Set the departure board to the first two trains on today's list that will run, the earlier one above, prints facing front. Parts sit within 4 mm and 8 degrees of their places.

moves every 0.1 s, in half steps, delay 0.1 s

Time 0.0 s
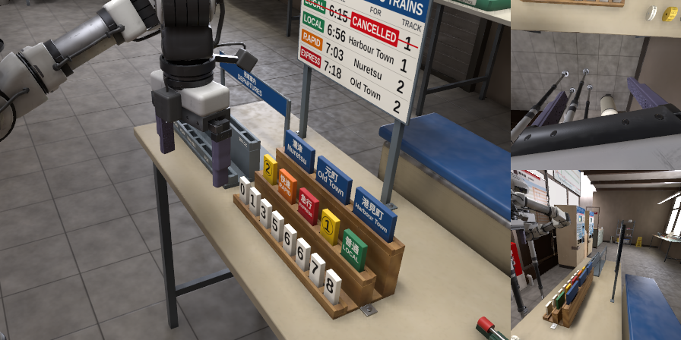C532 R478598409501600500568500427110e455562494

hold
B505497500
B516490500
B528482500
B535477500
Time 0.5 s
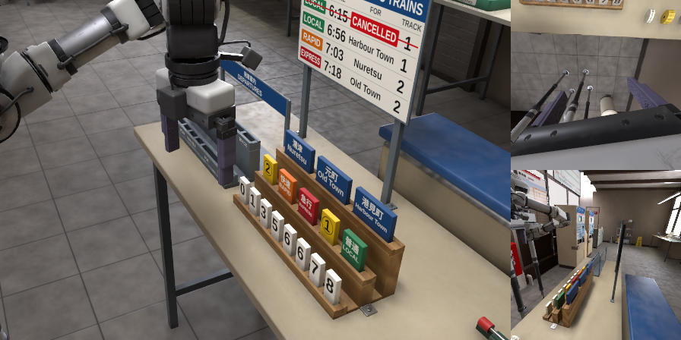C532 R484598411501600500568499427110e461562496

B532479500
B520487500
hold
hold
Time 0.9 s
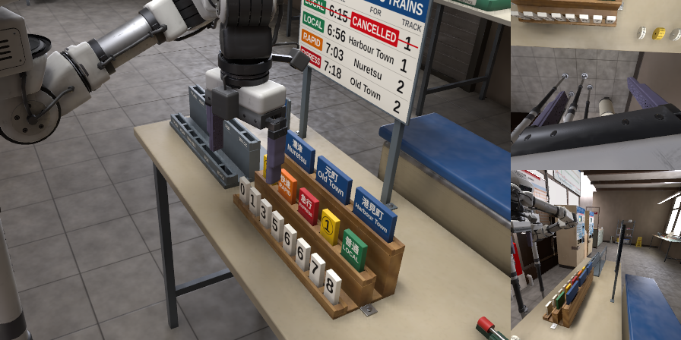C532 R496598413500600500568500427110e472562498

hold
hold
hold
hold
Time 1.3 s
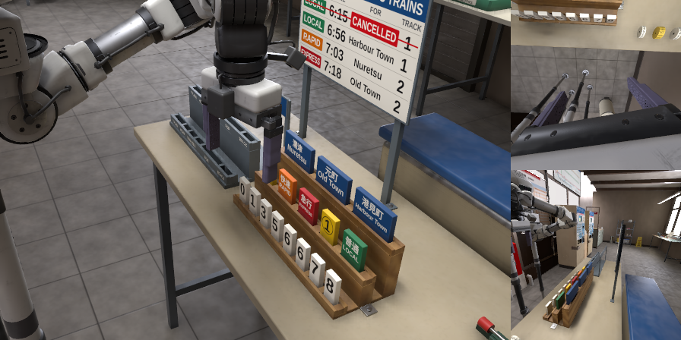C532 R495598412501600500568500427110e472562497

R500500503500498500460
R505506514500484500460
R511512529500468500460
R518520549500460500460
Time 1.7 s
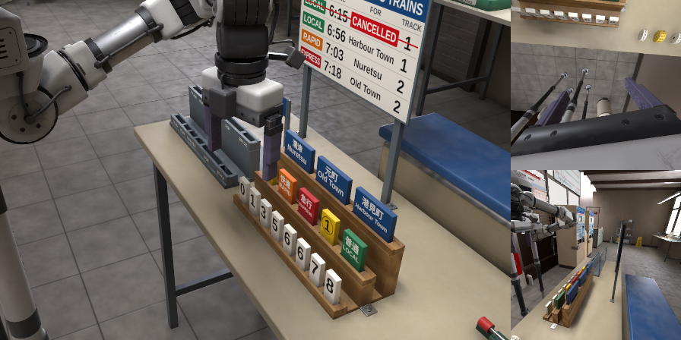C532 R496599415501600500575499434088e470562500

R524526567500458500460
R528532579500458500460
R530534585500460500460
R531536586500460500500
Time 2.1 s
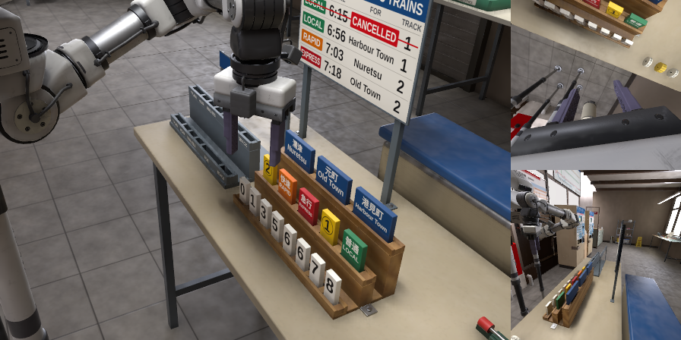C532 R501605430501600500591499459049e463564511

R531534586500460500500
R531536586500458500500
R531534586500458500500
R531536586500460500500
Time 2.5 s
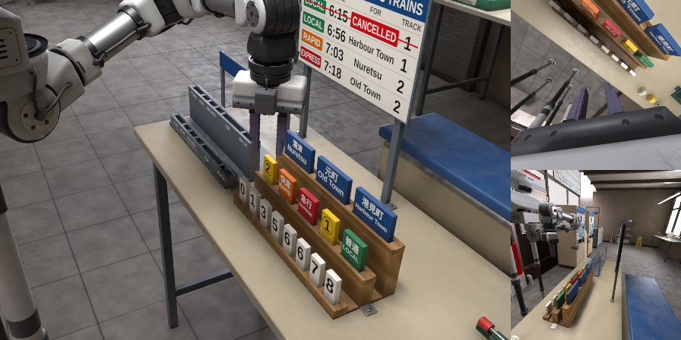C532 R507612448500600500599500487030e455568521

R531534586500460500500
R531536586503460500500
R530536585503460500500
R530542582500460500500
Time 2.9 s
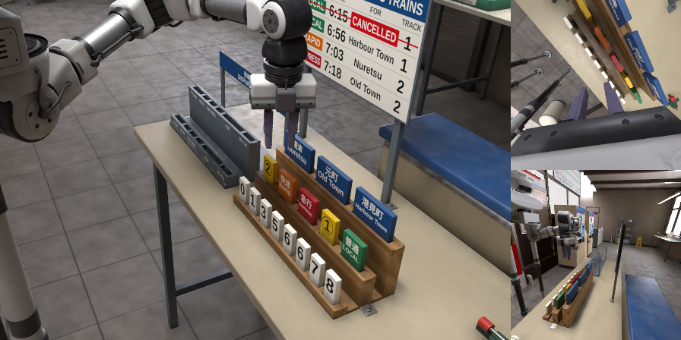C532 R514620465500600500599500515030e448571527

R528548579500458500500
R525562568500458500500
R519572553502462499500
R511578532502476499500
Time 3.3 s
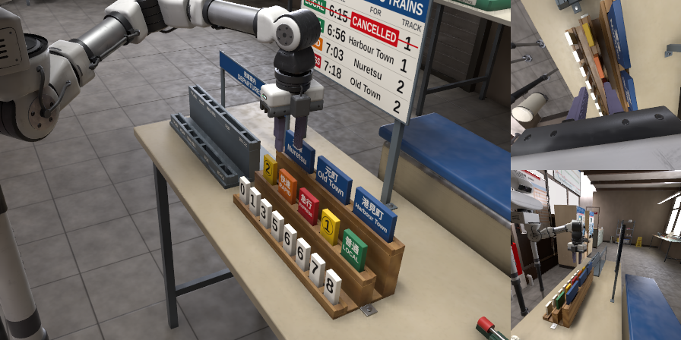C532 R519632479500600500590500543030e445576531

R504574512
R500558500
R499538498500500500500
R500518500
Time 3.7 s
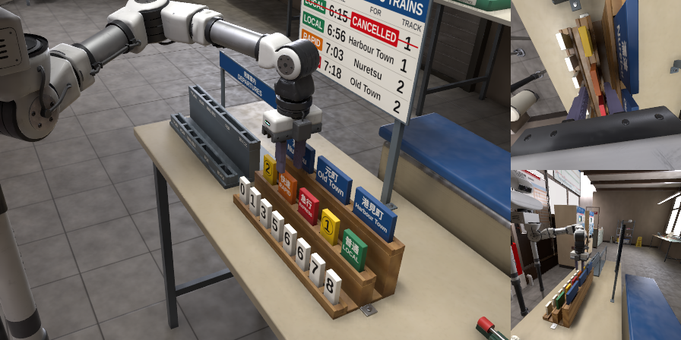C532 R519644481500600500588500547030e445582532

hold
hold
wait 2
R501510502
R501520502
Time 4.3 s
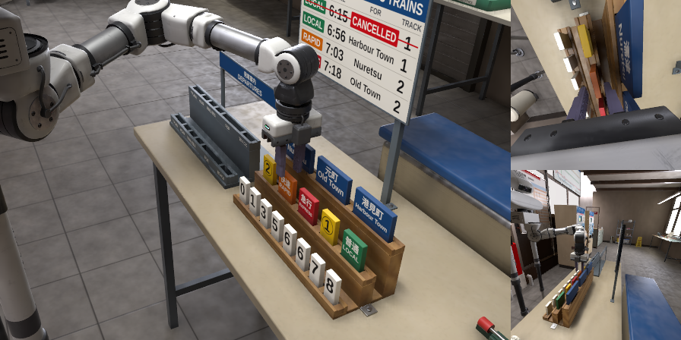C532 R519645481500600500588500547030e445582533

R501532502
R501536502
R500534500
R500524500
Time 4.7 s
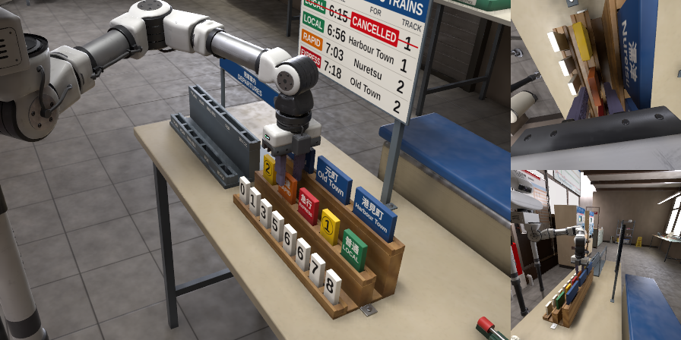C532 R520652481500600500588500547030e446586533

hold
hold
R500500500
R500500500500502500470
hold
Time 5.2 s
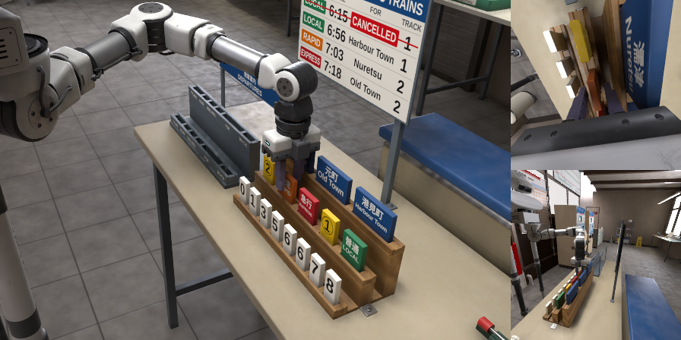C532 R520653481500600500589500546030e446586533

hold
hold
hold
hold
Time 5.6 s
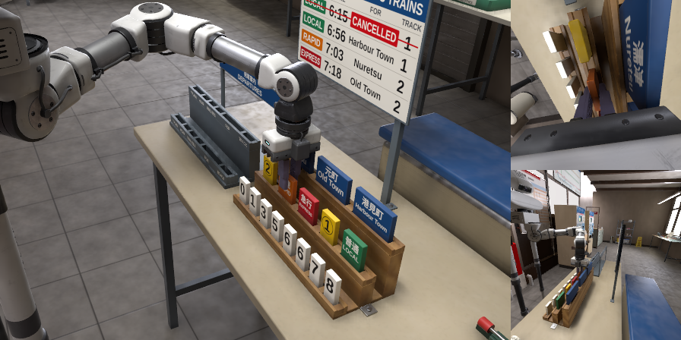C532 R520653481500600500589500546012e446586533

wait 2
R500492500
R500474500
R500448500
R500422503
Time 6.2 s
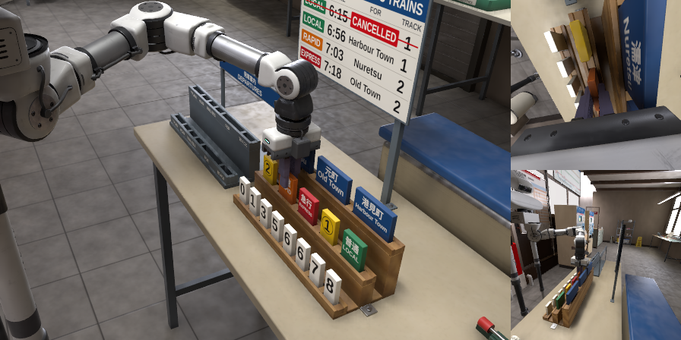C532 R520650481500600500589500546011e445584533

R493406510
R485400526
R468418548
R453446572
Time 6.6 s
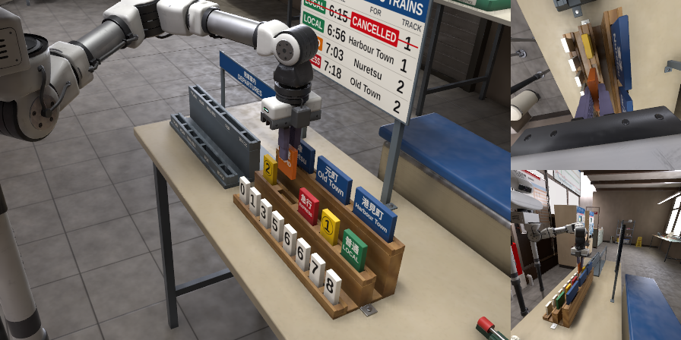C532 R518631485500600500589500546011e439575534

R444478589
R438500598
R436514599e404524535
R436520599
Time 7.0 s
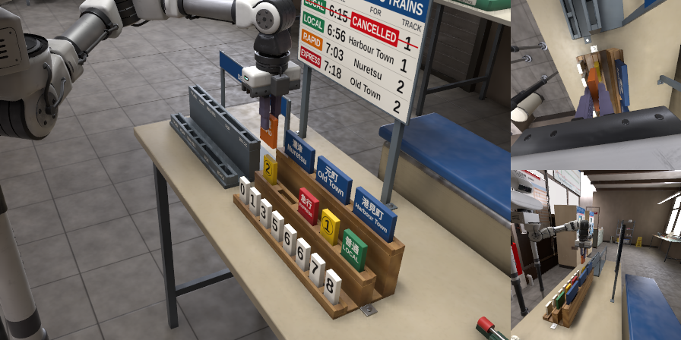C532 R506628503500600500589500546011e421576541

R436520599
R436520599500498500500
R436520599
R436520599500500500500
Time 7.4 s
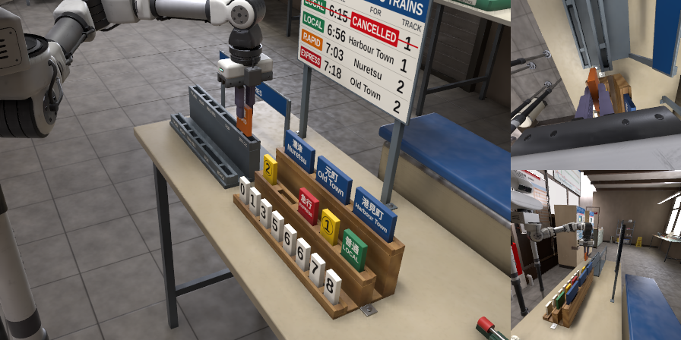C532 R493632523500600500588500547011e403580544

R437520601
R436520599
R435520600
R435518600
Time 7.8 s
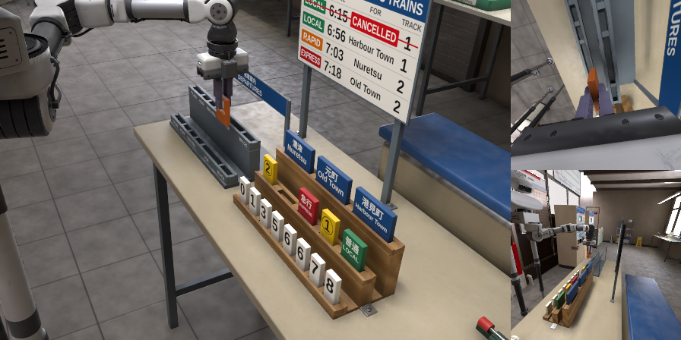C532 R480636543500600500589500546011e387584544

R437518601
R436520599
R436520599
R436520599
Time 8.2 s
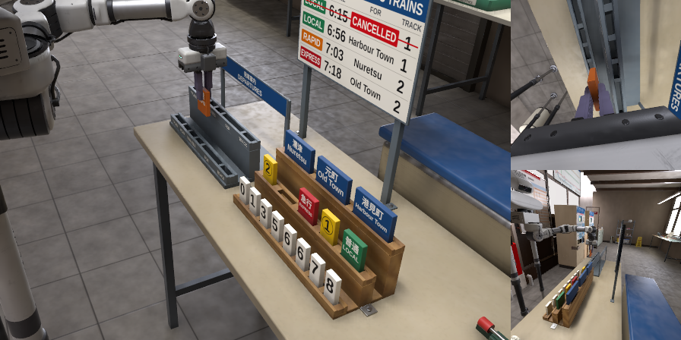C532 R467640564500600500589500546011e377587543

R439522599
R438530598
R446540585
R457550564
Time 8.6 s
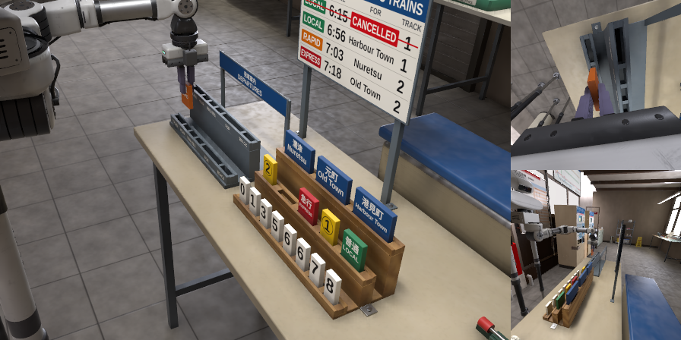C532 R454645584500600500589500546011e373591542

R476552538
R490544517
R498528504
R500514500
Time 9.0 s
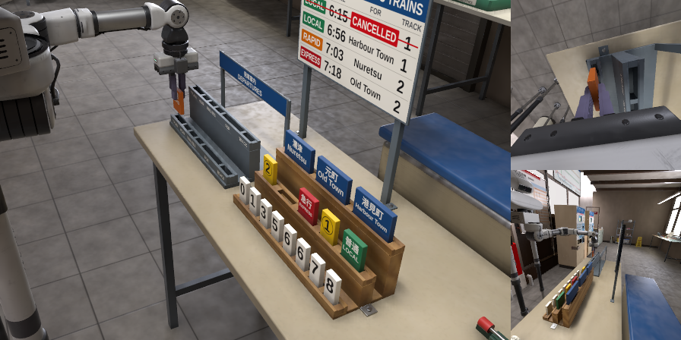C532 R449654591500600500589500546011e373595542

hold
hold
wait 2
R502502499
R503506500
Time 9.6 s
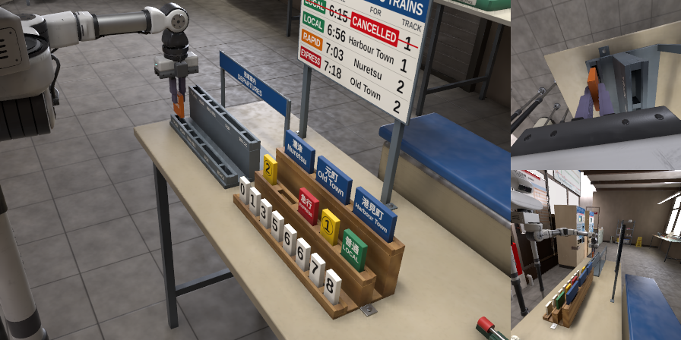C532 R449656591500600500589500546011e373596542

R503510500
R503510500
R502510499
R500510500
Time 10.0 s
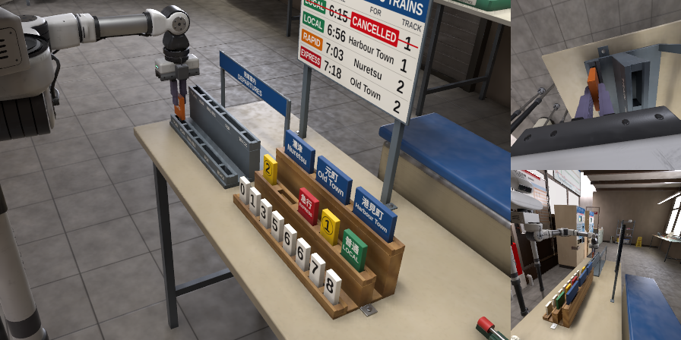C532 R450658591500600500589500546011e373597542

R500512500
R500512500
R500512500
R500510500
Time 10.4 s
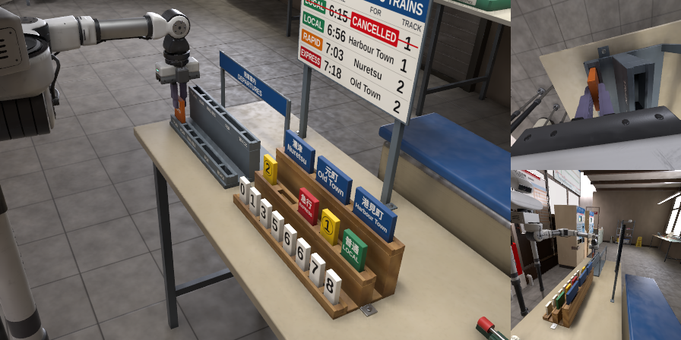C532 R450660591500600500589500546011e373598542

R500510500
R500510500
R500512500
R500512500
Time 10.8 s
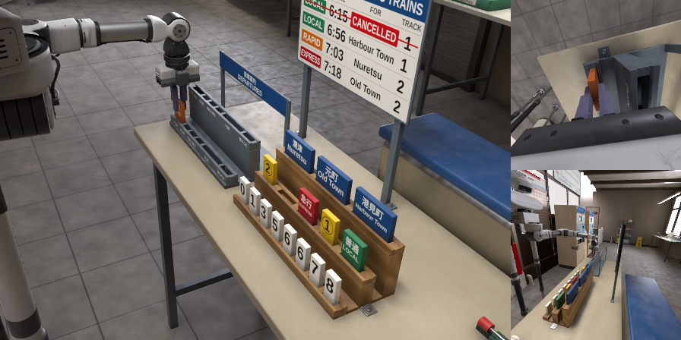C532 R450662591500600500589500546011e373599542

R500512500
R500510500
R500508500
hold
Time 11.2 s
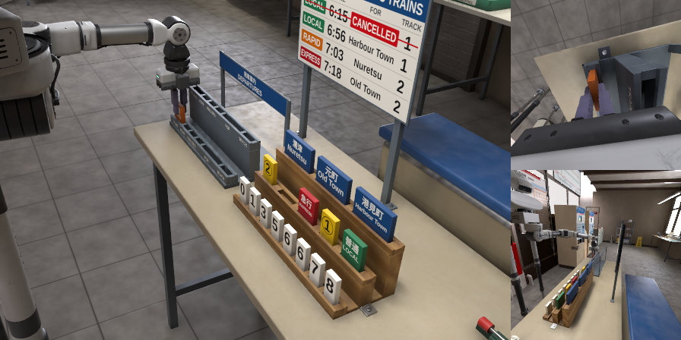C532 R450664591500600500589500546011e374600542

hold
R500502500500500500519
hold
hold
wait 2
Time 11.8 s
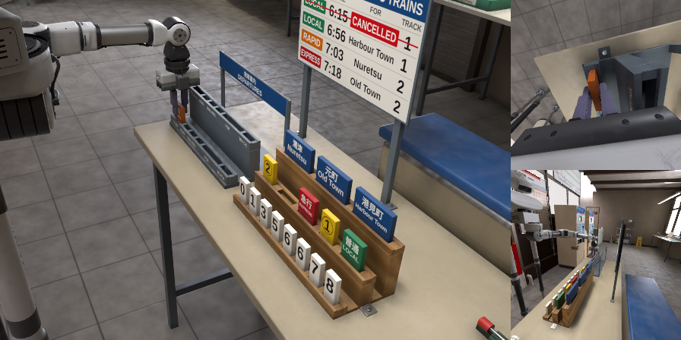C532 R450665591500600500589500546030e374600542

hold
R500490500
R500476500
R502454496
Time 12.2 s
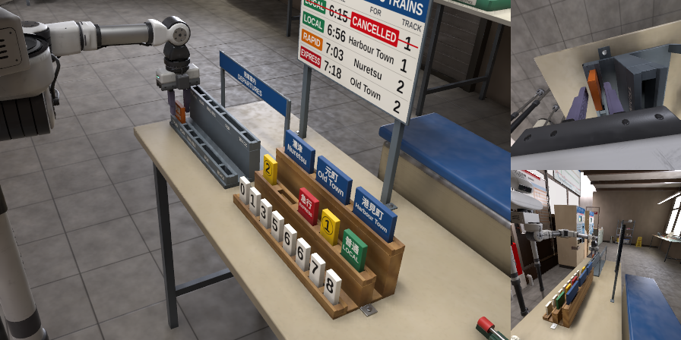C532 R450663591500600500589500546030e373599542

R505434489
R515426469e496470498
R527434443
R541454420
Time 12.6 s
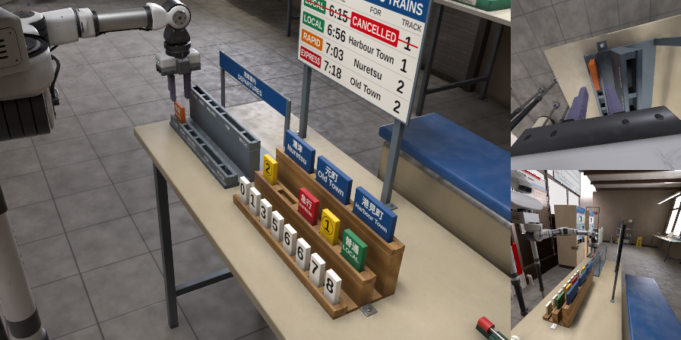C532 R453649585500600500589500546030e373593542

R549474407
R550492399
R552498395
R553500397
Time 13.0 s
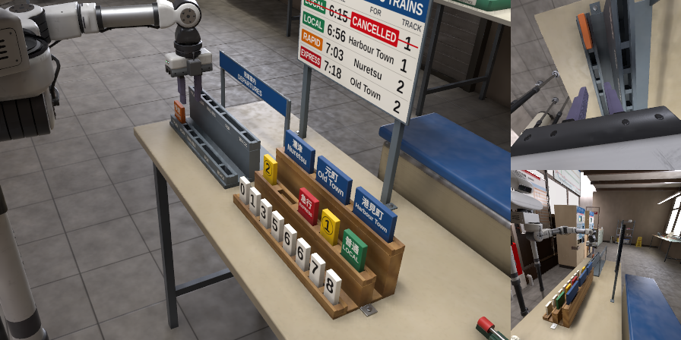C532 R463646565500600501589500546030e375590542

R553500397
R551500398
R553500397
R553500397
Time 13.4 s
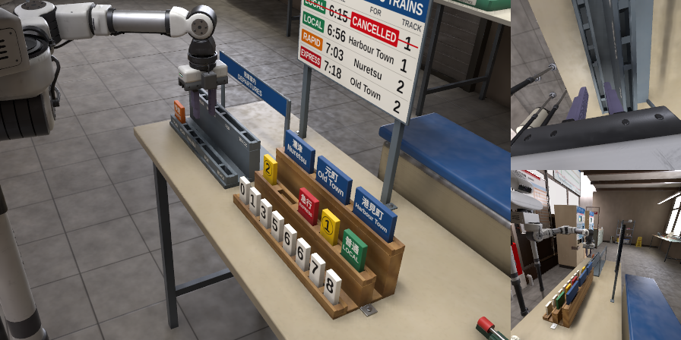C532 R473646544500600501589500546030e383589544

R553500397e562502509
R551500398
R551500398
R551500398
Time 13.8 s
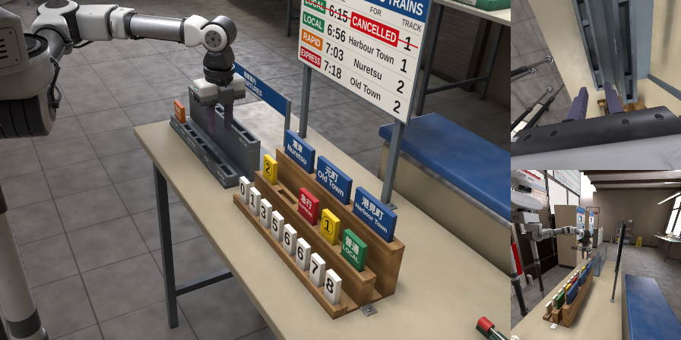C532 R484646523500600501589500546030e396588546

R550500396
R550500396
R551500398
R551500398
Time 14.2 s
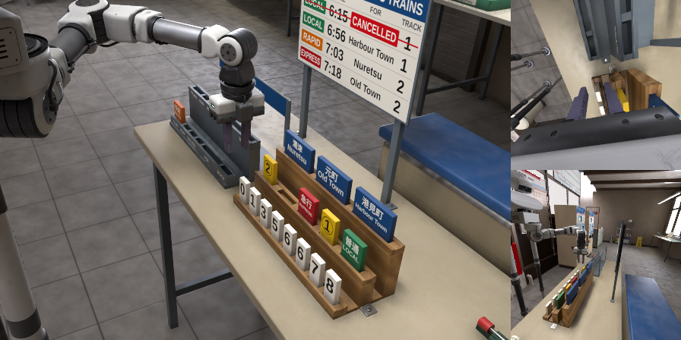C532 R495646502500600501589500546030e415587544

R553500397
R553500397
R551500398
R551500398
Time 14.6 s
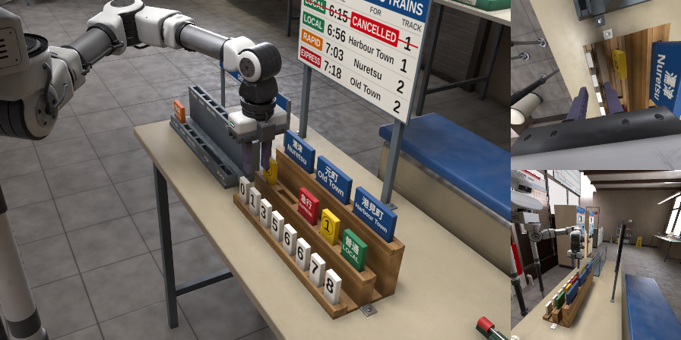C532 R505646481500600500589500546030e435585538

R551500398e598502448
R551500398e595506443
R551500398500500500500
R551500398
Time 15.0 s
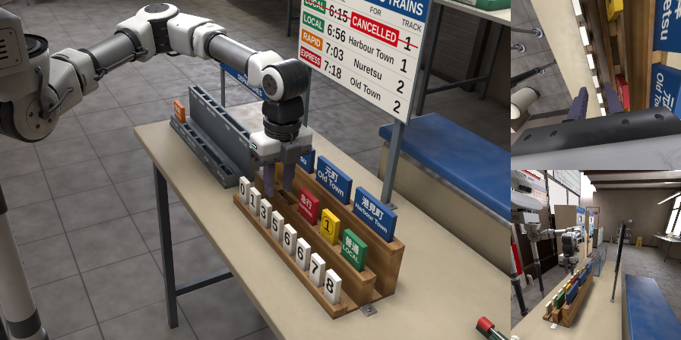C532 R516646460500600500589500546030e455586527

R551500398
R553504399
R551512400
R543526416
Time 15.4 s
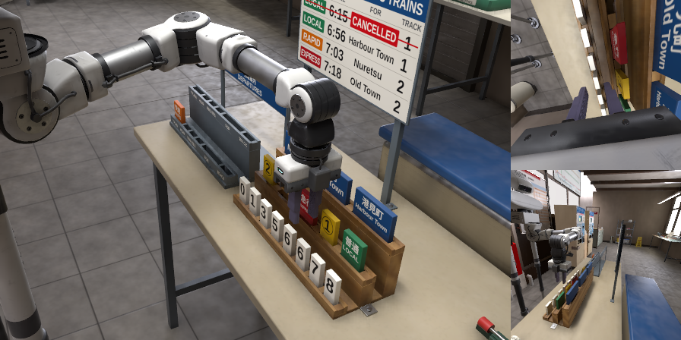C532 R526647439500600500589500546030e471586510

R531540440
R518544467
R507540485
R502526496
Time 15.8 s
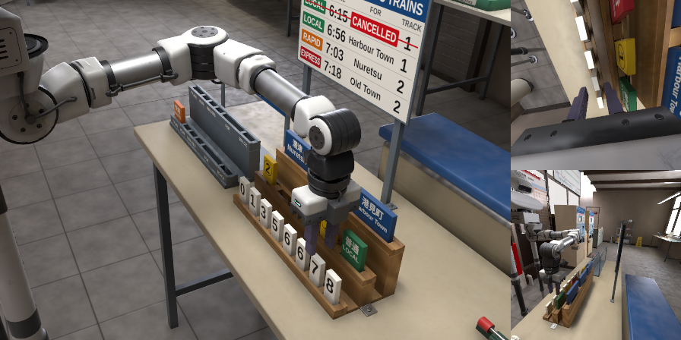C532 R531655430500600500589500546030e477590503

R500514500
hold
hold
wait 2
R500508500
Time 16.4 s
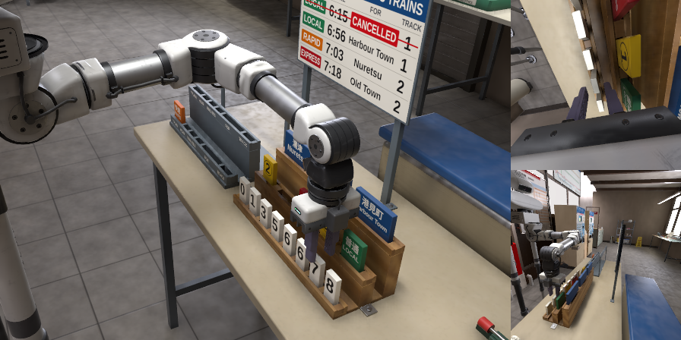C532 R531657430500600500589500546030e477591503

R498520501
R497534500
R498538501
R500534500
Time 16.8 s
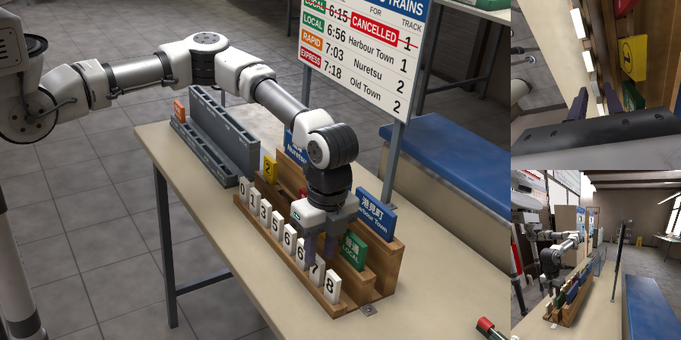C532 R530661430500600500589500546030e477594503

R500524500
hold
hold
R500500500
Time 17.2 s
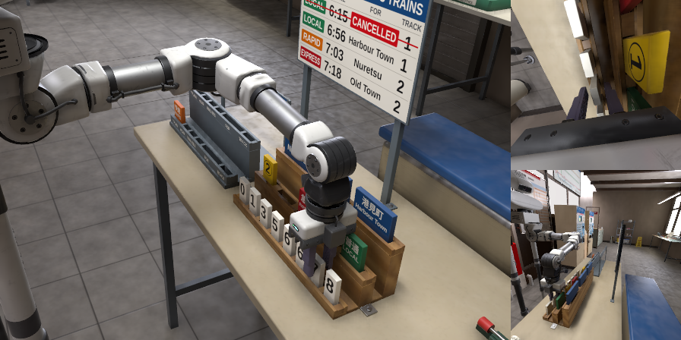C532 R530665430500600500589500546030e477595503

R500500500500500500470
hold
hold
hold
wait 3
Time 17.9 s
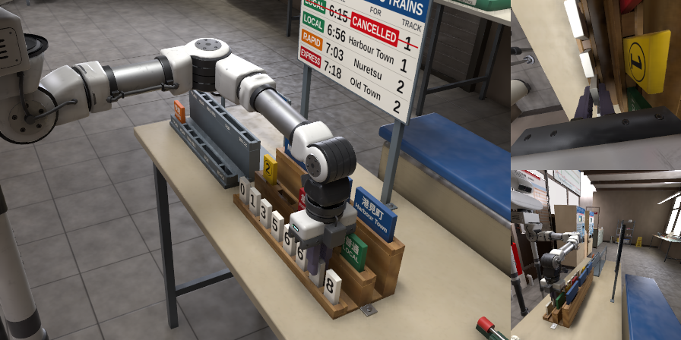C532 R530665430500600500589500546012e477596503

hold
R500492500
R500474500
R500448500
R500420500
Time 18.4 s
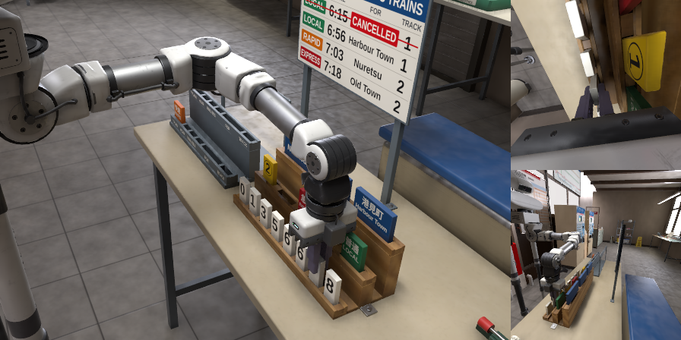C532 R530662430500600500589500546011e477593503

R498402507
R491392519
R481402541
R469424565e456466552
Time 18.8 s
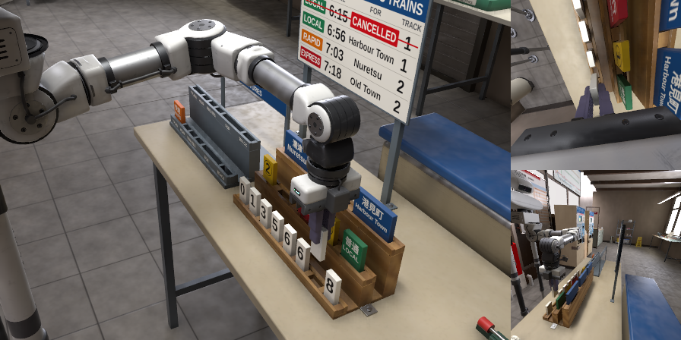C532 R529642433500600500589500546011e473582506

R457454586e441484571
R449482600
R447502606
R446510609
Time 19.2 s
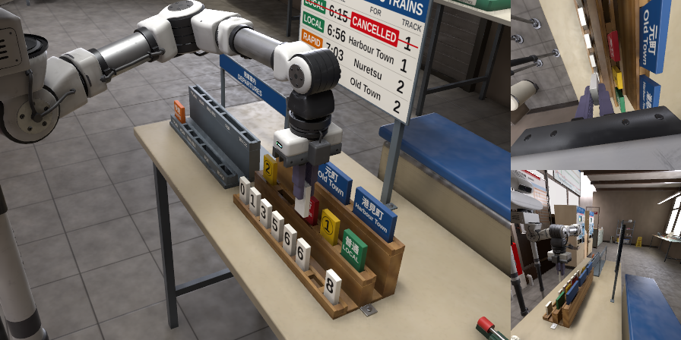C532 R520634450501600500589499546011e459581522

R445512607
R447510606
R447510606
R448510608
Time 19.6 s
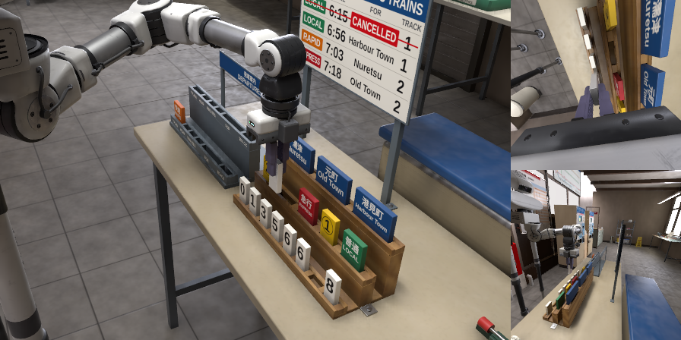C532 R509636472500600500589500546011e440582535

R446510609
R446510609e398518537
R447510606e401522531
R447510606
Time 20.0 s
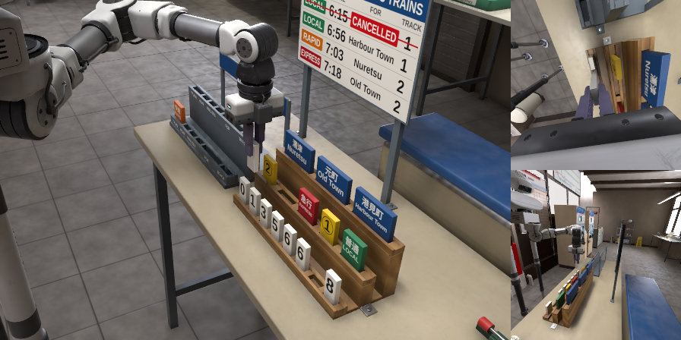C532 R498638495500600500589500546011e419586543

R447512606
R446512609500500500500
R448510608
R448510608
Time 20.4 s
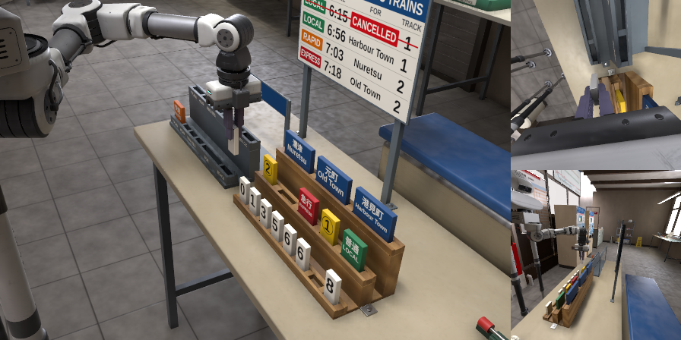C532 R487641517500600500589500546011e399589546

R447510606
R445510607
R446510609
R448510608
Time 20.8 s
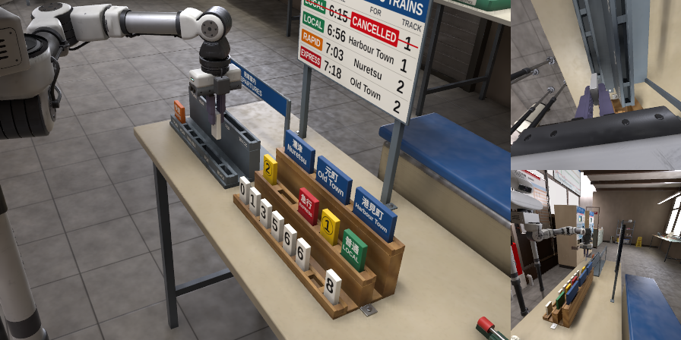C532 R476643539500600500589500546011e384591545

R448512608
R447512606
R447514606
R448520605
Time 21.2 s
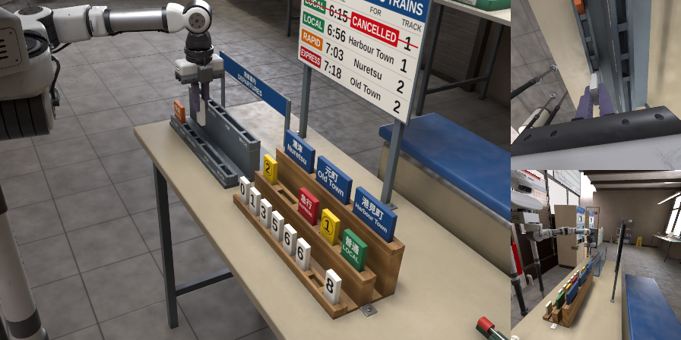C532 R465645560500600500589500546011e376593543

R456532592e482526496
R465544570e492530499
R481550541
R491544519
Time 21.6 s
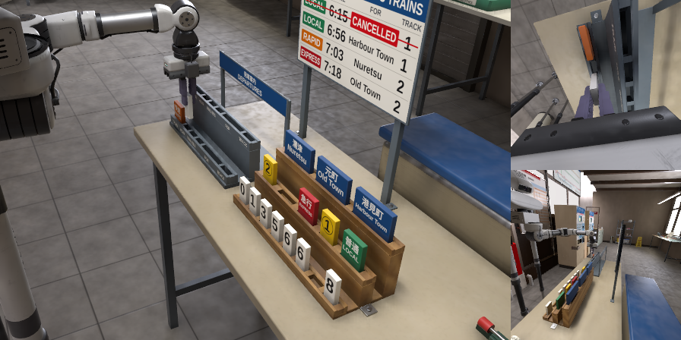C532 R457652578500600500589500546011e373598542

R500530503
hold
hold
hold
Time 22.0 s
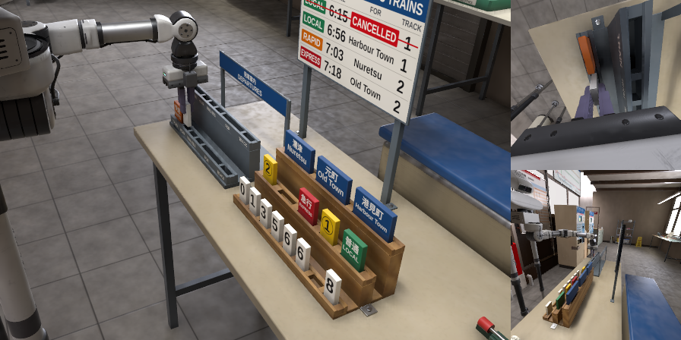C532 R456657579500600500589500546011e373600542

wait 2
R500502500
R498506501
R498510501
R498512501
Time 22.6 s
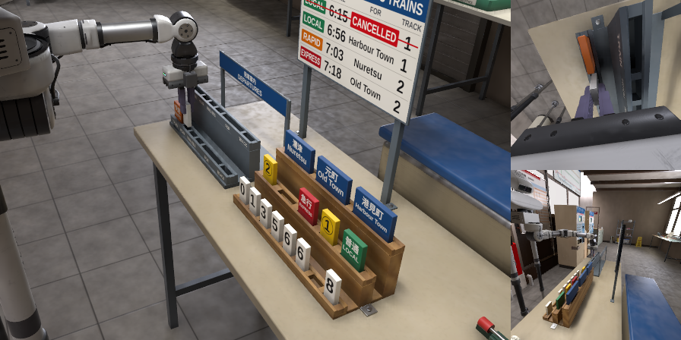C532 R456658579500600500589500546011e373600542

R499512498
R499512498
R500512500
R500514500
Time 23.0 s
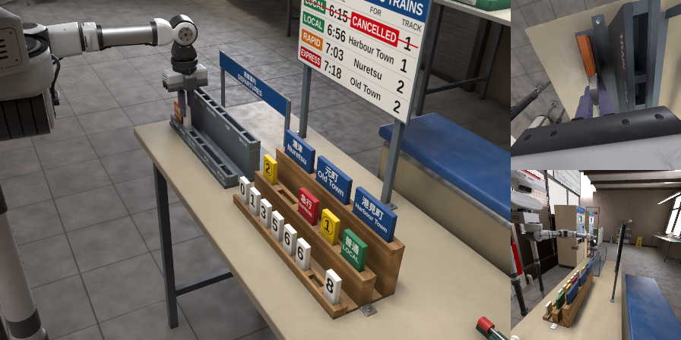C532 R456660579500600500589500546011e373601542

R500514500
R500512500
R500510500
R500510500
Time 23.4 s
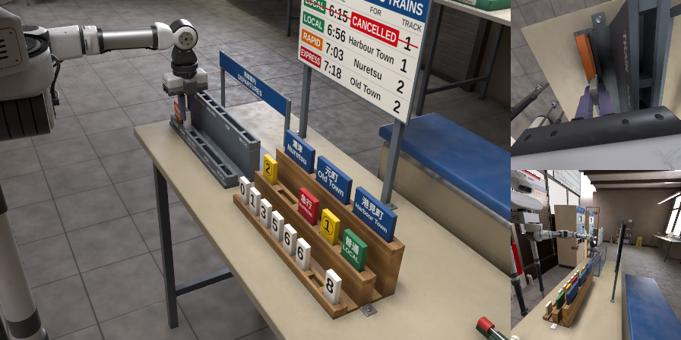C532 R456663579500600500589500546011e373602542

R500510500
hold
hold
R500502500500500500519
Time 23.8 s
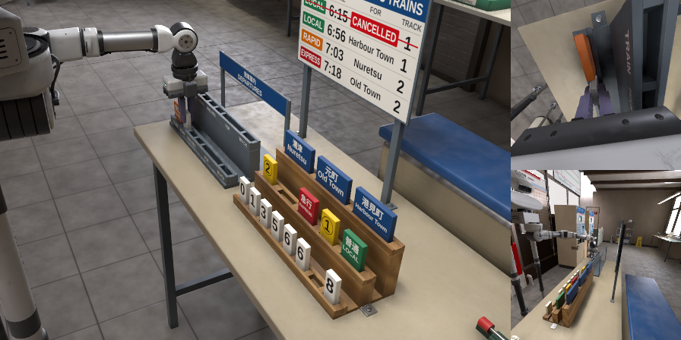C532 R456664579500600500589500546011e373603542

hold
hold
hold
hold
hold
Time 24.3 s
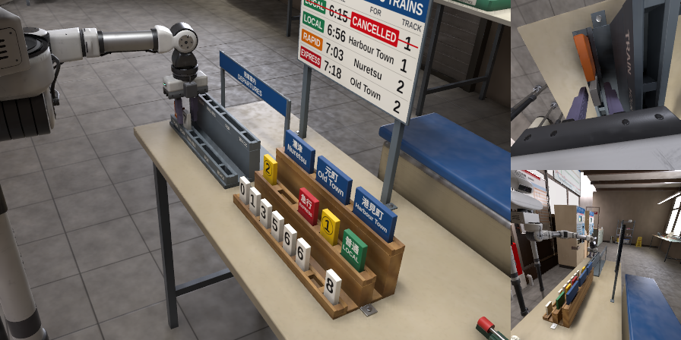C532 R456665579500600500589500546030e373603542

R500496500
R500484500
R502468499
R504446495
R508430484
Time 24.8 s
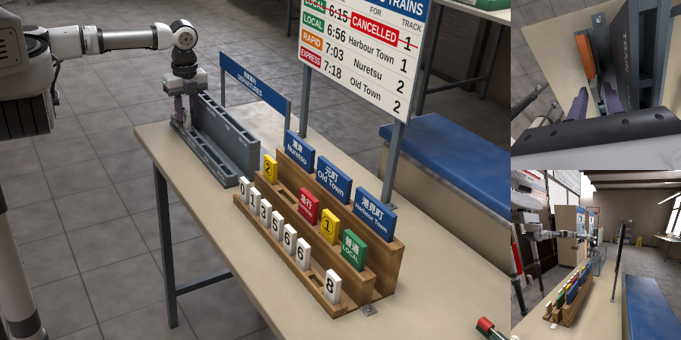C532 R456660578500600500589500546030e373600542

R518430460
R531442435
R542462415
R547480406
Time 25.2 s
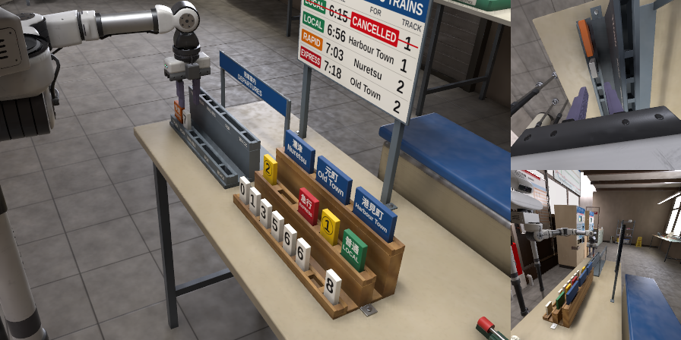C532 R461647569500600501589500546030e375594543

R548494400
R550498399e536502508
R550498399e544504510
R550500399
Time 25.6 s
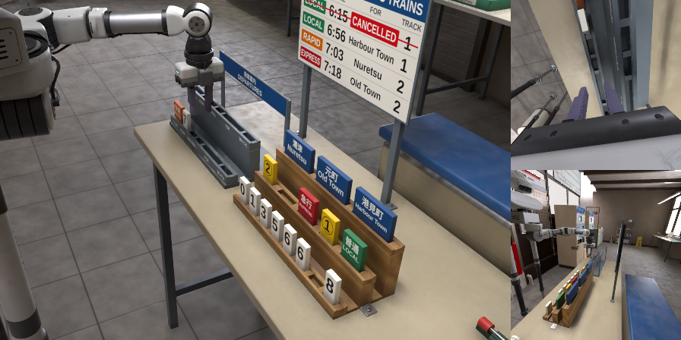C532 R471646549500600501589500546030e382593544

R548500400
R547502398
R548498400
R550498399
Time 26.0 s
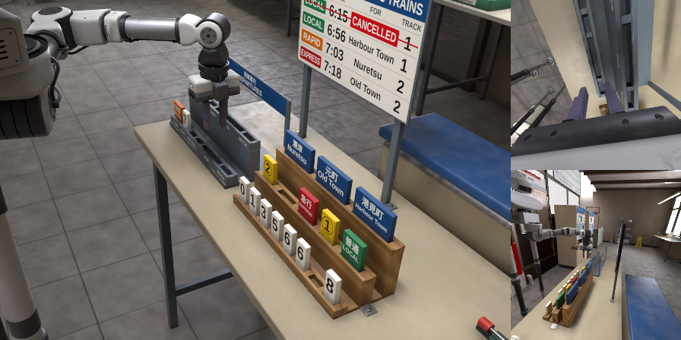C532 R481646528500600501589500546030e394592546

R550500399
R548504400
R548510403
R545518410e586512489
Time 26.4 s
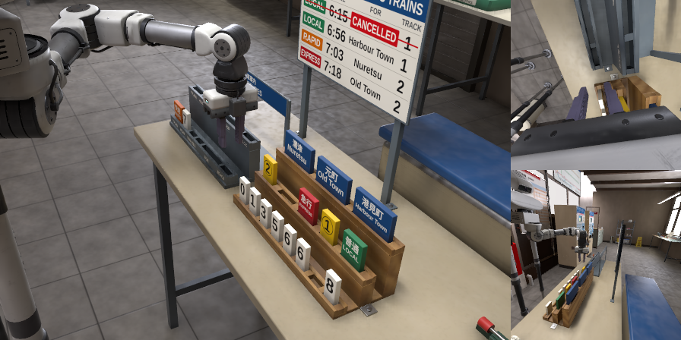C532 R491646508500600500589500546030e411591545

R533532431
R521544455
R509542478
R502532493
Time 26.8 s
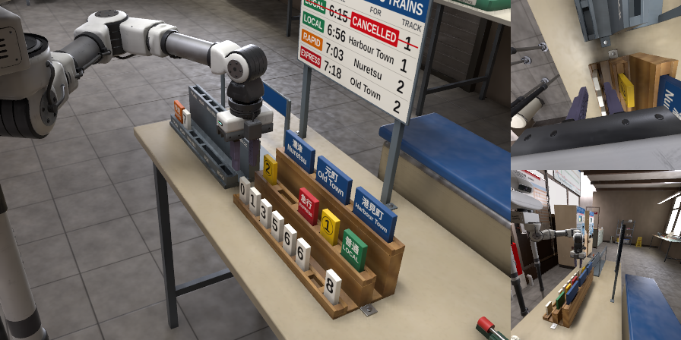C532 R497653495500600500589500546030e421595544

R500518500
hold
hold
hold
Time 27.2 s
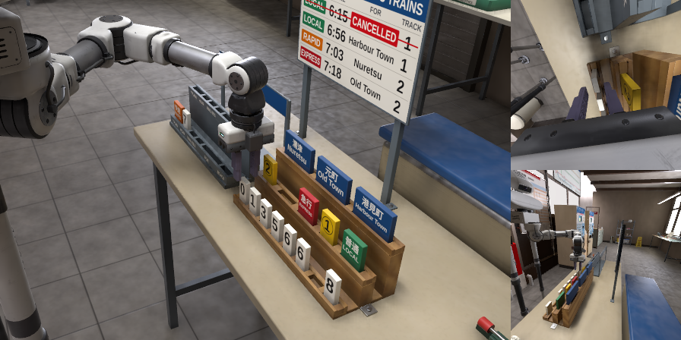C532 R497656494500600500589500546030e421596544

hold
R500510500
R498522501
R500534503
R501540502
R500536500
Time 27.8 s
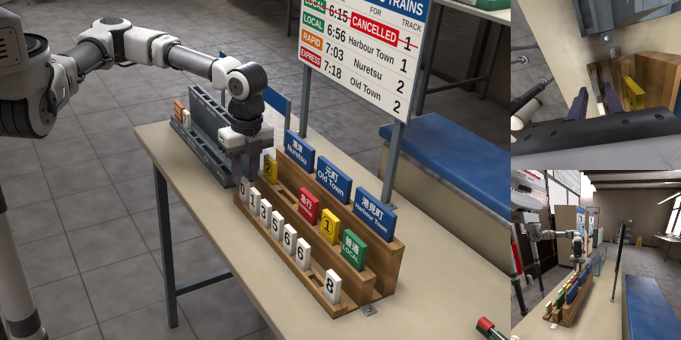C532 R497661495500600500589500546030e421599544

R500524500
R500510500
R500504500
hold
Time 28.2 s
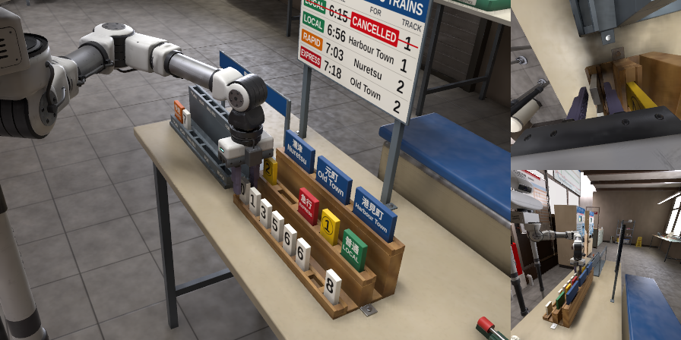C532 R497665495500600500589500546030e421600544

R500500500500500500470
hold
hold
hold
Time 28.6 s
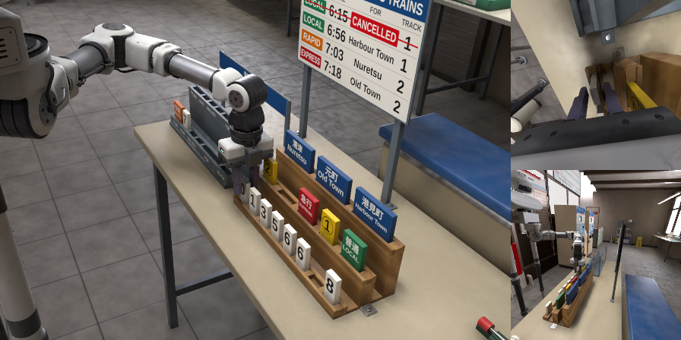C532 R497666495500600500589500546015e421600544

hold
hold
R500498500
R500484500
R498466501
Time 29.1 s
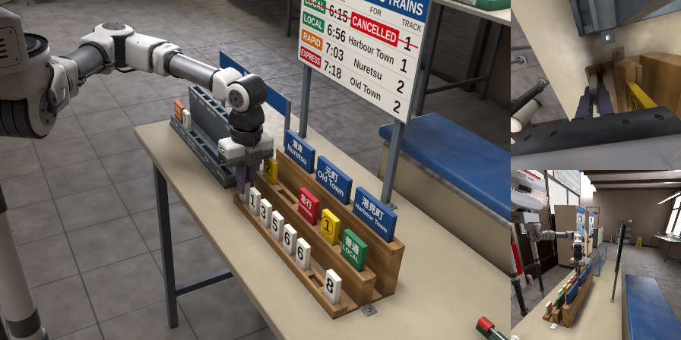C532 R497665495500600500589500546011e421600544

R498446504
R494434512
R484436536
R470446564
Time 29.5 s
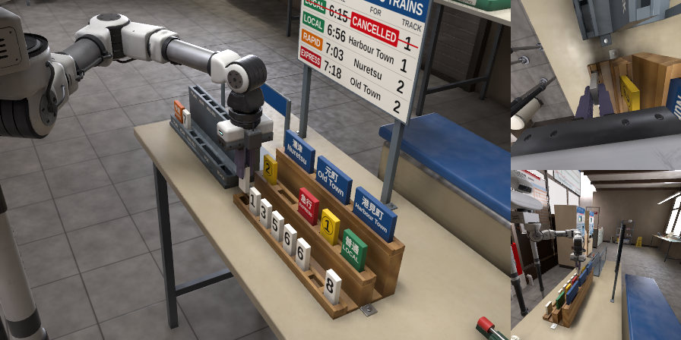C532 R496653498500600500589499546011e418593544

R460466584e425492510
R454482596
R452494600
R450496604
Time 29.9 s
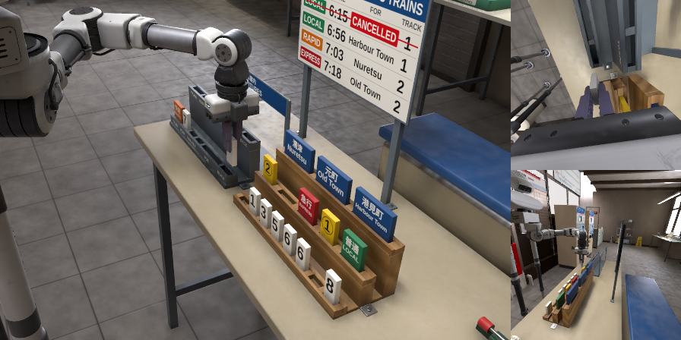C532 R487648516500600500589500546011e401592546

R451498603
R451498603
R450500601
R451498603
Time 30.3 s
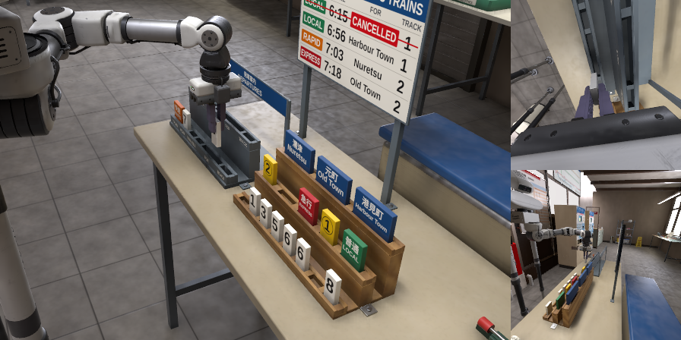C532 R477647537500600500589500546011e386593545

R451498603
R451500603e458506491
R452508600e461512491
R456516592
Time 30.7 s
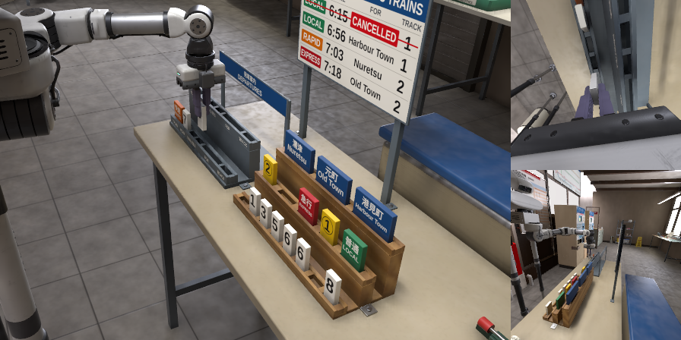C532 R467648558500600500589500546011e377594543

R468530571
R479544545
R489544523
R496534508
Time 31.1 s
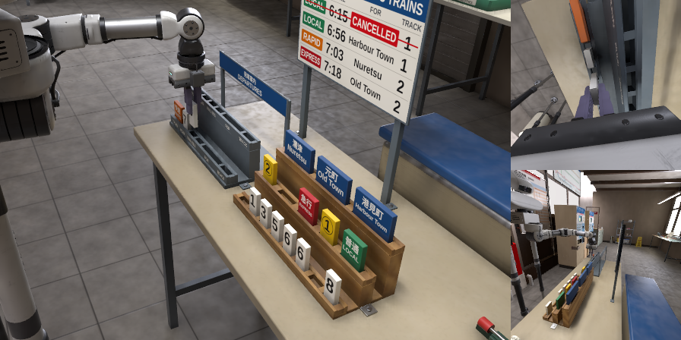C532 R461655569500600500589500546011e375597543

R500518500
hold
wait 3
R502502499
R500508497
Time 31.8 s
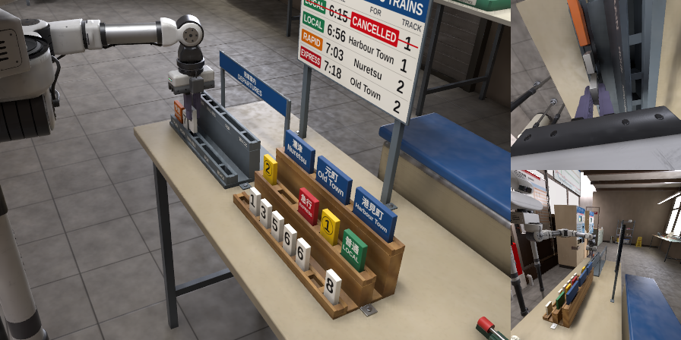C532 R461657569500600500589500546011e375599543

R499512498
R498512501
R500512500
R502512499
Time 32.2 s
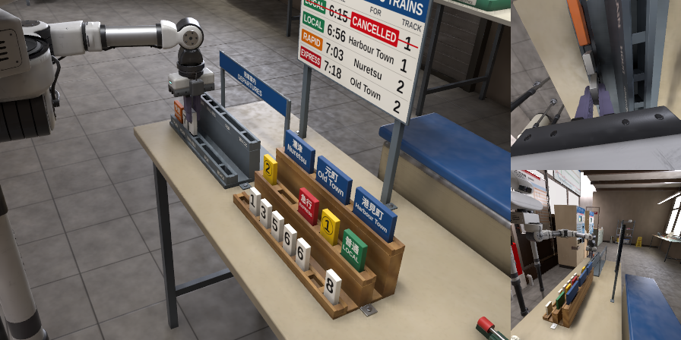C532 R461659569500600500589500546011e375600543

R502512499
R500510500
R500512500
R500512500
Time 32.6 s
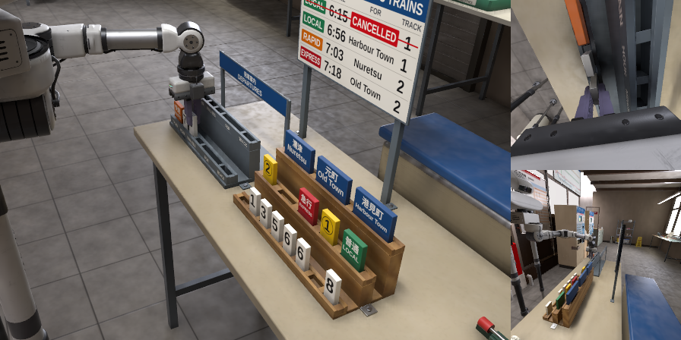C532 R461662569500600500589500546011e375601543

R500512500
R498512501
R498510501
hold
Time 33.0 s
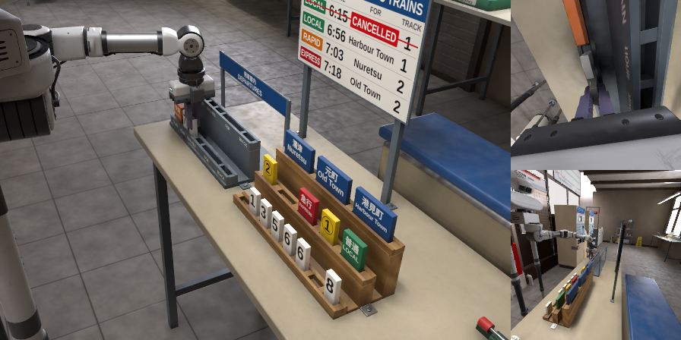C532 R461664569500600500589500546011e375602543

hold
R502500499500500500519
hold
hold
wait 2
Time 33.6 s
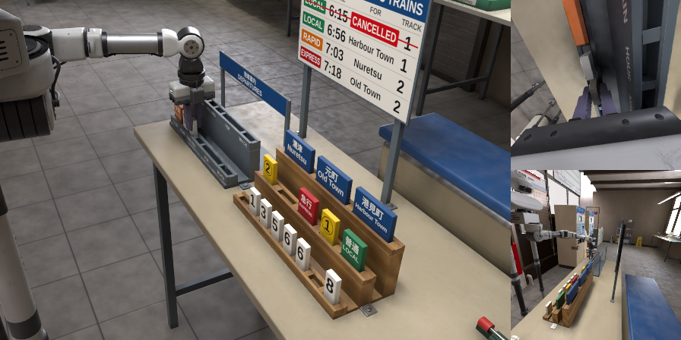C532 R462664569500600500589500546030e375602543

hold
R498498501
R498486501
R500468500
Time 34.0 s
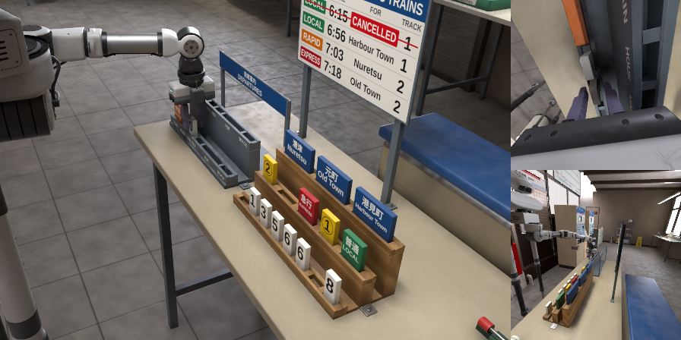C532 R461664569500600500589500546030e375602543

R504444492
R510430483
R522430459
R531442435
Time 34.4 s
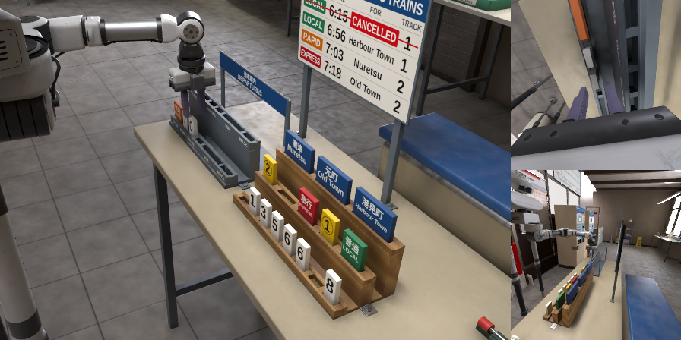C532 R463651565500600500589500546030e375595543

R542464415e525490507
R546480404e536496508
R550494399
R549500397
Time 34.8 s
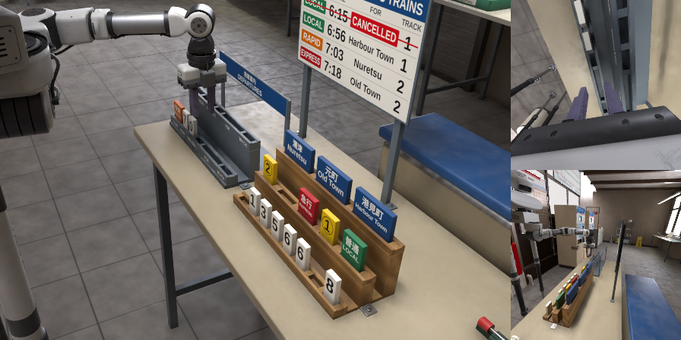C532 R472646546500600501589500546030e382593544

R550498399
R551500398
R551500398
R550500399
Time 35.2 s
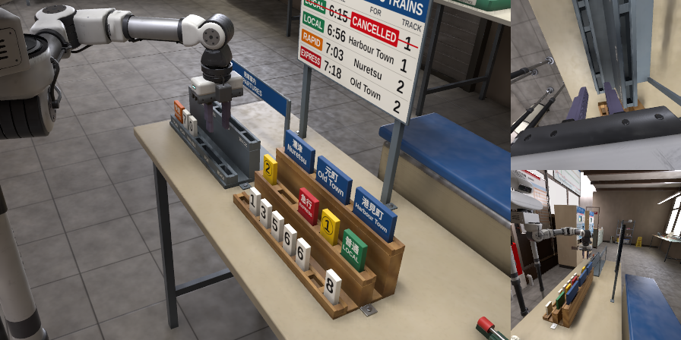C532 R483646525500600501589500546030e395591546

R550500399
R550500399
R549500397
R550500399e594500486
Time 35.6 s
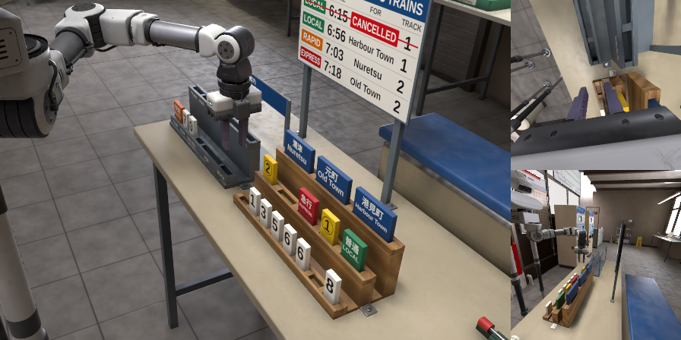C532 R493646505500600500589500546030e412590545

R550500399e599504479
R550502399e595498475
R548508403e594498469
R544518408e590504464
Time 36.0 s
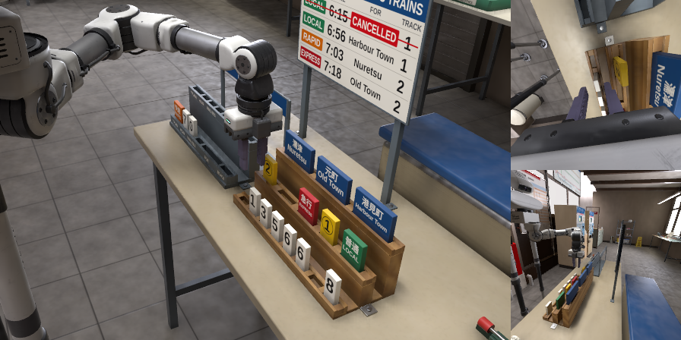C532 R503646484500600500589500546030e432590540

R535532430e569518472
R523544453e546522478
R511542477e523520488
R502534493e508518497
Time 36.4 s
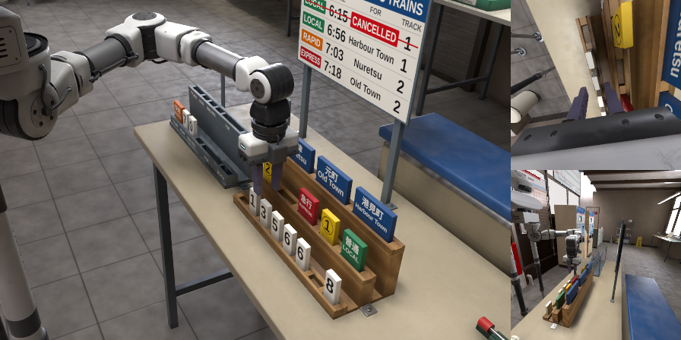C532 R508654473500600500589500546030e442593535

R500516500
R498508501500500500500
hold
hold
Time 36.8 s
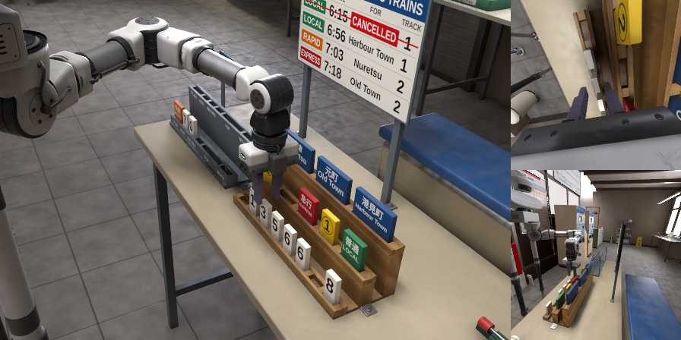C532 R508657473500600500589500546030e442594535

R500498500
hold
hold
hold
R500510500
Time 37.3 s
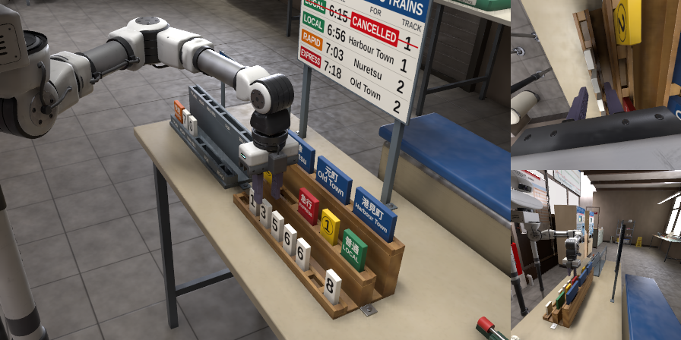C532 R508656473500600500589500546030e442594535

R500522500
R500534500
R501540502
R500534500
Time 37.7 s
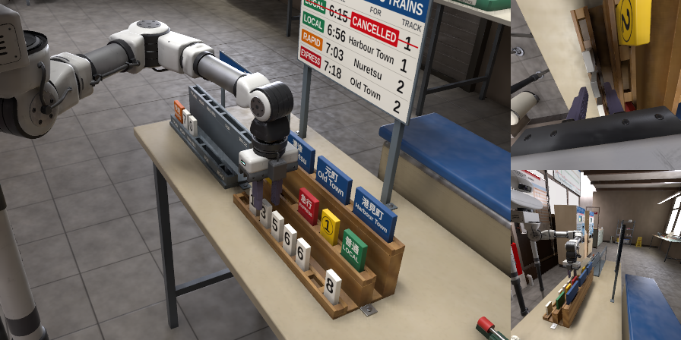C532 R508662473500600500589500546030e443597535

R500524500
hold
R500504500
hold
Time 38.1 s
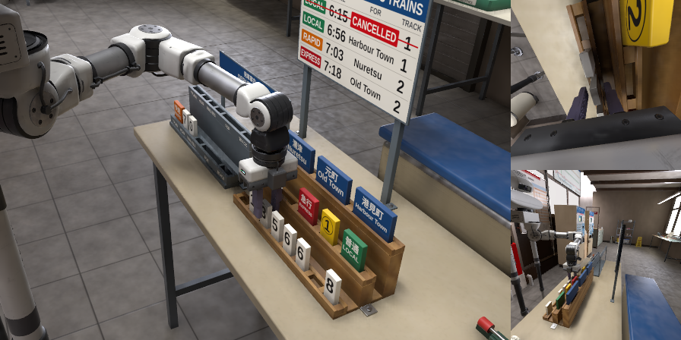C532 R508665473500600500589500546030e443599535

R500500500500500500470
R500500500
hold
hold
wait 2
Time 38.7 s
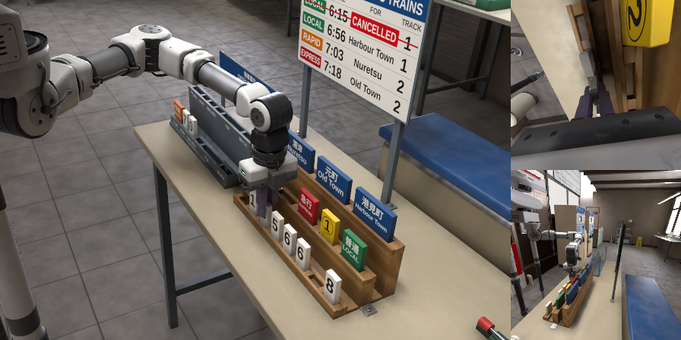C532 R508665473500600500589500546012e443599535

R500492500
R500476500
R500452500
R500428500
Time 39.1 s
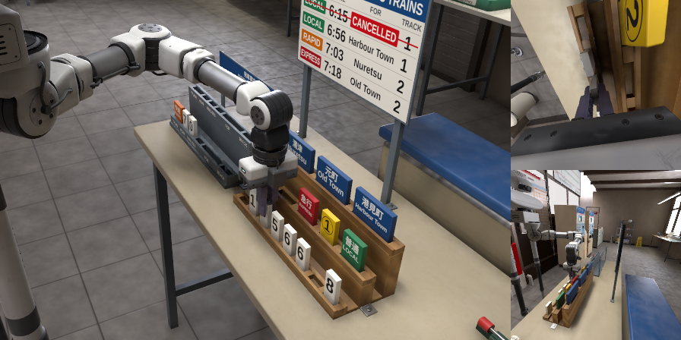C532 R508662473500600500589500546011e443596535

R499410506
R495398514
R484404532
R473422555
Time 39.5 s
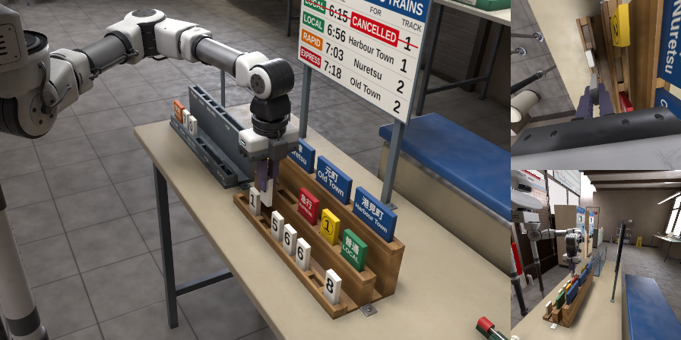C532 R508644475500600500589500546011e439586537

R464452576e428492530
R456482592e415508533
R452504600
R450512601
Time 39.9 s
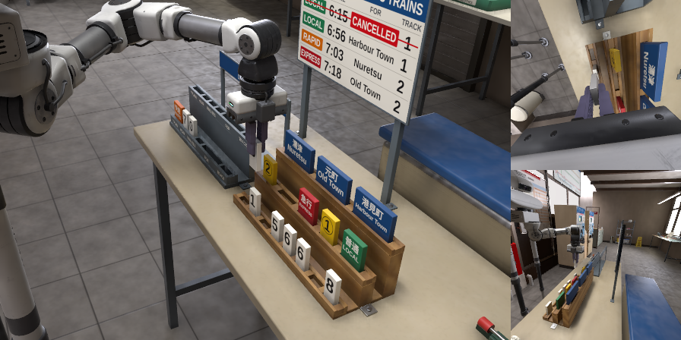C532 R500636491500600500589500546011e422586543

R450516601
R450518601
R451518603
R451516603500500500500
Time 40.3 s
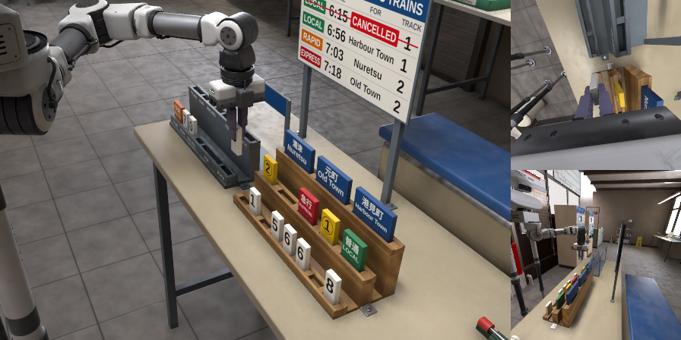C532 R490639512500600500589500546011e404589546

R451518603
R450518601
R450518601
R450516601
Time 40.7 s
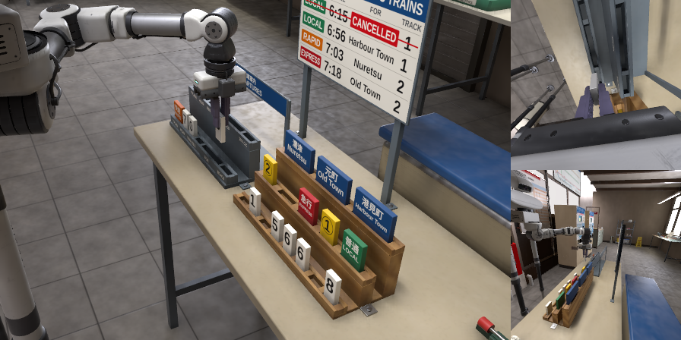C532 R479642533500600500589500546011e388592545

R452520600e450520492
R453528599
R460540584
R471550561
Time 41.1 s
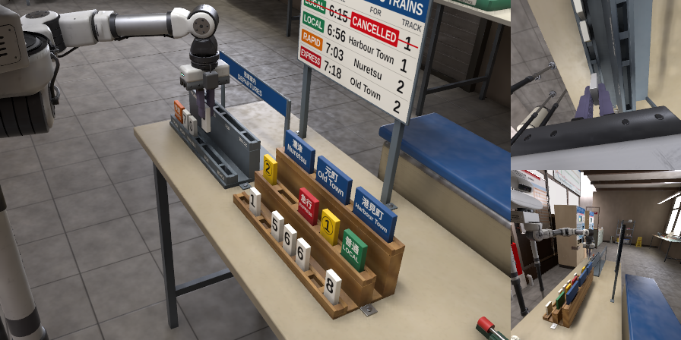C532 R470647553500600500589500546011e379596544

R483550535
R493542515
R500526503
hold
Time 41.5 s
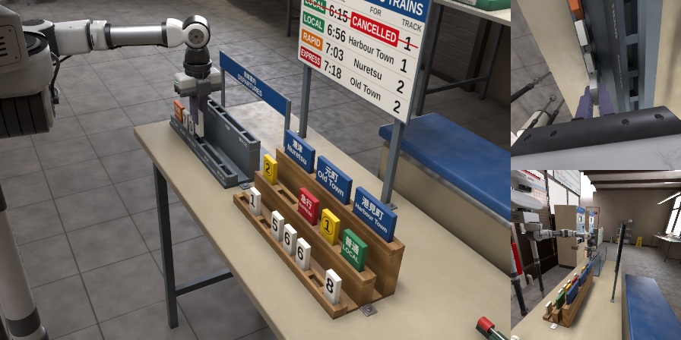C532 R467656559500600500589500546011e377600543

hold
R500500500
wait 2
R500502500
R498506501
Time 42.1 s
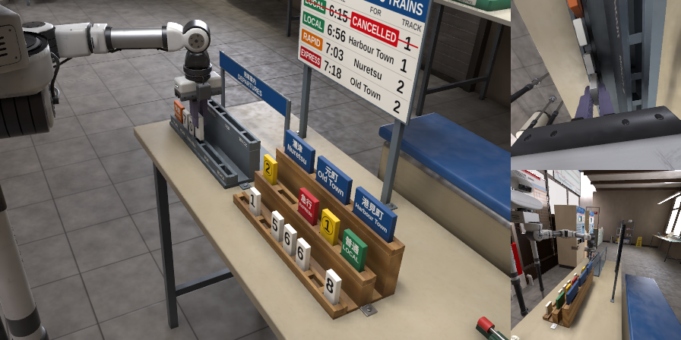C532 R467657559500600500589500546011e377600543

R498510501
R500512500
R500512500
R500512500
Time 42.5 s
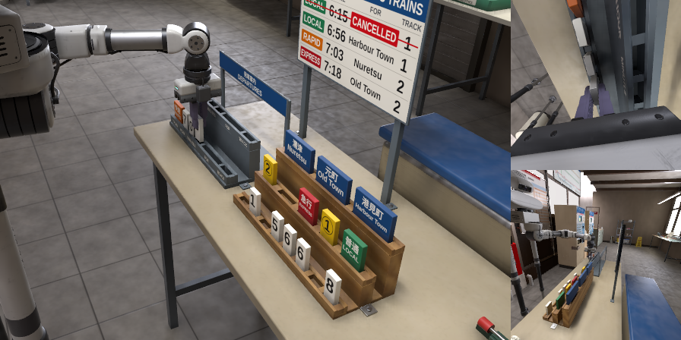C532 R466659559500600500589500546011e377601543

R500512500
R500512500
R500512500
R500512500
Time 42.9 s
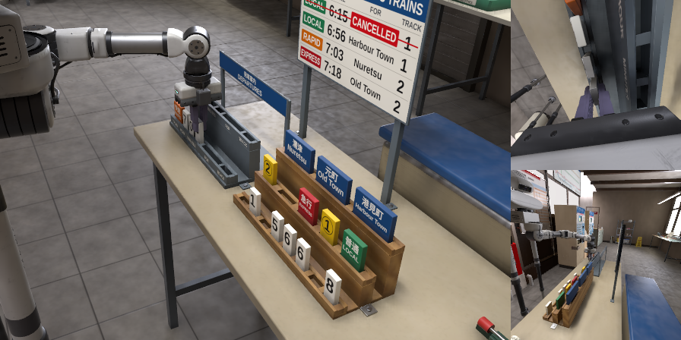C532 R466662559500600500589500546011e377602543

R500512500
R500512500
R500510500
hold
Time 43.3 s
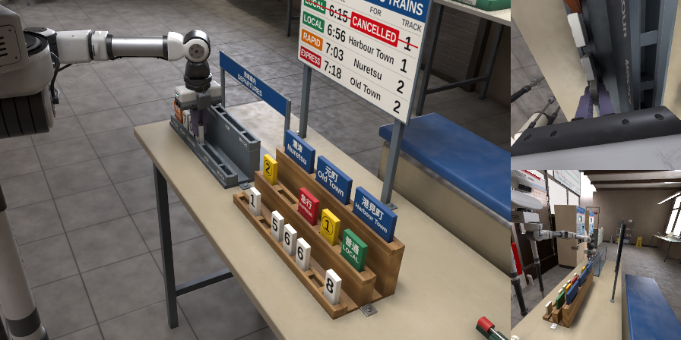C532 R466664559500600500589500546011e377604543

hold
R500502500500500500519
hold
hold
hold
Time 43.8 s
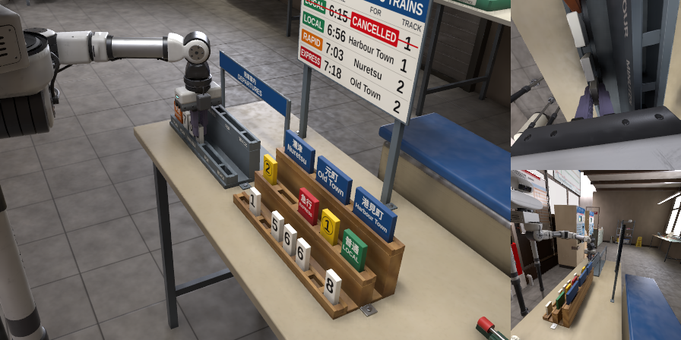C532 R466665559500600500589500546021e377604543

hold
hold
R500496500
R500482500
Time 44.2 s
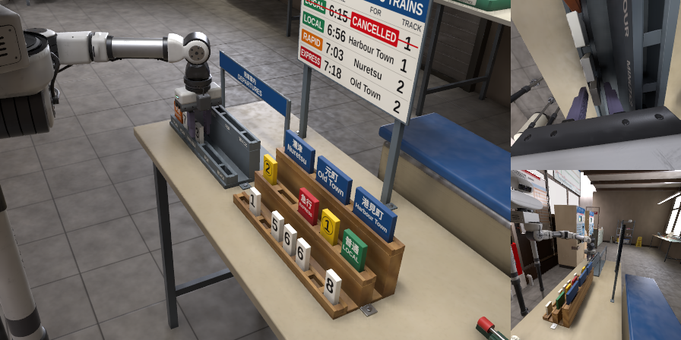C532 R466665559500600500589500546030e377604543

R502462499
R505436494
R512416486
R530410470
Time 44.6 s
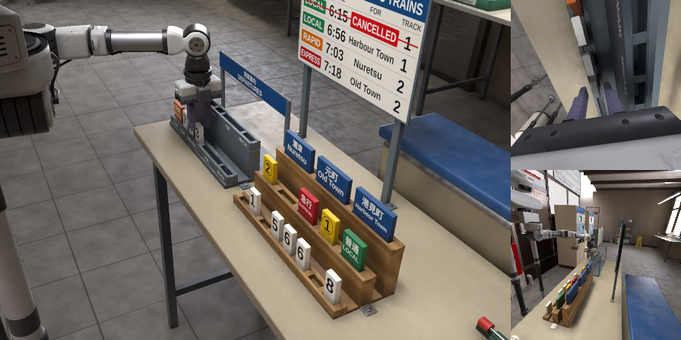C532 R467655559500600500589500546030e378597544

R550416450
R567436433e560472511
R576454422
R580468416
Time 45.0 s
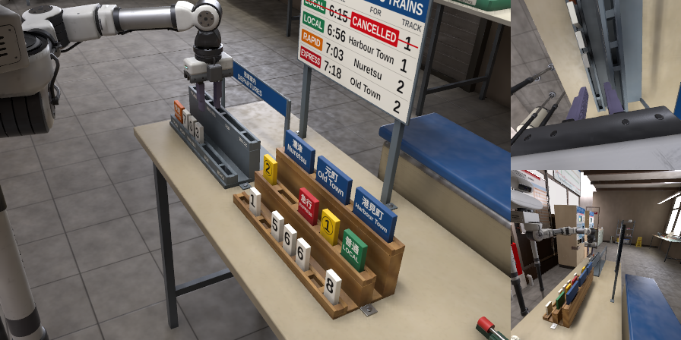C532 R478640548500600500589500546030e390591545

R582474415
R583476417
R583476417
R583476417
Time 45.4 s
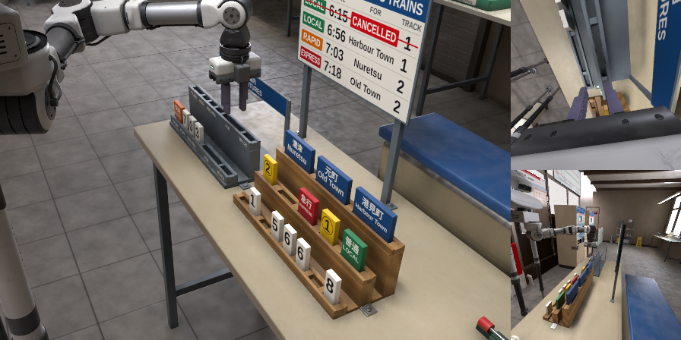C532 R494634531500600500589500546030e408586545

R583476417
R583476417
R583476417
R580480419
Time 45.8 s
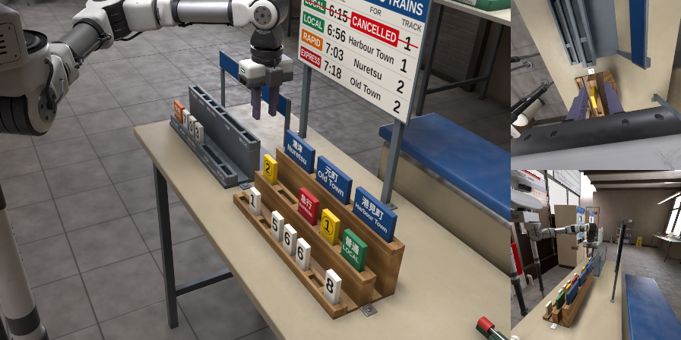C532 R511629514500600500589500546030e428582540

R573488424
R556502441
R539514462
R520524480
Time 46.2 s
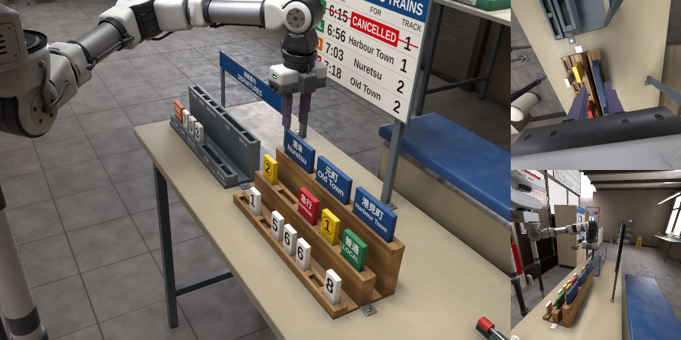C532 R525628500500600500589500546030e443581534

R507528492
R500520500
hold
hold
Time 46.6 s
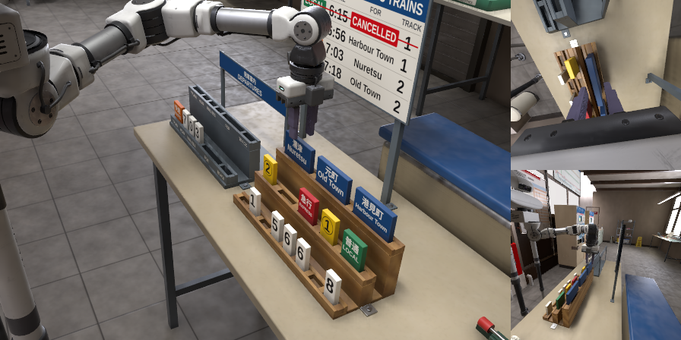C532 R526632498500600500589500546030e443583534

R500500500
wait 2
R500510500e503514500
R500522500
R499536498
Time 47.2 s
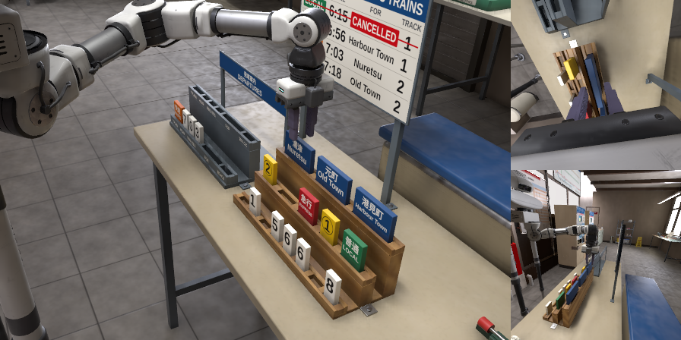C532 R526634498500600500589500546030e444585534

R500538500
R500534500
R500524500
hold
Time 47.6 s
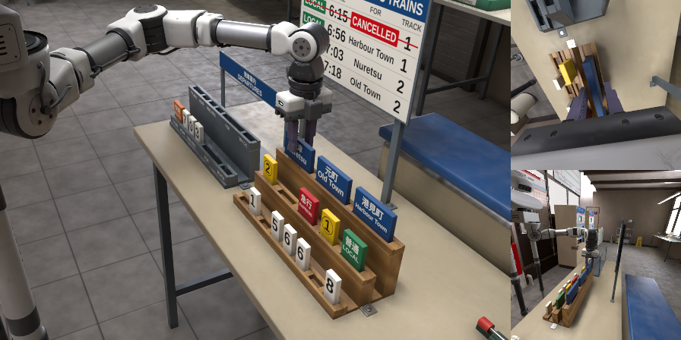C532 R526641498500600500589500546030e444588534

R500504500
hold
R500500500500500500470
hold
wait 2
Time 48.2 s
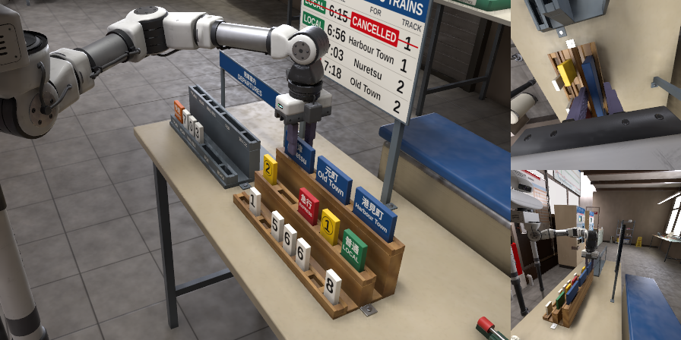C532 R526641498500600500589500546016e443588535

hold
hold
R500492500
R500476500
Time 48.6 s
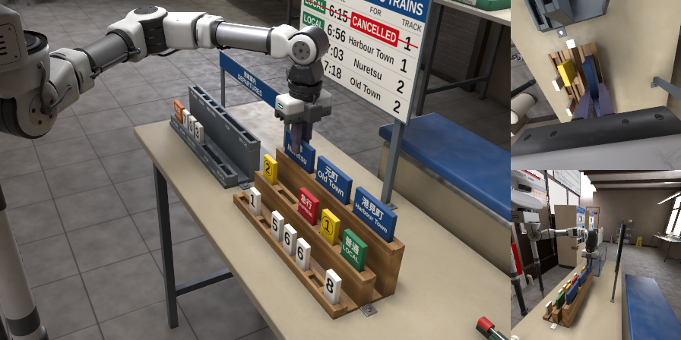C532 R526641498500600500589500546011e443588535

R498456501
R494438505
R480438517
R459454535
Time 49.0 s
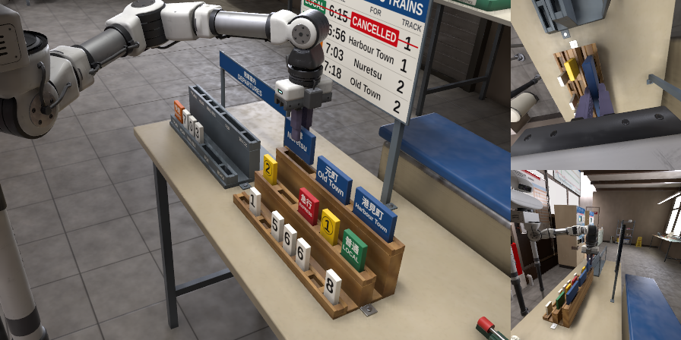C532 R525630499500600500589500546011e442583535

R437480553
R423502567
R416516572
R413524574
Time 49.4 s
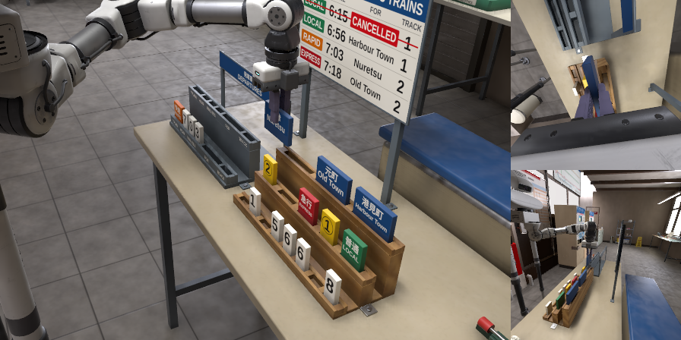C532 R510629512501600500589500546011e425583542

R414526573
R416528574
R416530574
R414532573e406528507
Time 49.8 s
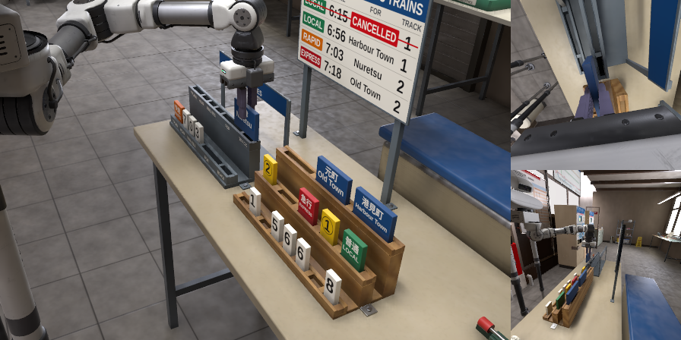C532 R493635527500600500589500546011e405587546

R418542568
R427556563
R442570550
R464578532
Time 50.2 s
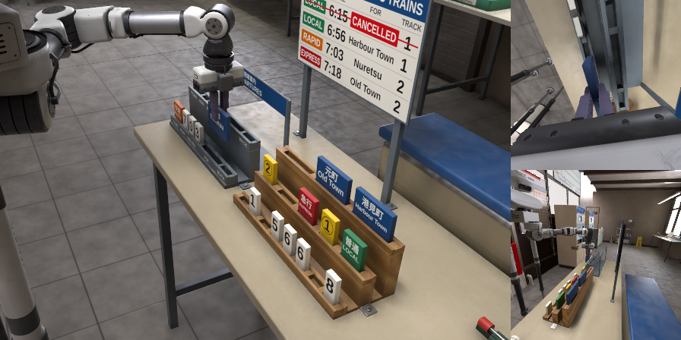C532 R478646540500600500589500546011e388594545

R482570516
R494552505
R498528501
hold
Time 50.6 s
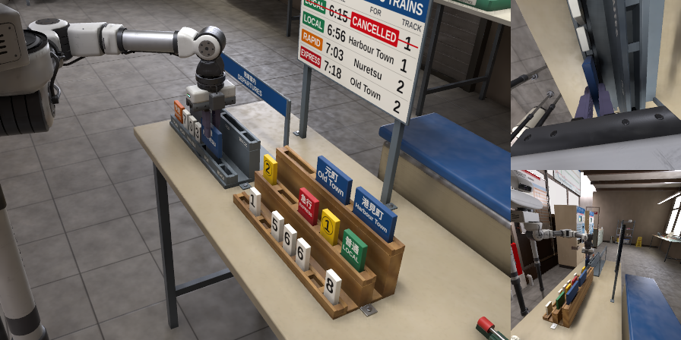C532 R476657542500600500589500546011e385599545

R500502500
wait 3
R500502500
R502506499
R502510499
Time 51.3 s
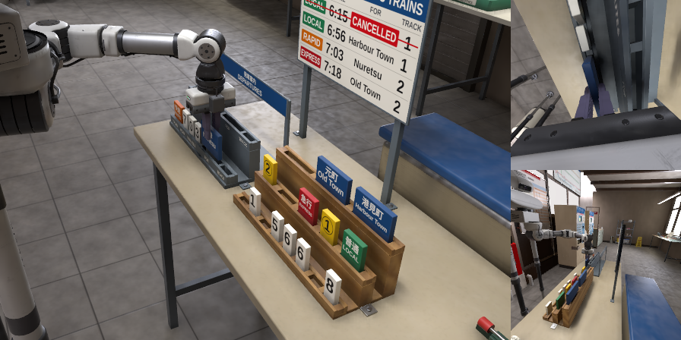C532 R476658542500600500589500546011e385600545

R499510498
R499510498
R500508500
R500510500
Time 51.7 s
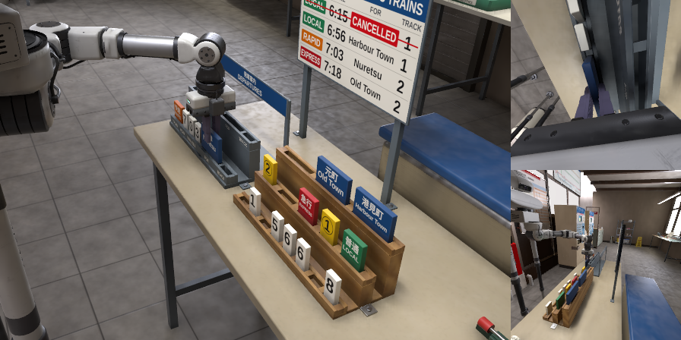C532 R476660541500600500589500546011e385601545

R500510500
R500510500
R500510500
R500510500
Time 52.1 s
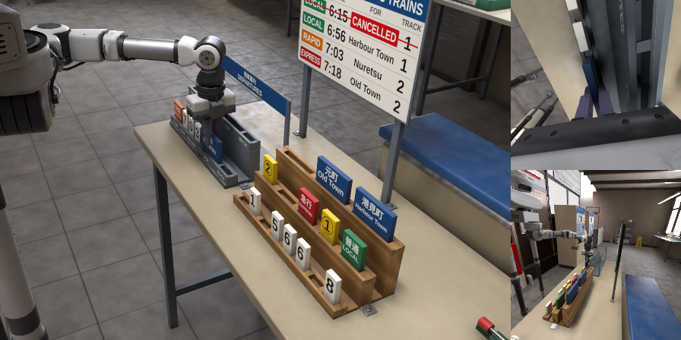C532 R476662541500600500589500546011e385602545

R500510500
R500510500
R500510500
R500508500
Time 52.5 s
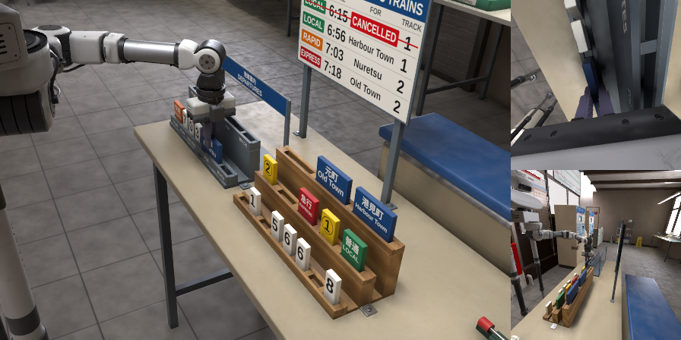C532 R476664541500600500589500546011e385603545

hold
hold
R500502500500500500519
hold
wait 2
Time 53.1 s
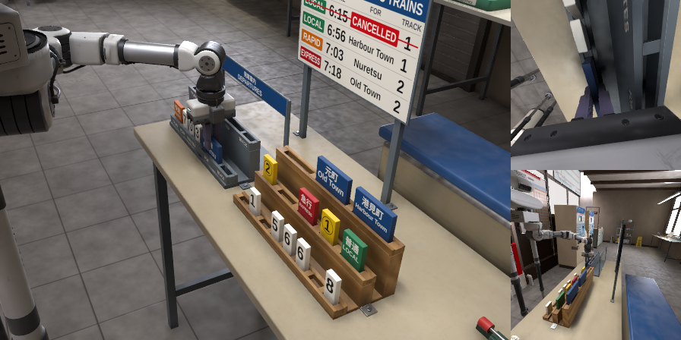C532 R476664541500600500589500546011e385603545

hold
hold
R500492500
R500478500
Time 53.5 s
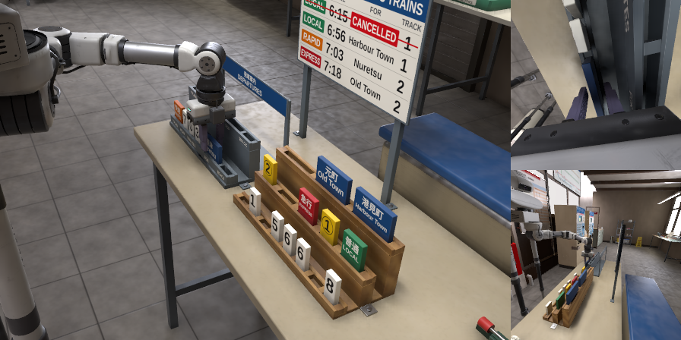C532 R476664541500600500589500546030e385603545

R502454499
R505432494e504474502
R516418481
R532418462
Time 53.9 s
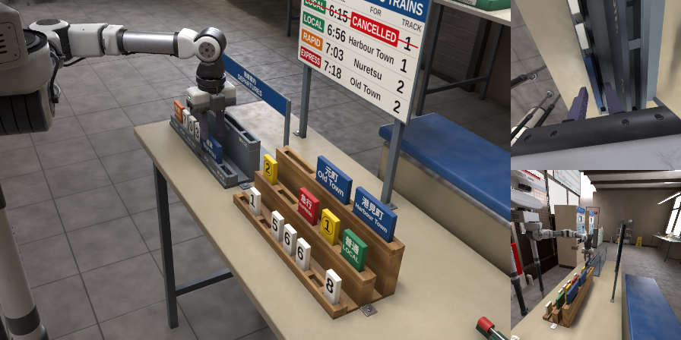C532 R477652540500600500589500547030e386597545

R547432443
R560450426
R566468417
R569480415
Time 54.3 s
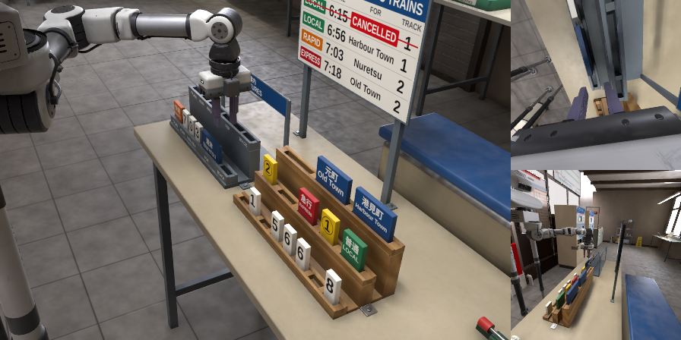C532 R488641526500600500589500546030e400591546

R570488413
R570490413
R569492415
R564496421
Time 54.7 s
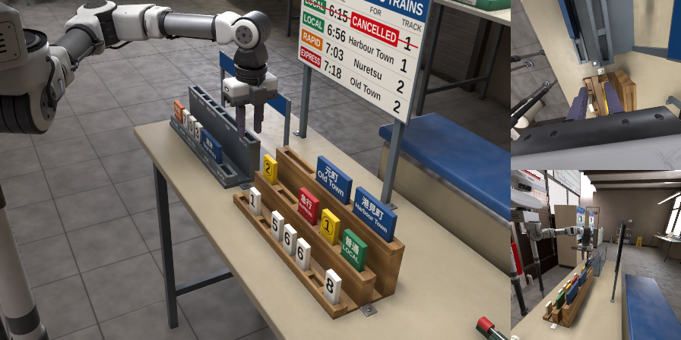C532 R502638508500600500589500546030e419588544

R554506435
R538518454
R521526475
R507528490
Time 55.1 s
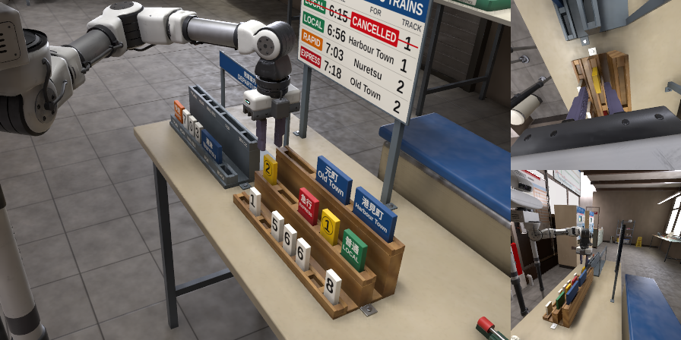C532 R511641498500600500589500546030e431588540

R502522499
hold
hold
hold
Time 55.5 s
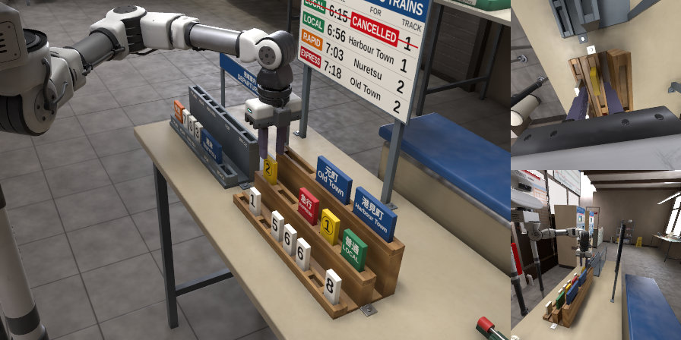C532 R511644498500600500589500546030e431590540

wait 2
R500512500
R500524500e498516501
R500536500e498522501
R500538500e501524502
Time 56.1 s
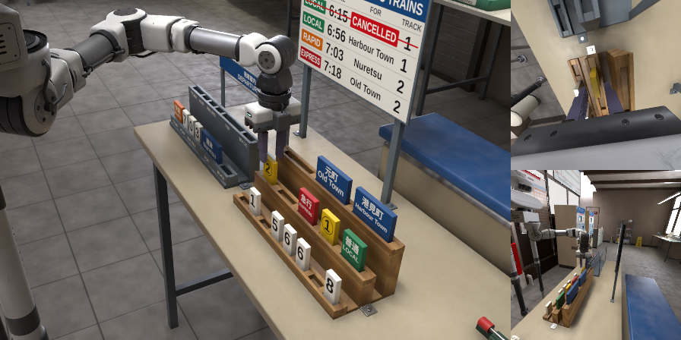C532 R511648498500600500589500546030e431592541

R500532500
R499524498
hold
hold
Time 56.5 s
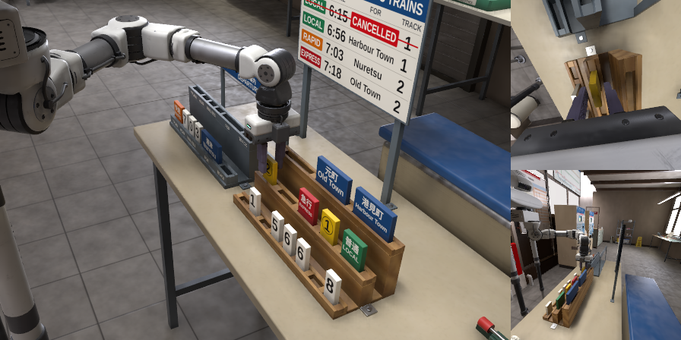C532 R511654498500600500589500546030e431595541

R500500500500500500470
R500500500
hold
hold
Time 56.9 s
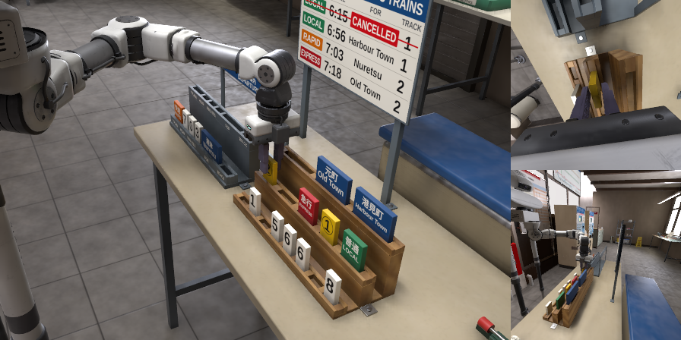C532 R511654498500600500589500546012e431595541

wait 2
R500498500
R500484500
R498468501
R498452504
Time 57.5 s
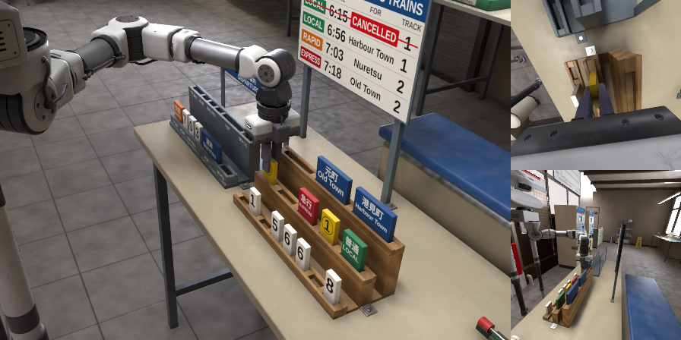C532 R511652498500600500589500546011e431594541

R492446509
R475456526
R453476544
R435496563
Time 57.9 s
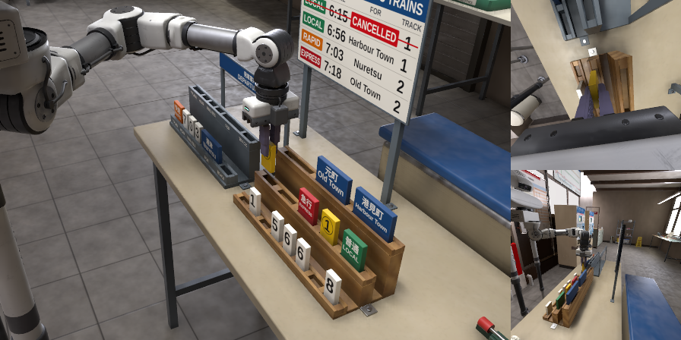C532 R507642501500600500589500546011e424589543

R424512573
R421528575e400526516
R428540570
R443550554
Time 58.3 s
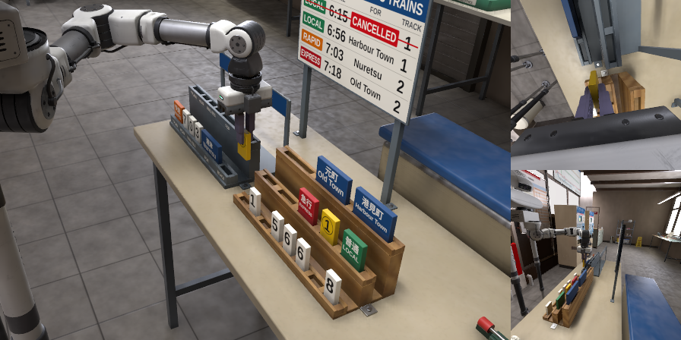C532 R492646516500600500589500546011e404594546

R463556537
R480550517
R494538505
R500518500
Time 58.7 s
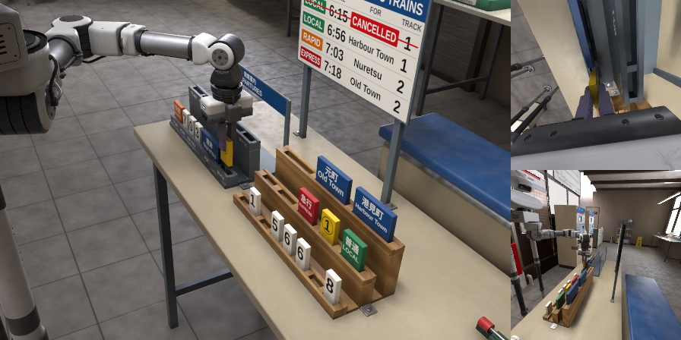C532 R485656523500600500589500546011e398598546

hold
R500500500
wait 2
R500502500
R500506500
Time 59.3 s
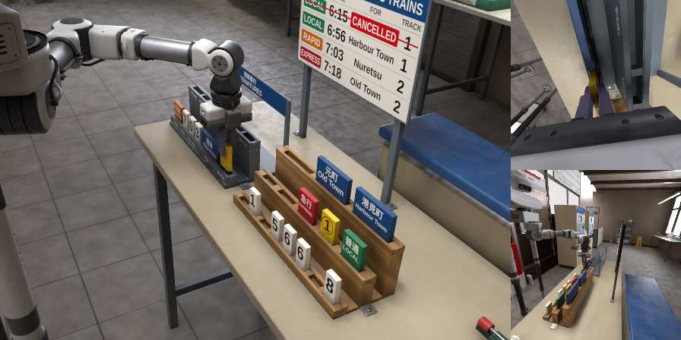C532 R486658523500600500589500546011e398599546

R500510500
R500512500
R500512500
R500512500
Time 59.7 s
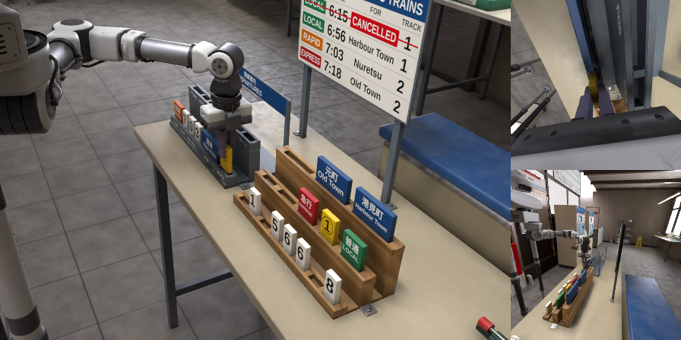C532 R486660523500600500589500546011e398600546

R502512499
R502512499
R500510500
R500510500
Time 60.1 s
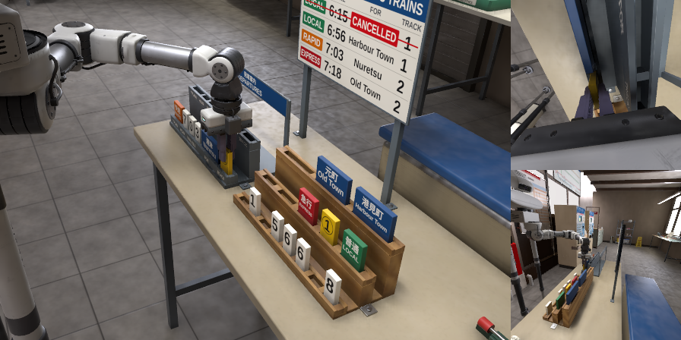C532 R486662522500600500589500546011e398601546

R500512500
R500512500
R500510500
hold
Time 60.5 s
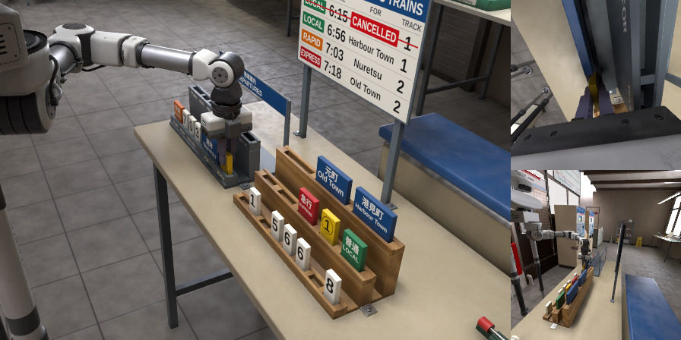C532 R486664522500600500589500546011e398602546

hold
R500502500500500500519
hold
hold
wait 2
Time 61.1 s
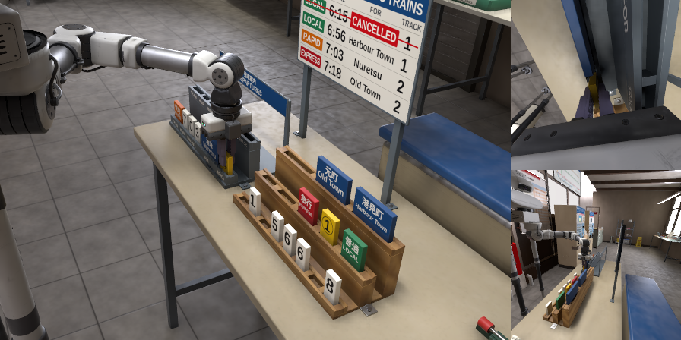C532 R486665522500600500589500546024e398602546

hold
R500496500
R500482500
R500464500
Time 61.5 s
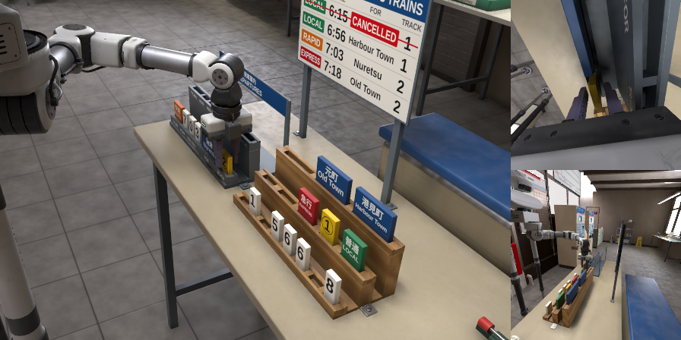C532 R486664522500600500589500546030e398601546

R504438495
R509418486
R524416462
R539424439
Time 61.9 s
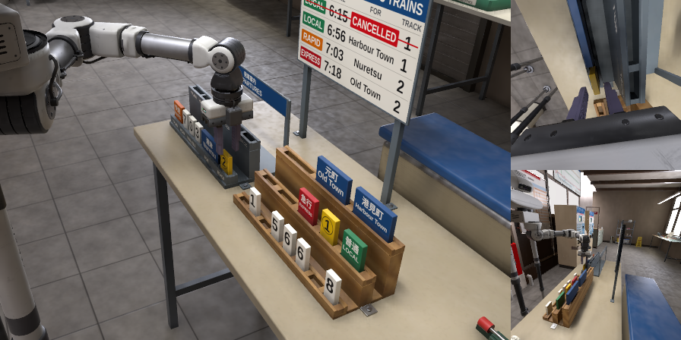C532 R487651521500600500589500546030e401594546

R554446421e586476492
R561468411
R563484404
R564488401
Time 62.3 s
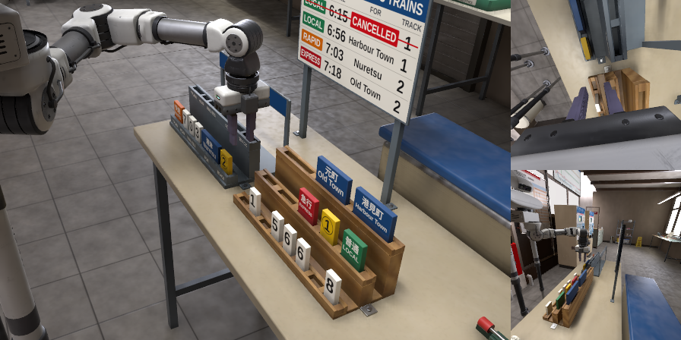C532 R498641504500600500589500546030e420589544

R564490401
R564490401
R565490403
R565490403
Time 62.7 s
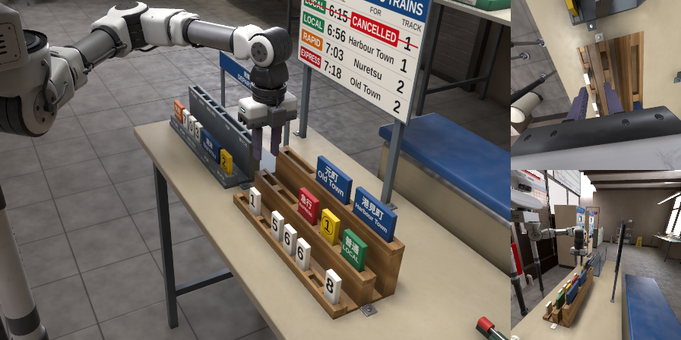C532 R511639484500600500589500546030e441586536

R565490403
R565490403
R565490403
R564492401
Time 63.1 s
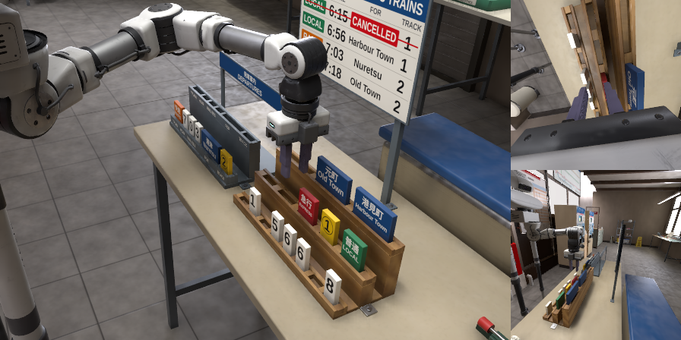C532 R524637464500600500589500546030e459584523

R564492401
R564492401e575502410
R563498404
R558508410
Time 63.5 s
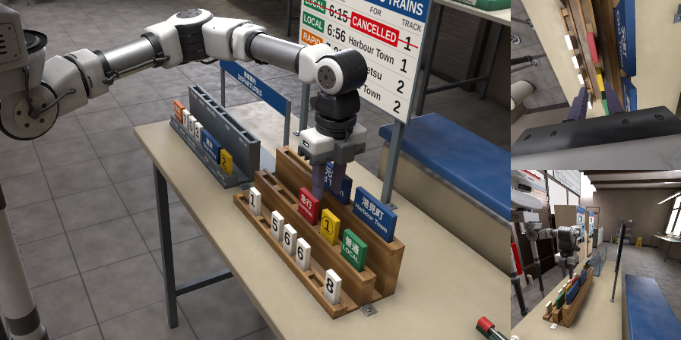C532 R537635443500600500589500546030e475584505

R546524431502500499500
R533538454
R516542478
R505534494
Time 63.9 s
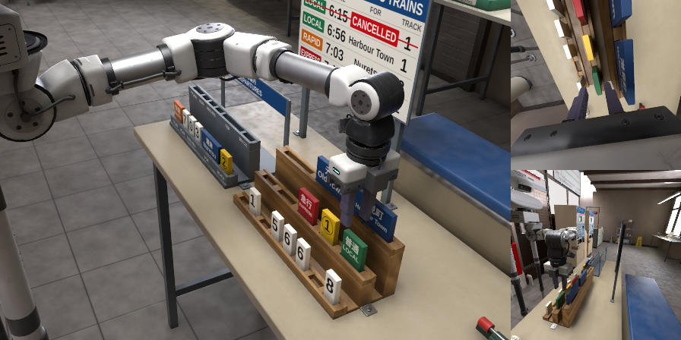C532 R546641430500600501589500546030e481587493

R500520500
hold
hold
hold
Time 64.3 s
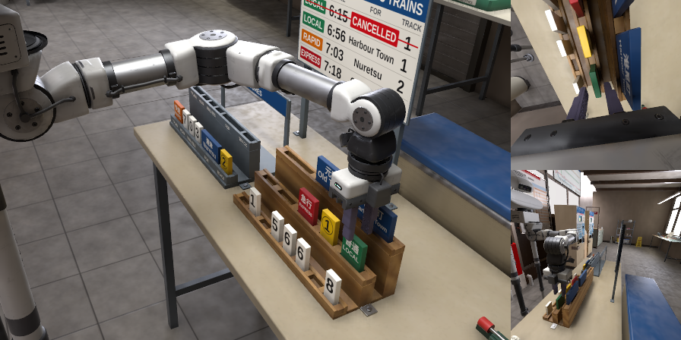C532 R546644430500600500589500546030e482588494

hold
R500510500
R500522500
R498536501
R498540501
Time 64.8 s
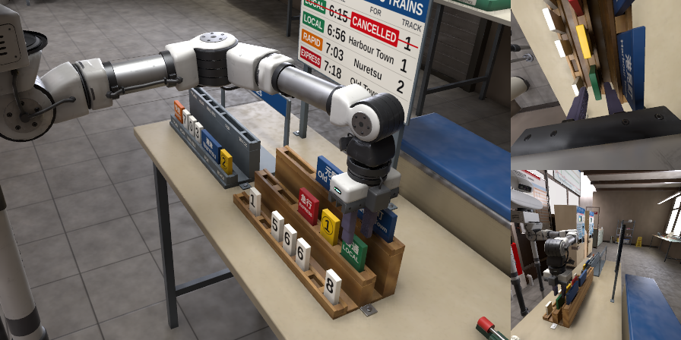C532 R546648430500600500589500546030e482590494

R500534500
R500524500
R500512500
hold
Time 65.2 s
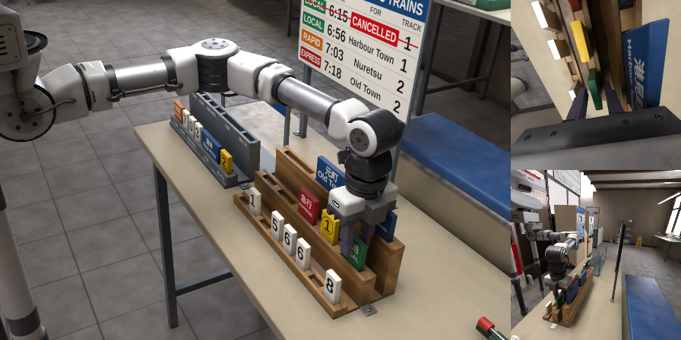C532 R546654430500600500589500546030e482593494

hold
R500500500500500500470
hold
hold
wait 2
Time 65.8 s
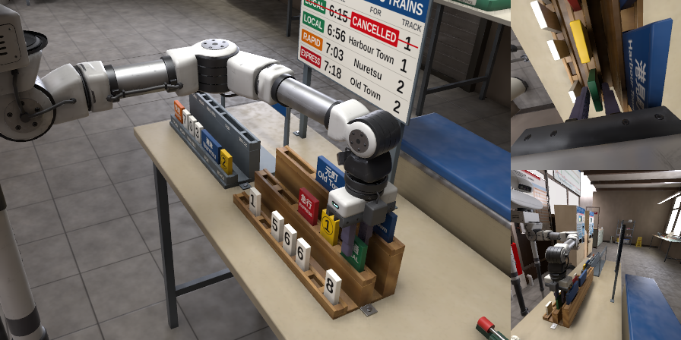C532 R546654430500600500589500546012e482593494

hold
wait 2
R500490500
R500476500
R500450500
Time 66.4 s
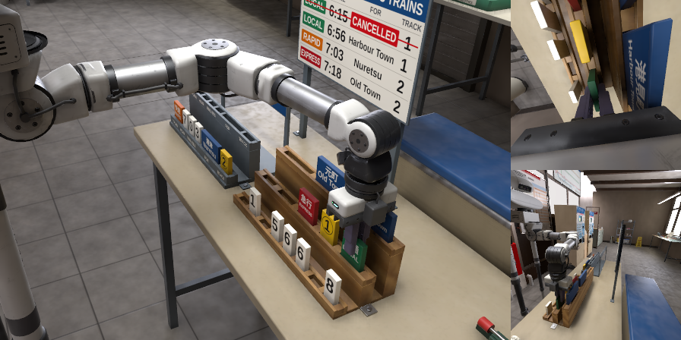C532 R546652430500600500589500546011e482592494

R500426500
R497406510
R489398525
R477408549
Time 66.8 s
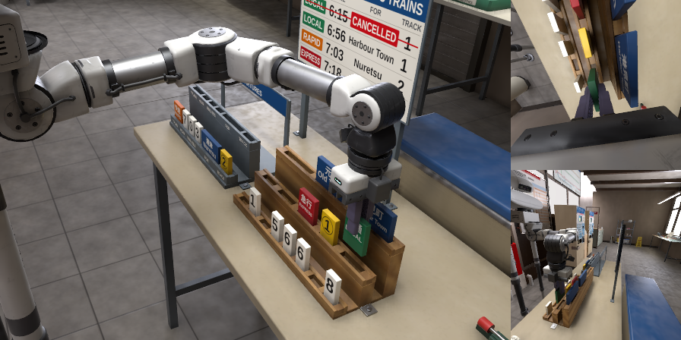C532 R545637432500600500589500546011e480583495

R463430572
R455458590
R452480600
R450496604e436508585
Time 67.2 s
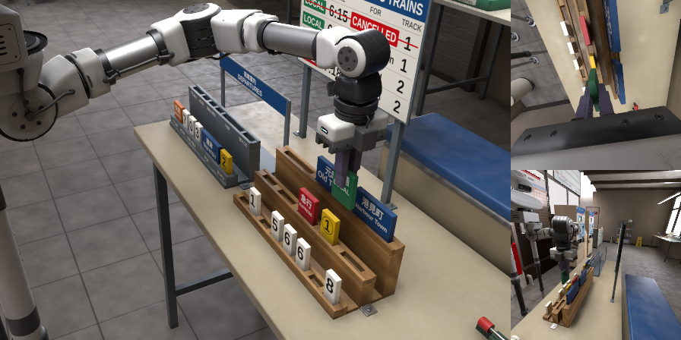C532 R538624447501600500589499546011e470578510

R448502605
R448504605
R448502605
R448502605498500501500
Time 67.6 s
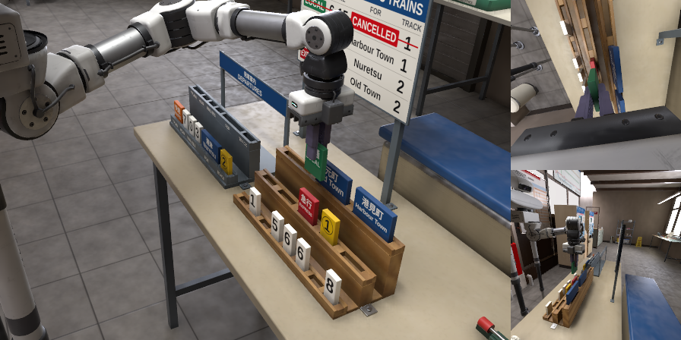C532 R527624468501600500589499546011e455580526

R448502605
R448502605
R448502605
R448502605
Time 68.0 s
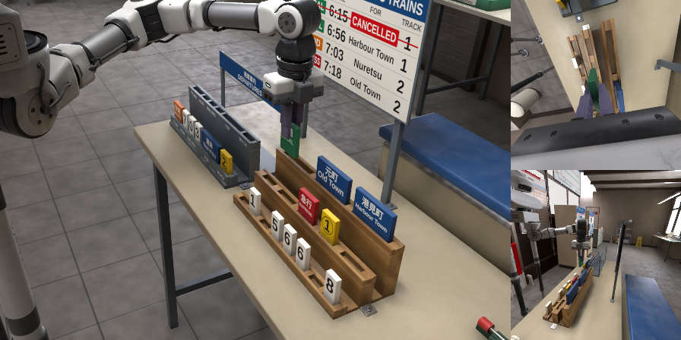C532 R517625490500600500589500546011e437581537

R448502605e415498533
R448502605e412480525
R448502605
R448502605
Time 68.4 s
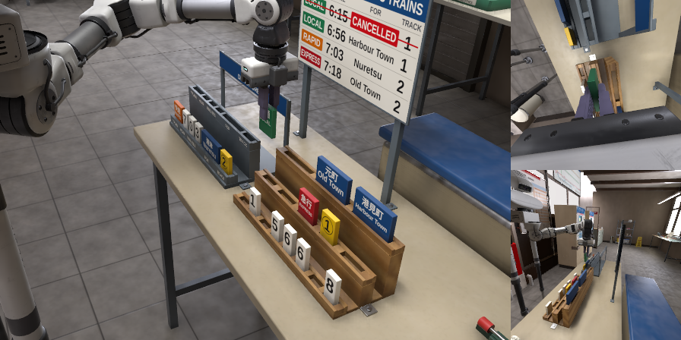C532 R506625511500600500589500546011e419580542

R448502605
R448502605
R448502605
R448502605
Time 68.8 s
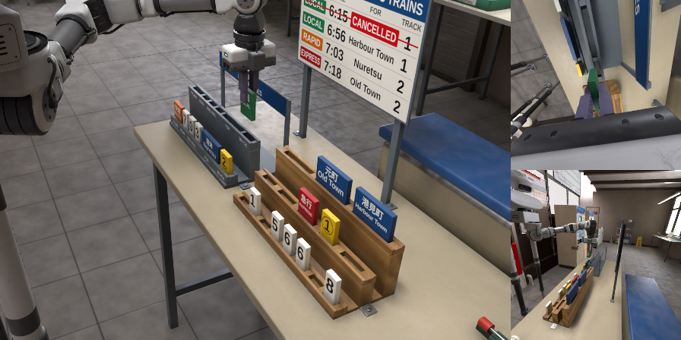C532 R495626533500600500589500546011e405582545

R448504605
R448502605
R448502605
R448502605
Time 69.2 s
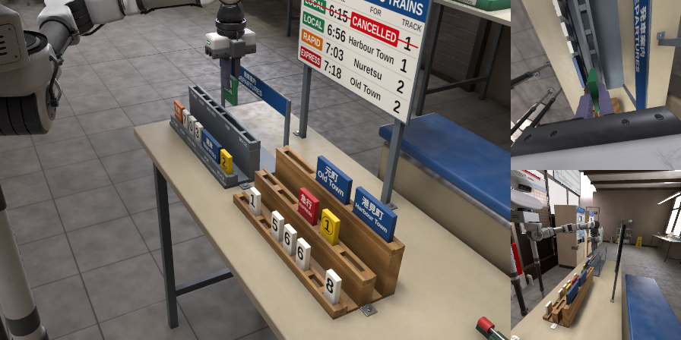C532 R485626554500600500589500546011e395583545

R450502604
R450502604
R448502605
R448508605
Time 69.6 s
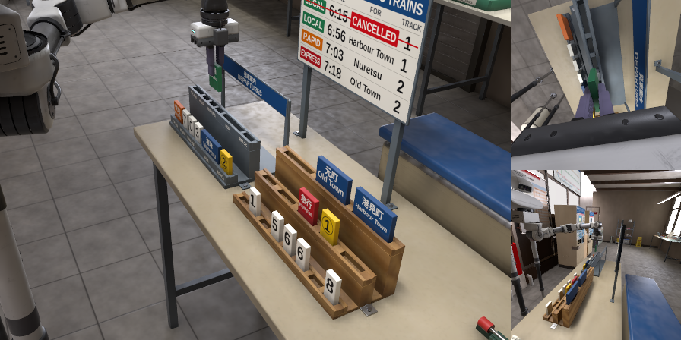C532 R474627575500600500589500546011e390584545

R451514603
R458526588
R470540564
R483546537
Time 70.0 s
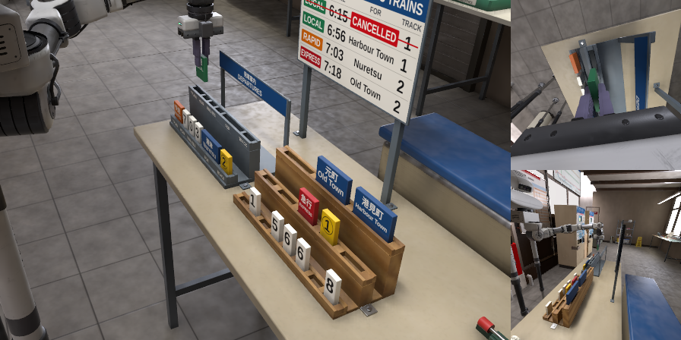C532 R465630595500600499589500546011e390586545

R493542515
R498528504
hold
hold
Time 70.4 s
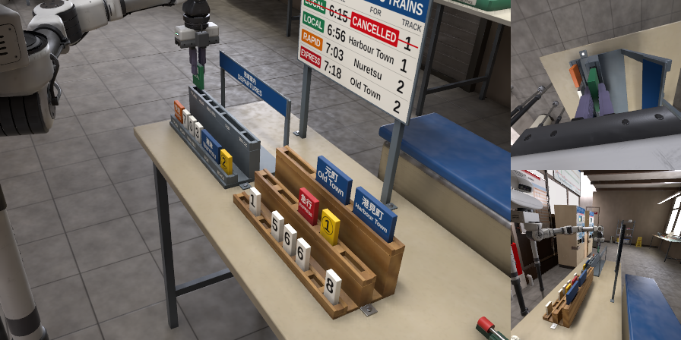C532 R463638598500600500589500546011e390589545

hold
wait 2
R502502499
R500506497
R499512498
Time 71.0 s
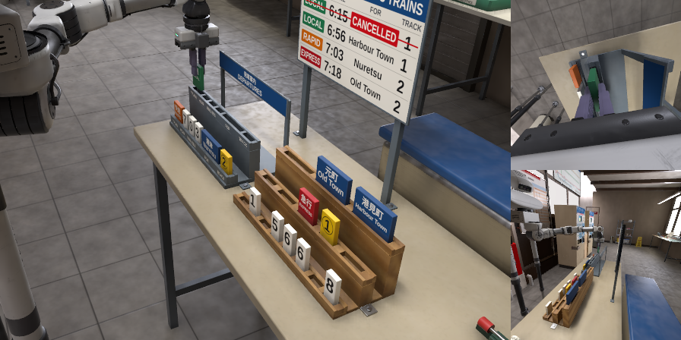C532 R463638598500600500589500546011e390589545

R497514500
R500512500
R500512500
R500512500
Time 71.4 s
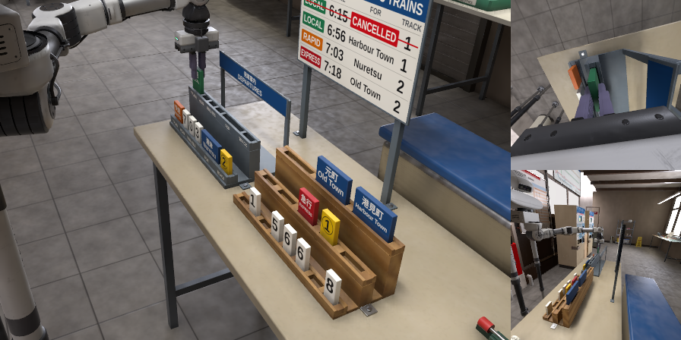C532 R463641598500600500589500546011e390591545

R500512500
R500510500
R500512500
R500512500
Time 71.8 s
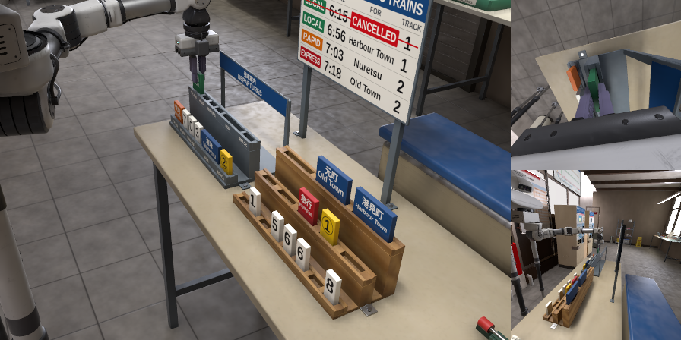C532 R463643598500600500589500546011e390592546

R500512500
R500508500
hold
R500502500
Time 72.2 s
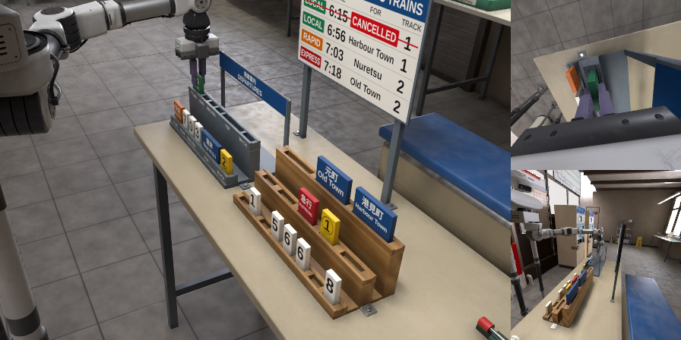C532 R463645598500600500589500546011e389593545

hold
hold
R500502500500500500519
hold
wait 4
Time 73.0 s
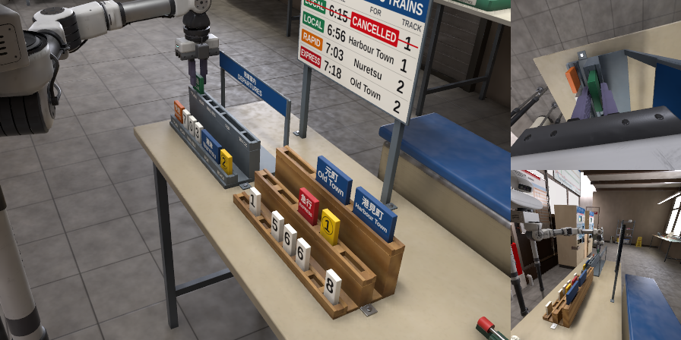C532 R463645598500600500589500546030e389593546

R500490500
R500474500
R502450496
R503428490
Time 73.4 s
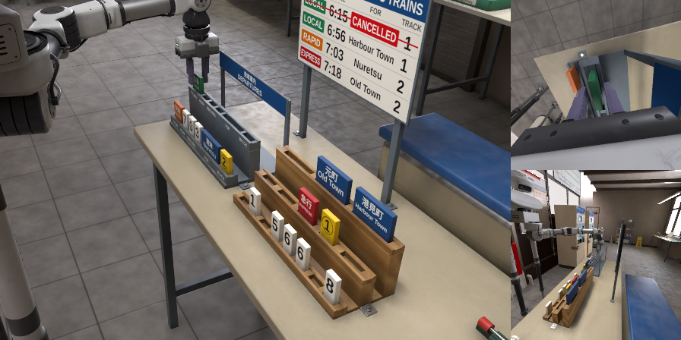C532 R463642598500600500589500546030e390590545

R510422473
R521430447e495476496
R530454423e493486498
R537480406
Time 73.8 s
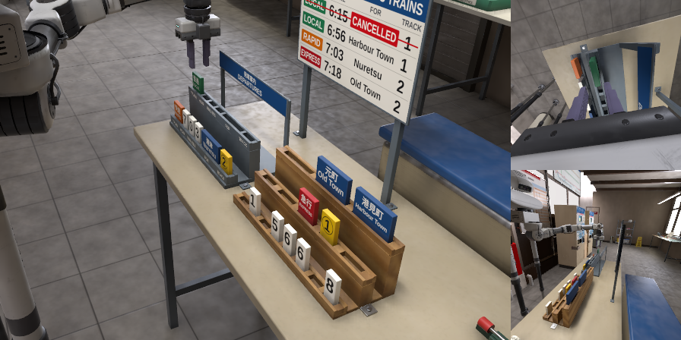C532 R466627590500600500589500546030e389585545

R541502393
R543512389
R543516389
R542516392
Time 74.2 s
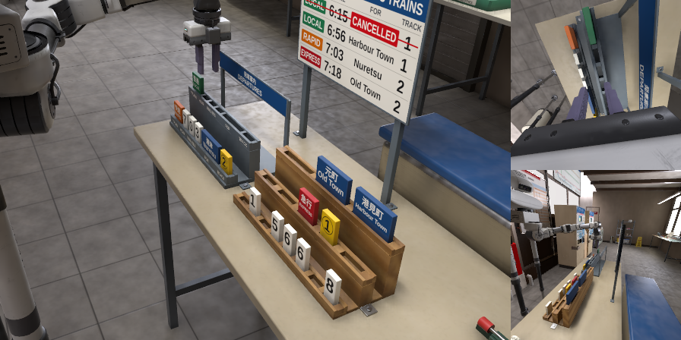C532 R474628569500600501589500546030e388585545

R542516392
R542518392
R542518392
R541516390
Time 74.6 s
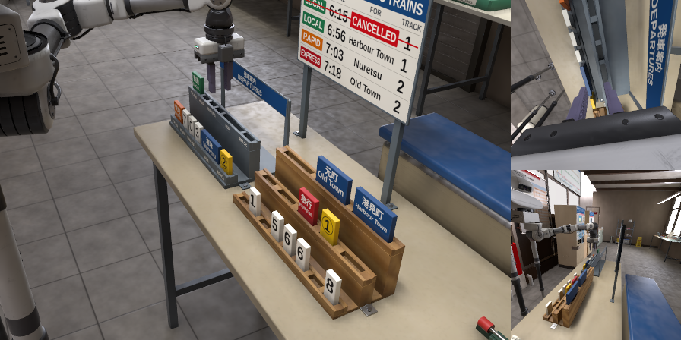C532 R483631547500600501589500546030e394585545

R541516390
R542516392
R542516392
R542516392
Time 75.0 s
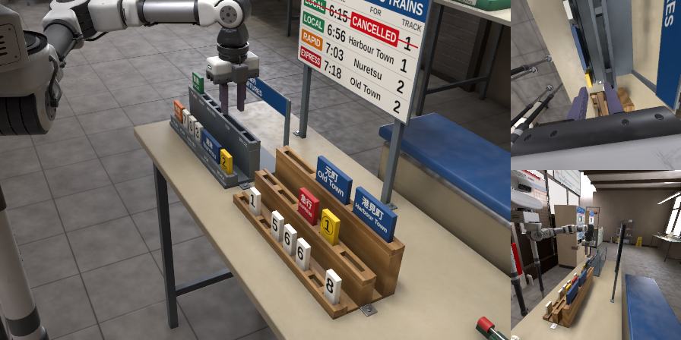C532 R491635525500600501589500546030e405585545

R542516392e574508493
R542516392
R539518392
R541516393
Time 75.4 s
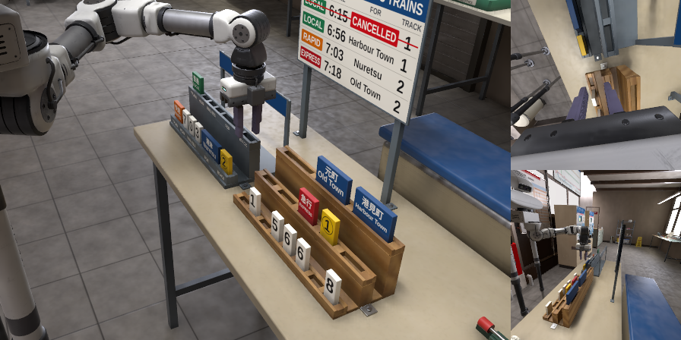C532 R500638502500600500589500546030e422586543

R542516392
R542516392
R542518392
R541516393
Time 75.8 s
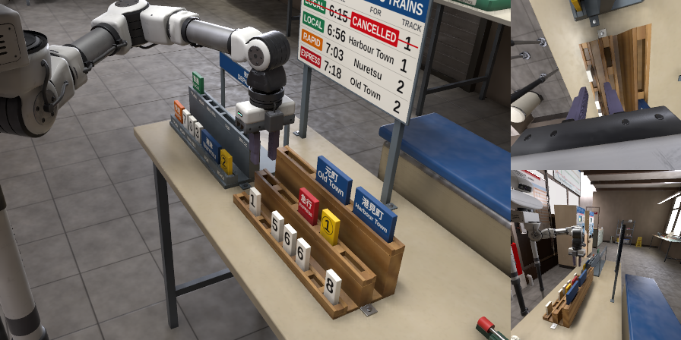C532 R508641480500600500589500546030e440586536

R541520393
R540526396
R535538410
R525550432
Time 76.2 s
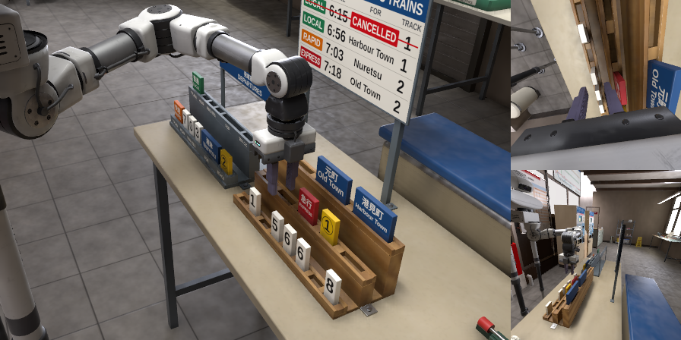C532 R517646459500600500589500546030e457587525

R515552459
R508542484
R502526496e505520496
R498512501
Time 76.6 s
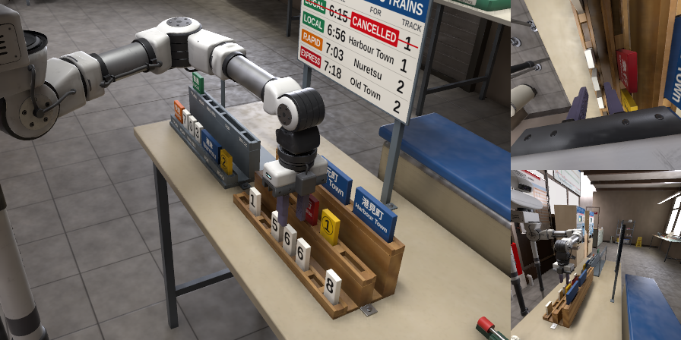C532 R520655452500600500589500546030e462592521

R498504501
hold
hold
hold
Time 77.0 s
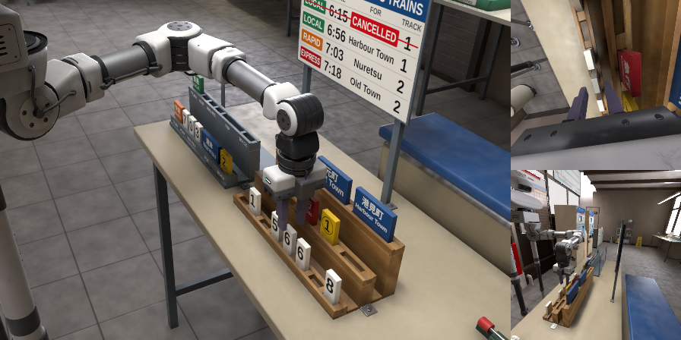C532 R519656452500600500589500546030e462593522

R500510500
R500522500
R500534500
R500538500
R500534500
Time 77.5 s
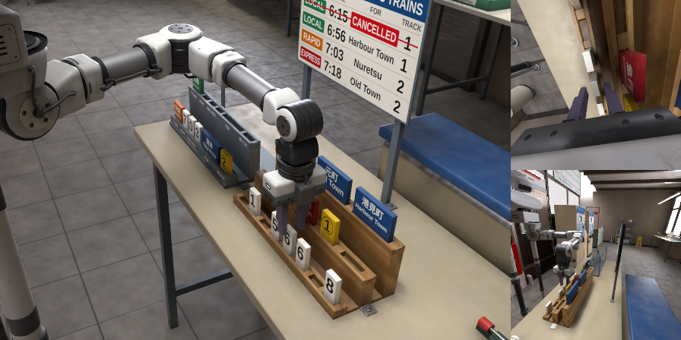C532 R519661452500600500589500546030e462595521

R500524500
R500512500
hold
hold
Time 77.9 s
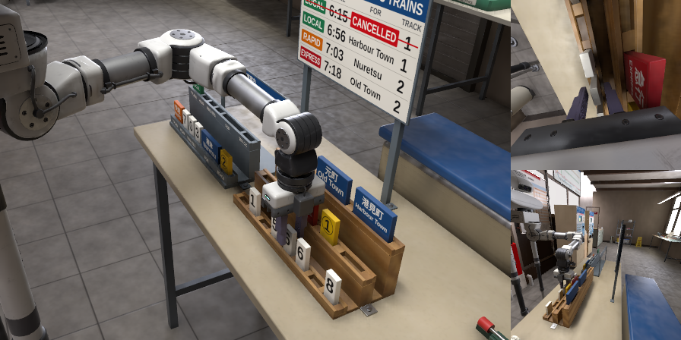C532 R519665452500600500589500546030e462597521

R500500500500500500470
hold
hold
hold
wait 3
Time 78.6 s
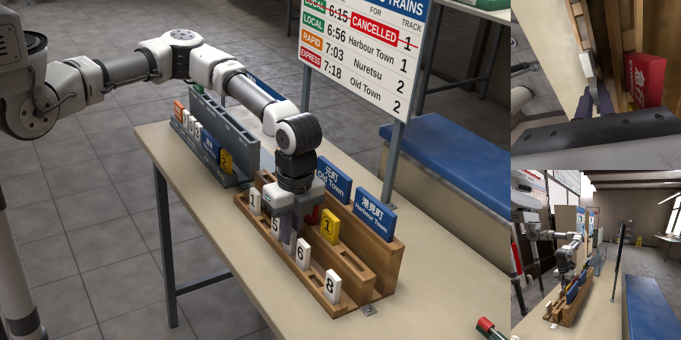C532 R519665452500600500589500546012e462597521

hold
R500492500
R500476500
R500452500
R500430500
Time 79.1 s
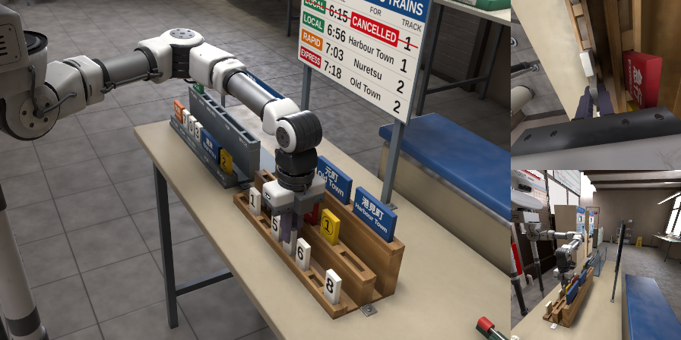C532 R519662452500600500589500546011e462595522

R499410506
R495396514
R489398533
R479412555
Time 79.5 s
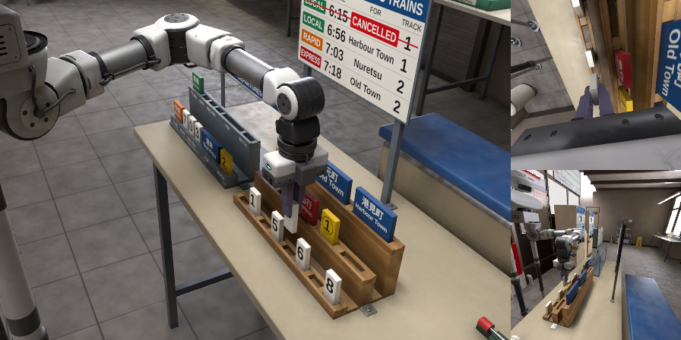C532 R519644453500600500589500546011e459584523

R471436579e437480546
R465460595
R463480604
R461492608
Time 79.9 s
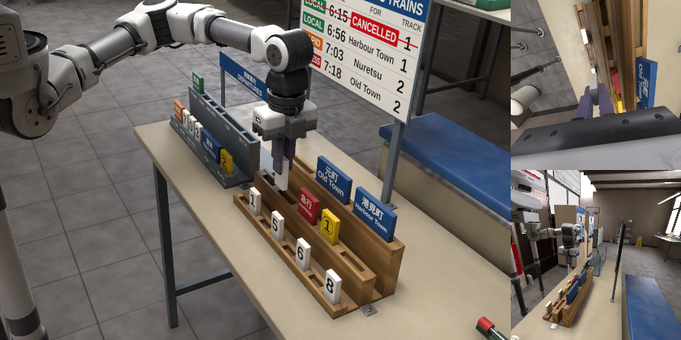C532 R513632470500600500589500546011e444582533

R459496607
R459498607
R461496606
R461496606
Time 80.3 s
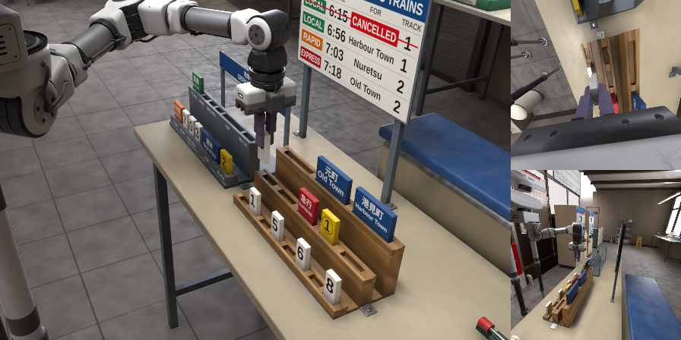C532 R504631492500600500589500546011e426583541

R461496608
R461496608
R461496608
R461496606
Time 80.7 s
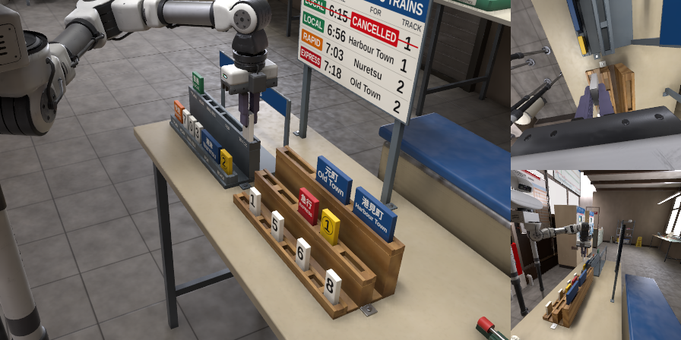C532 R496630514500600500589500546011e410584545

R461496606e438512506
R459496607e444516504
R461496608e447510502
R461496608
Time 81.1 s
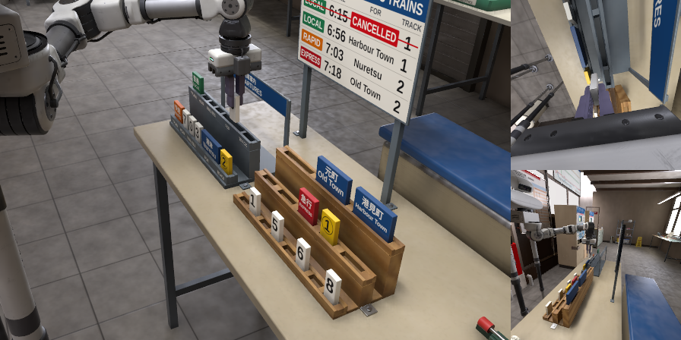C532 R488629536500600500589500546011e398587546

R461496606e458484496
R461496606e462468493
R461496608
R461496608
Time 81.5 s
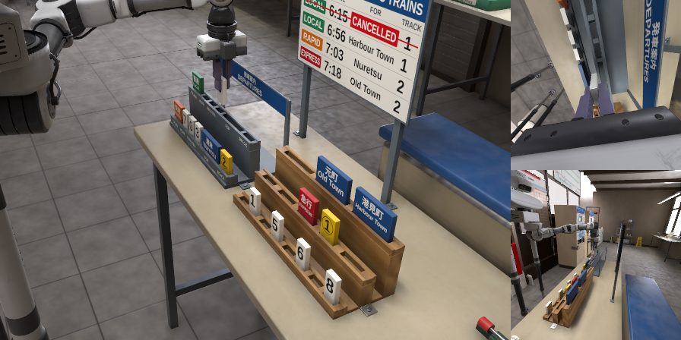C532 R480628557500600500589500546011e391583545

R461502606
R461510603
R468522588
R477536564
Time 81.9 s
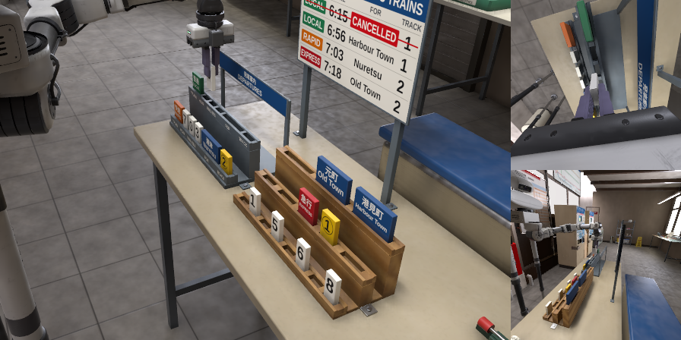C532 R472629579500600500589500546011e389584545

R487544537
R495538514
R500526503
hold
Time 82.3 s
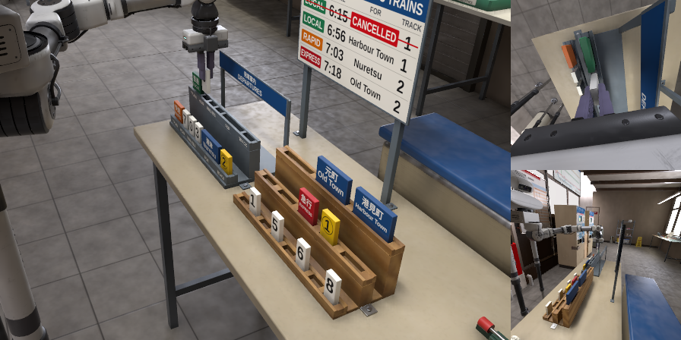C532 R470637586500600500589500546011e389588545

hold
hold
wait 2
R500502500
R499508498
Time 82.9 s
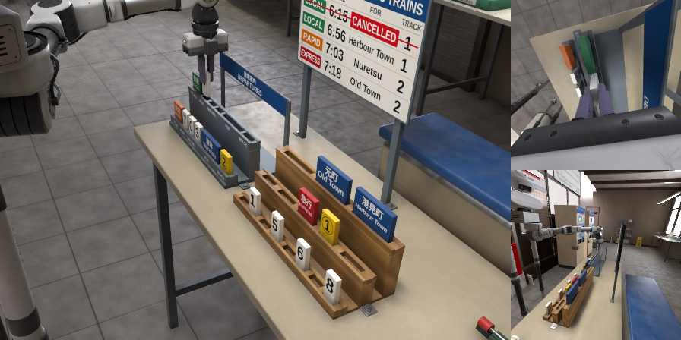C532 R470638585500600500589500546011e389588545

R499512498
R500512500
R500512500
R500512500
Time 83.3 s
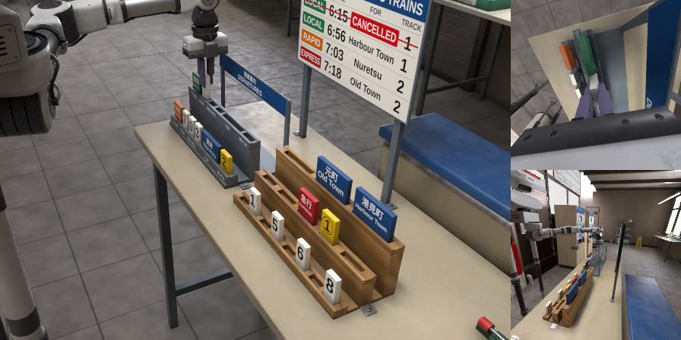C532 R470640585500600500589500546011e389589545

R500512500
R500512500
R500512500
R500512500
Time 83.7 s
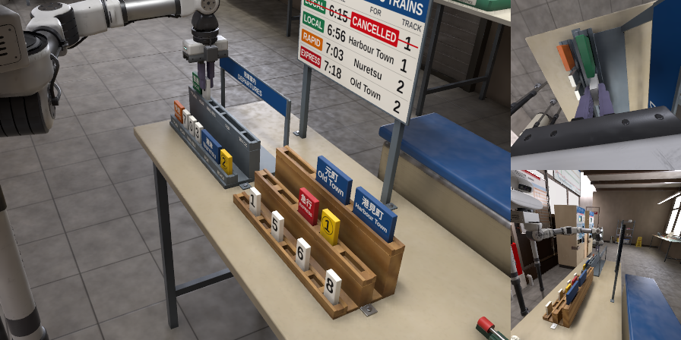C532 R470643585500600500589500546011e389590545

R500512500
R500512500
R500510500
hold
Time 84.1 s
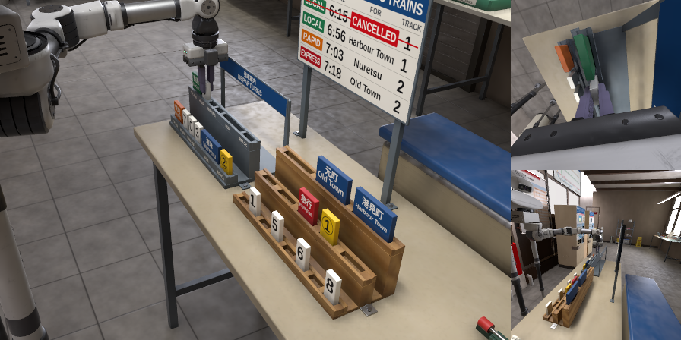C532 R470645585500600500589500546011e389592545

hold
R500502500500500500519
hold
hold
hold
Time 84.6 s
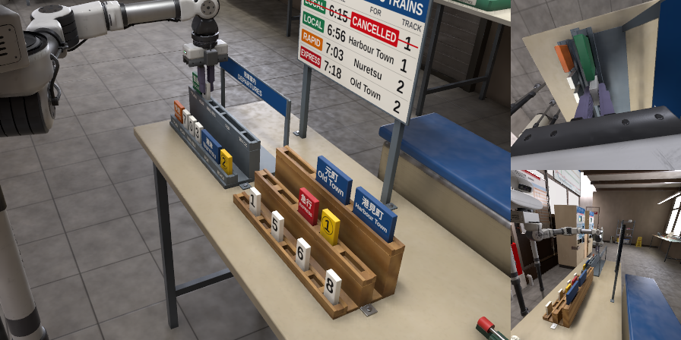C532 R470645585500600500589500546027e388592545

hold
hold
R500492500
R500476500
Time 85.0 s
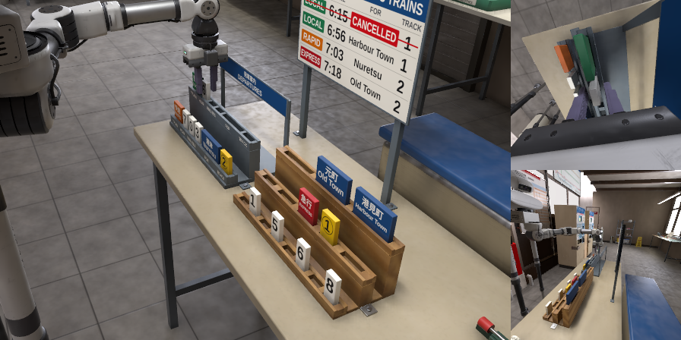C532 R470645585500600500589500546030e388591545

R500452497
R503430490
R511424475
R519432449
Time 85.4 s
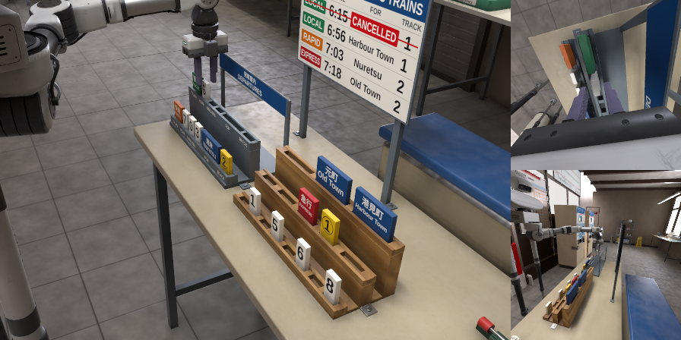C532 R470634584500600500589500547030e389585545

R527456425
R533482406
R537502396
R539514392
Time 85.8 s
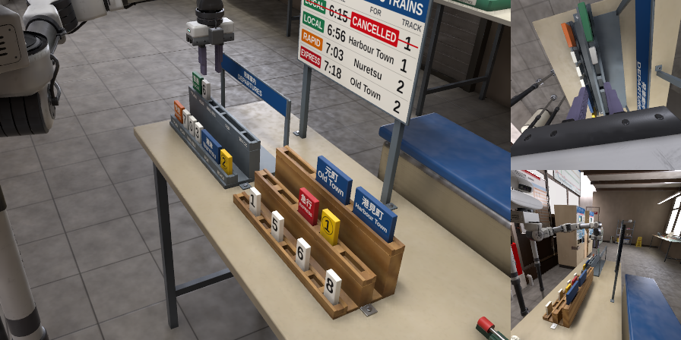C532 R476627568500600501589500546030e390582544

R539518392
R538520390
R538520390
R539520392e538512504
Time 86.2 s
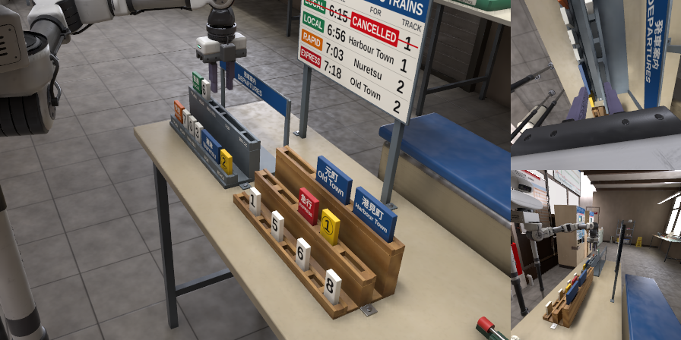C532 R484631546500600501589500546030e395582545

R539520392
R538518393
R538518393
R538518393
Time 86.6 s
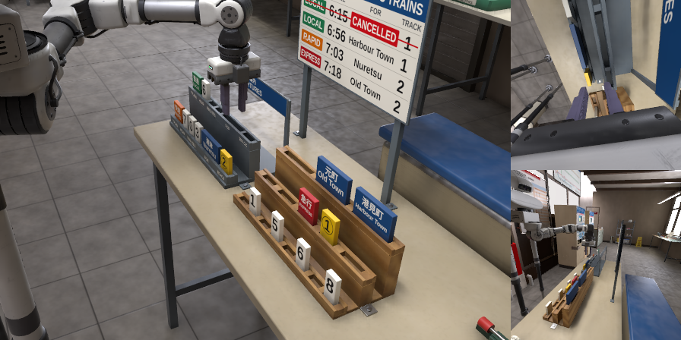C532 R492634524500600501589500546030e406583545

R539520392
R539520392
R539520392
R539520394
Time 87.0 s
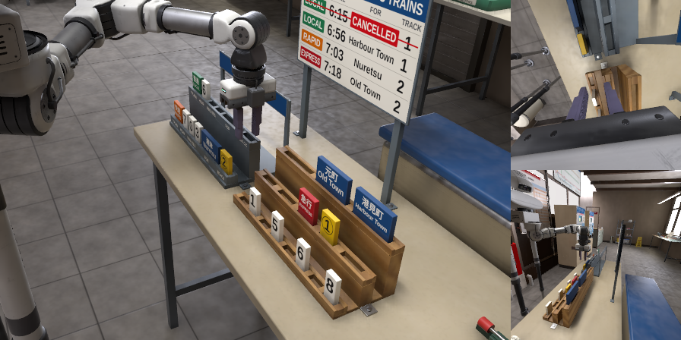C532 R500638502500600501589500546030e421583543

R539520394
R538518393
R536522394
R537530396
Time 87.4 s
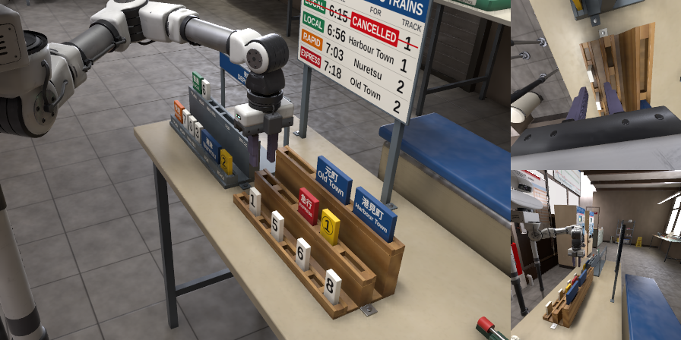C532 R507643480500600501589500546030e440583536

R534540411
R524552435
R513552461
R505544484
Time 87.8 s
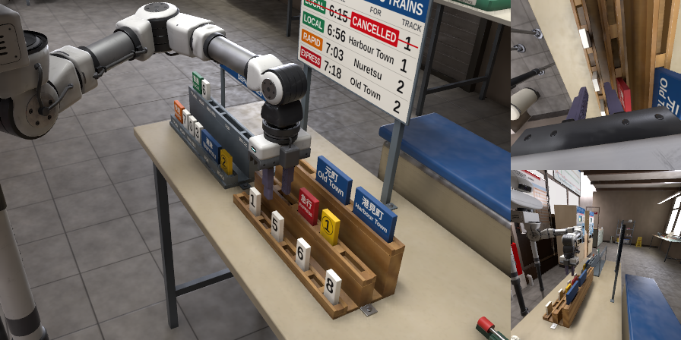C532 R513651464500600500589500546030e452588529

R502526496
R500512500
hold
hold
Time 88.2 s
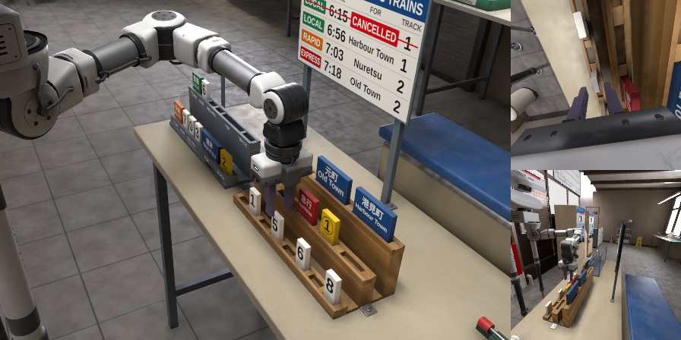C532 R514656462500600500589500546030e453589529

hold
hold
R500510500
R498522501
R498536501e500528503
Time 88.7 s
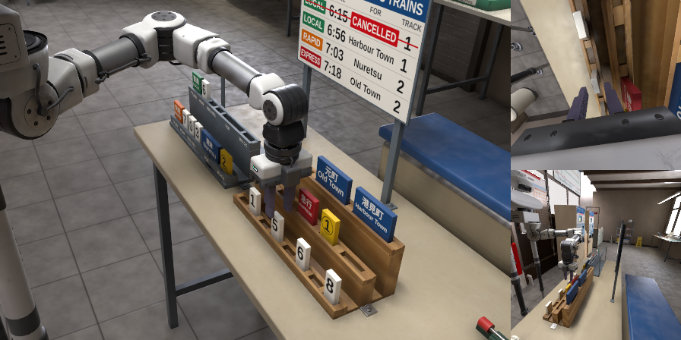C532 R514658462500600500589500546030e453590529

R501538502e500528500
R500534500
R500524500
R500508500
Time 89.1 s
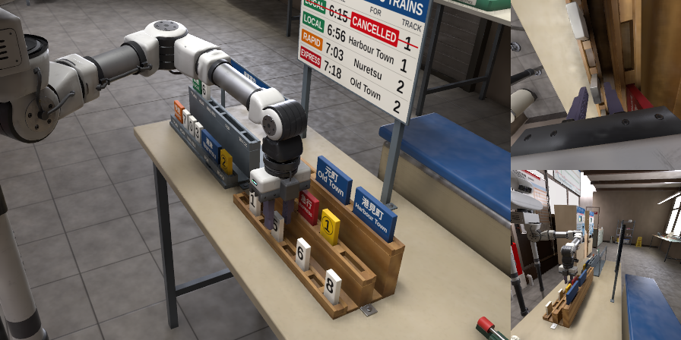C532 R514665463500600500589500546030e453595529

R500506500
hold
R500500500500500500470
hold
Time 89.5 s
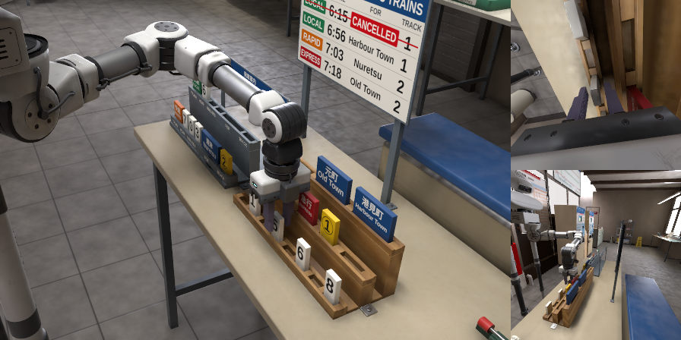C532 R514666463500600500589500546030e453595529

hold
hold
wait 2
R500498500
R500484500
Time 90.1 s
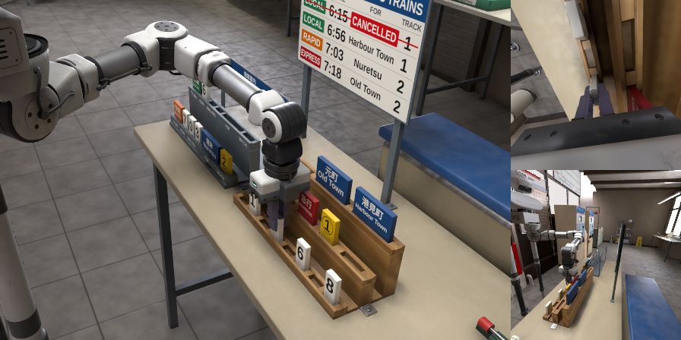C532 R514665463500600500589500546011e453595529

R501464502
R499438506
R495422514
R487418537
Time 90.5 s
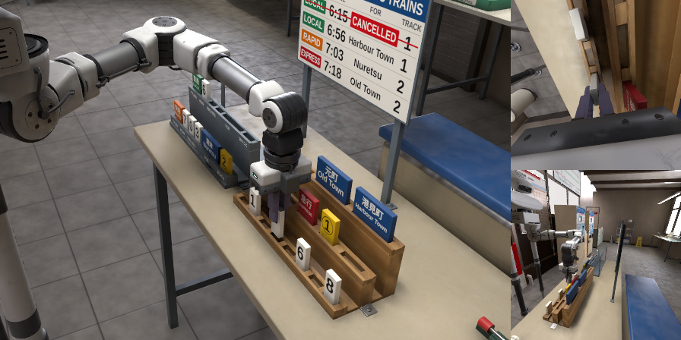C532 R514657463500600500589500546011e451589530

R477426564
R471444589
R466462602
R463476609
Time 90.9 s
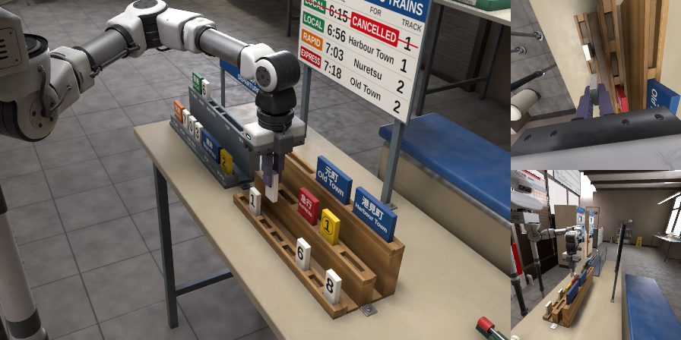C532 R509643477500600500589500546011e437583537

R462482610
R462484610
R463484609
R463484609
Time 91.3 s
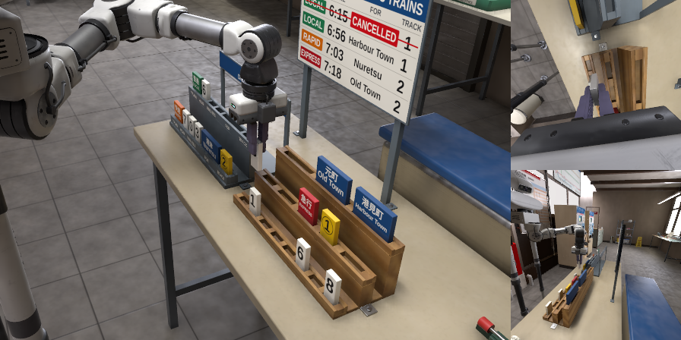C532 R501639500500600500589500546011e419583543

R463484609
R462484610500500500500
R462482610
R462482610
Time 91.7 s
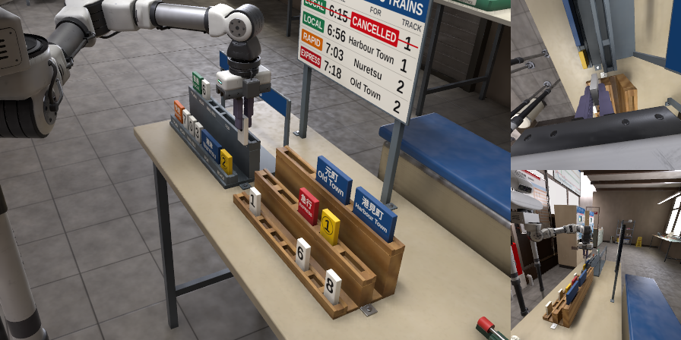C532 R493636522500600500589500546011e404583545

R463484609
R463484609
R463484609
R462484610
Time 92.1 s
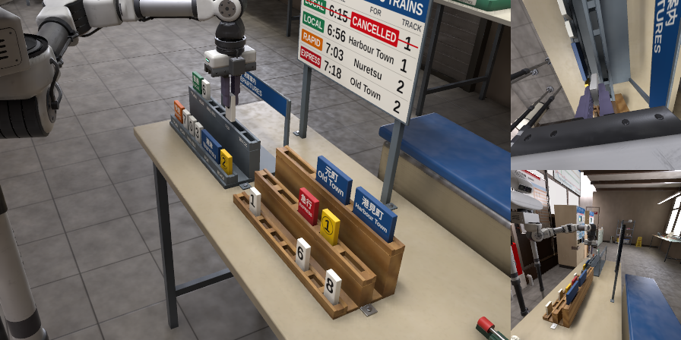C532 R486632544500600500589500546011e394583545

R462486610
R464492606
R466502599
R474520579
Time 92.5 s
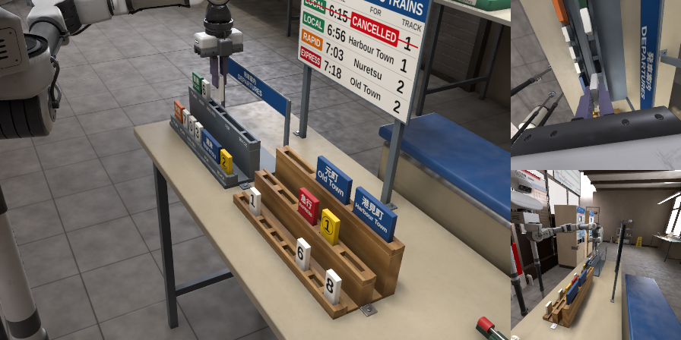C532 R478630566500600500589500546011e391583545

R482534553
R492540526
R499534508
R500520500
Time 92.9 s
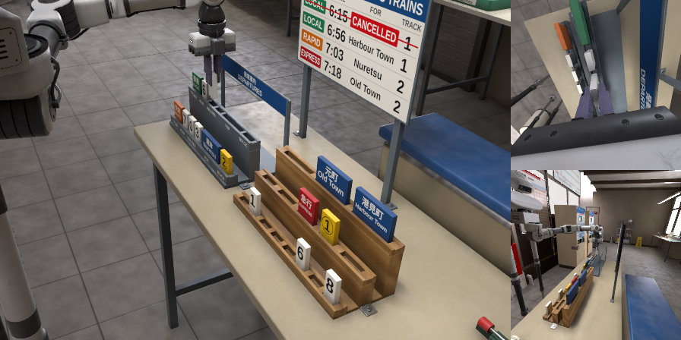C532 R475636576500600500589500546011e390587545

hold
hold
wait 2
R500502500
R500506500
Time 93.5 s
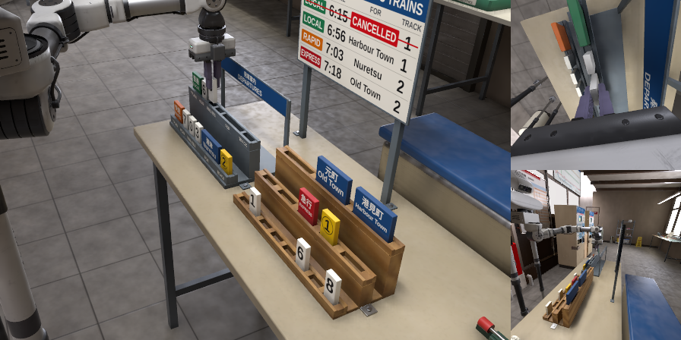C532 R475638576500600500589500546011e390587545

R498512501
R498512501
R500512500
R500512500
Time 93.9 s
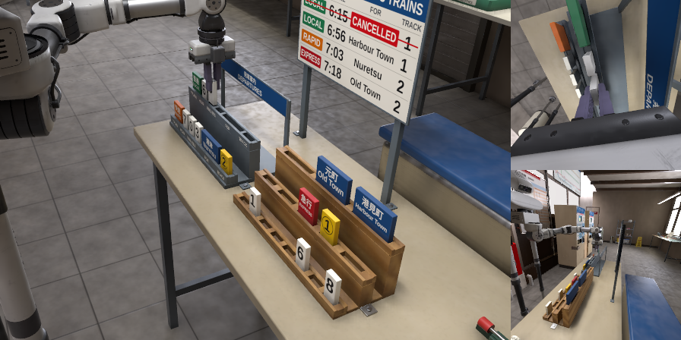C532 R475640576500600500589500546011e390588545

R500514500
R500512500
R500512500
R500512500
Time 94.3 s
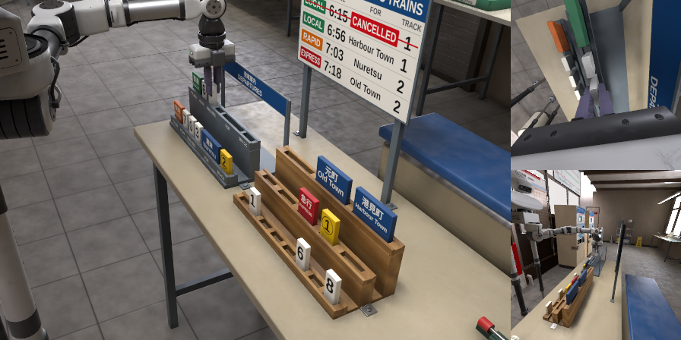C532 R475642576500600500589500546011e390589545

R500512500
R500512500
R500508500
R500504500
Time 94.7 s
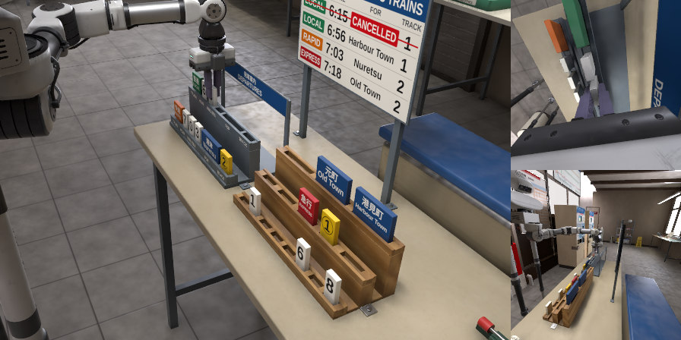C532 R475645576500600500589500546011e389590545

hold
hold
R500504500500500500519
hold
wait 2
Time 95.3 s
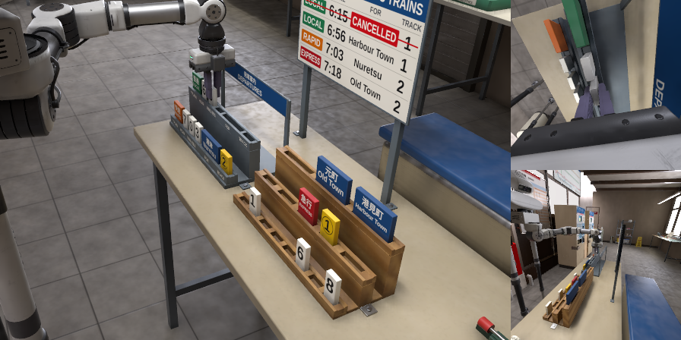C532 R475645576500600500589500546027e389591545

hold
hold
R500490500
R500474500
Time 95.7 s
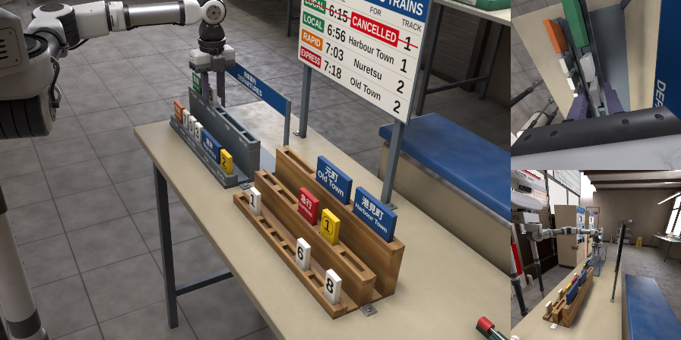C532 R475645576500600500589500546030e389590545

R500452497
R503430490
R510422473
R521430447
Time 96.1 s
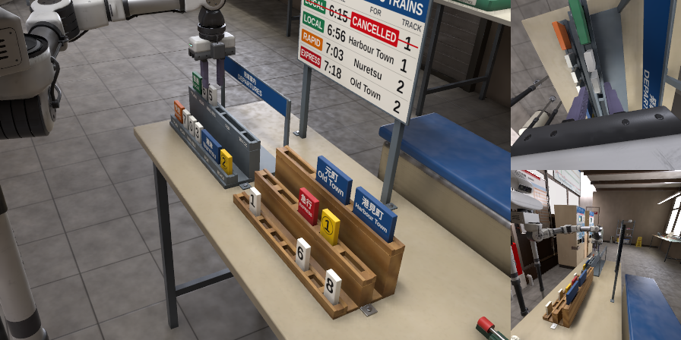C532 R475632574500600500589500546030e390584545

R529454421
R536482404
R539502394
R541514390
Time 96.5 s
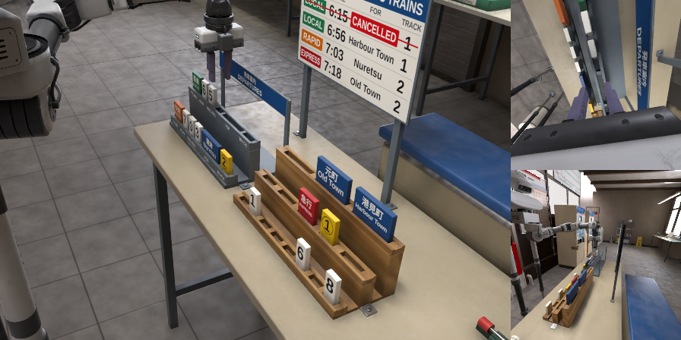C532 R482627555500600501589500546030e393580544

R541516390
R541518390
R541518393
R541518393
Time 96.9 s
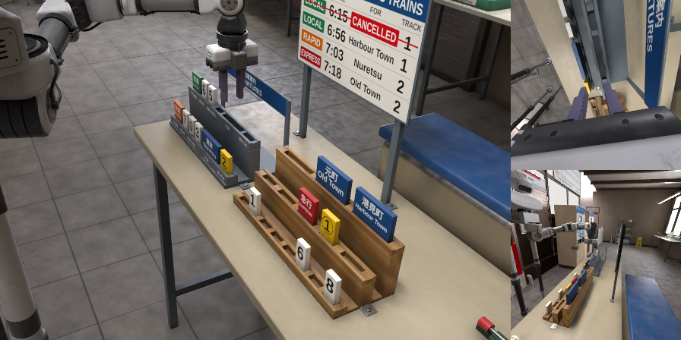C532 R491630533500600501589500546030e401580544

R539518392
R539518392
R541518393
R541518393
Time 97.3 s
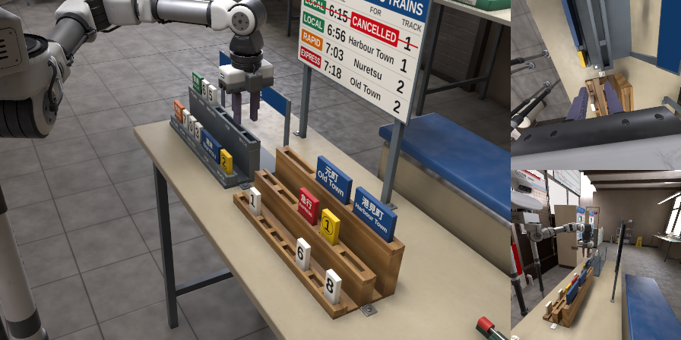C532 R499634511500600501589500546030e414579543

R539518392
R539516392
R541516393
R542518392e590508466
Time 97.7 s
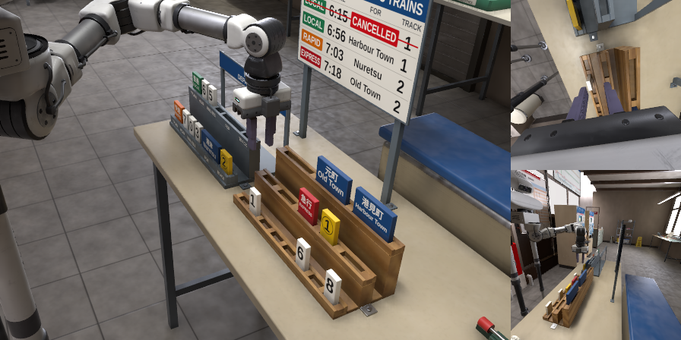C532 R507638489500600500589500546030e431579538

R541518390e590510461
R539518392
R541518393
R541518393
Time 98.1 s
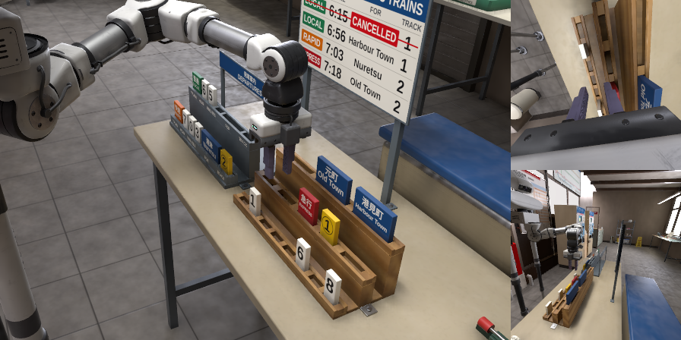C532 R515641467500600500589500546030e449580529

R541522393
R539528394
R532540409500500500500
R525550432
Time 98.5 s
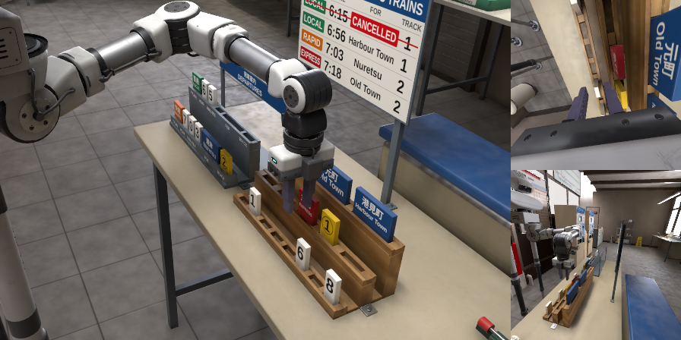C532 R523647446500600500589500546030e466583516

R514550462
R505542484
R500528497
hold
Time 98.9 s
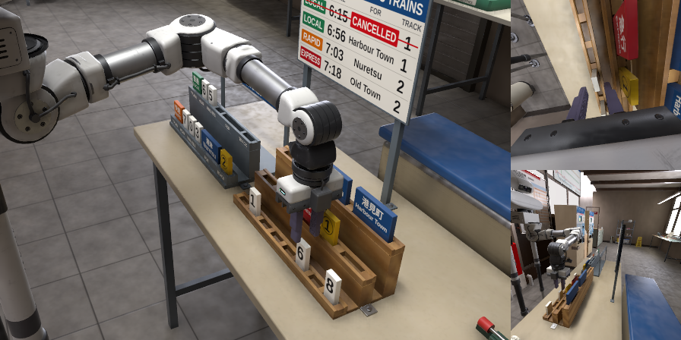C532 R525656441500600500589500546030e470587512

hold
hold
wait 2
R500512500
R500524500
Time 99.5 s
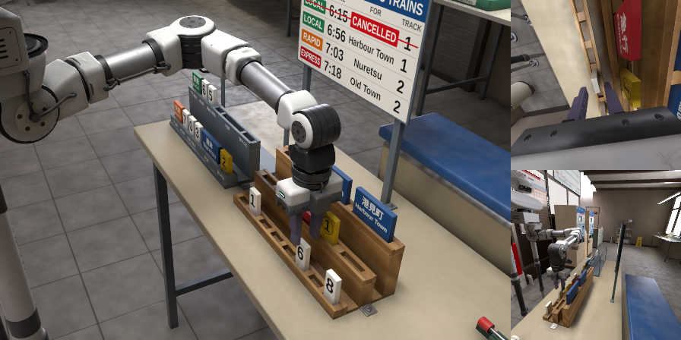C532 R525657441500600500589500546030e470588512

R500536500
R502538499
R500532500
R500524500
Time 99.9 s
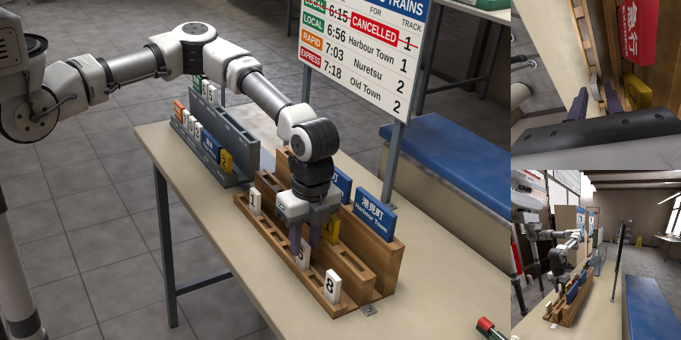C532 R525664441500600500589500546030e470591512

R500512500
hold
hold
R500500500500500500470
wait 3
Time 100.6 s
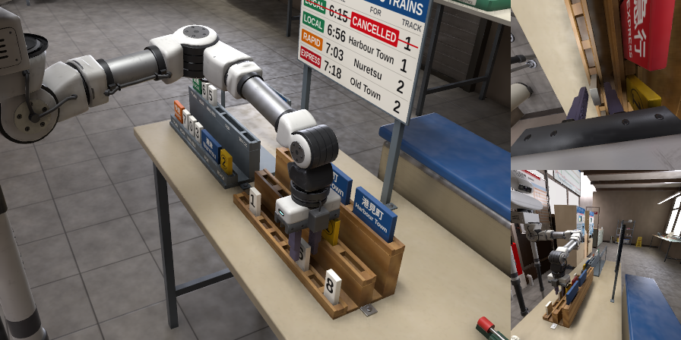C532 R525666441500600500589500546030e471592512

hold
hold
hold
hold
R500490500
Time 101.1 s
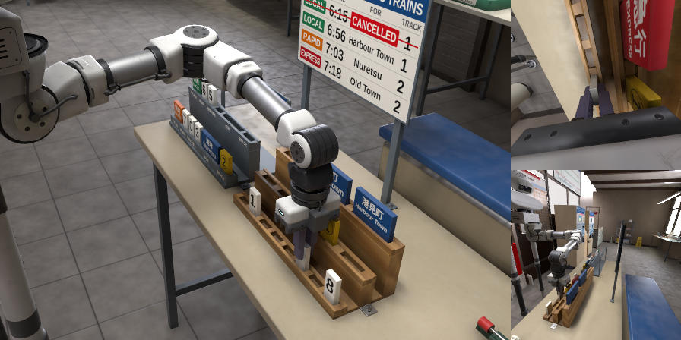C532 R525666441500600500589500546011e471592512

R500474500
R500454503
R497434510
R490426530
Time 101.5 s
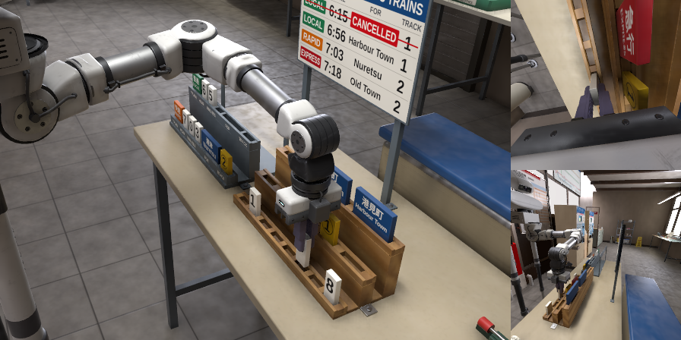C532 R525657442500600500589500546011e469588513

R478430558
R470446584
R463464599
R462474607e418496568
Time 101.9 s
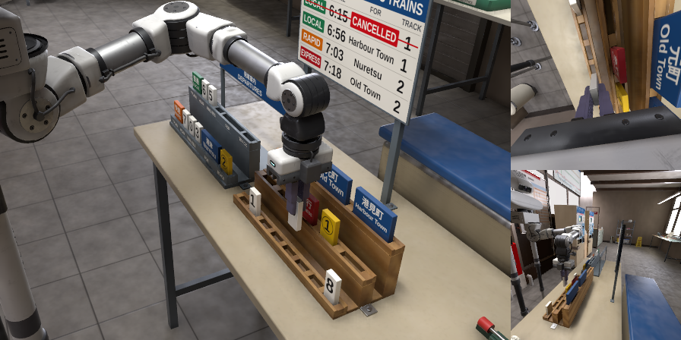C532 R519646457500600500589500546011e458581523

R461480608e415498563
R461482608
R461482608
R461482608
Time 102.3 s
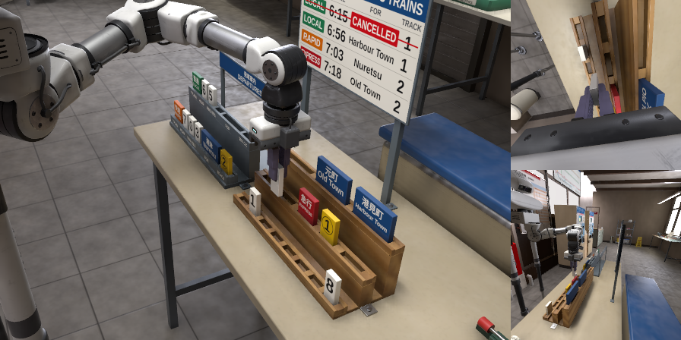C532 R511642479500600500589500546011e440580535

R462482610
R462482610
R461482608
R461484608500500500500
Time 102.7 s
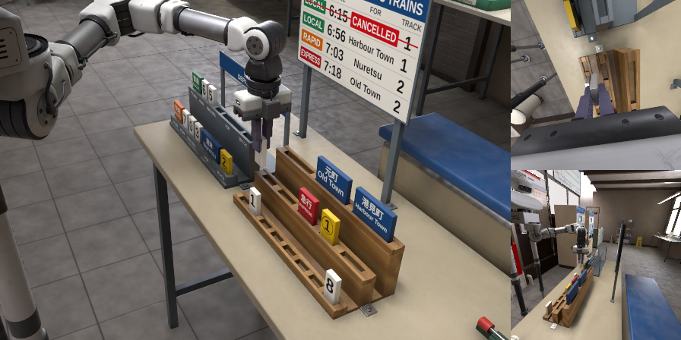C532 R503638501500600500589500546011e422580542

R461482608
R462482610
R461482608
R462484610
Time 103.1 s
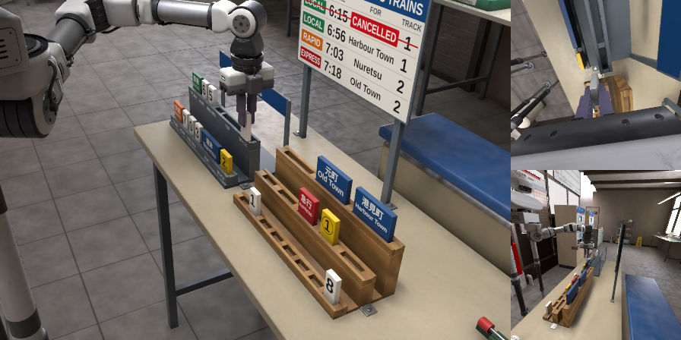C532 R495634523500600500589500546011e407580544

R462482610
R462482610
R462482607
R462488607
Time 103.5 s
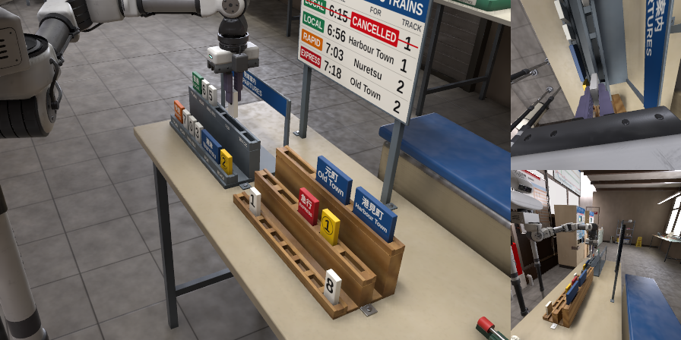C532 R487631546500600500589500546011e397580544

R463496604
R466510589
R476528565
R487538539
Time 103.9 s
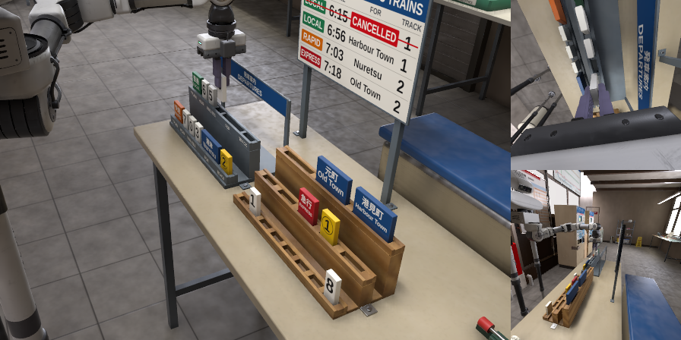C532 R480632564500600500589500546011e392582545

R495538516
R500526503
hold
R502504499
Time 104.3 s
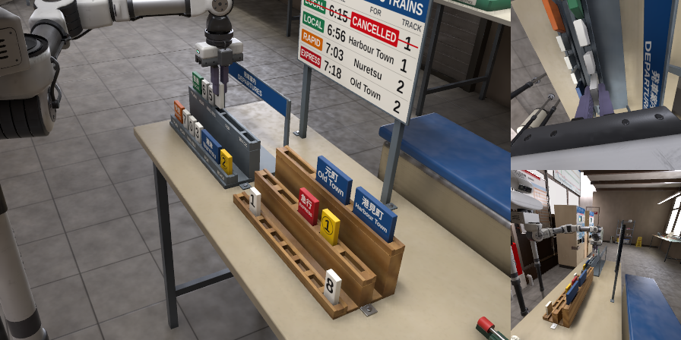C532 R480638566500600500589500546011e392585545

hold
R500500500
hold
hold
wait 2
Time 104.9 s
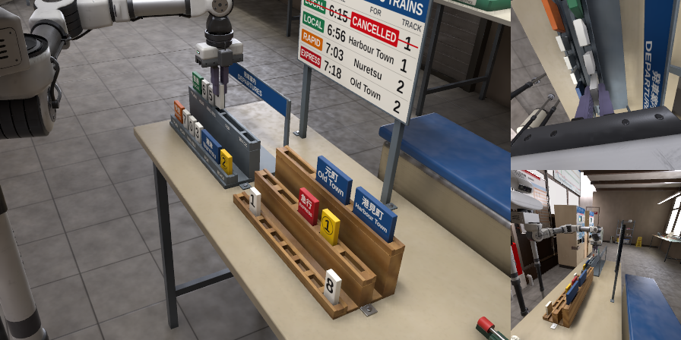C532 R480638566500600500589500546011e392585545

R499504498
R499508498
R500512500
R500512500
R500512500
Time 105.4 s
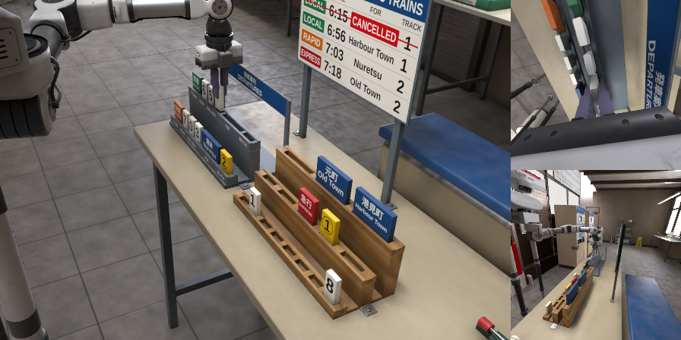C532 R480640566500600500589500546011e392586545

R500512500
R500512500
R500512500
R500512500
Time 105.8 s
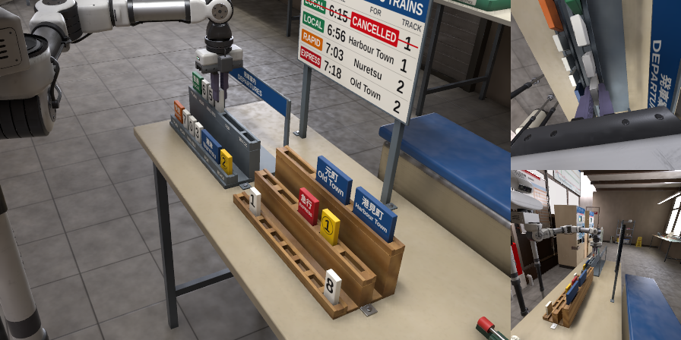C532 R480642566500600500589500546011e391587545

R500512500
R500512500
R500512500
hold
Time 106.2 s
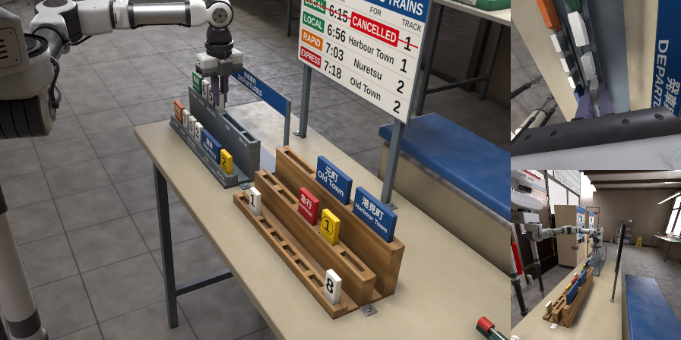C532 R480645566500600500589500546011e391588545

hold
hold
R500502500500500500519
hold
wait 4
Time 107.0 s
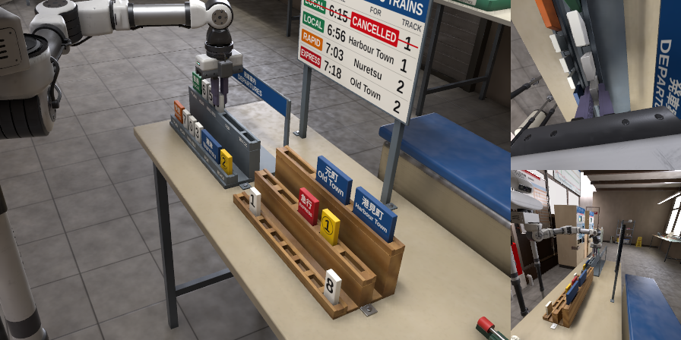C532 R480645566500600500589500546024e391588545

R500500500
hold
R500490500
R500476500
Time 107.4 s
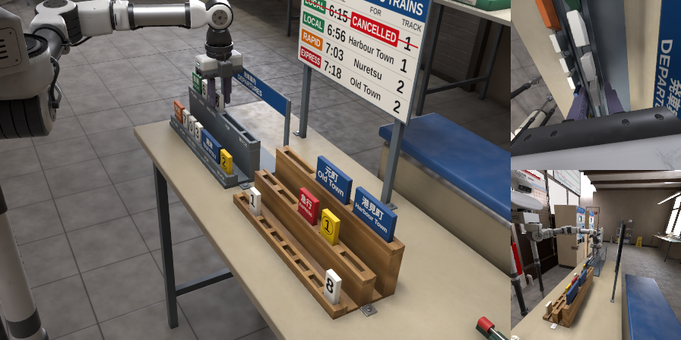C532 R480645566500600500589500546030e391588545

R502454496
R507432490
R519426471
R534432445
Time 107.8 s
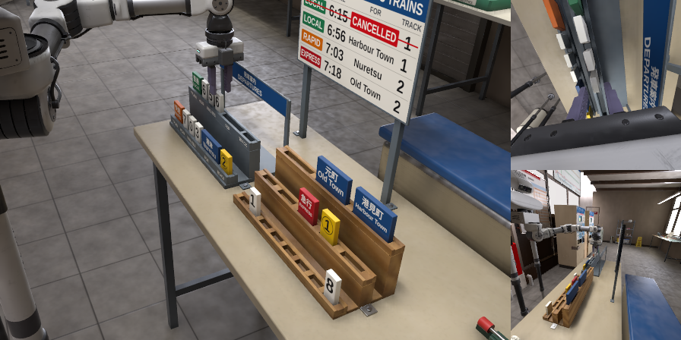C532 R481633563500600500589500546030e393582545

R546452421e536482498
R557472409e546488498
R561488403
R561494401
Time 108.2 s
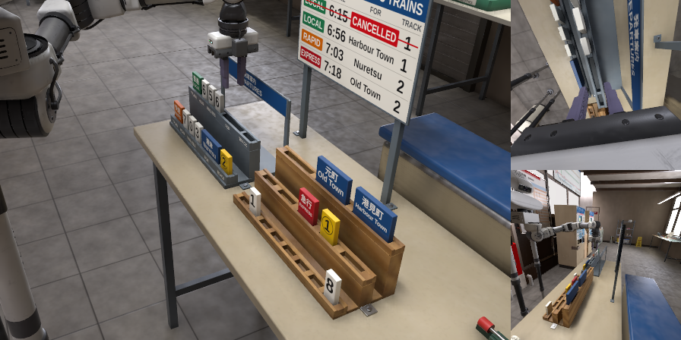C532 R492626546500600501589500546030e402578544

R559496402
R559496402
R561496401
R561496401
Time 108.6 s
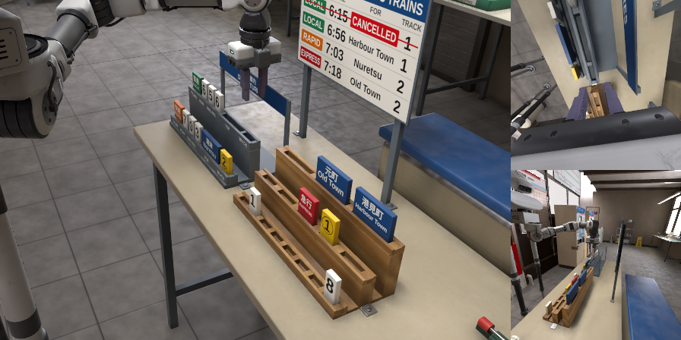C532 R504625526500600500589500546030e416576542

R561496401
R559496402
R561496401
R561498401
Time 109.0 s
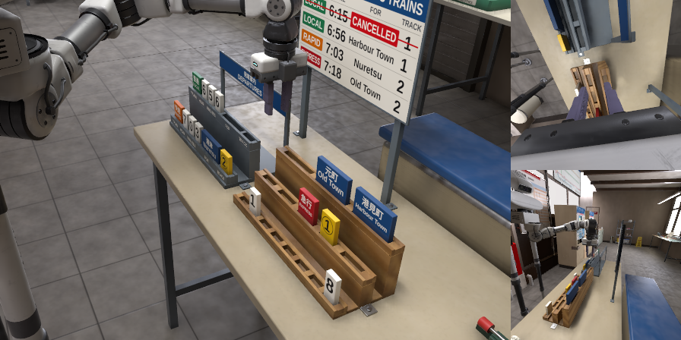C532 R516624505500600500589500546030e432574537

R561496401
R559496402
R559496402
R559496402
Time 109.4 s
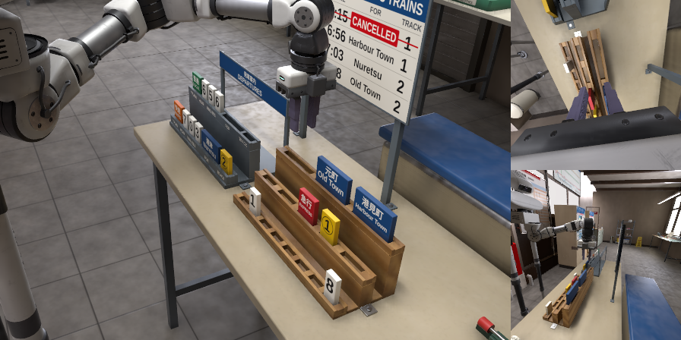C532 R529623485500600500589500546030e449573527

R561496401
R561496401
R561498401
R562498402
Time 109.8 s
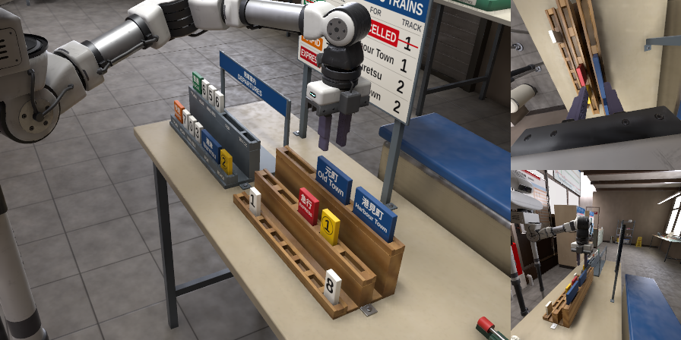C532 R541623465500600500589500546030e465572513

R561500403
R557508406
R550522419
R538538440
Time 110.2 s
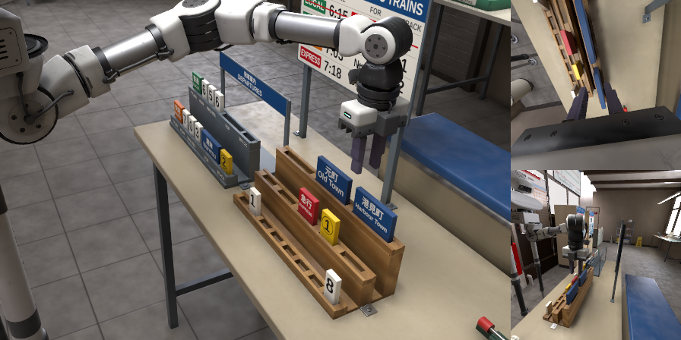C532 R553624446500600500589500546030e478575496

R522544466
R509538486
R500526497
hold
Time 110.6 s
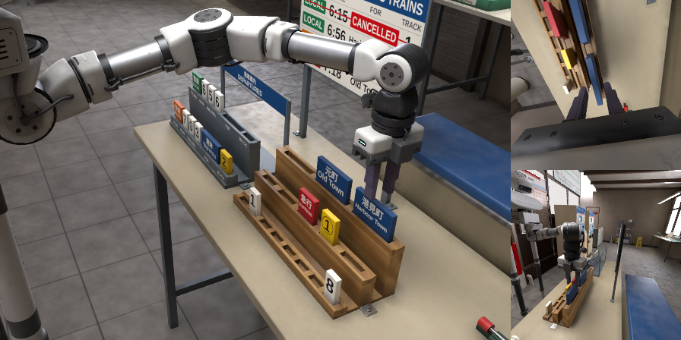C532 R556632441500600500589500546030e480578492

R498504501
hold
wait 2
R500510500
R500522500
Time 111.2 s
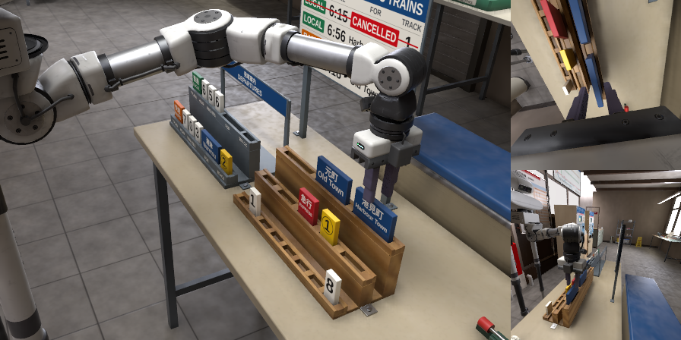C532 R555632442500600500589500546030e480579492

R500536500
R501540502
R498534501
R498524501
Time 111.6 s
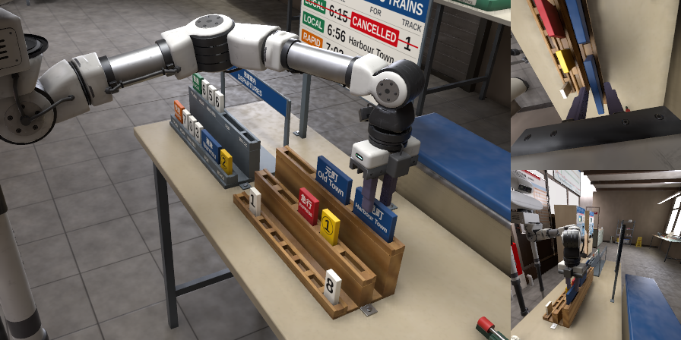C532 R556639442500600500589500546030e481582493

R500512500
hold
hold
R500498500500500500470
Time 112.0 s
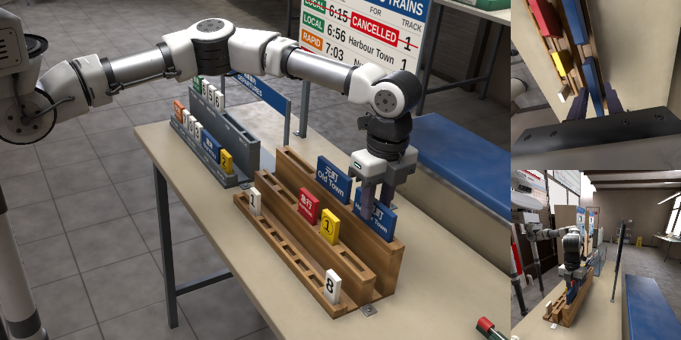C532 R555642442500600500589500546030e481583493

hold
hold
hold
hold
hold
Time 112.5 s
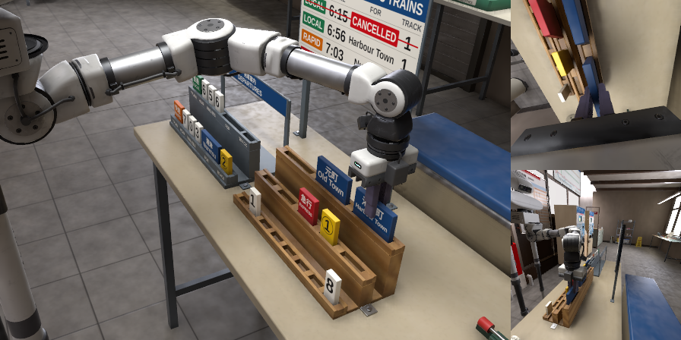C532 R555642442500600500589500546011e481583493

R500498500
R500484500
R500464500
R500438500
R497418502
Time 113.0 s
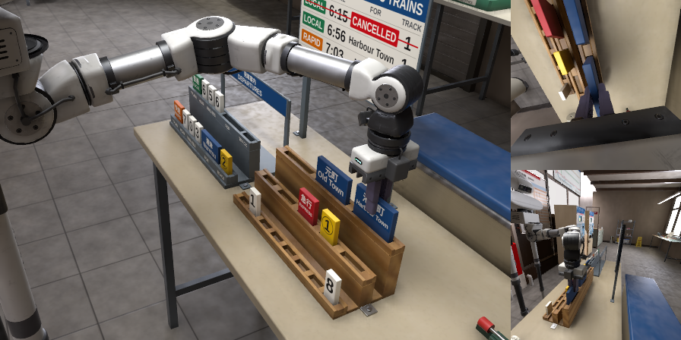C532 R555637442500600500589500546011e480580493

R491402514
R479402533
R465424558
R452452577
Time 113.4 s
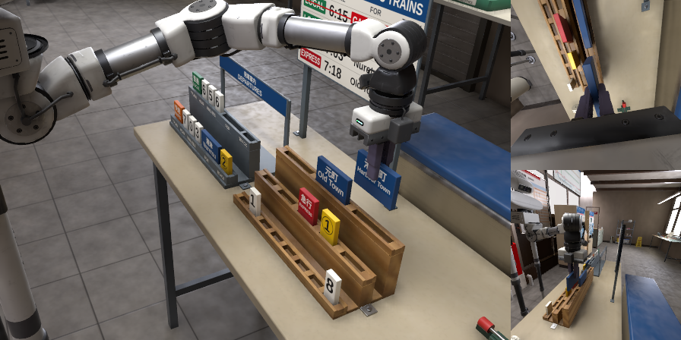C532 R553618446500600500589500546011e476571497

R443482591
R439502597
R438512598
R439514599
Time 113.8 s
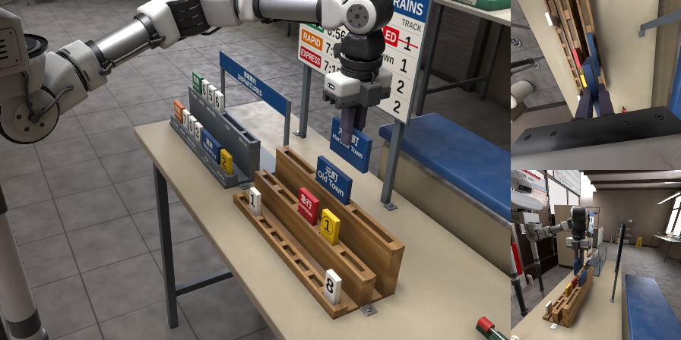C532 R541615464501600500589499546011e463569514

R439514599
R438516598
R438516598
R438514598
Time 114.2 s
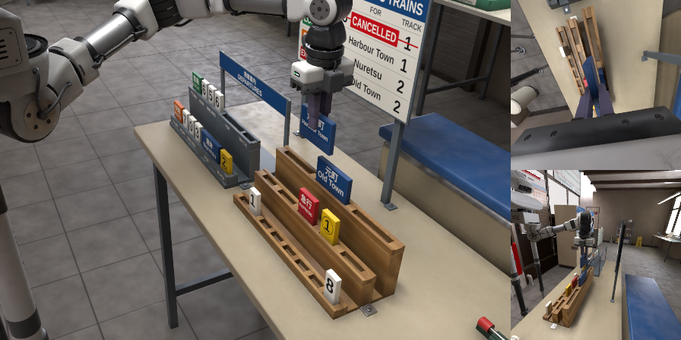C532 R529618485501600500589500546011e447570528

R439514599
R441514598
R439514597
R438514598
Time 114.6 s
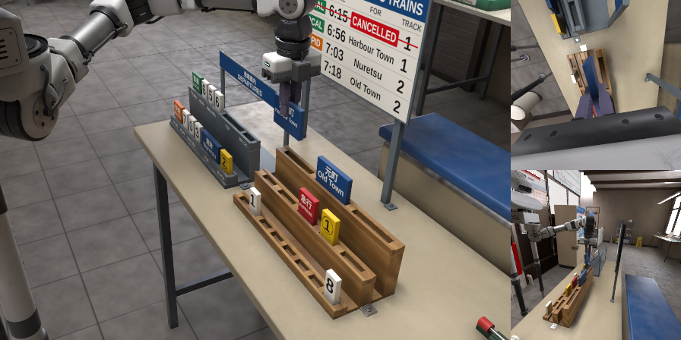C532 R516621505500600500589500546011e430573537

R438514598
R439514599
R441514598
R439516597
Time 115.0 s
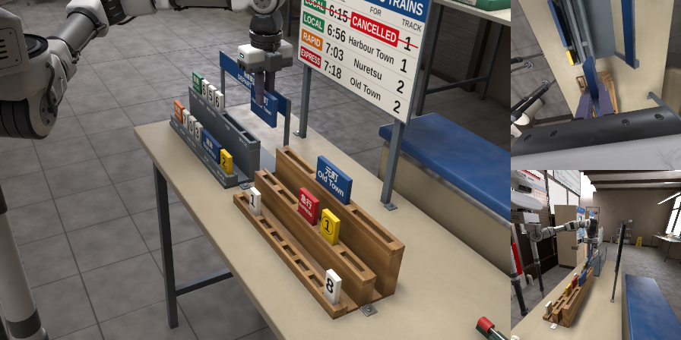C532 R504624525500600500589500546011e413576542

R441522595
R443530591
R456542572
R470550550
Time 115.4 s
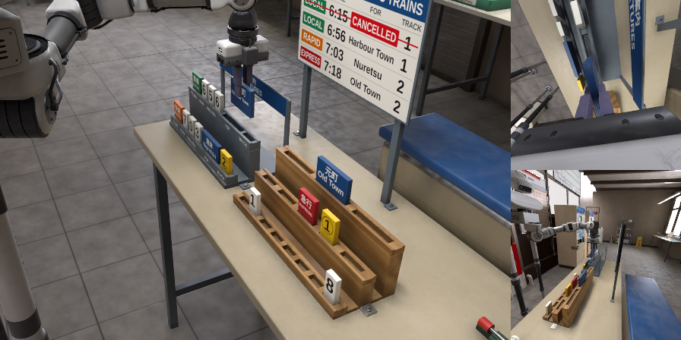C532 R492629544500600500589500546011e401580544

R485548523
R494536509
R499520498
hold
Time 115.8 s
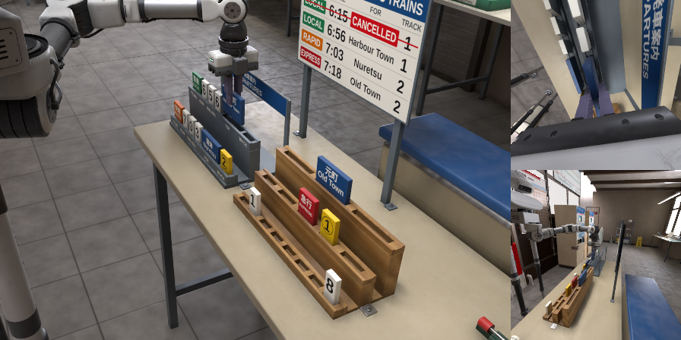C532 R489638549500600500589500546011e398584545

hold
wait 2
R500502500
R500506500
R500510500
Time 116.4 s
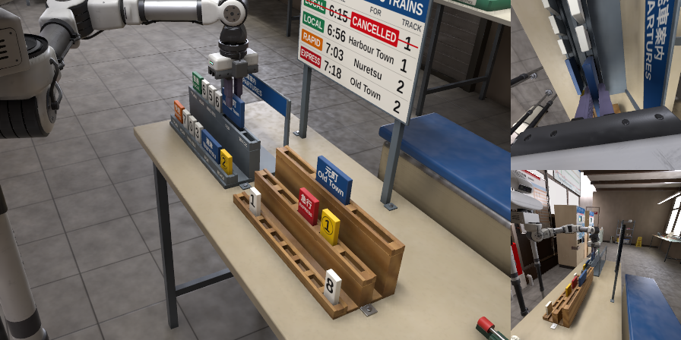C532 R489638548500600500589500546011e398584545

R500512500
R500512500
R500512500
R500510500
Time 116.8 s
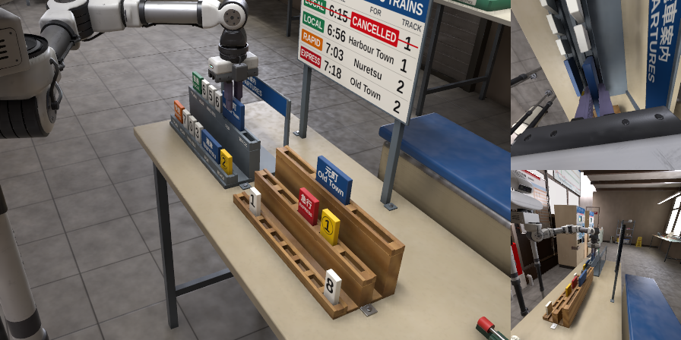C532 R489641548500600500589500546011e398586545

R500512500
R500512500
R500512500
R500512500
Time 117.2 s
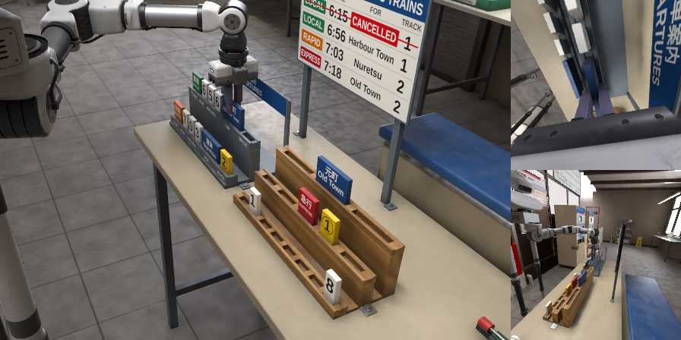C532 R489643548500600500589500546011e398587545

R500512500
R500508500
hold
hold
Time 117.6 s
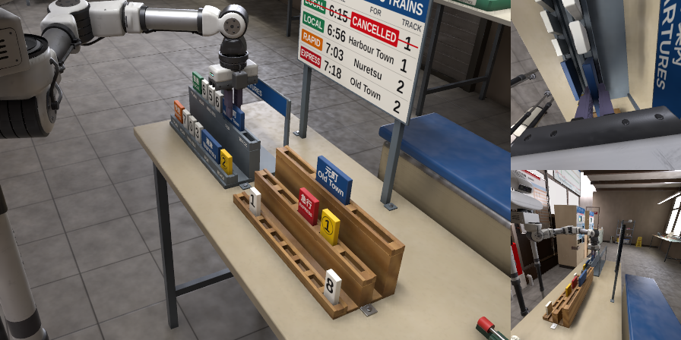C532 R489645548500600500589500546011e398588546

R500502500500500500519
hold
hold
hold
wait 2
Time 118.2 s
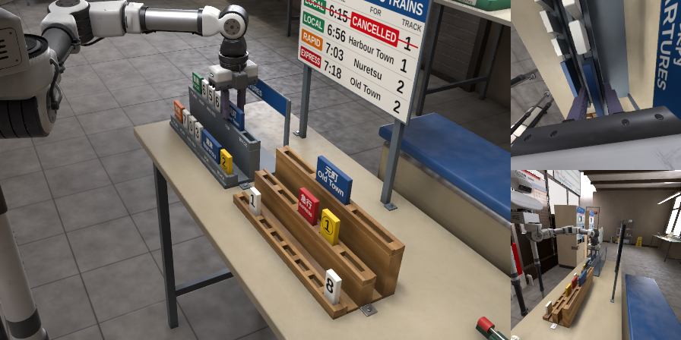C532 R489645548500600500589500546030e398588546

R500490500
R500474500
R500450497
R503426490
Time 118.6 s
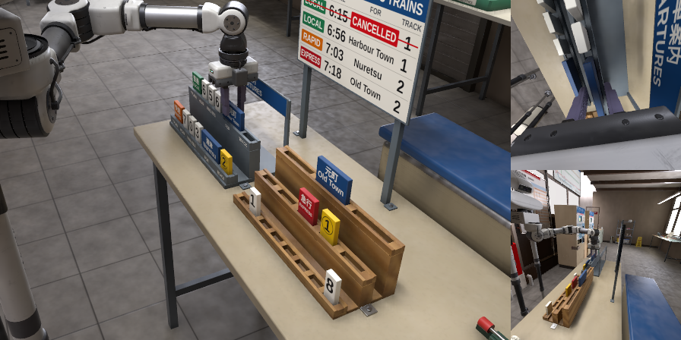C532 R489640548500600500589500546030e398585545

R514418472
R527428445
R538452420
R546478404
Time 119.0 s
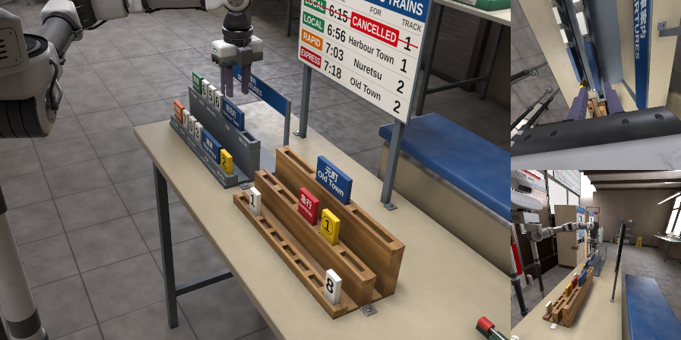C532 R494626538500600501589500546030e404577544

R550498396
R552508392e568502492
R552510392
R552510392
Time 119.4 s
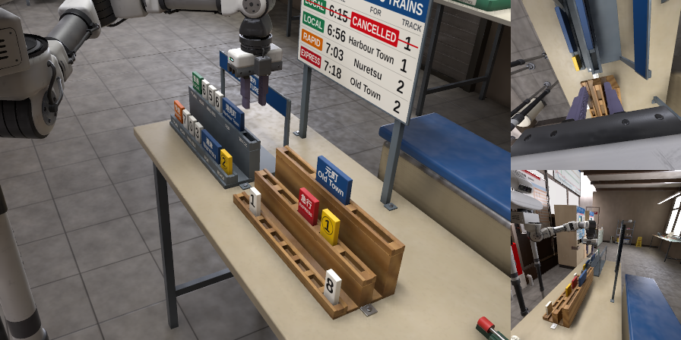C532 R504627517500600501589500546030e417576542

R551510393
R551512393
R551512393
R552510392
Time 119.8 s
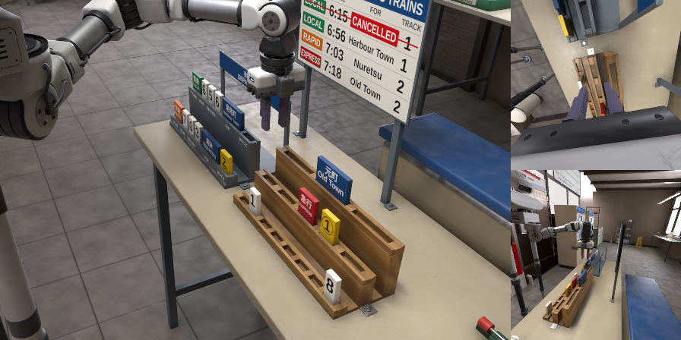C532 R514629495500600501589500546030e434575536

R551510393
R551510393
R551510393
R552510392
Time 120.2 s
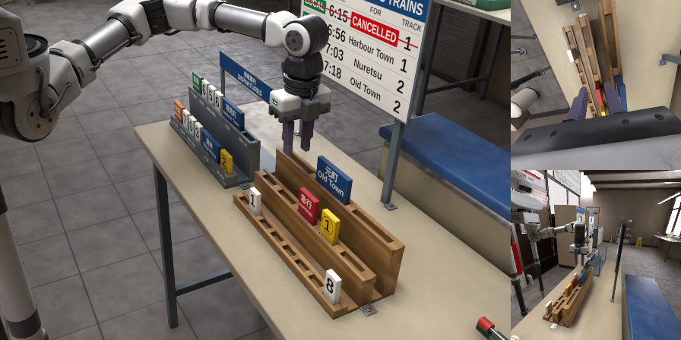C532 R525631473500600500589500546030e452575526

R551516393
R550522396
R544534411
R532546432
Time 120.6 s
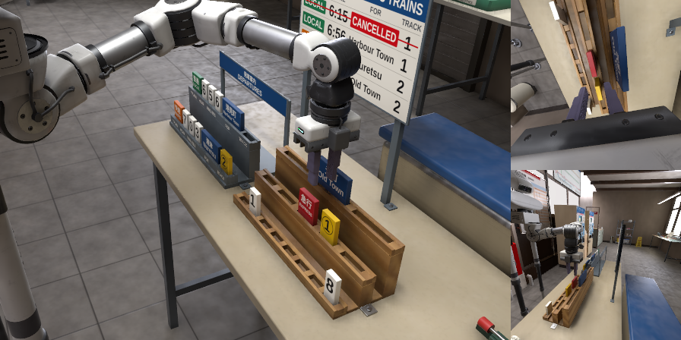C532 R535635452500600500589500546030e467577512

R519548459
R510542483
R503528498
hold
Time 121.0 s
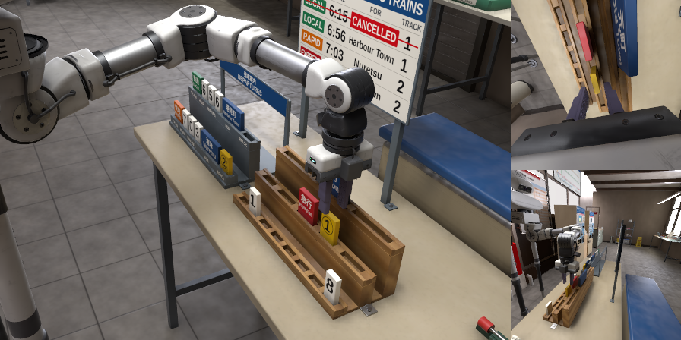C532 R537644447500600500589500546030e471582509

hold
R498500501
hold
hold
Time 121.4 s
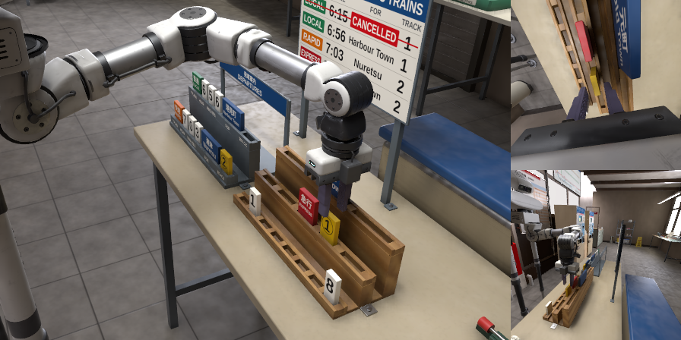C532 R537644447500600500589500546030e471582509

hold
R500510500
R500522500
R500536500
R500540500
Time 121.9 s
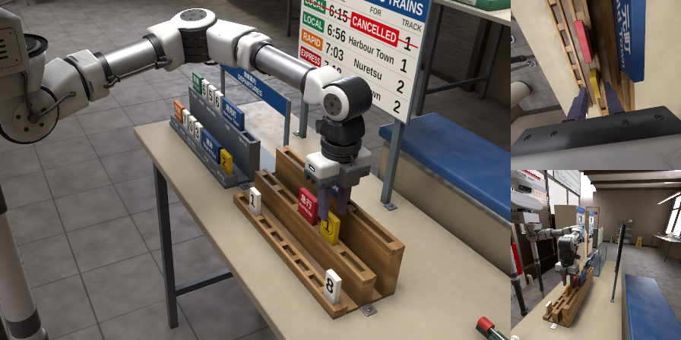C532 R537648447500600500589500546030e471584509

R500534500
R500524500
hold
R499504498
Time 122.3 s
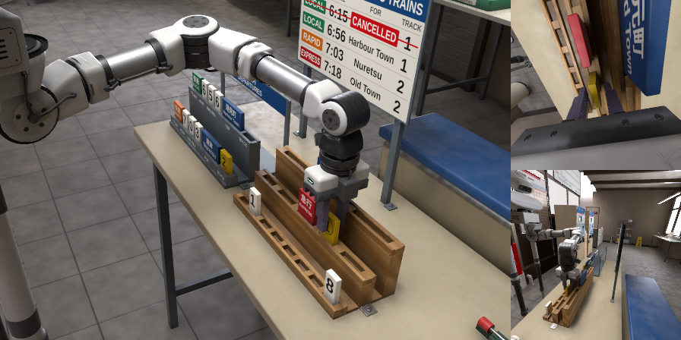C532 R537654447500600500589500546030e472586509

hold
R500500500500500500470
hold
hold
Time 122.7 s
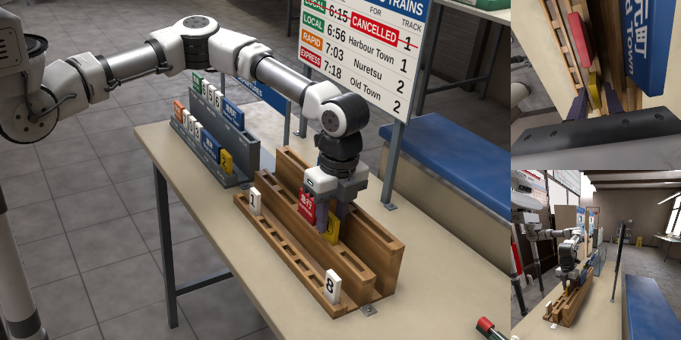C532 R537654447500600500589500546022e472586509

hold
hold
hold
R500490500
R500476500
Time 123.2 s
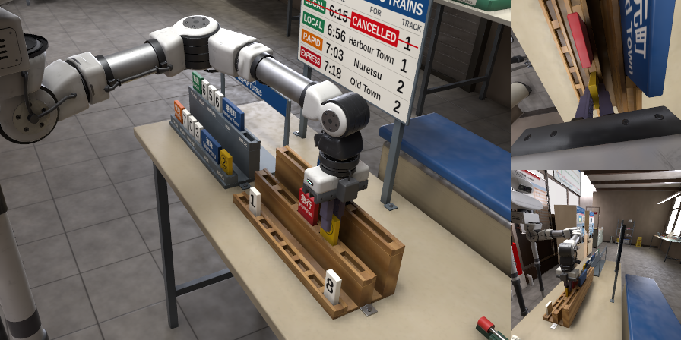C532 R537653447500600500589500546011e472586509

R500450500
R498426501
R495408511
R489400525
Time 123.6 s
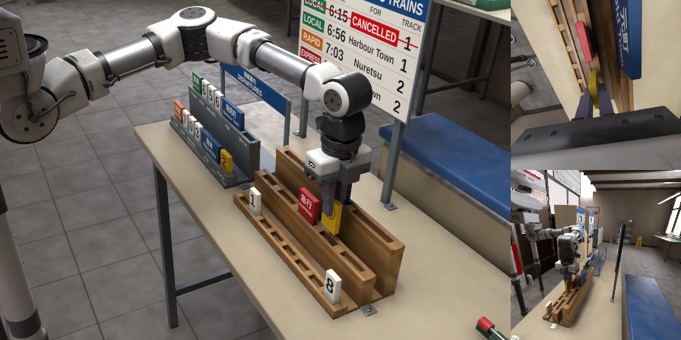C532 R537640447500600500589500546011e470579509

R478408548
R466430572
R458460591
R453484602
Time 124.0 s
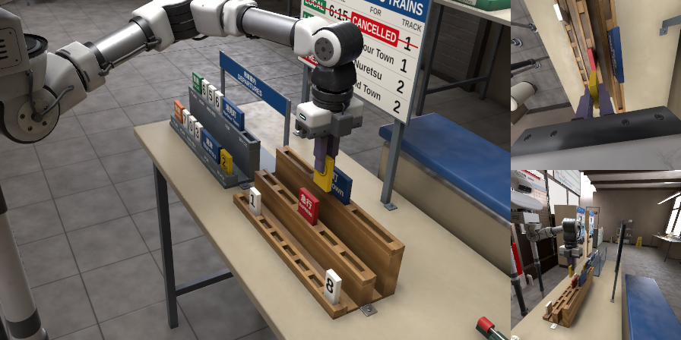C532 R531625461501600500589499546011e460572518

R451500606
R452504607
R451506606
R451506606
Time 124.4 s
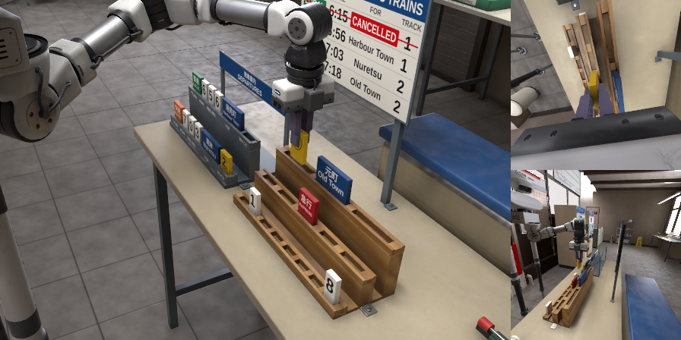C532 R521625482500600500589500546011e444573531

R451504606
R451504606
R451504606
R451506606
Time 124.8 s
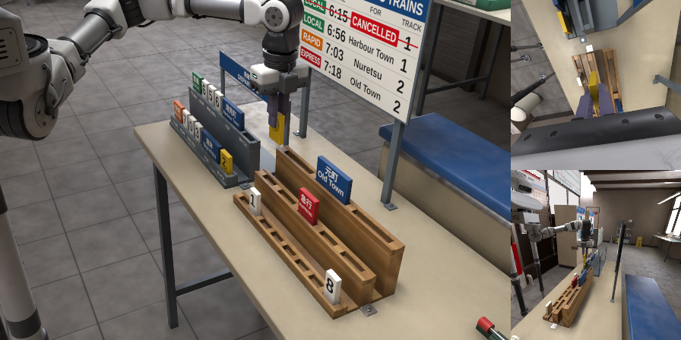C532 R511626504500600500589500546011e427575539

R451510606e425522526
R451516603
R459528590
R471542566
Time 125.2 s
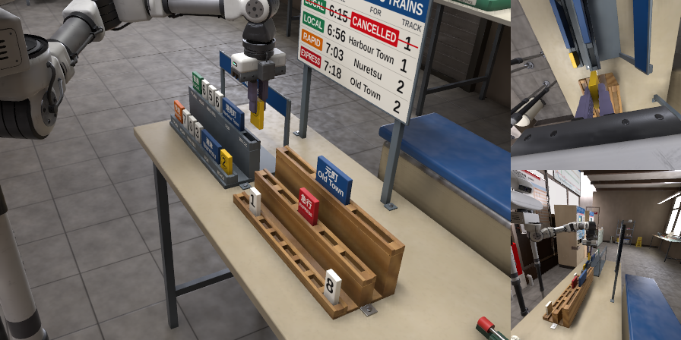C532 R501629524500600500589500546011e413579543

R483548537
R492542516
R500526503
R502512499
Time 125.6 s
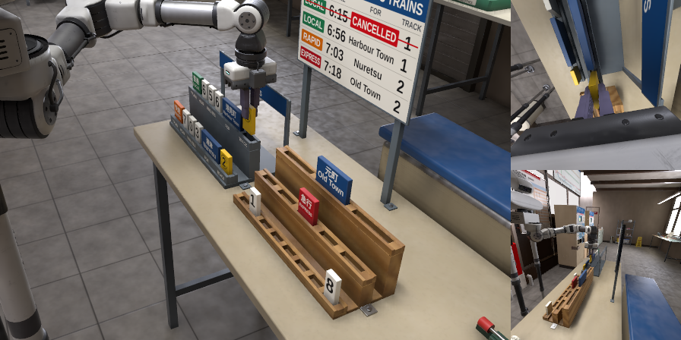C532 R499638529500600500589500546011e410583544

hold
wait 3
R500502500
R498506501
R497510500
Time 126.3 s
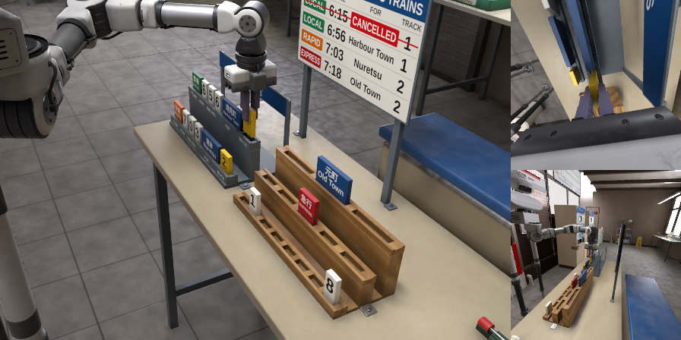C532 R499638529500600500589500546011e410584545

R500512500
R500512500
R500512500
R500512500
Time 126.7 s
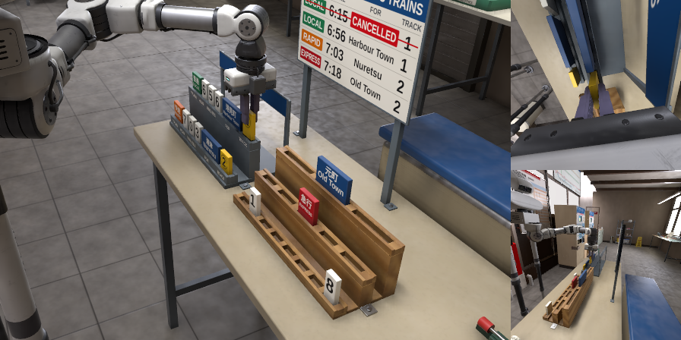C532 R499641529500600500589500546011e410585545

R500512500
R500512500
R500512500
R500512500
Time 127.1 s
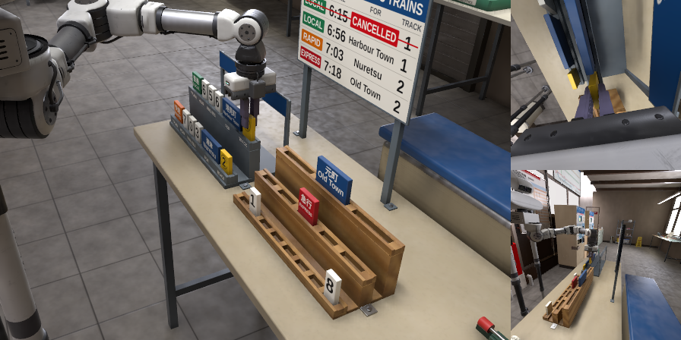C532 R499643529500600500589500546011e410586545

R500512500
R500510500
hold
hold
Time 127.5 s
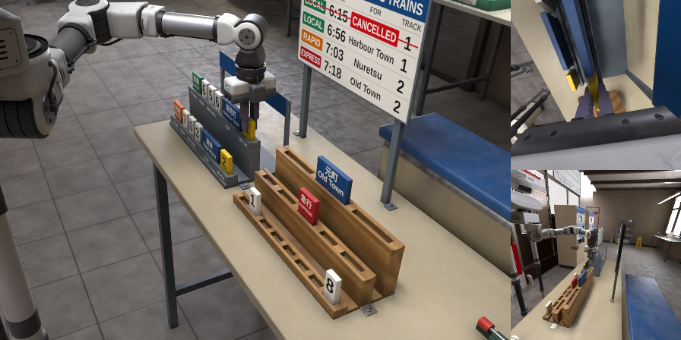C532 R499645529500600500589500546011e410587545

R500502500500500500519
hold
hold
hold
hold
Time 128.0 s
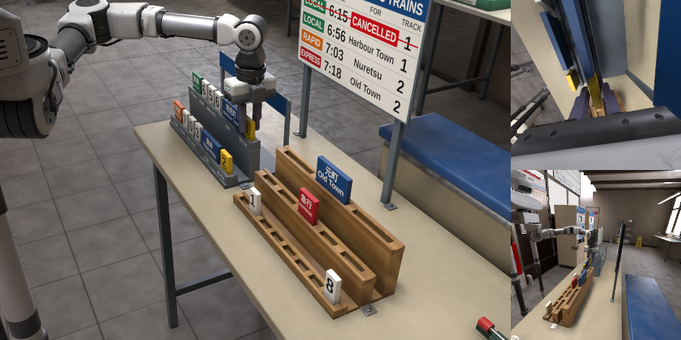C532 R499645529500600500589500546030e410587545

hold
R500496500
R500486500
R500470500
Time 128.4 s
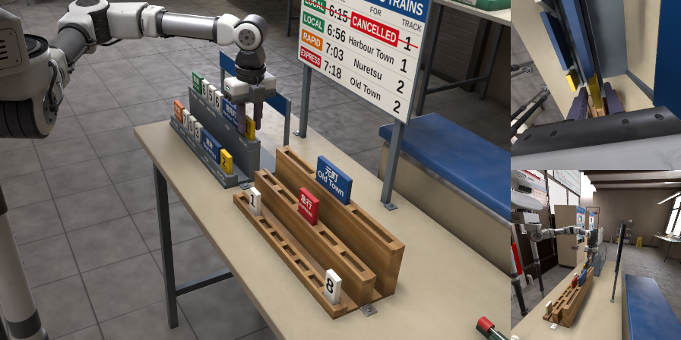C532 R499644529500600500589500546030e410587545

R500448500
R499428498
R488412494
R473408487
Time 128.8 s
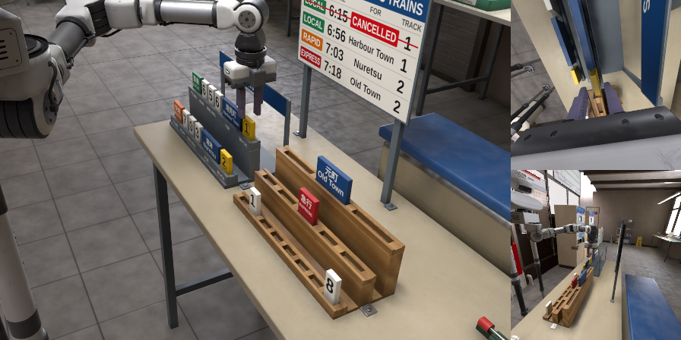C532 R498631529500600500589500546030e409580544

R452418476
R434436464
R419454458
R414468454
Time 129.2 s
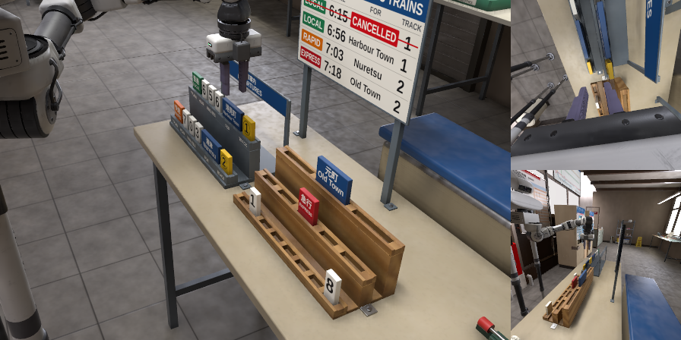C532 R486617522500600501589499546030e398573543

R419478458498500501500
R432484465
R452488476
R470492483
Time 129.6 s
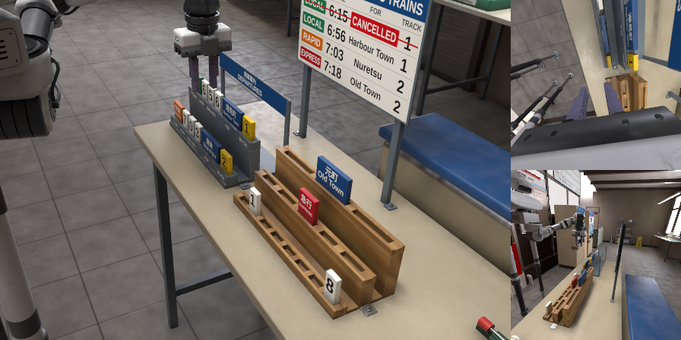C532 R472613515500600501589499546030e386571541

hold
R495500496
hold
hold
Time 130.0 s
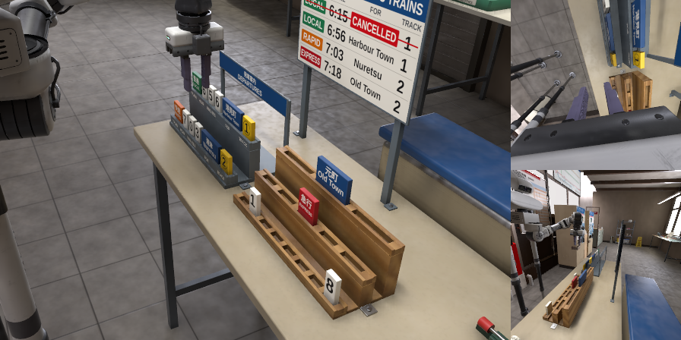C532 R470613514500600500589500546030e385571541

hold
hold
hold
hold
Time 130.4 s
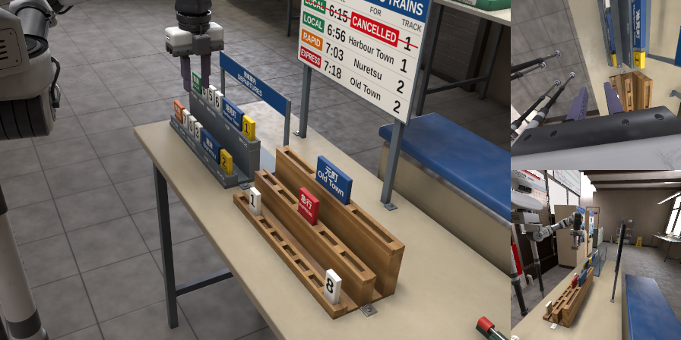C532 R470613514500600500589500546030e385571541

hold
hold
hold
hold
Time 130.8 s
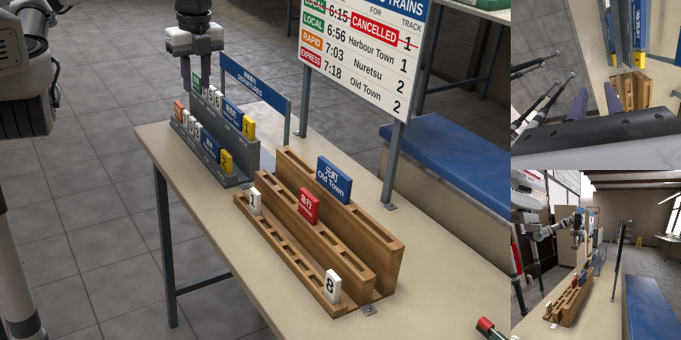C532 R470613514500600500589500546030e385571541

done
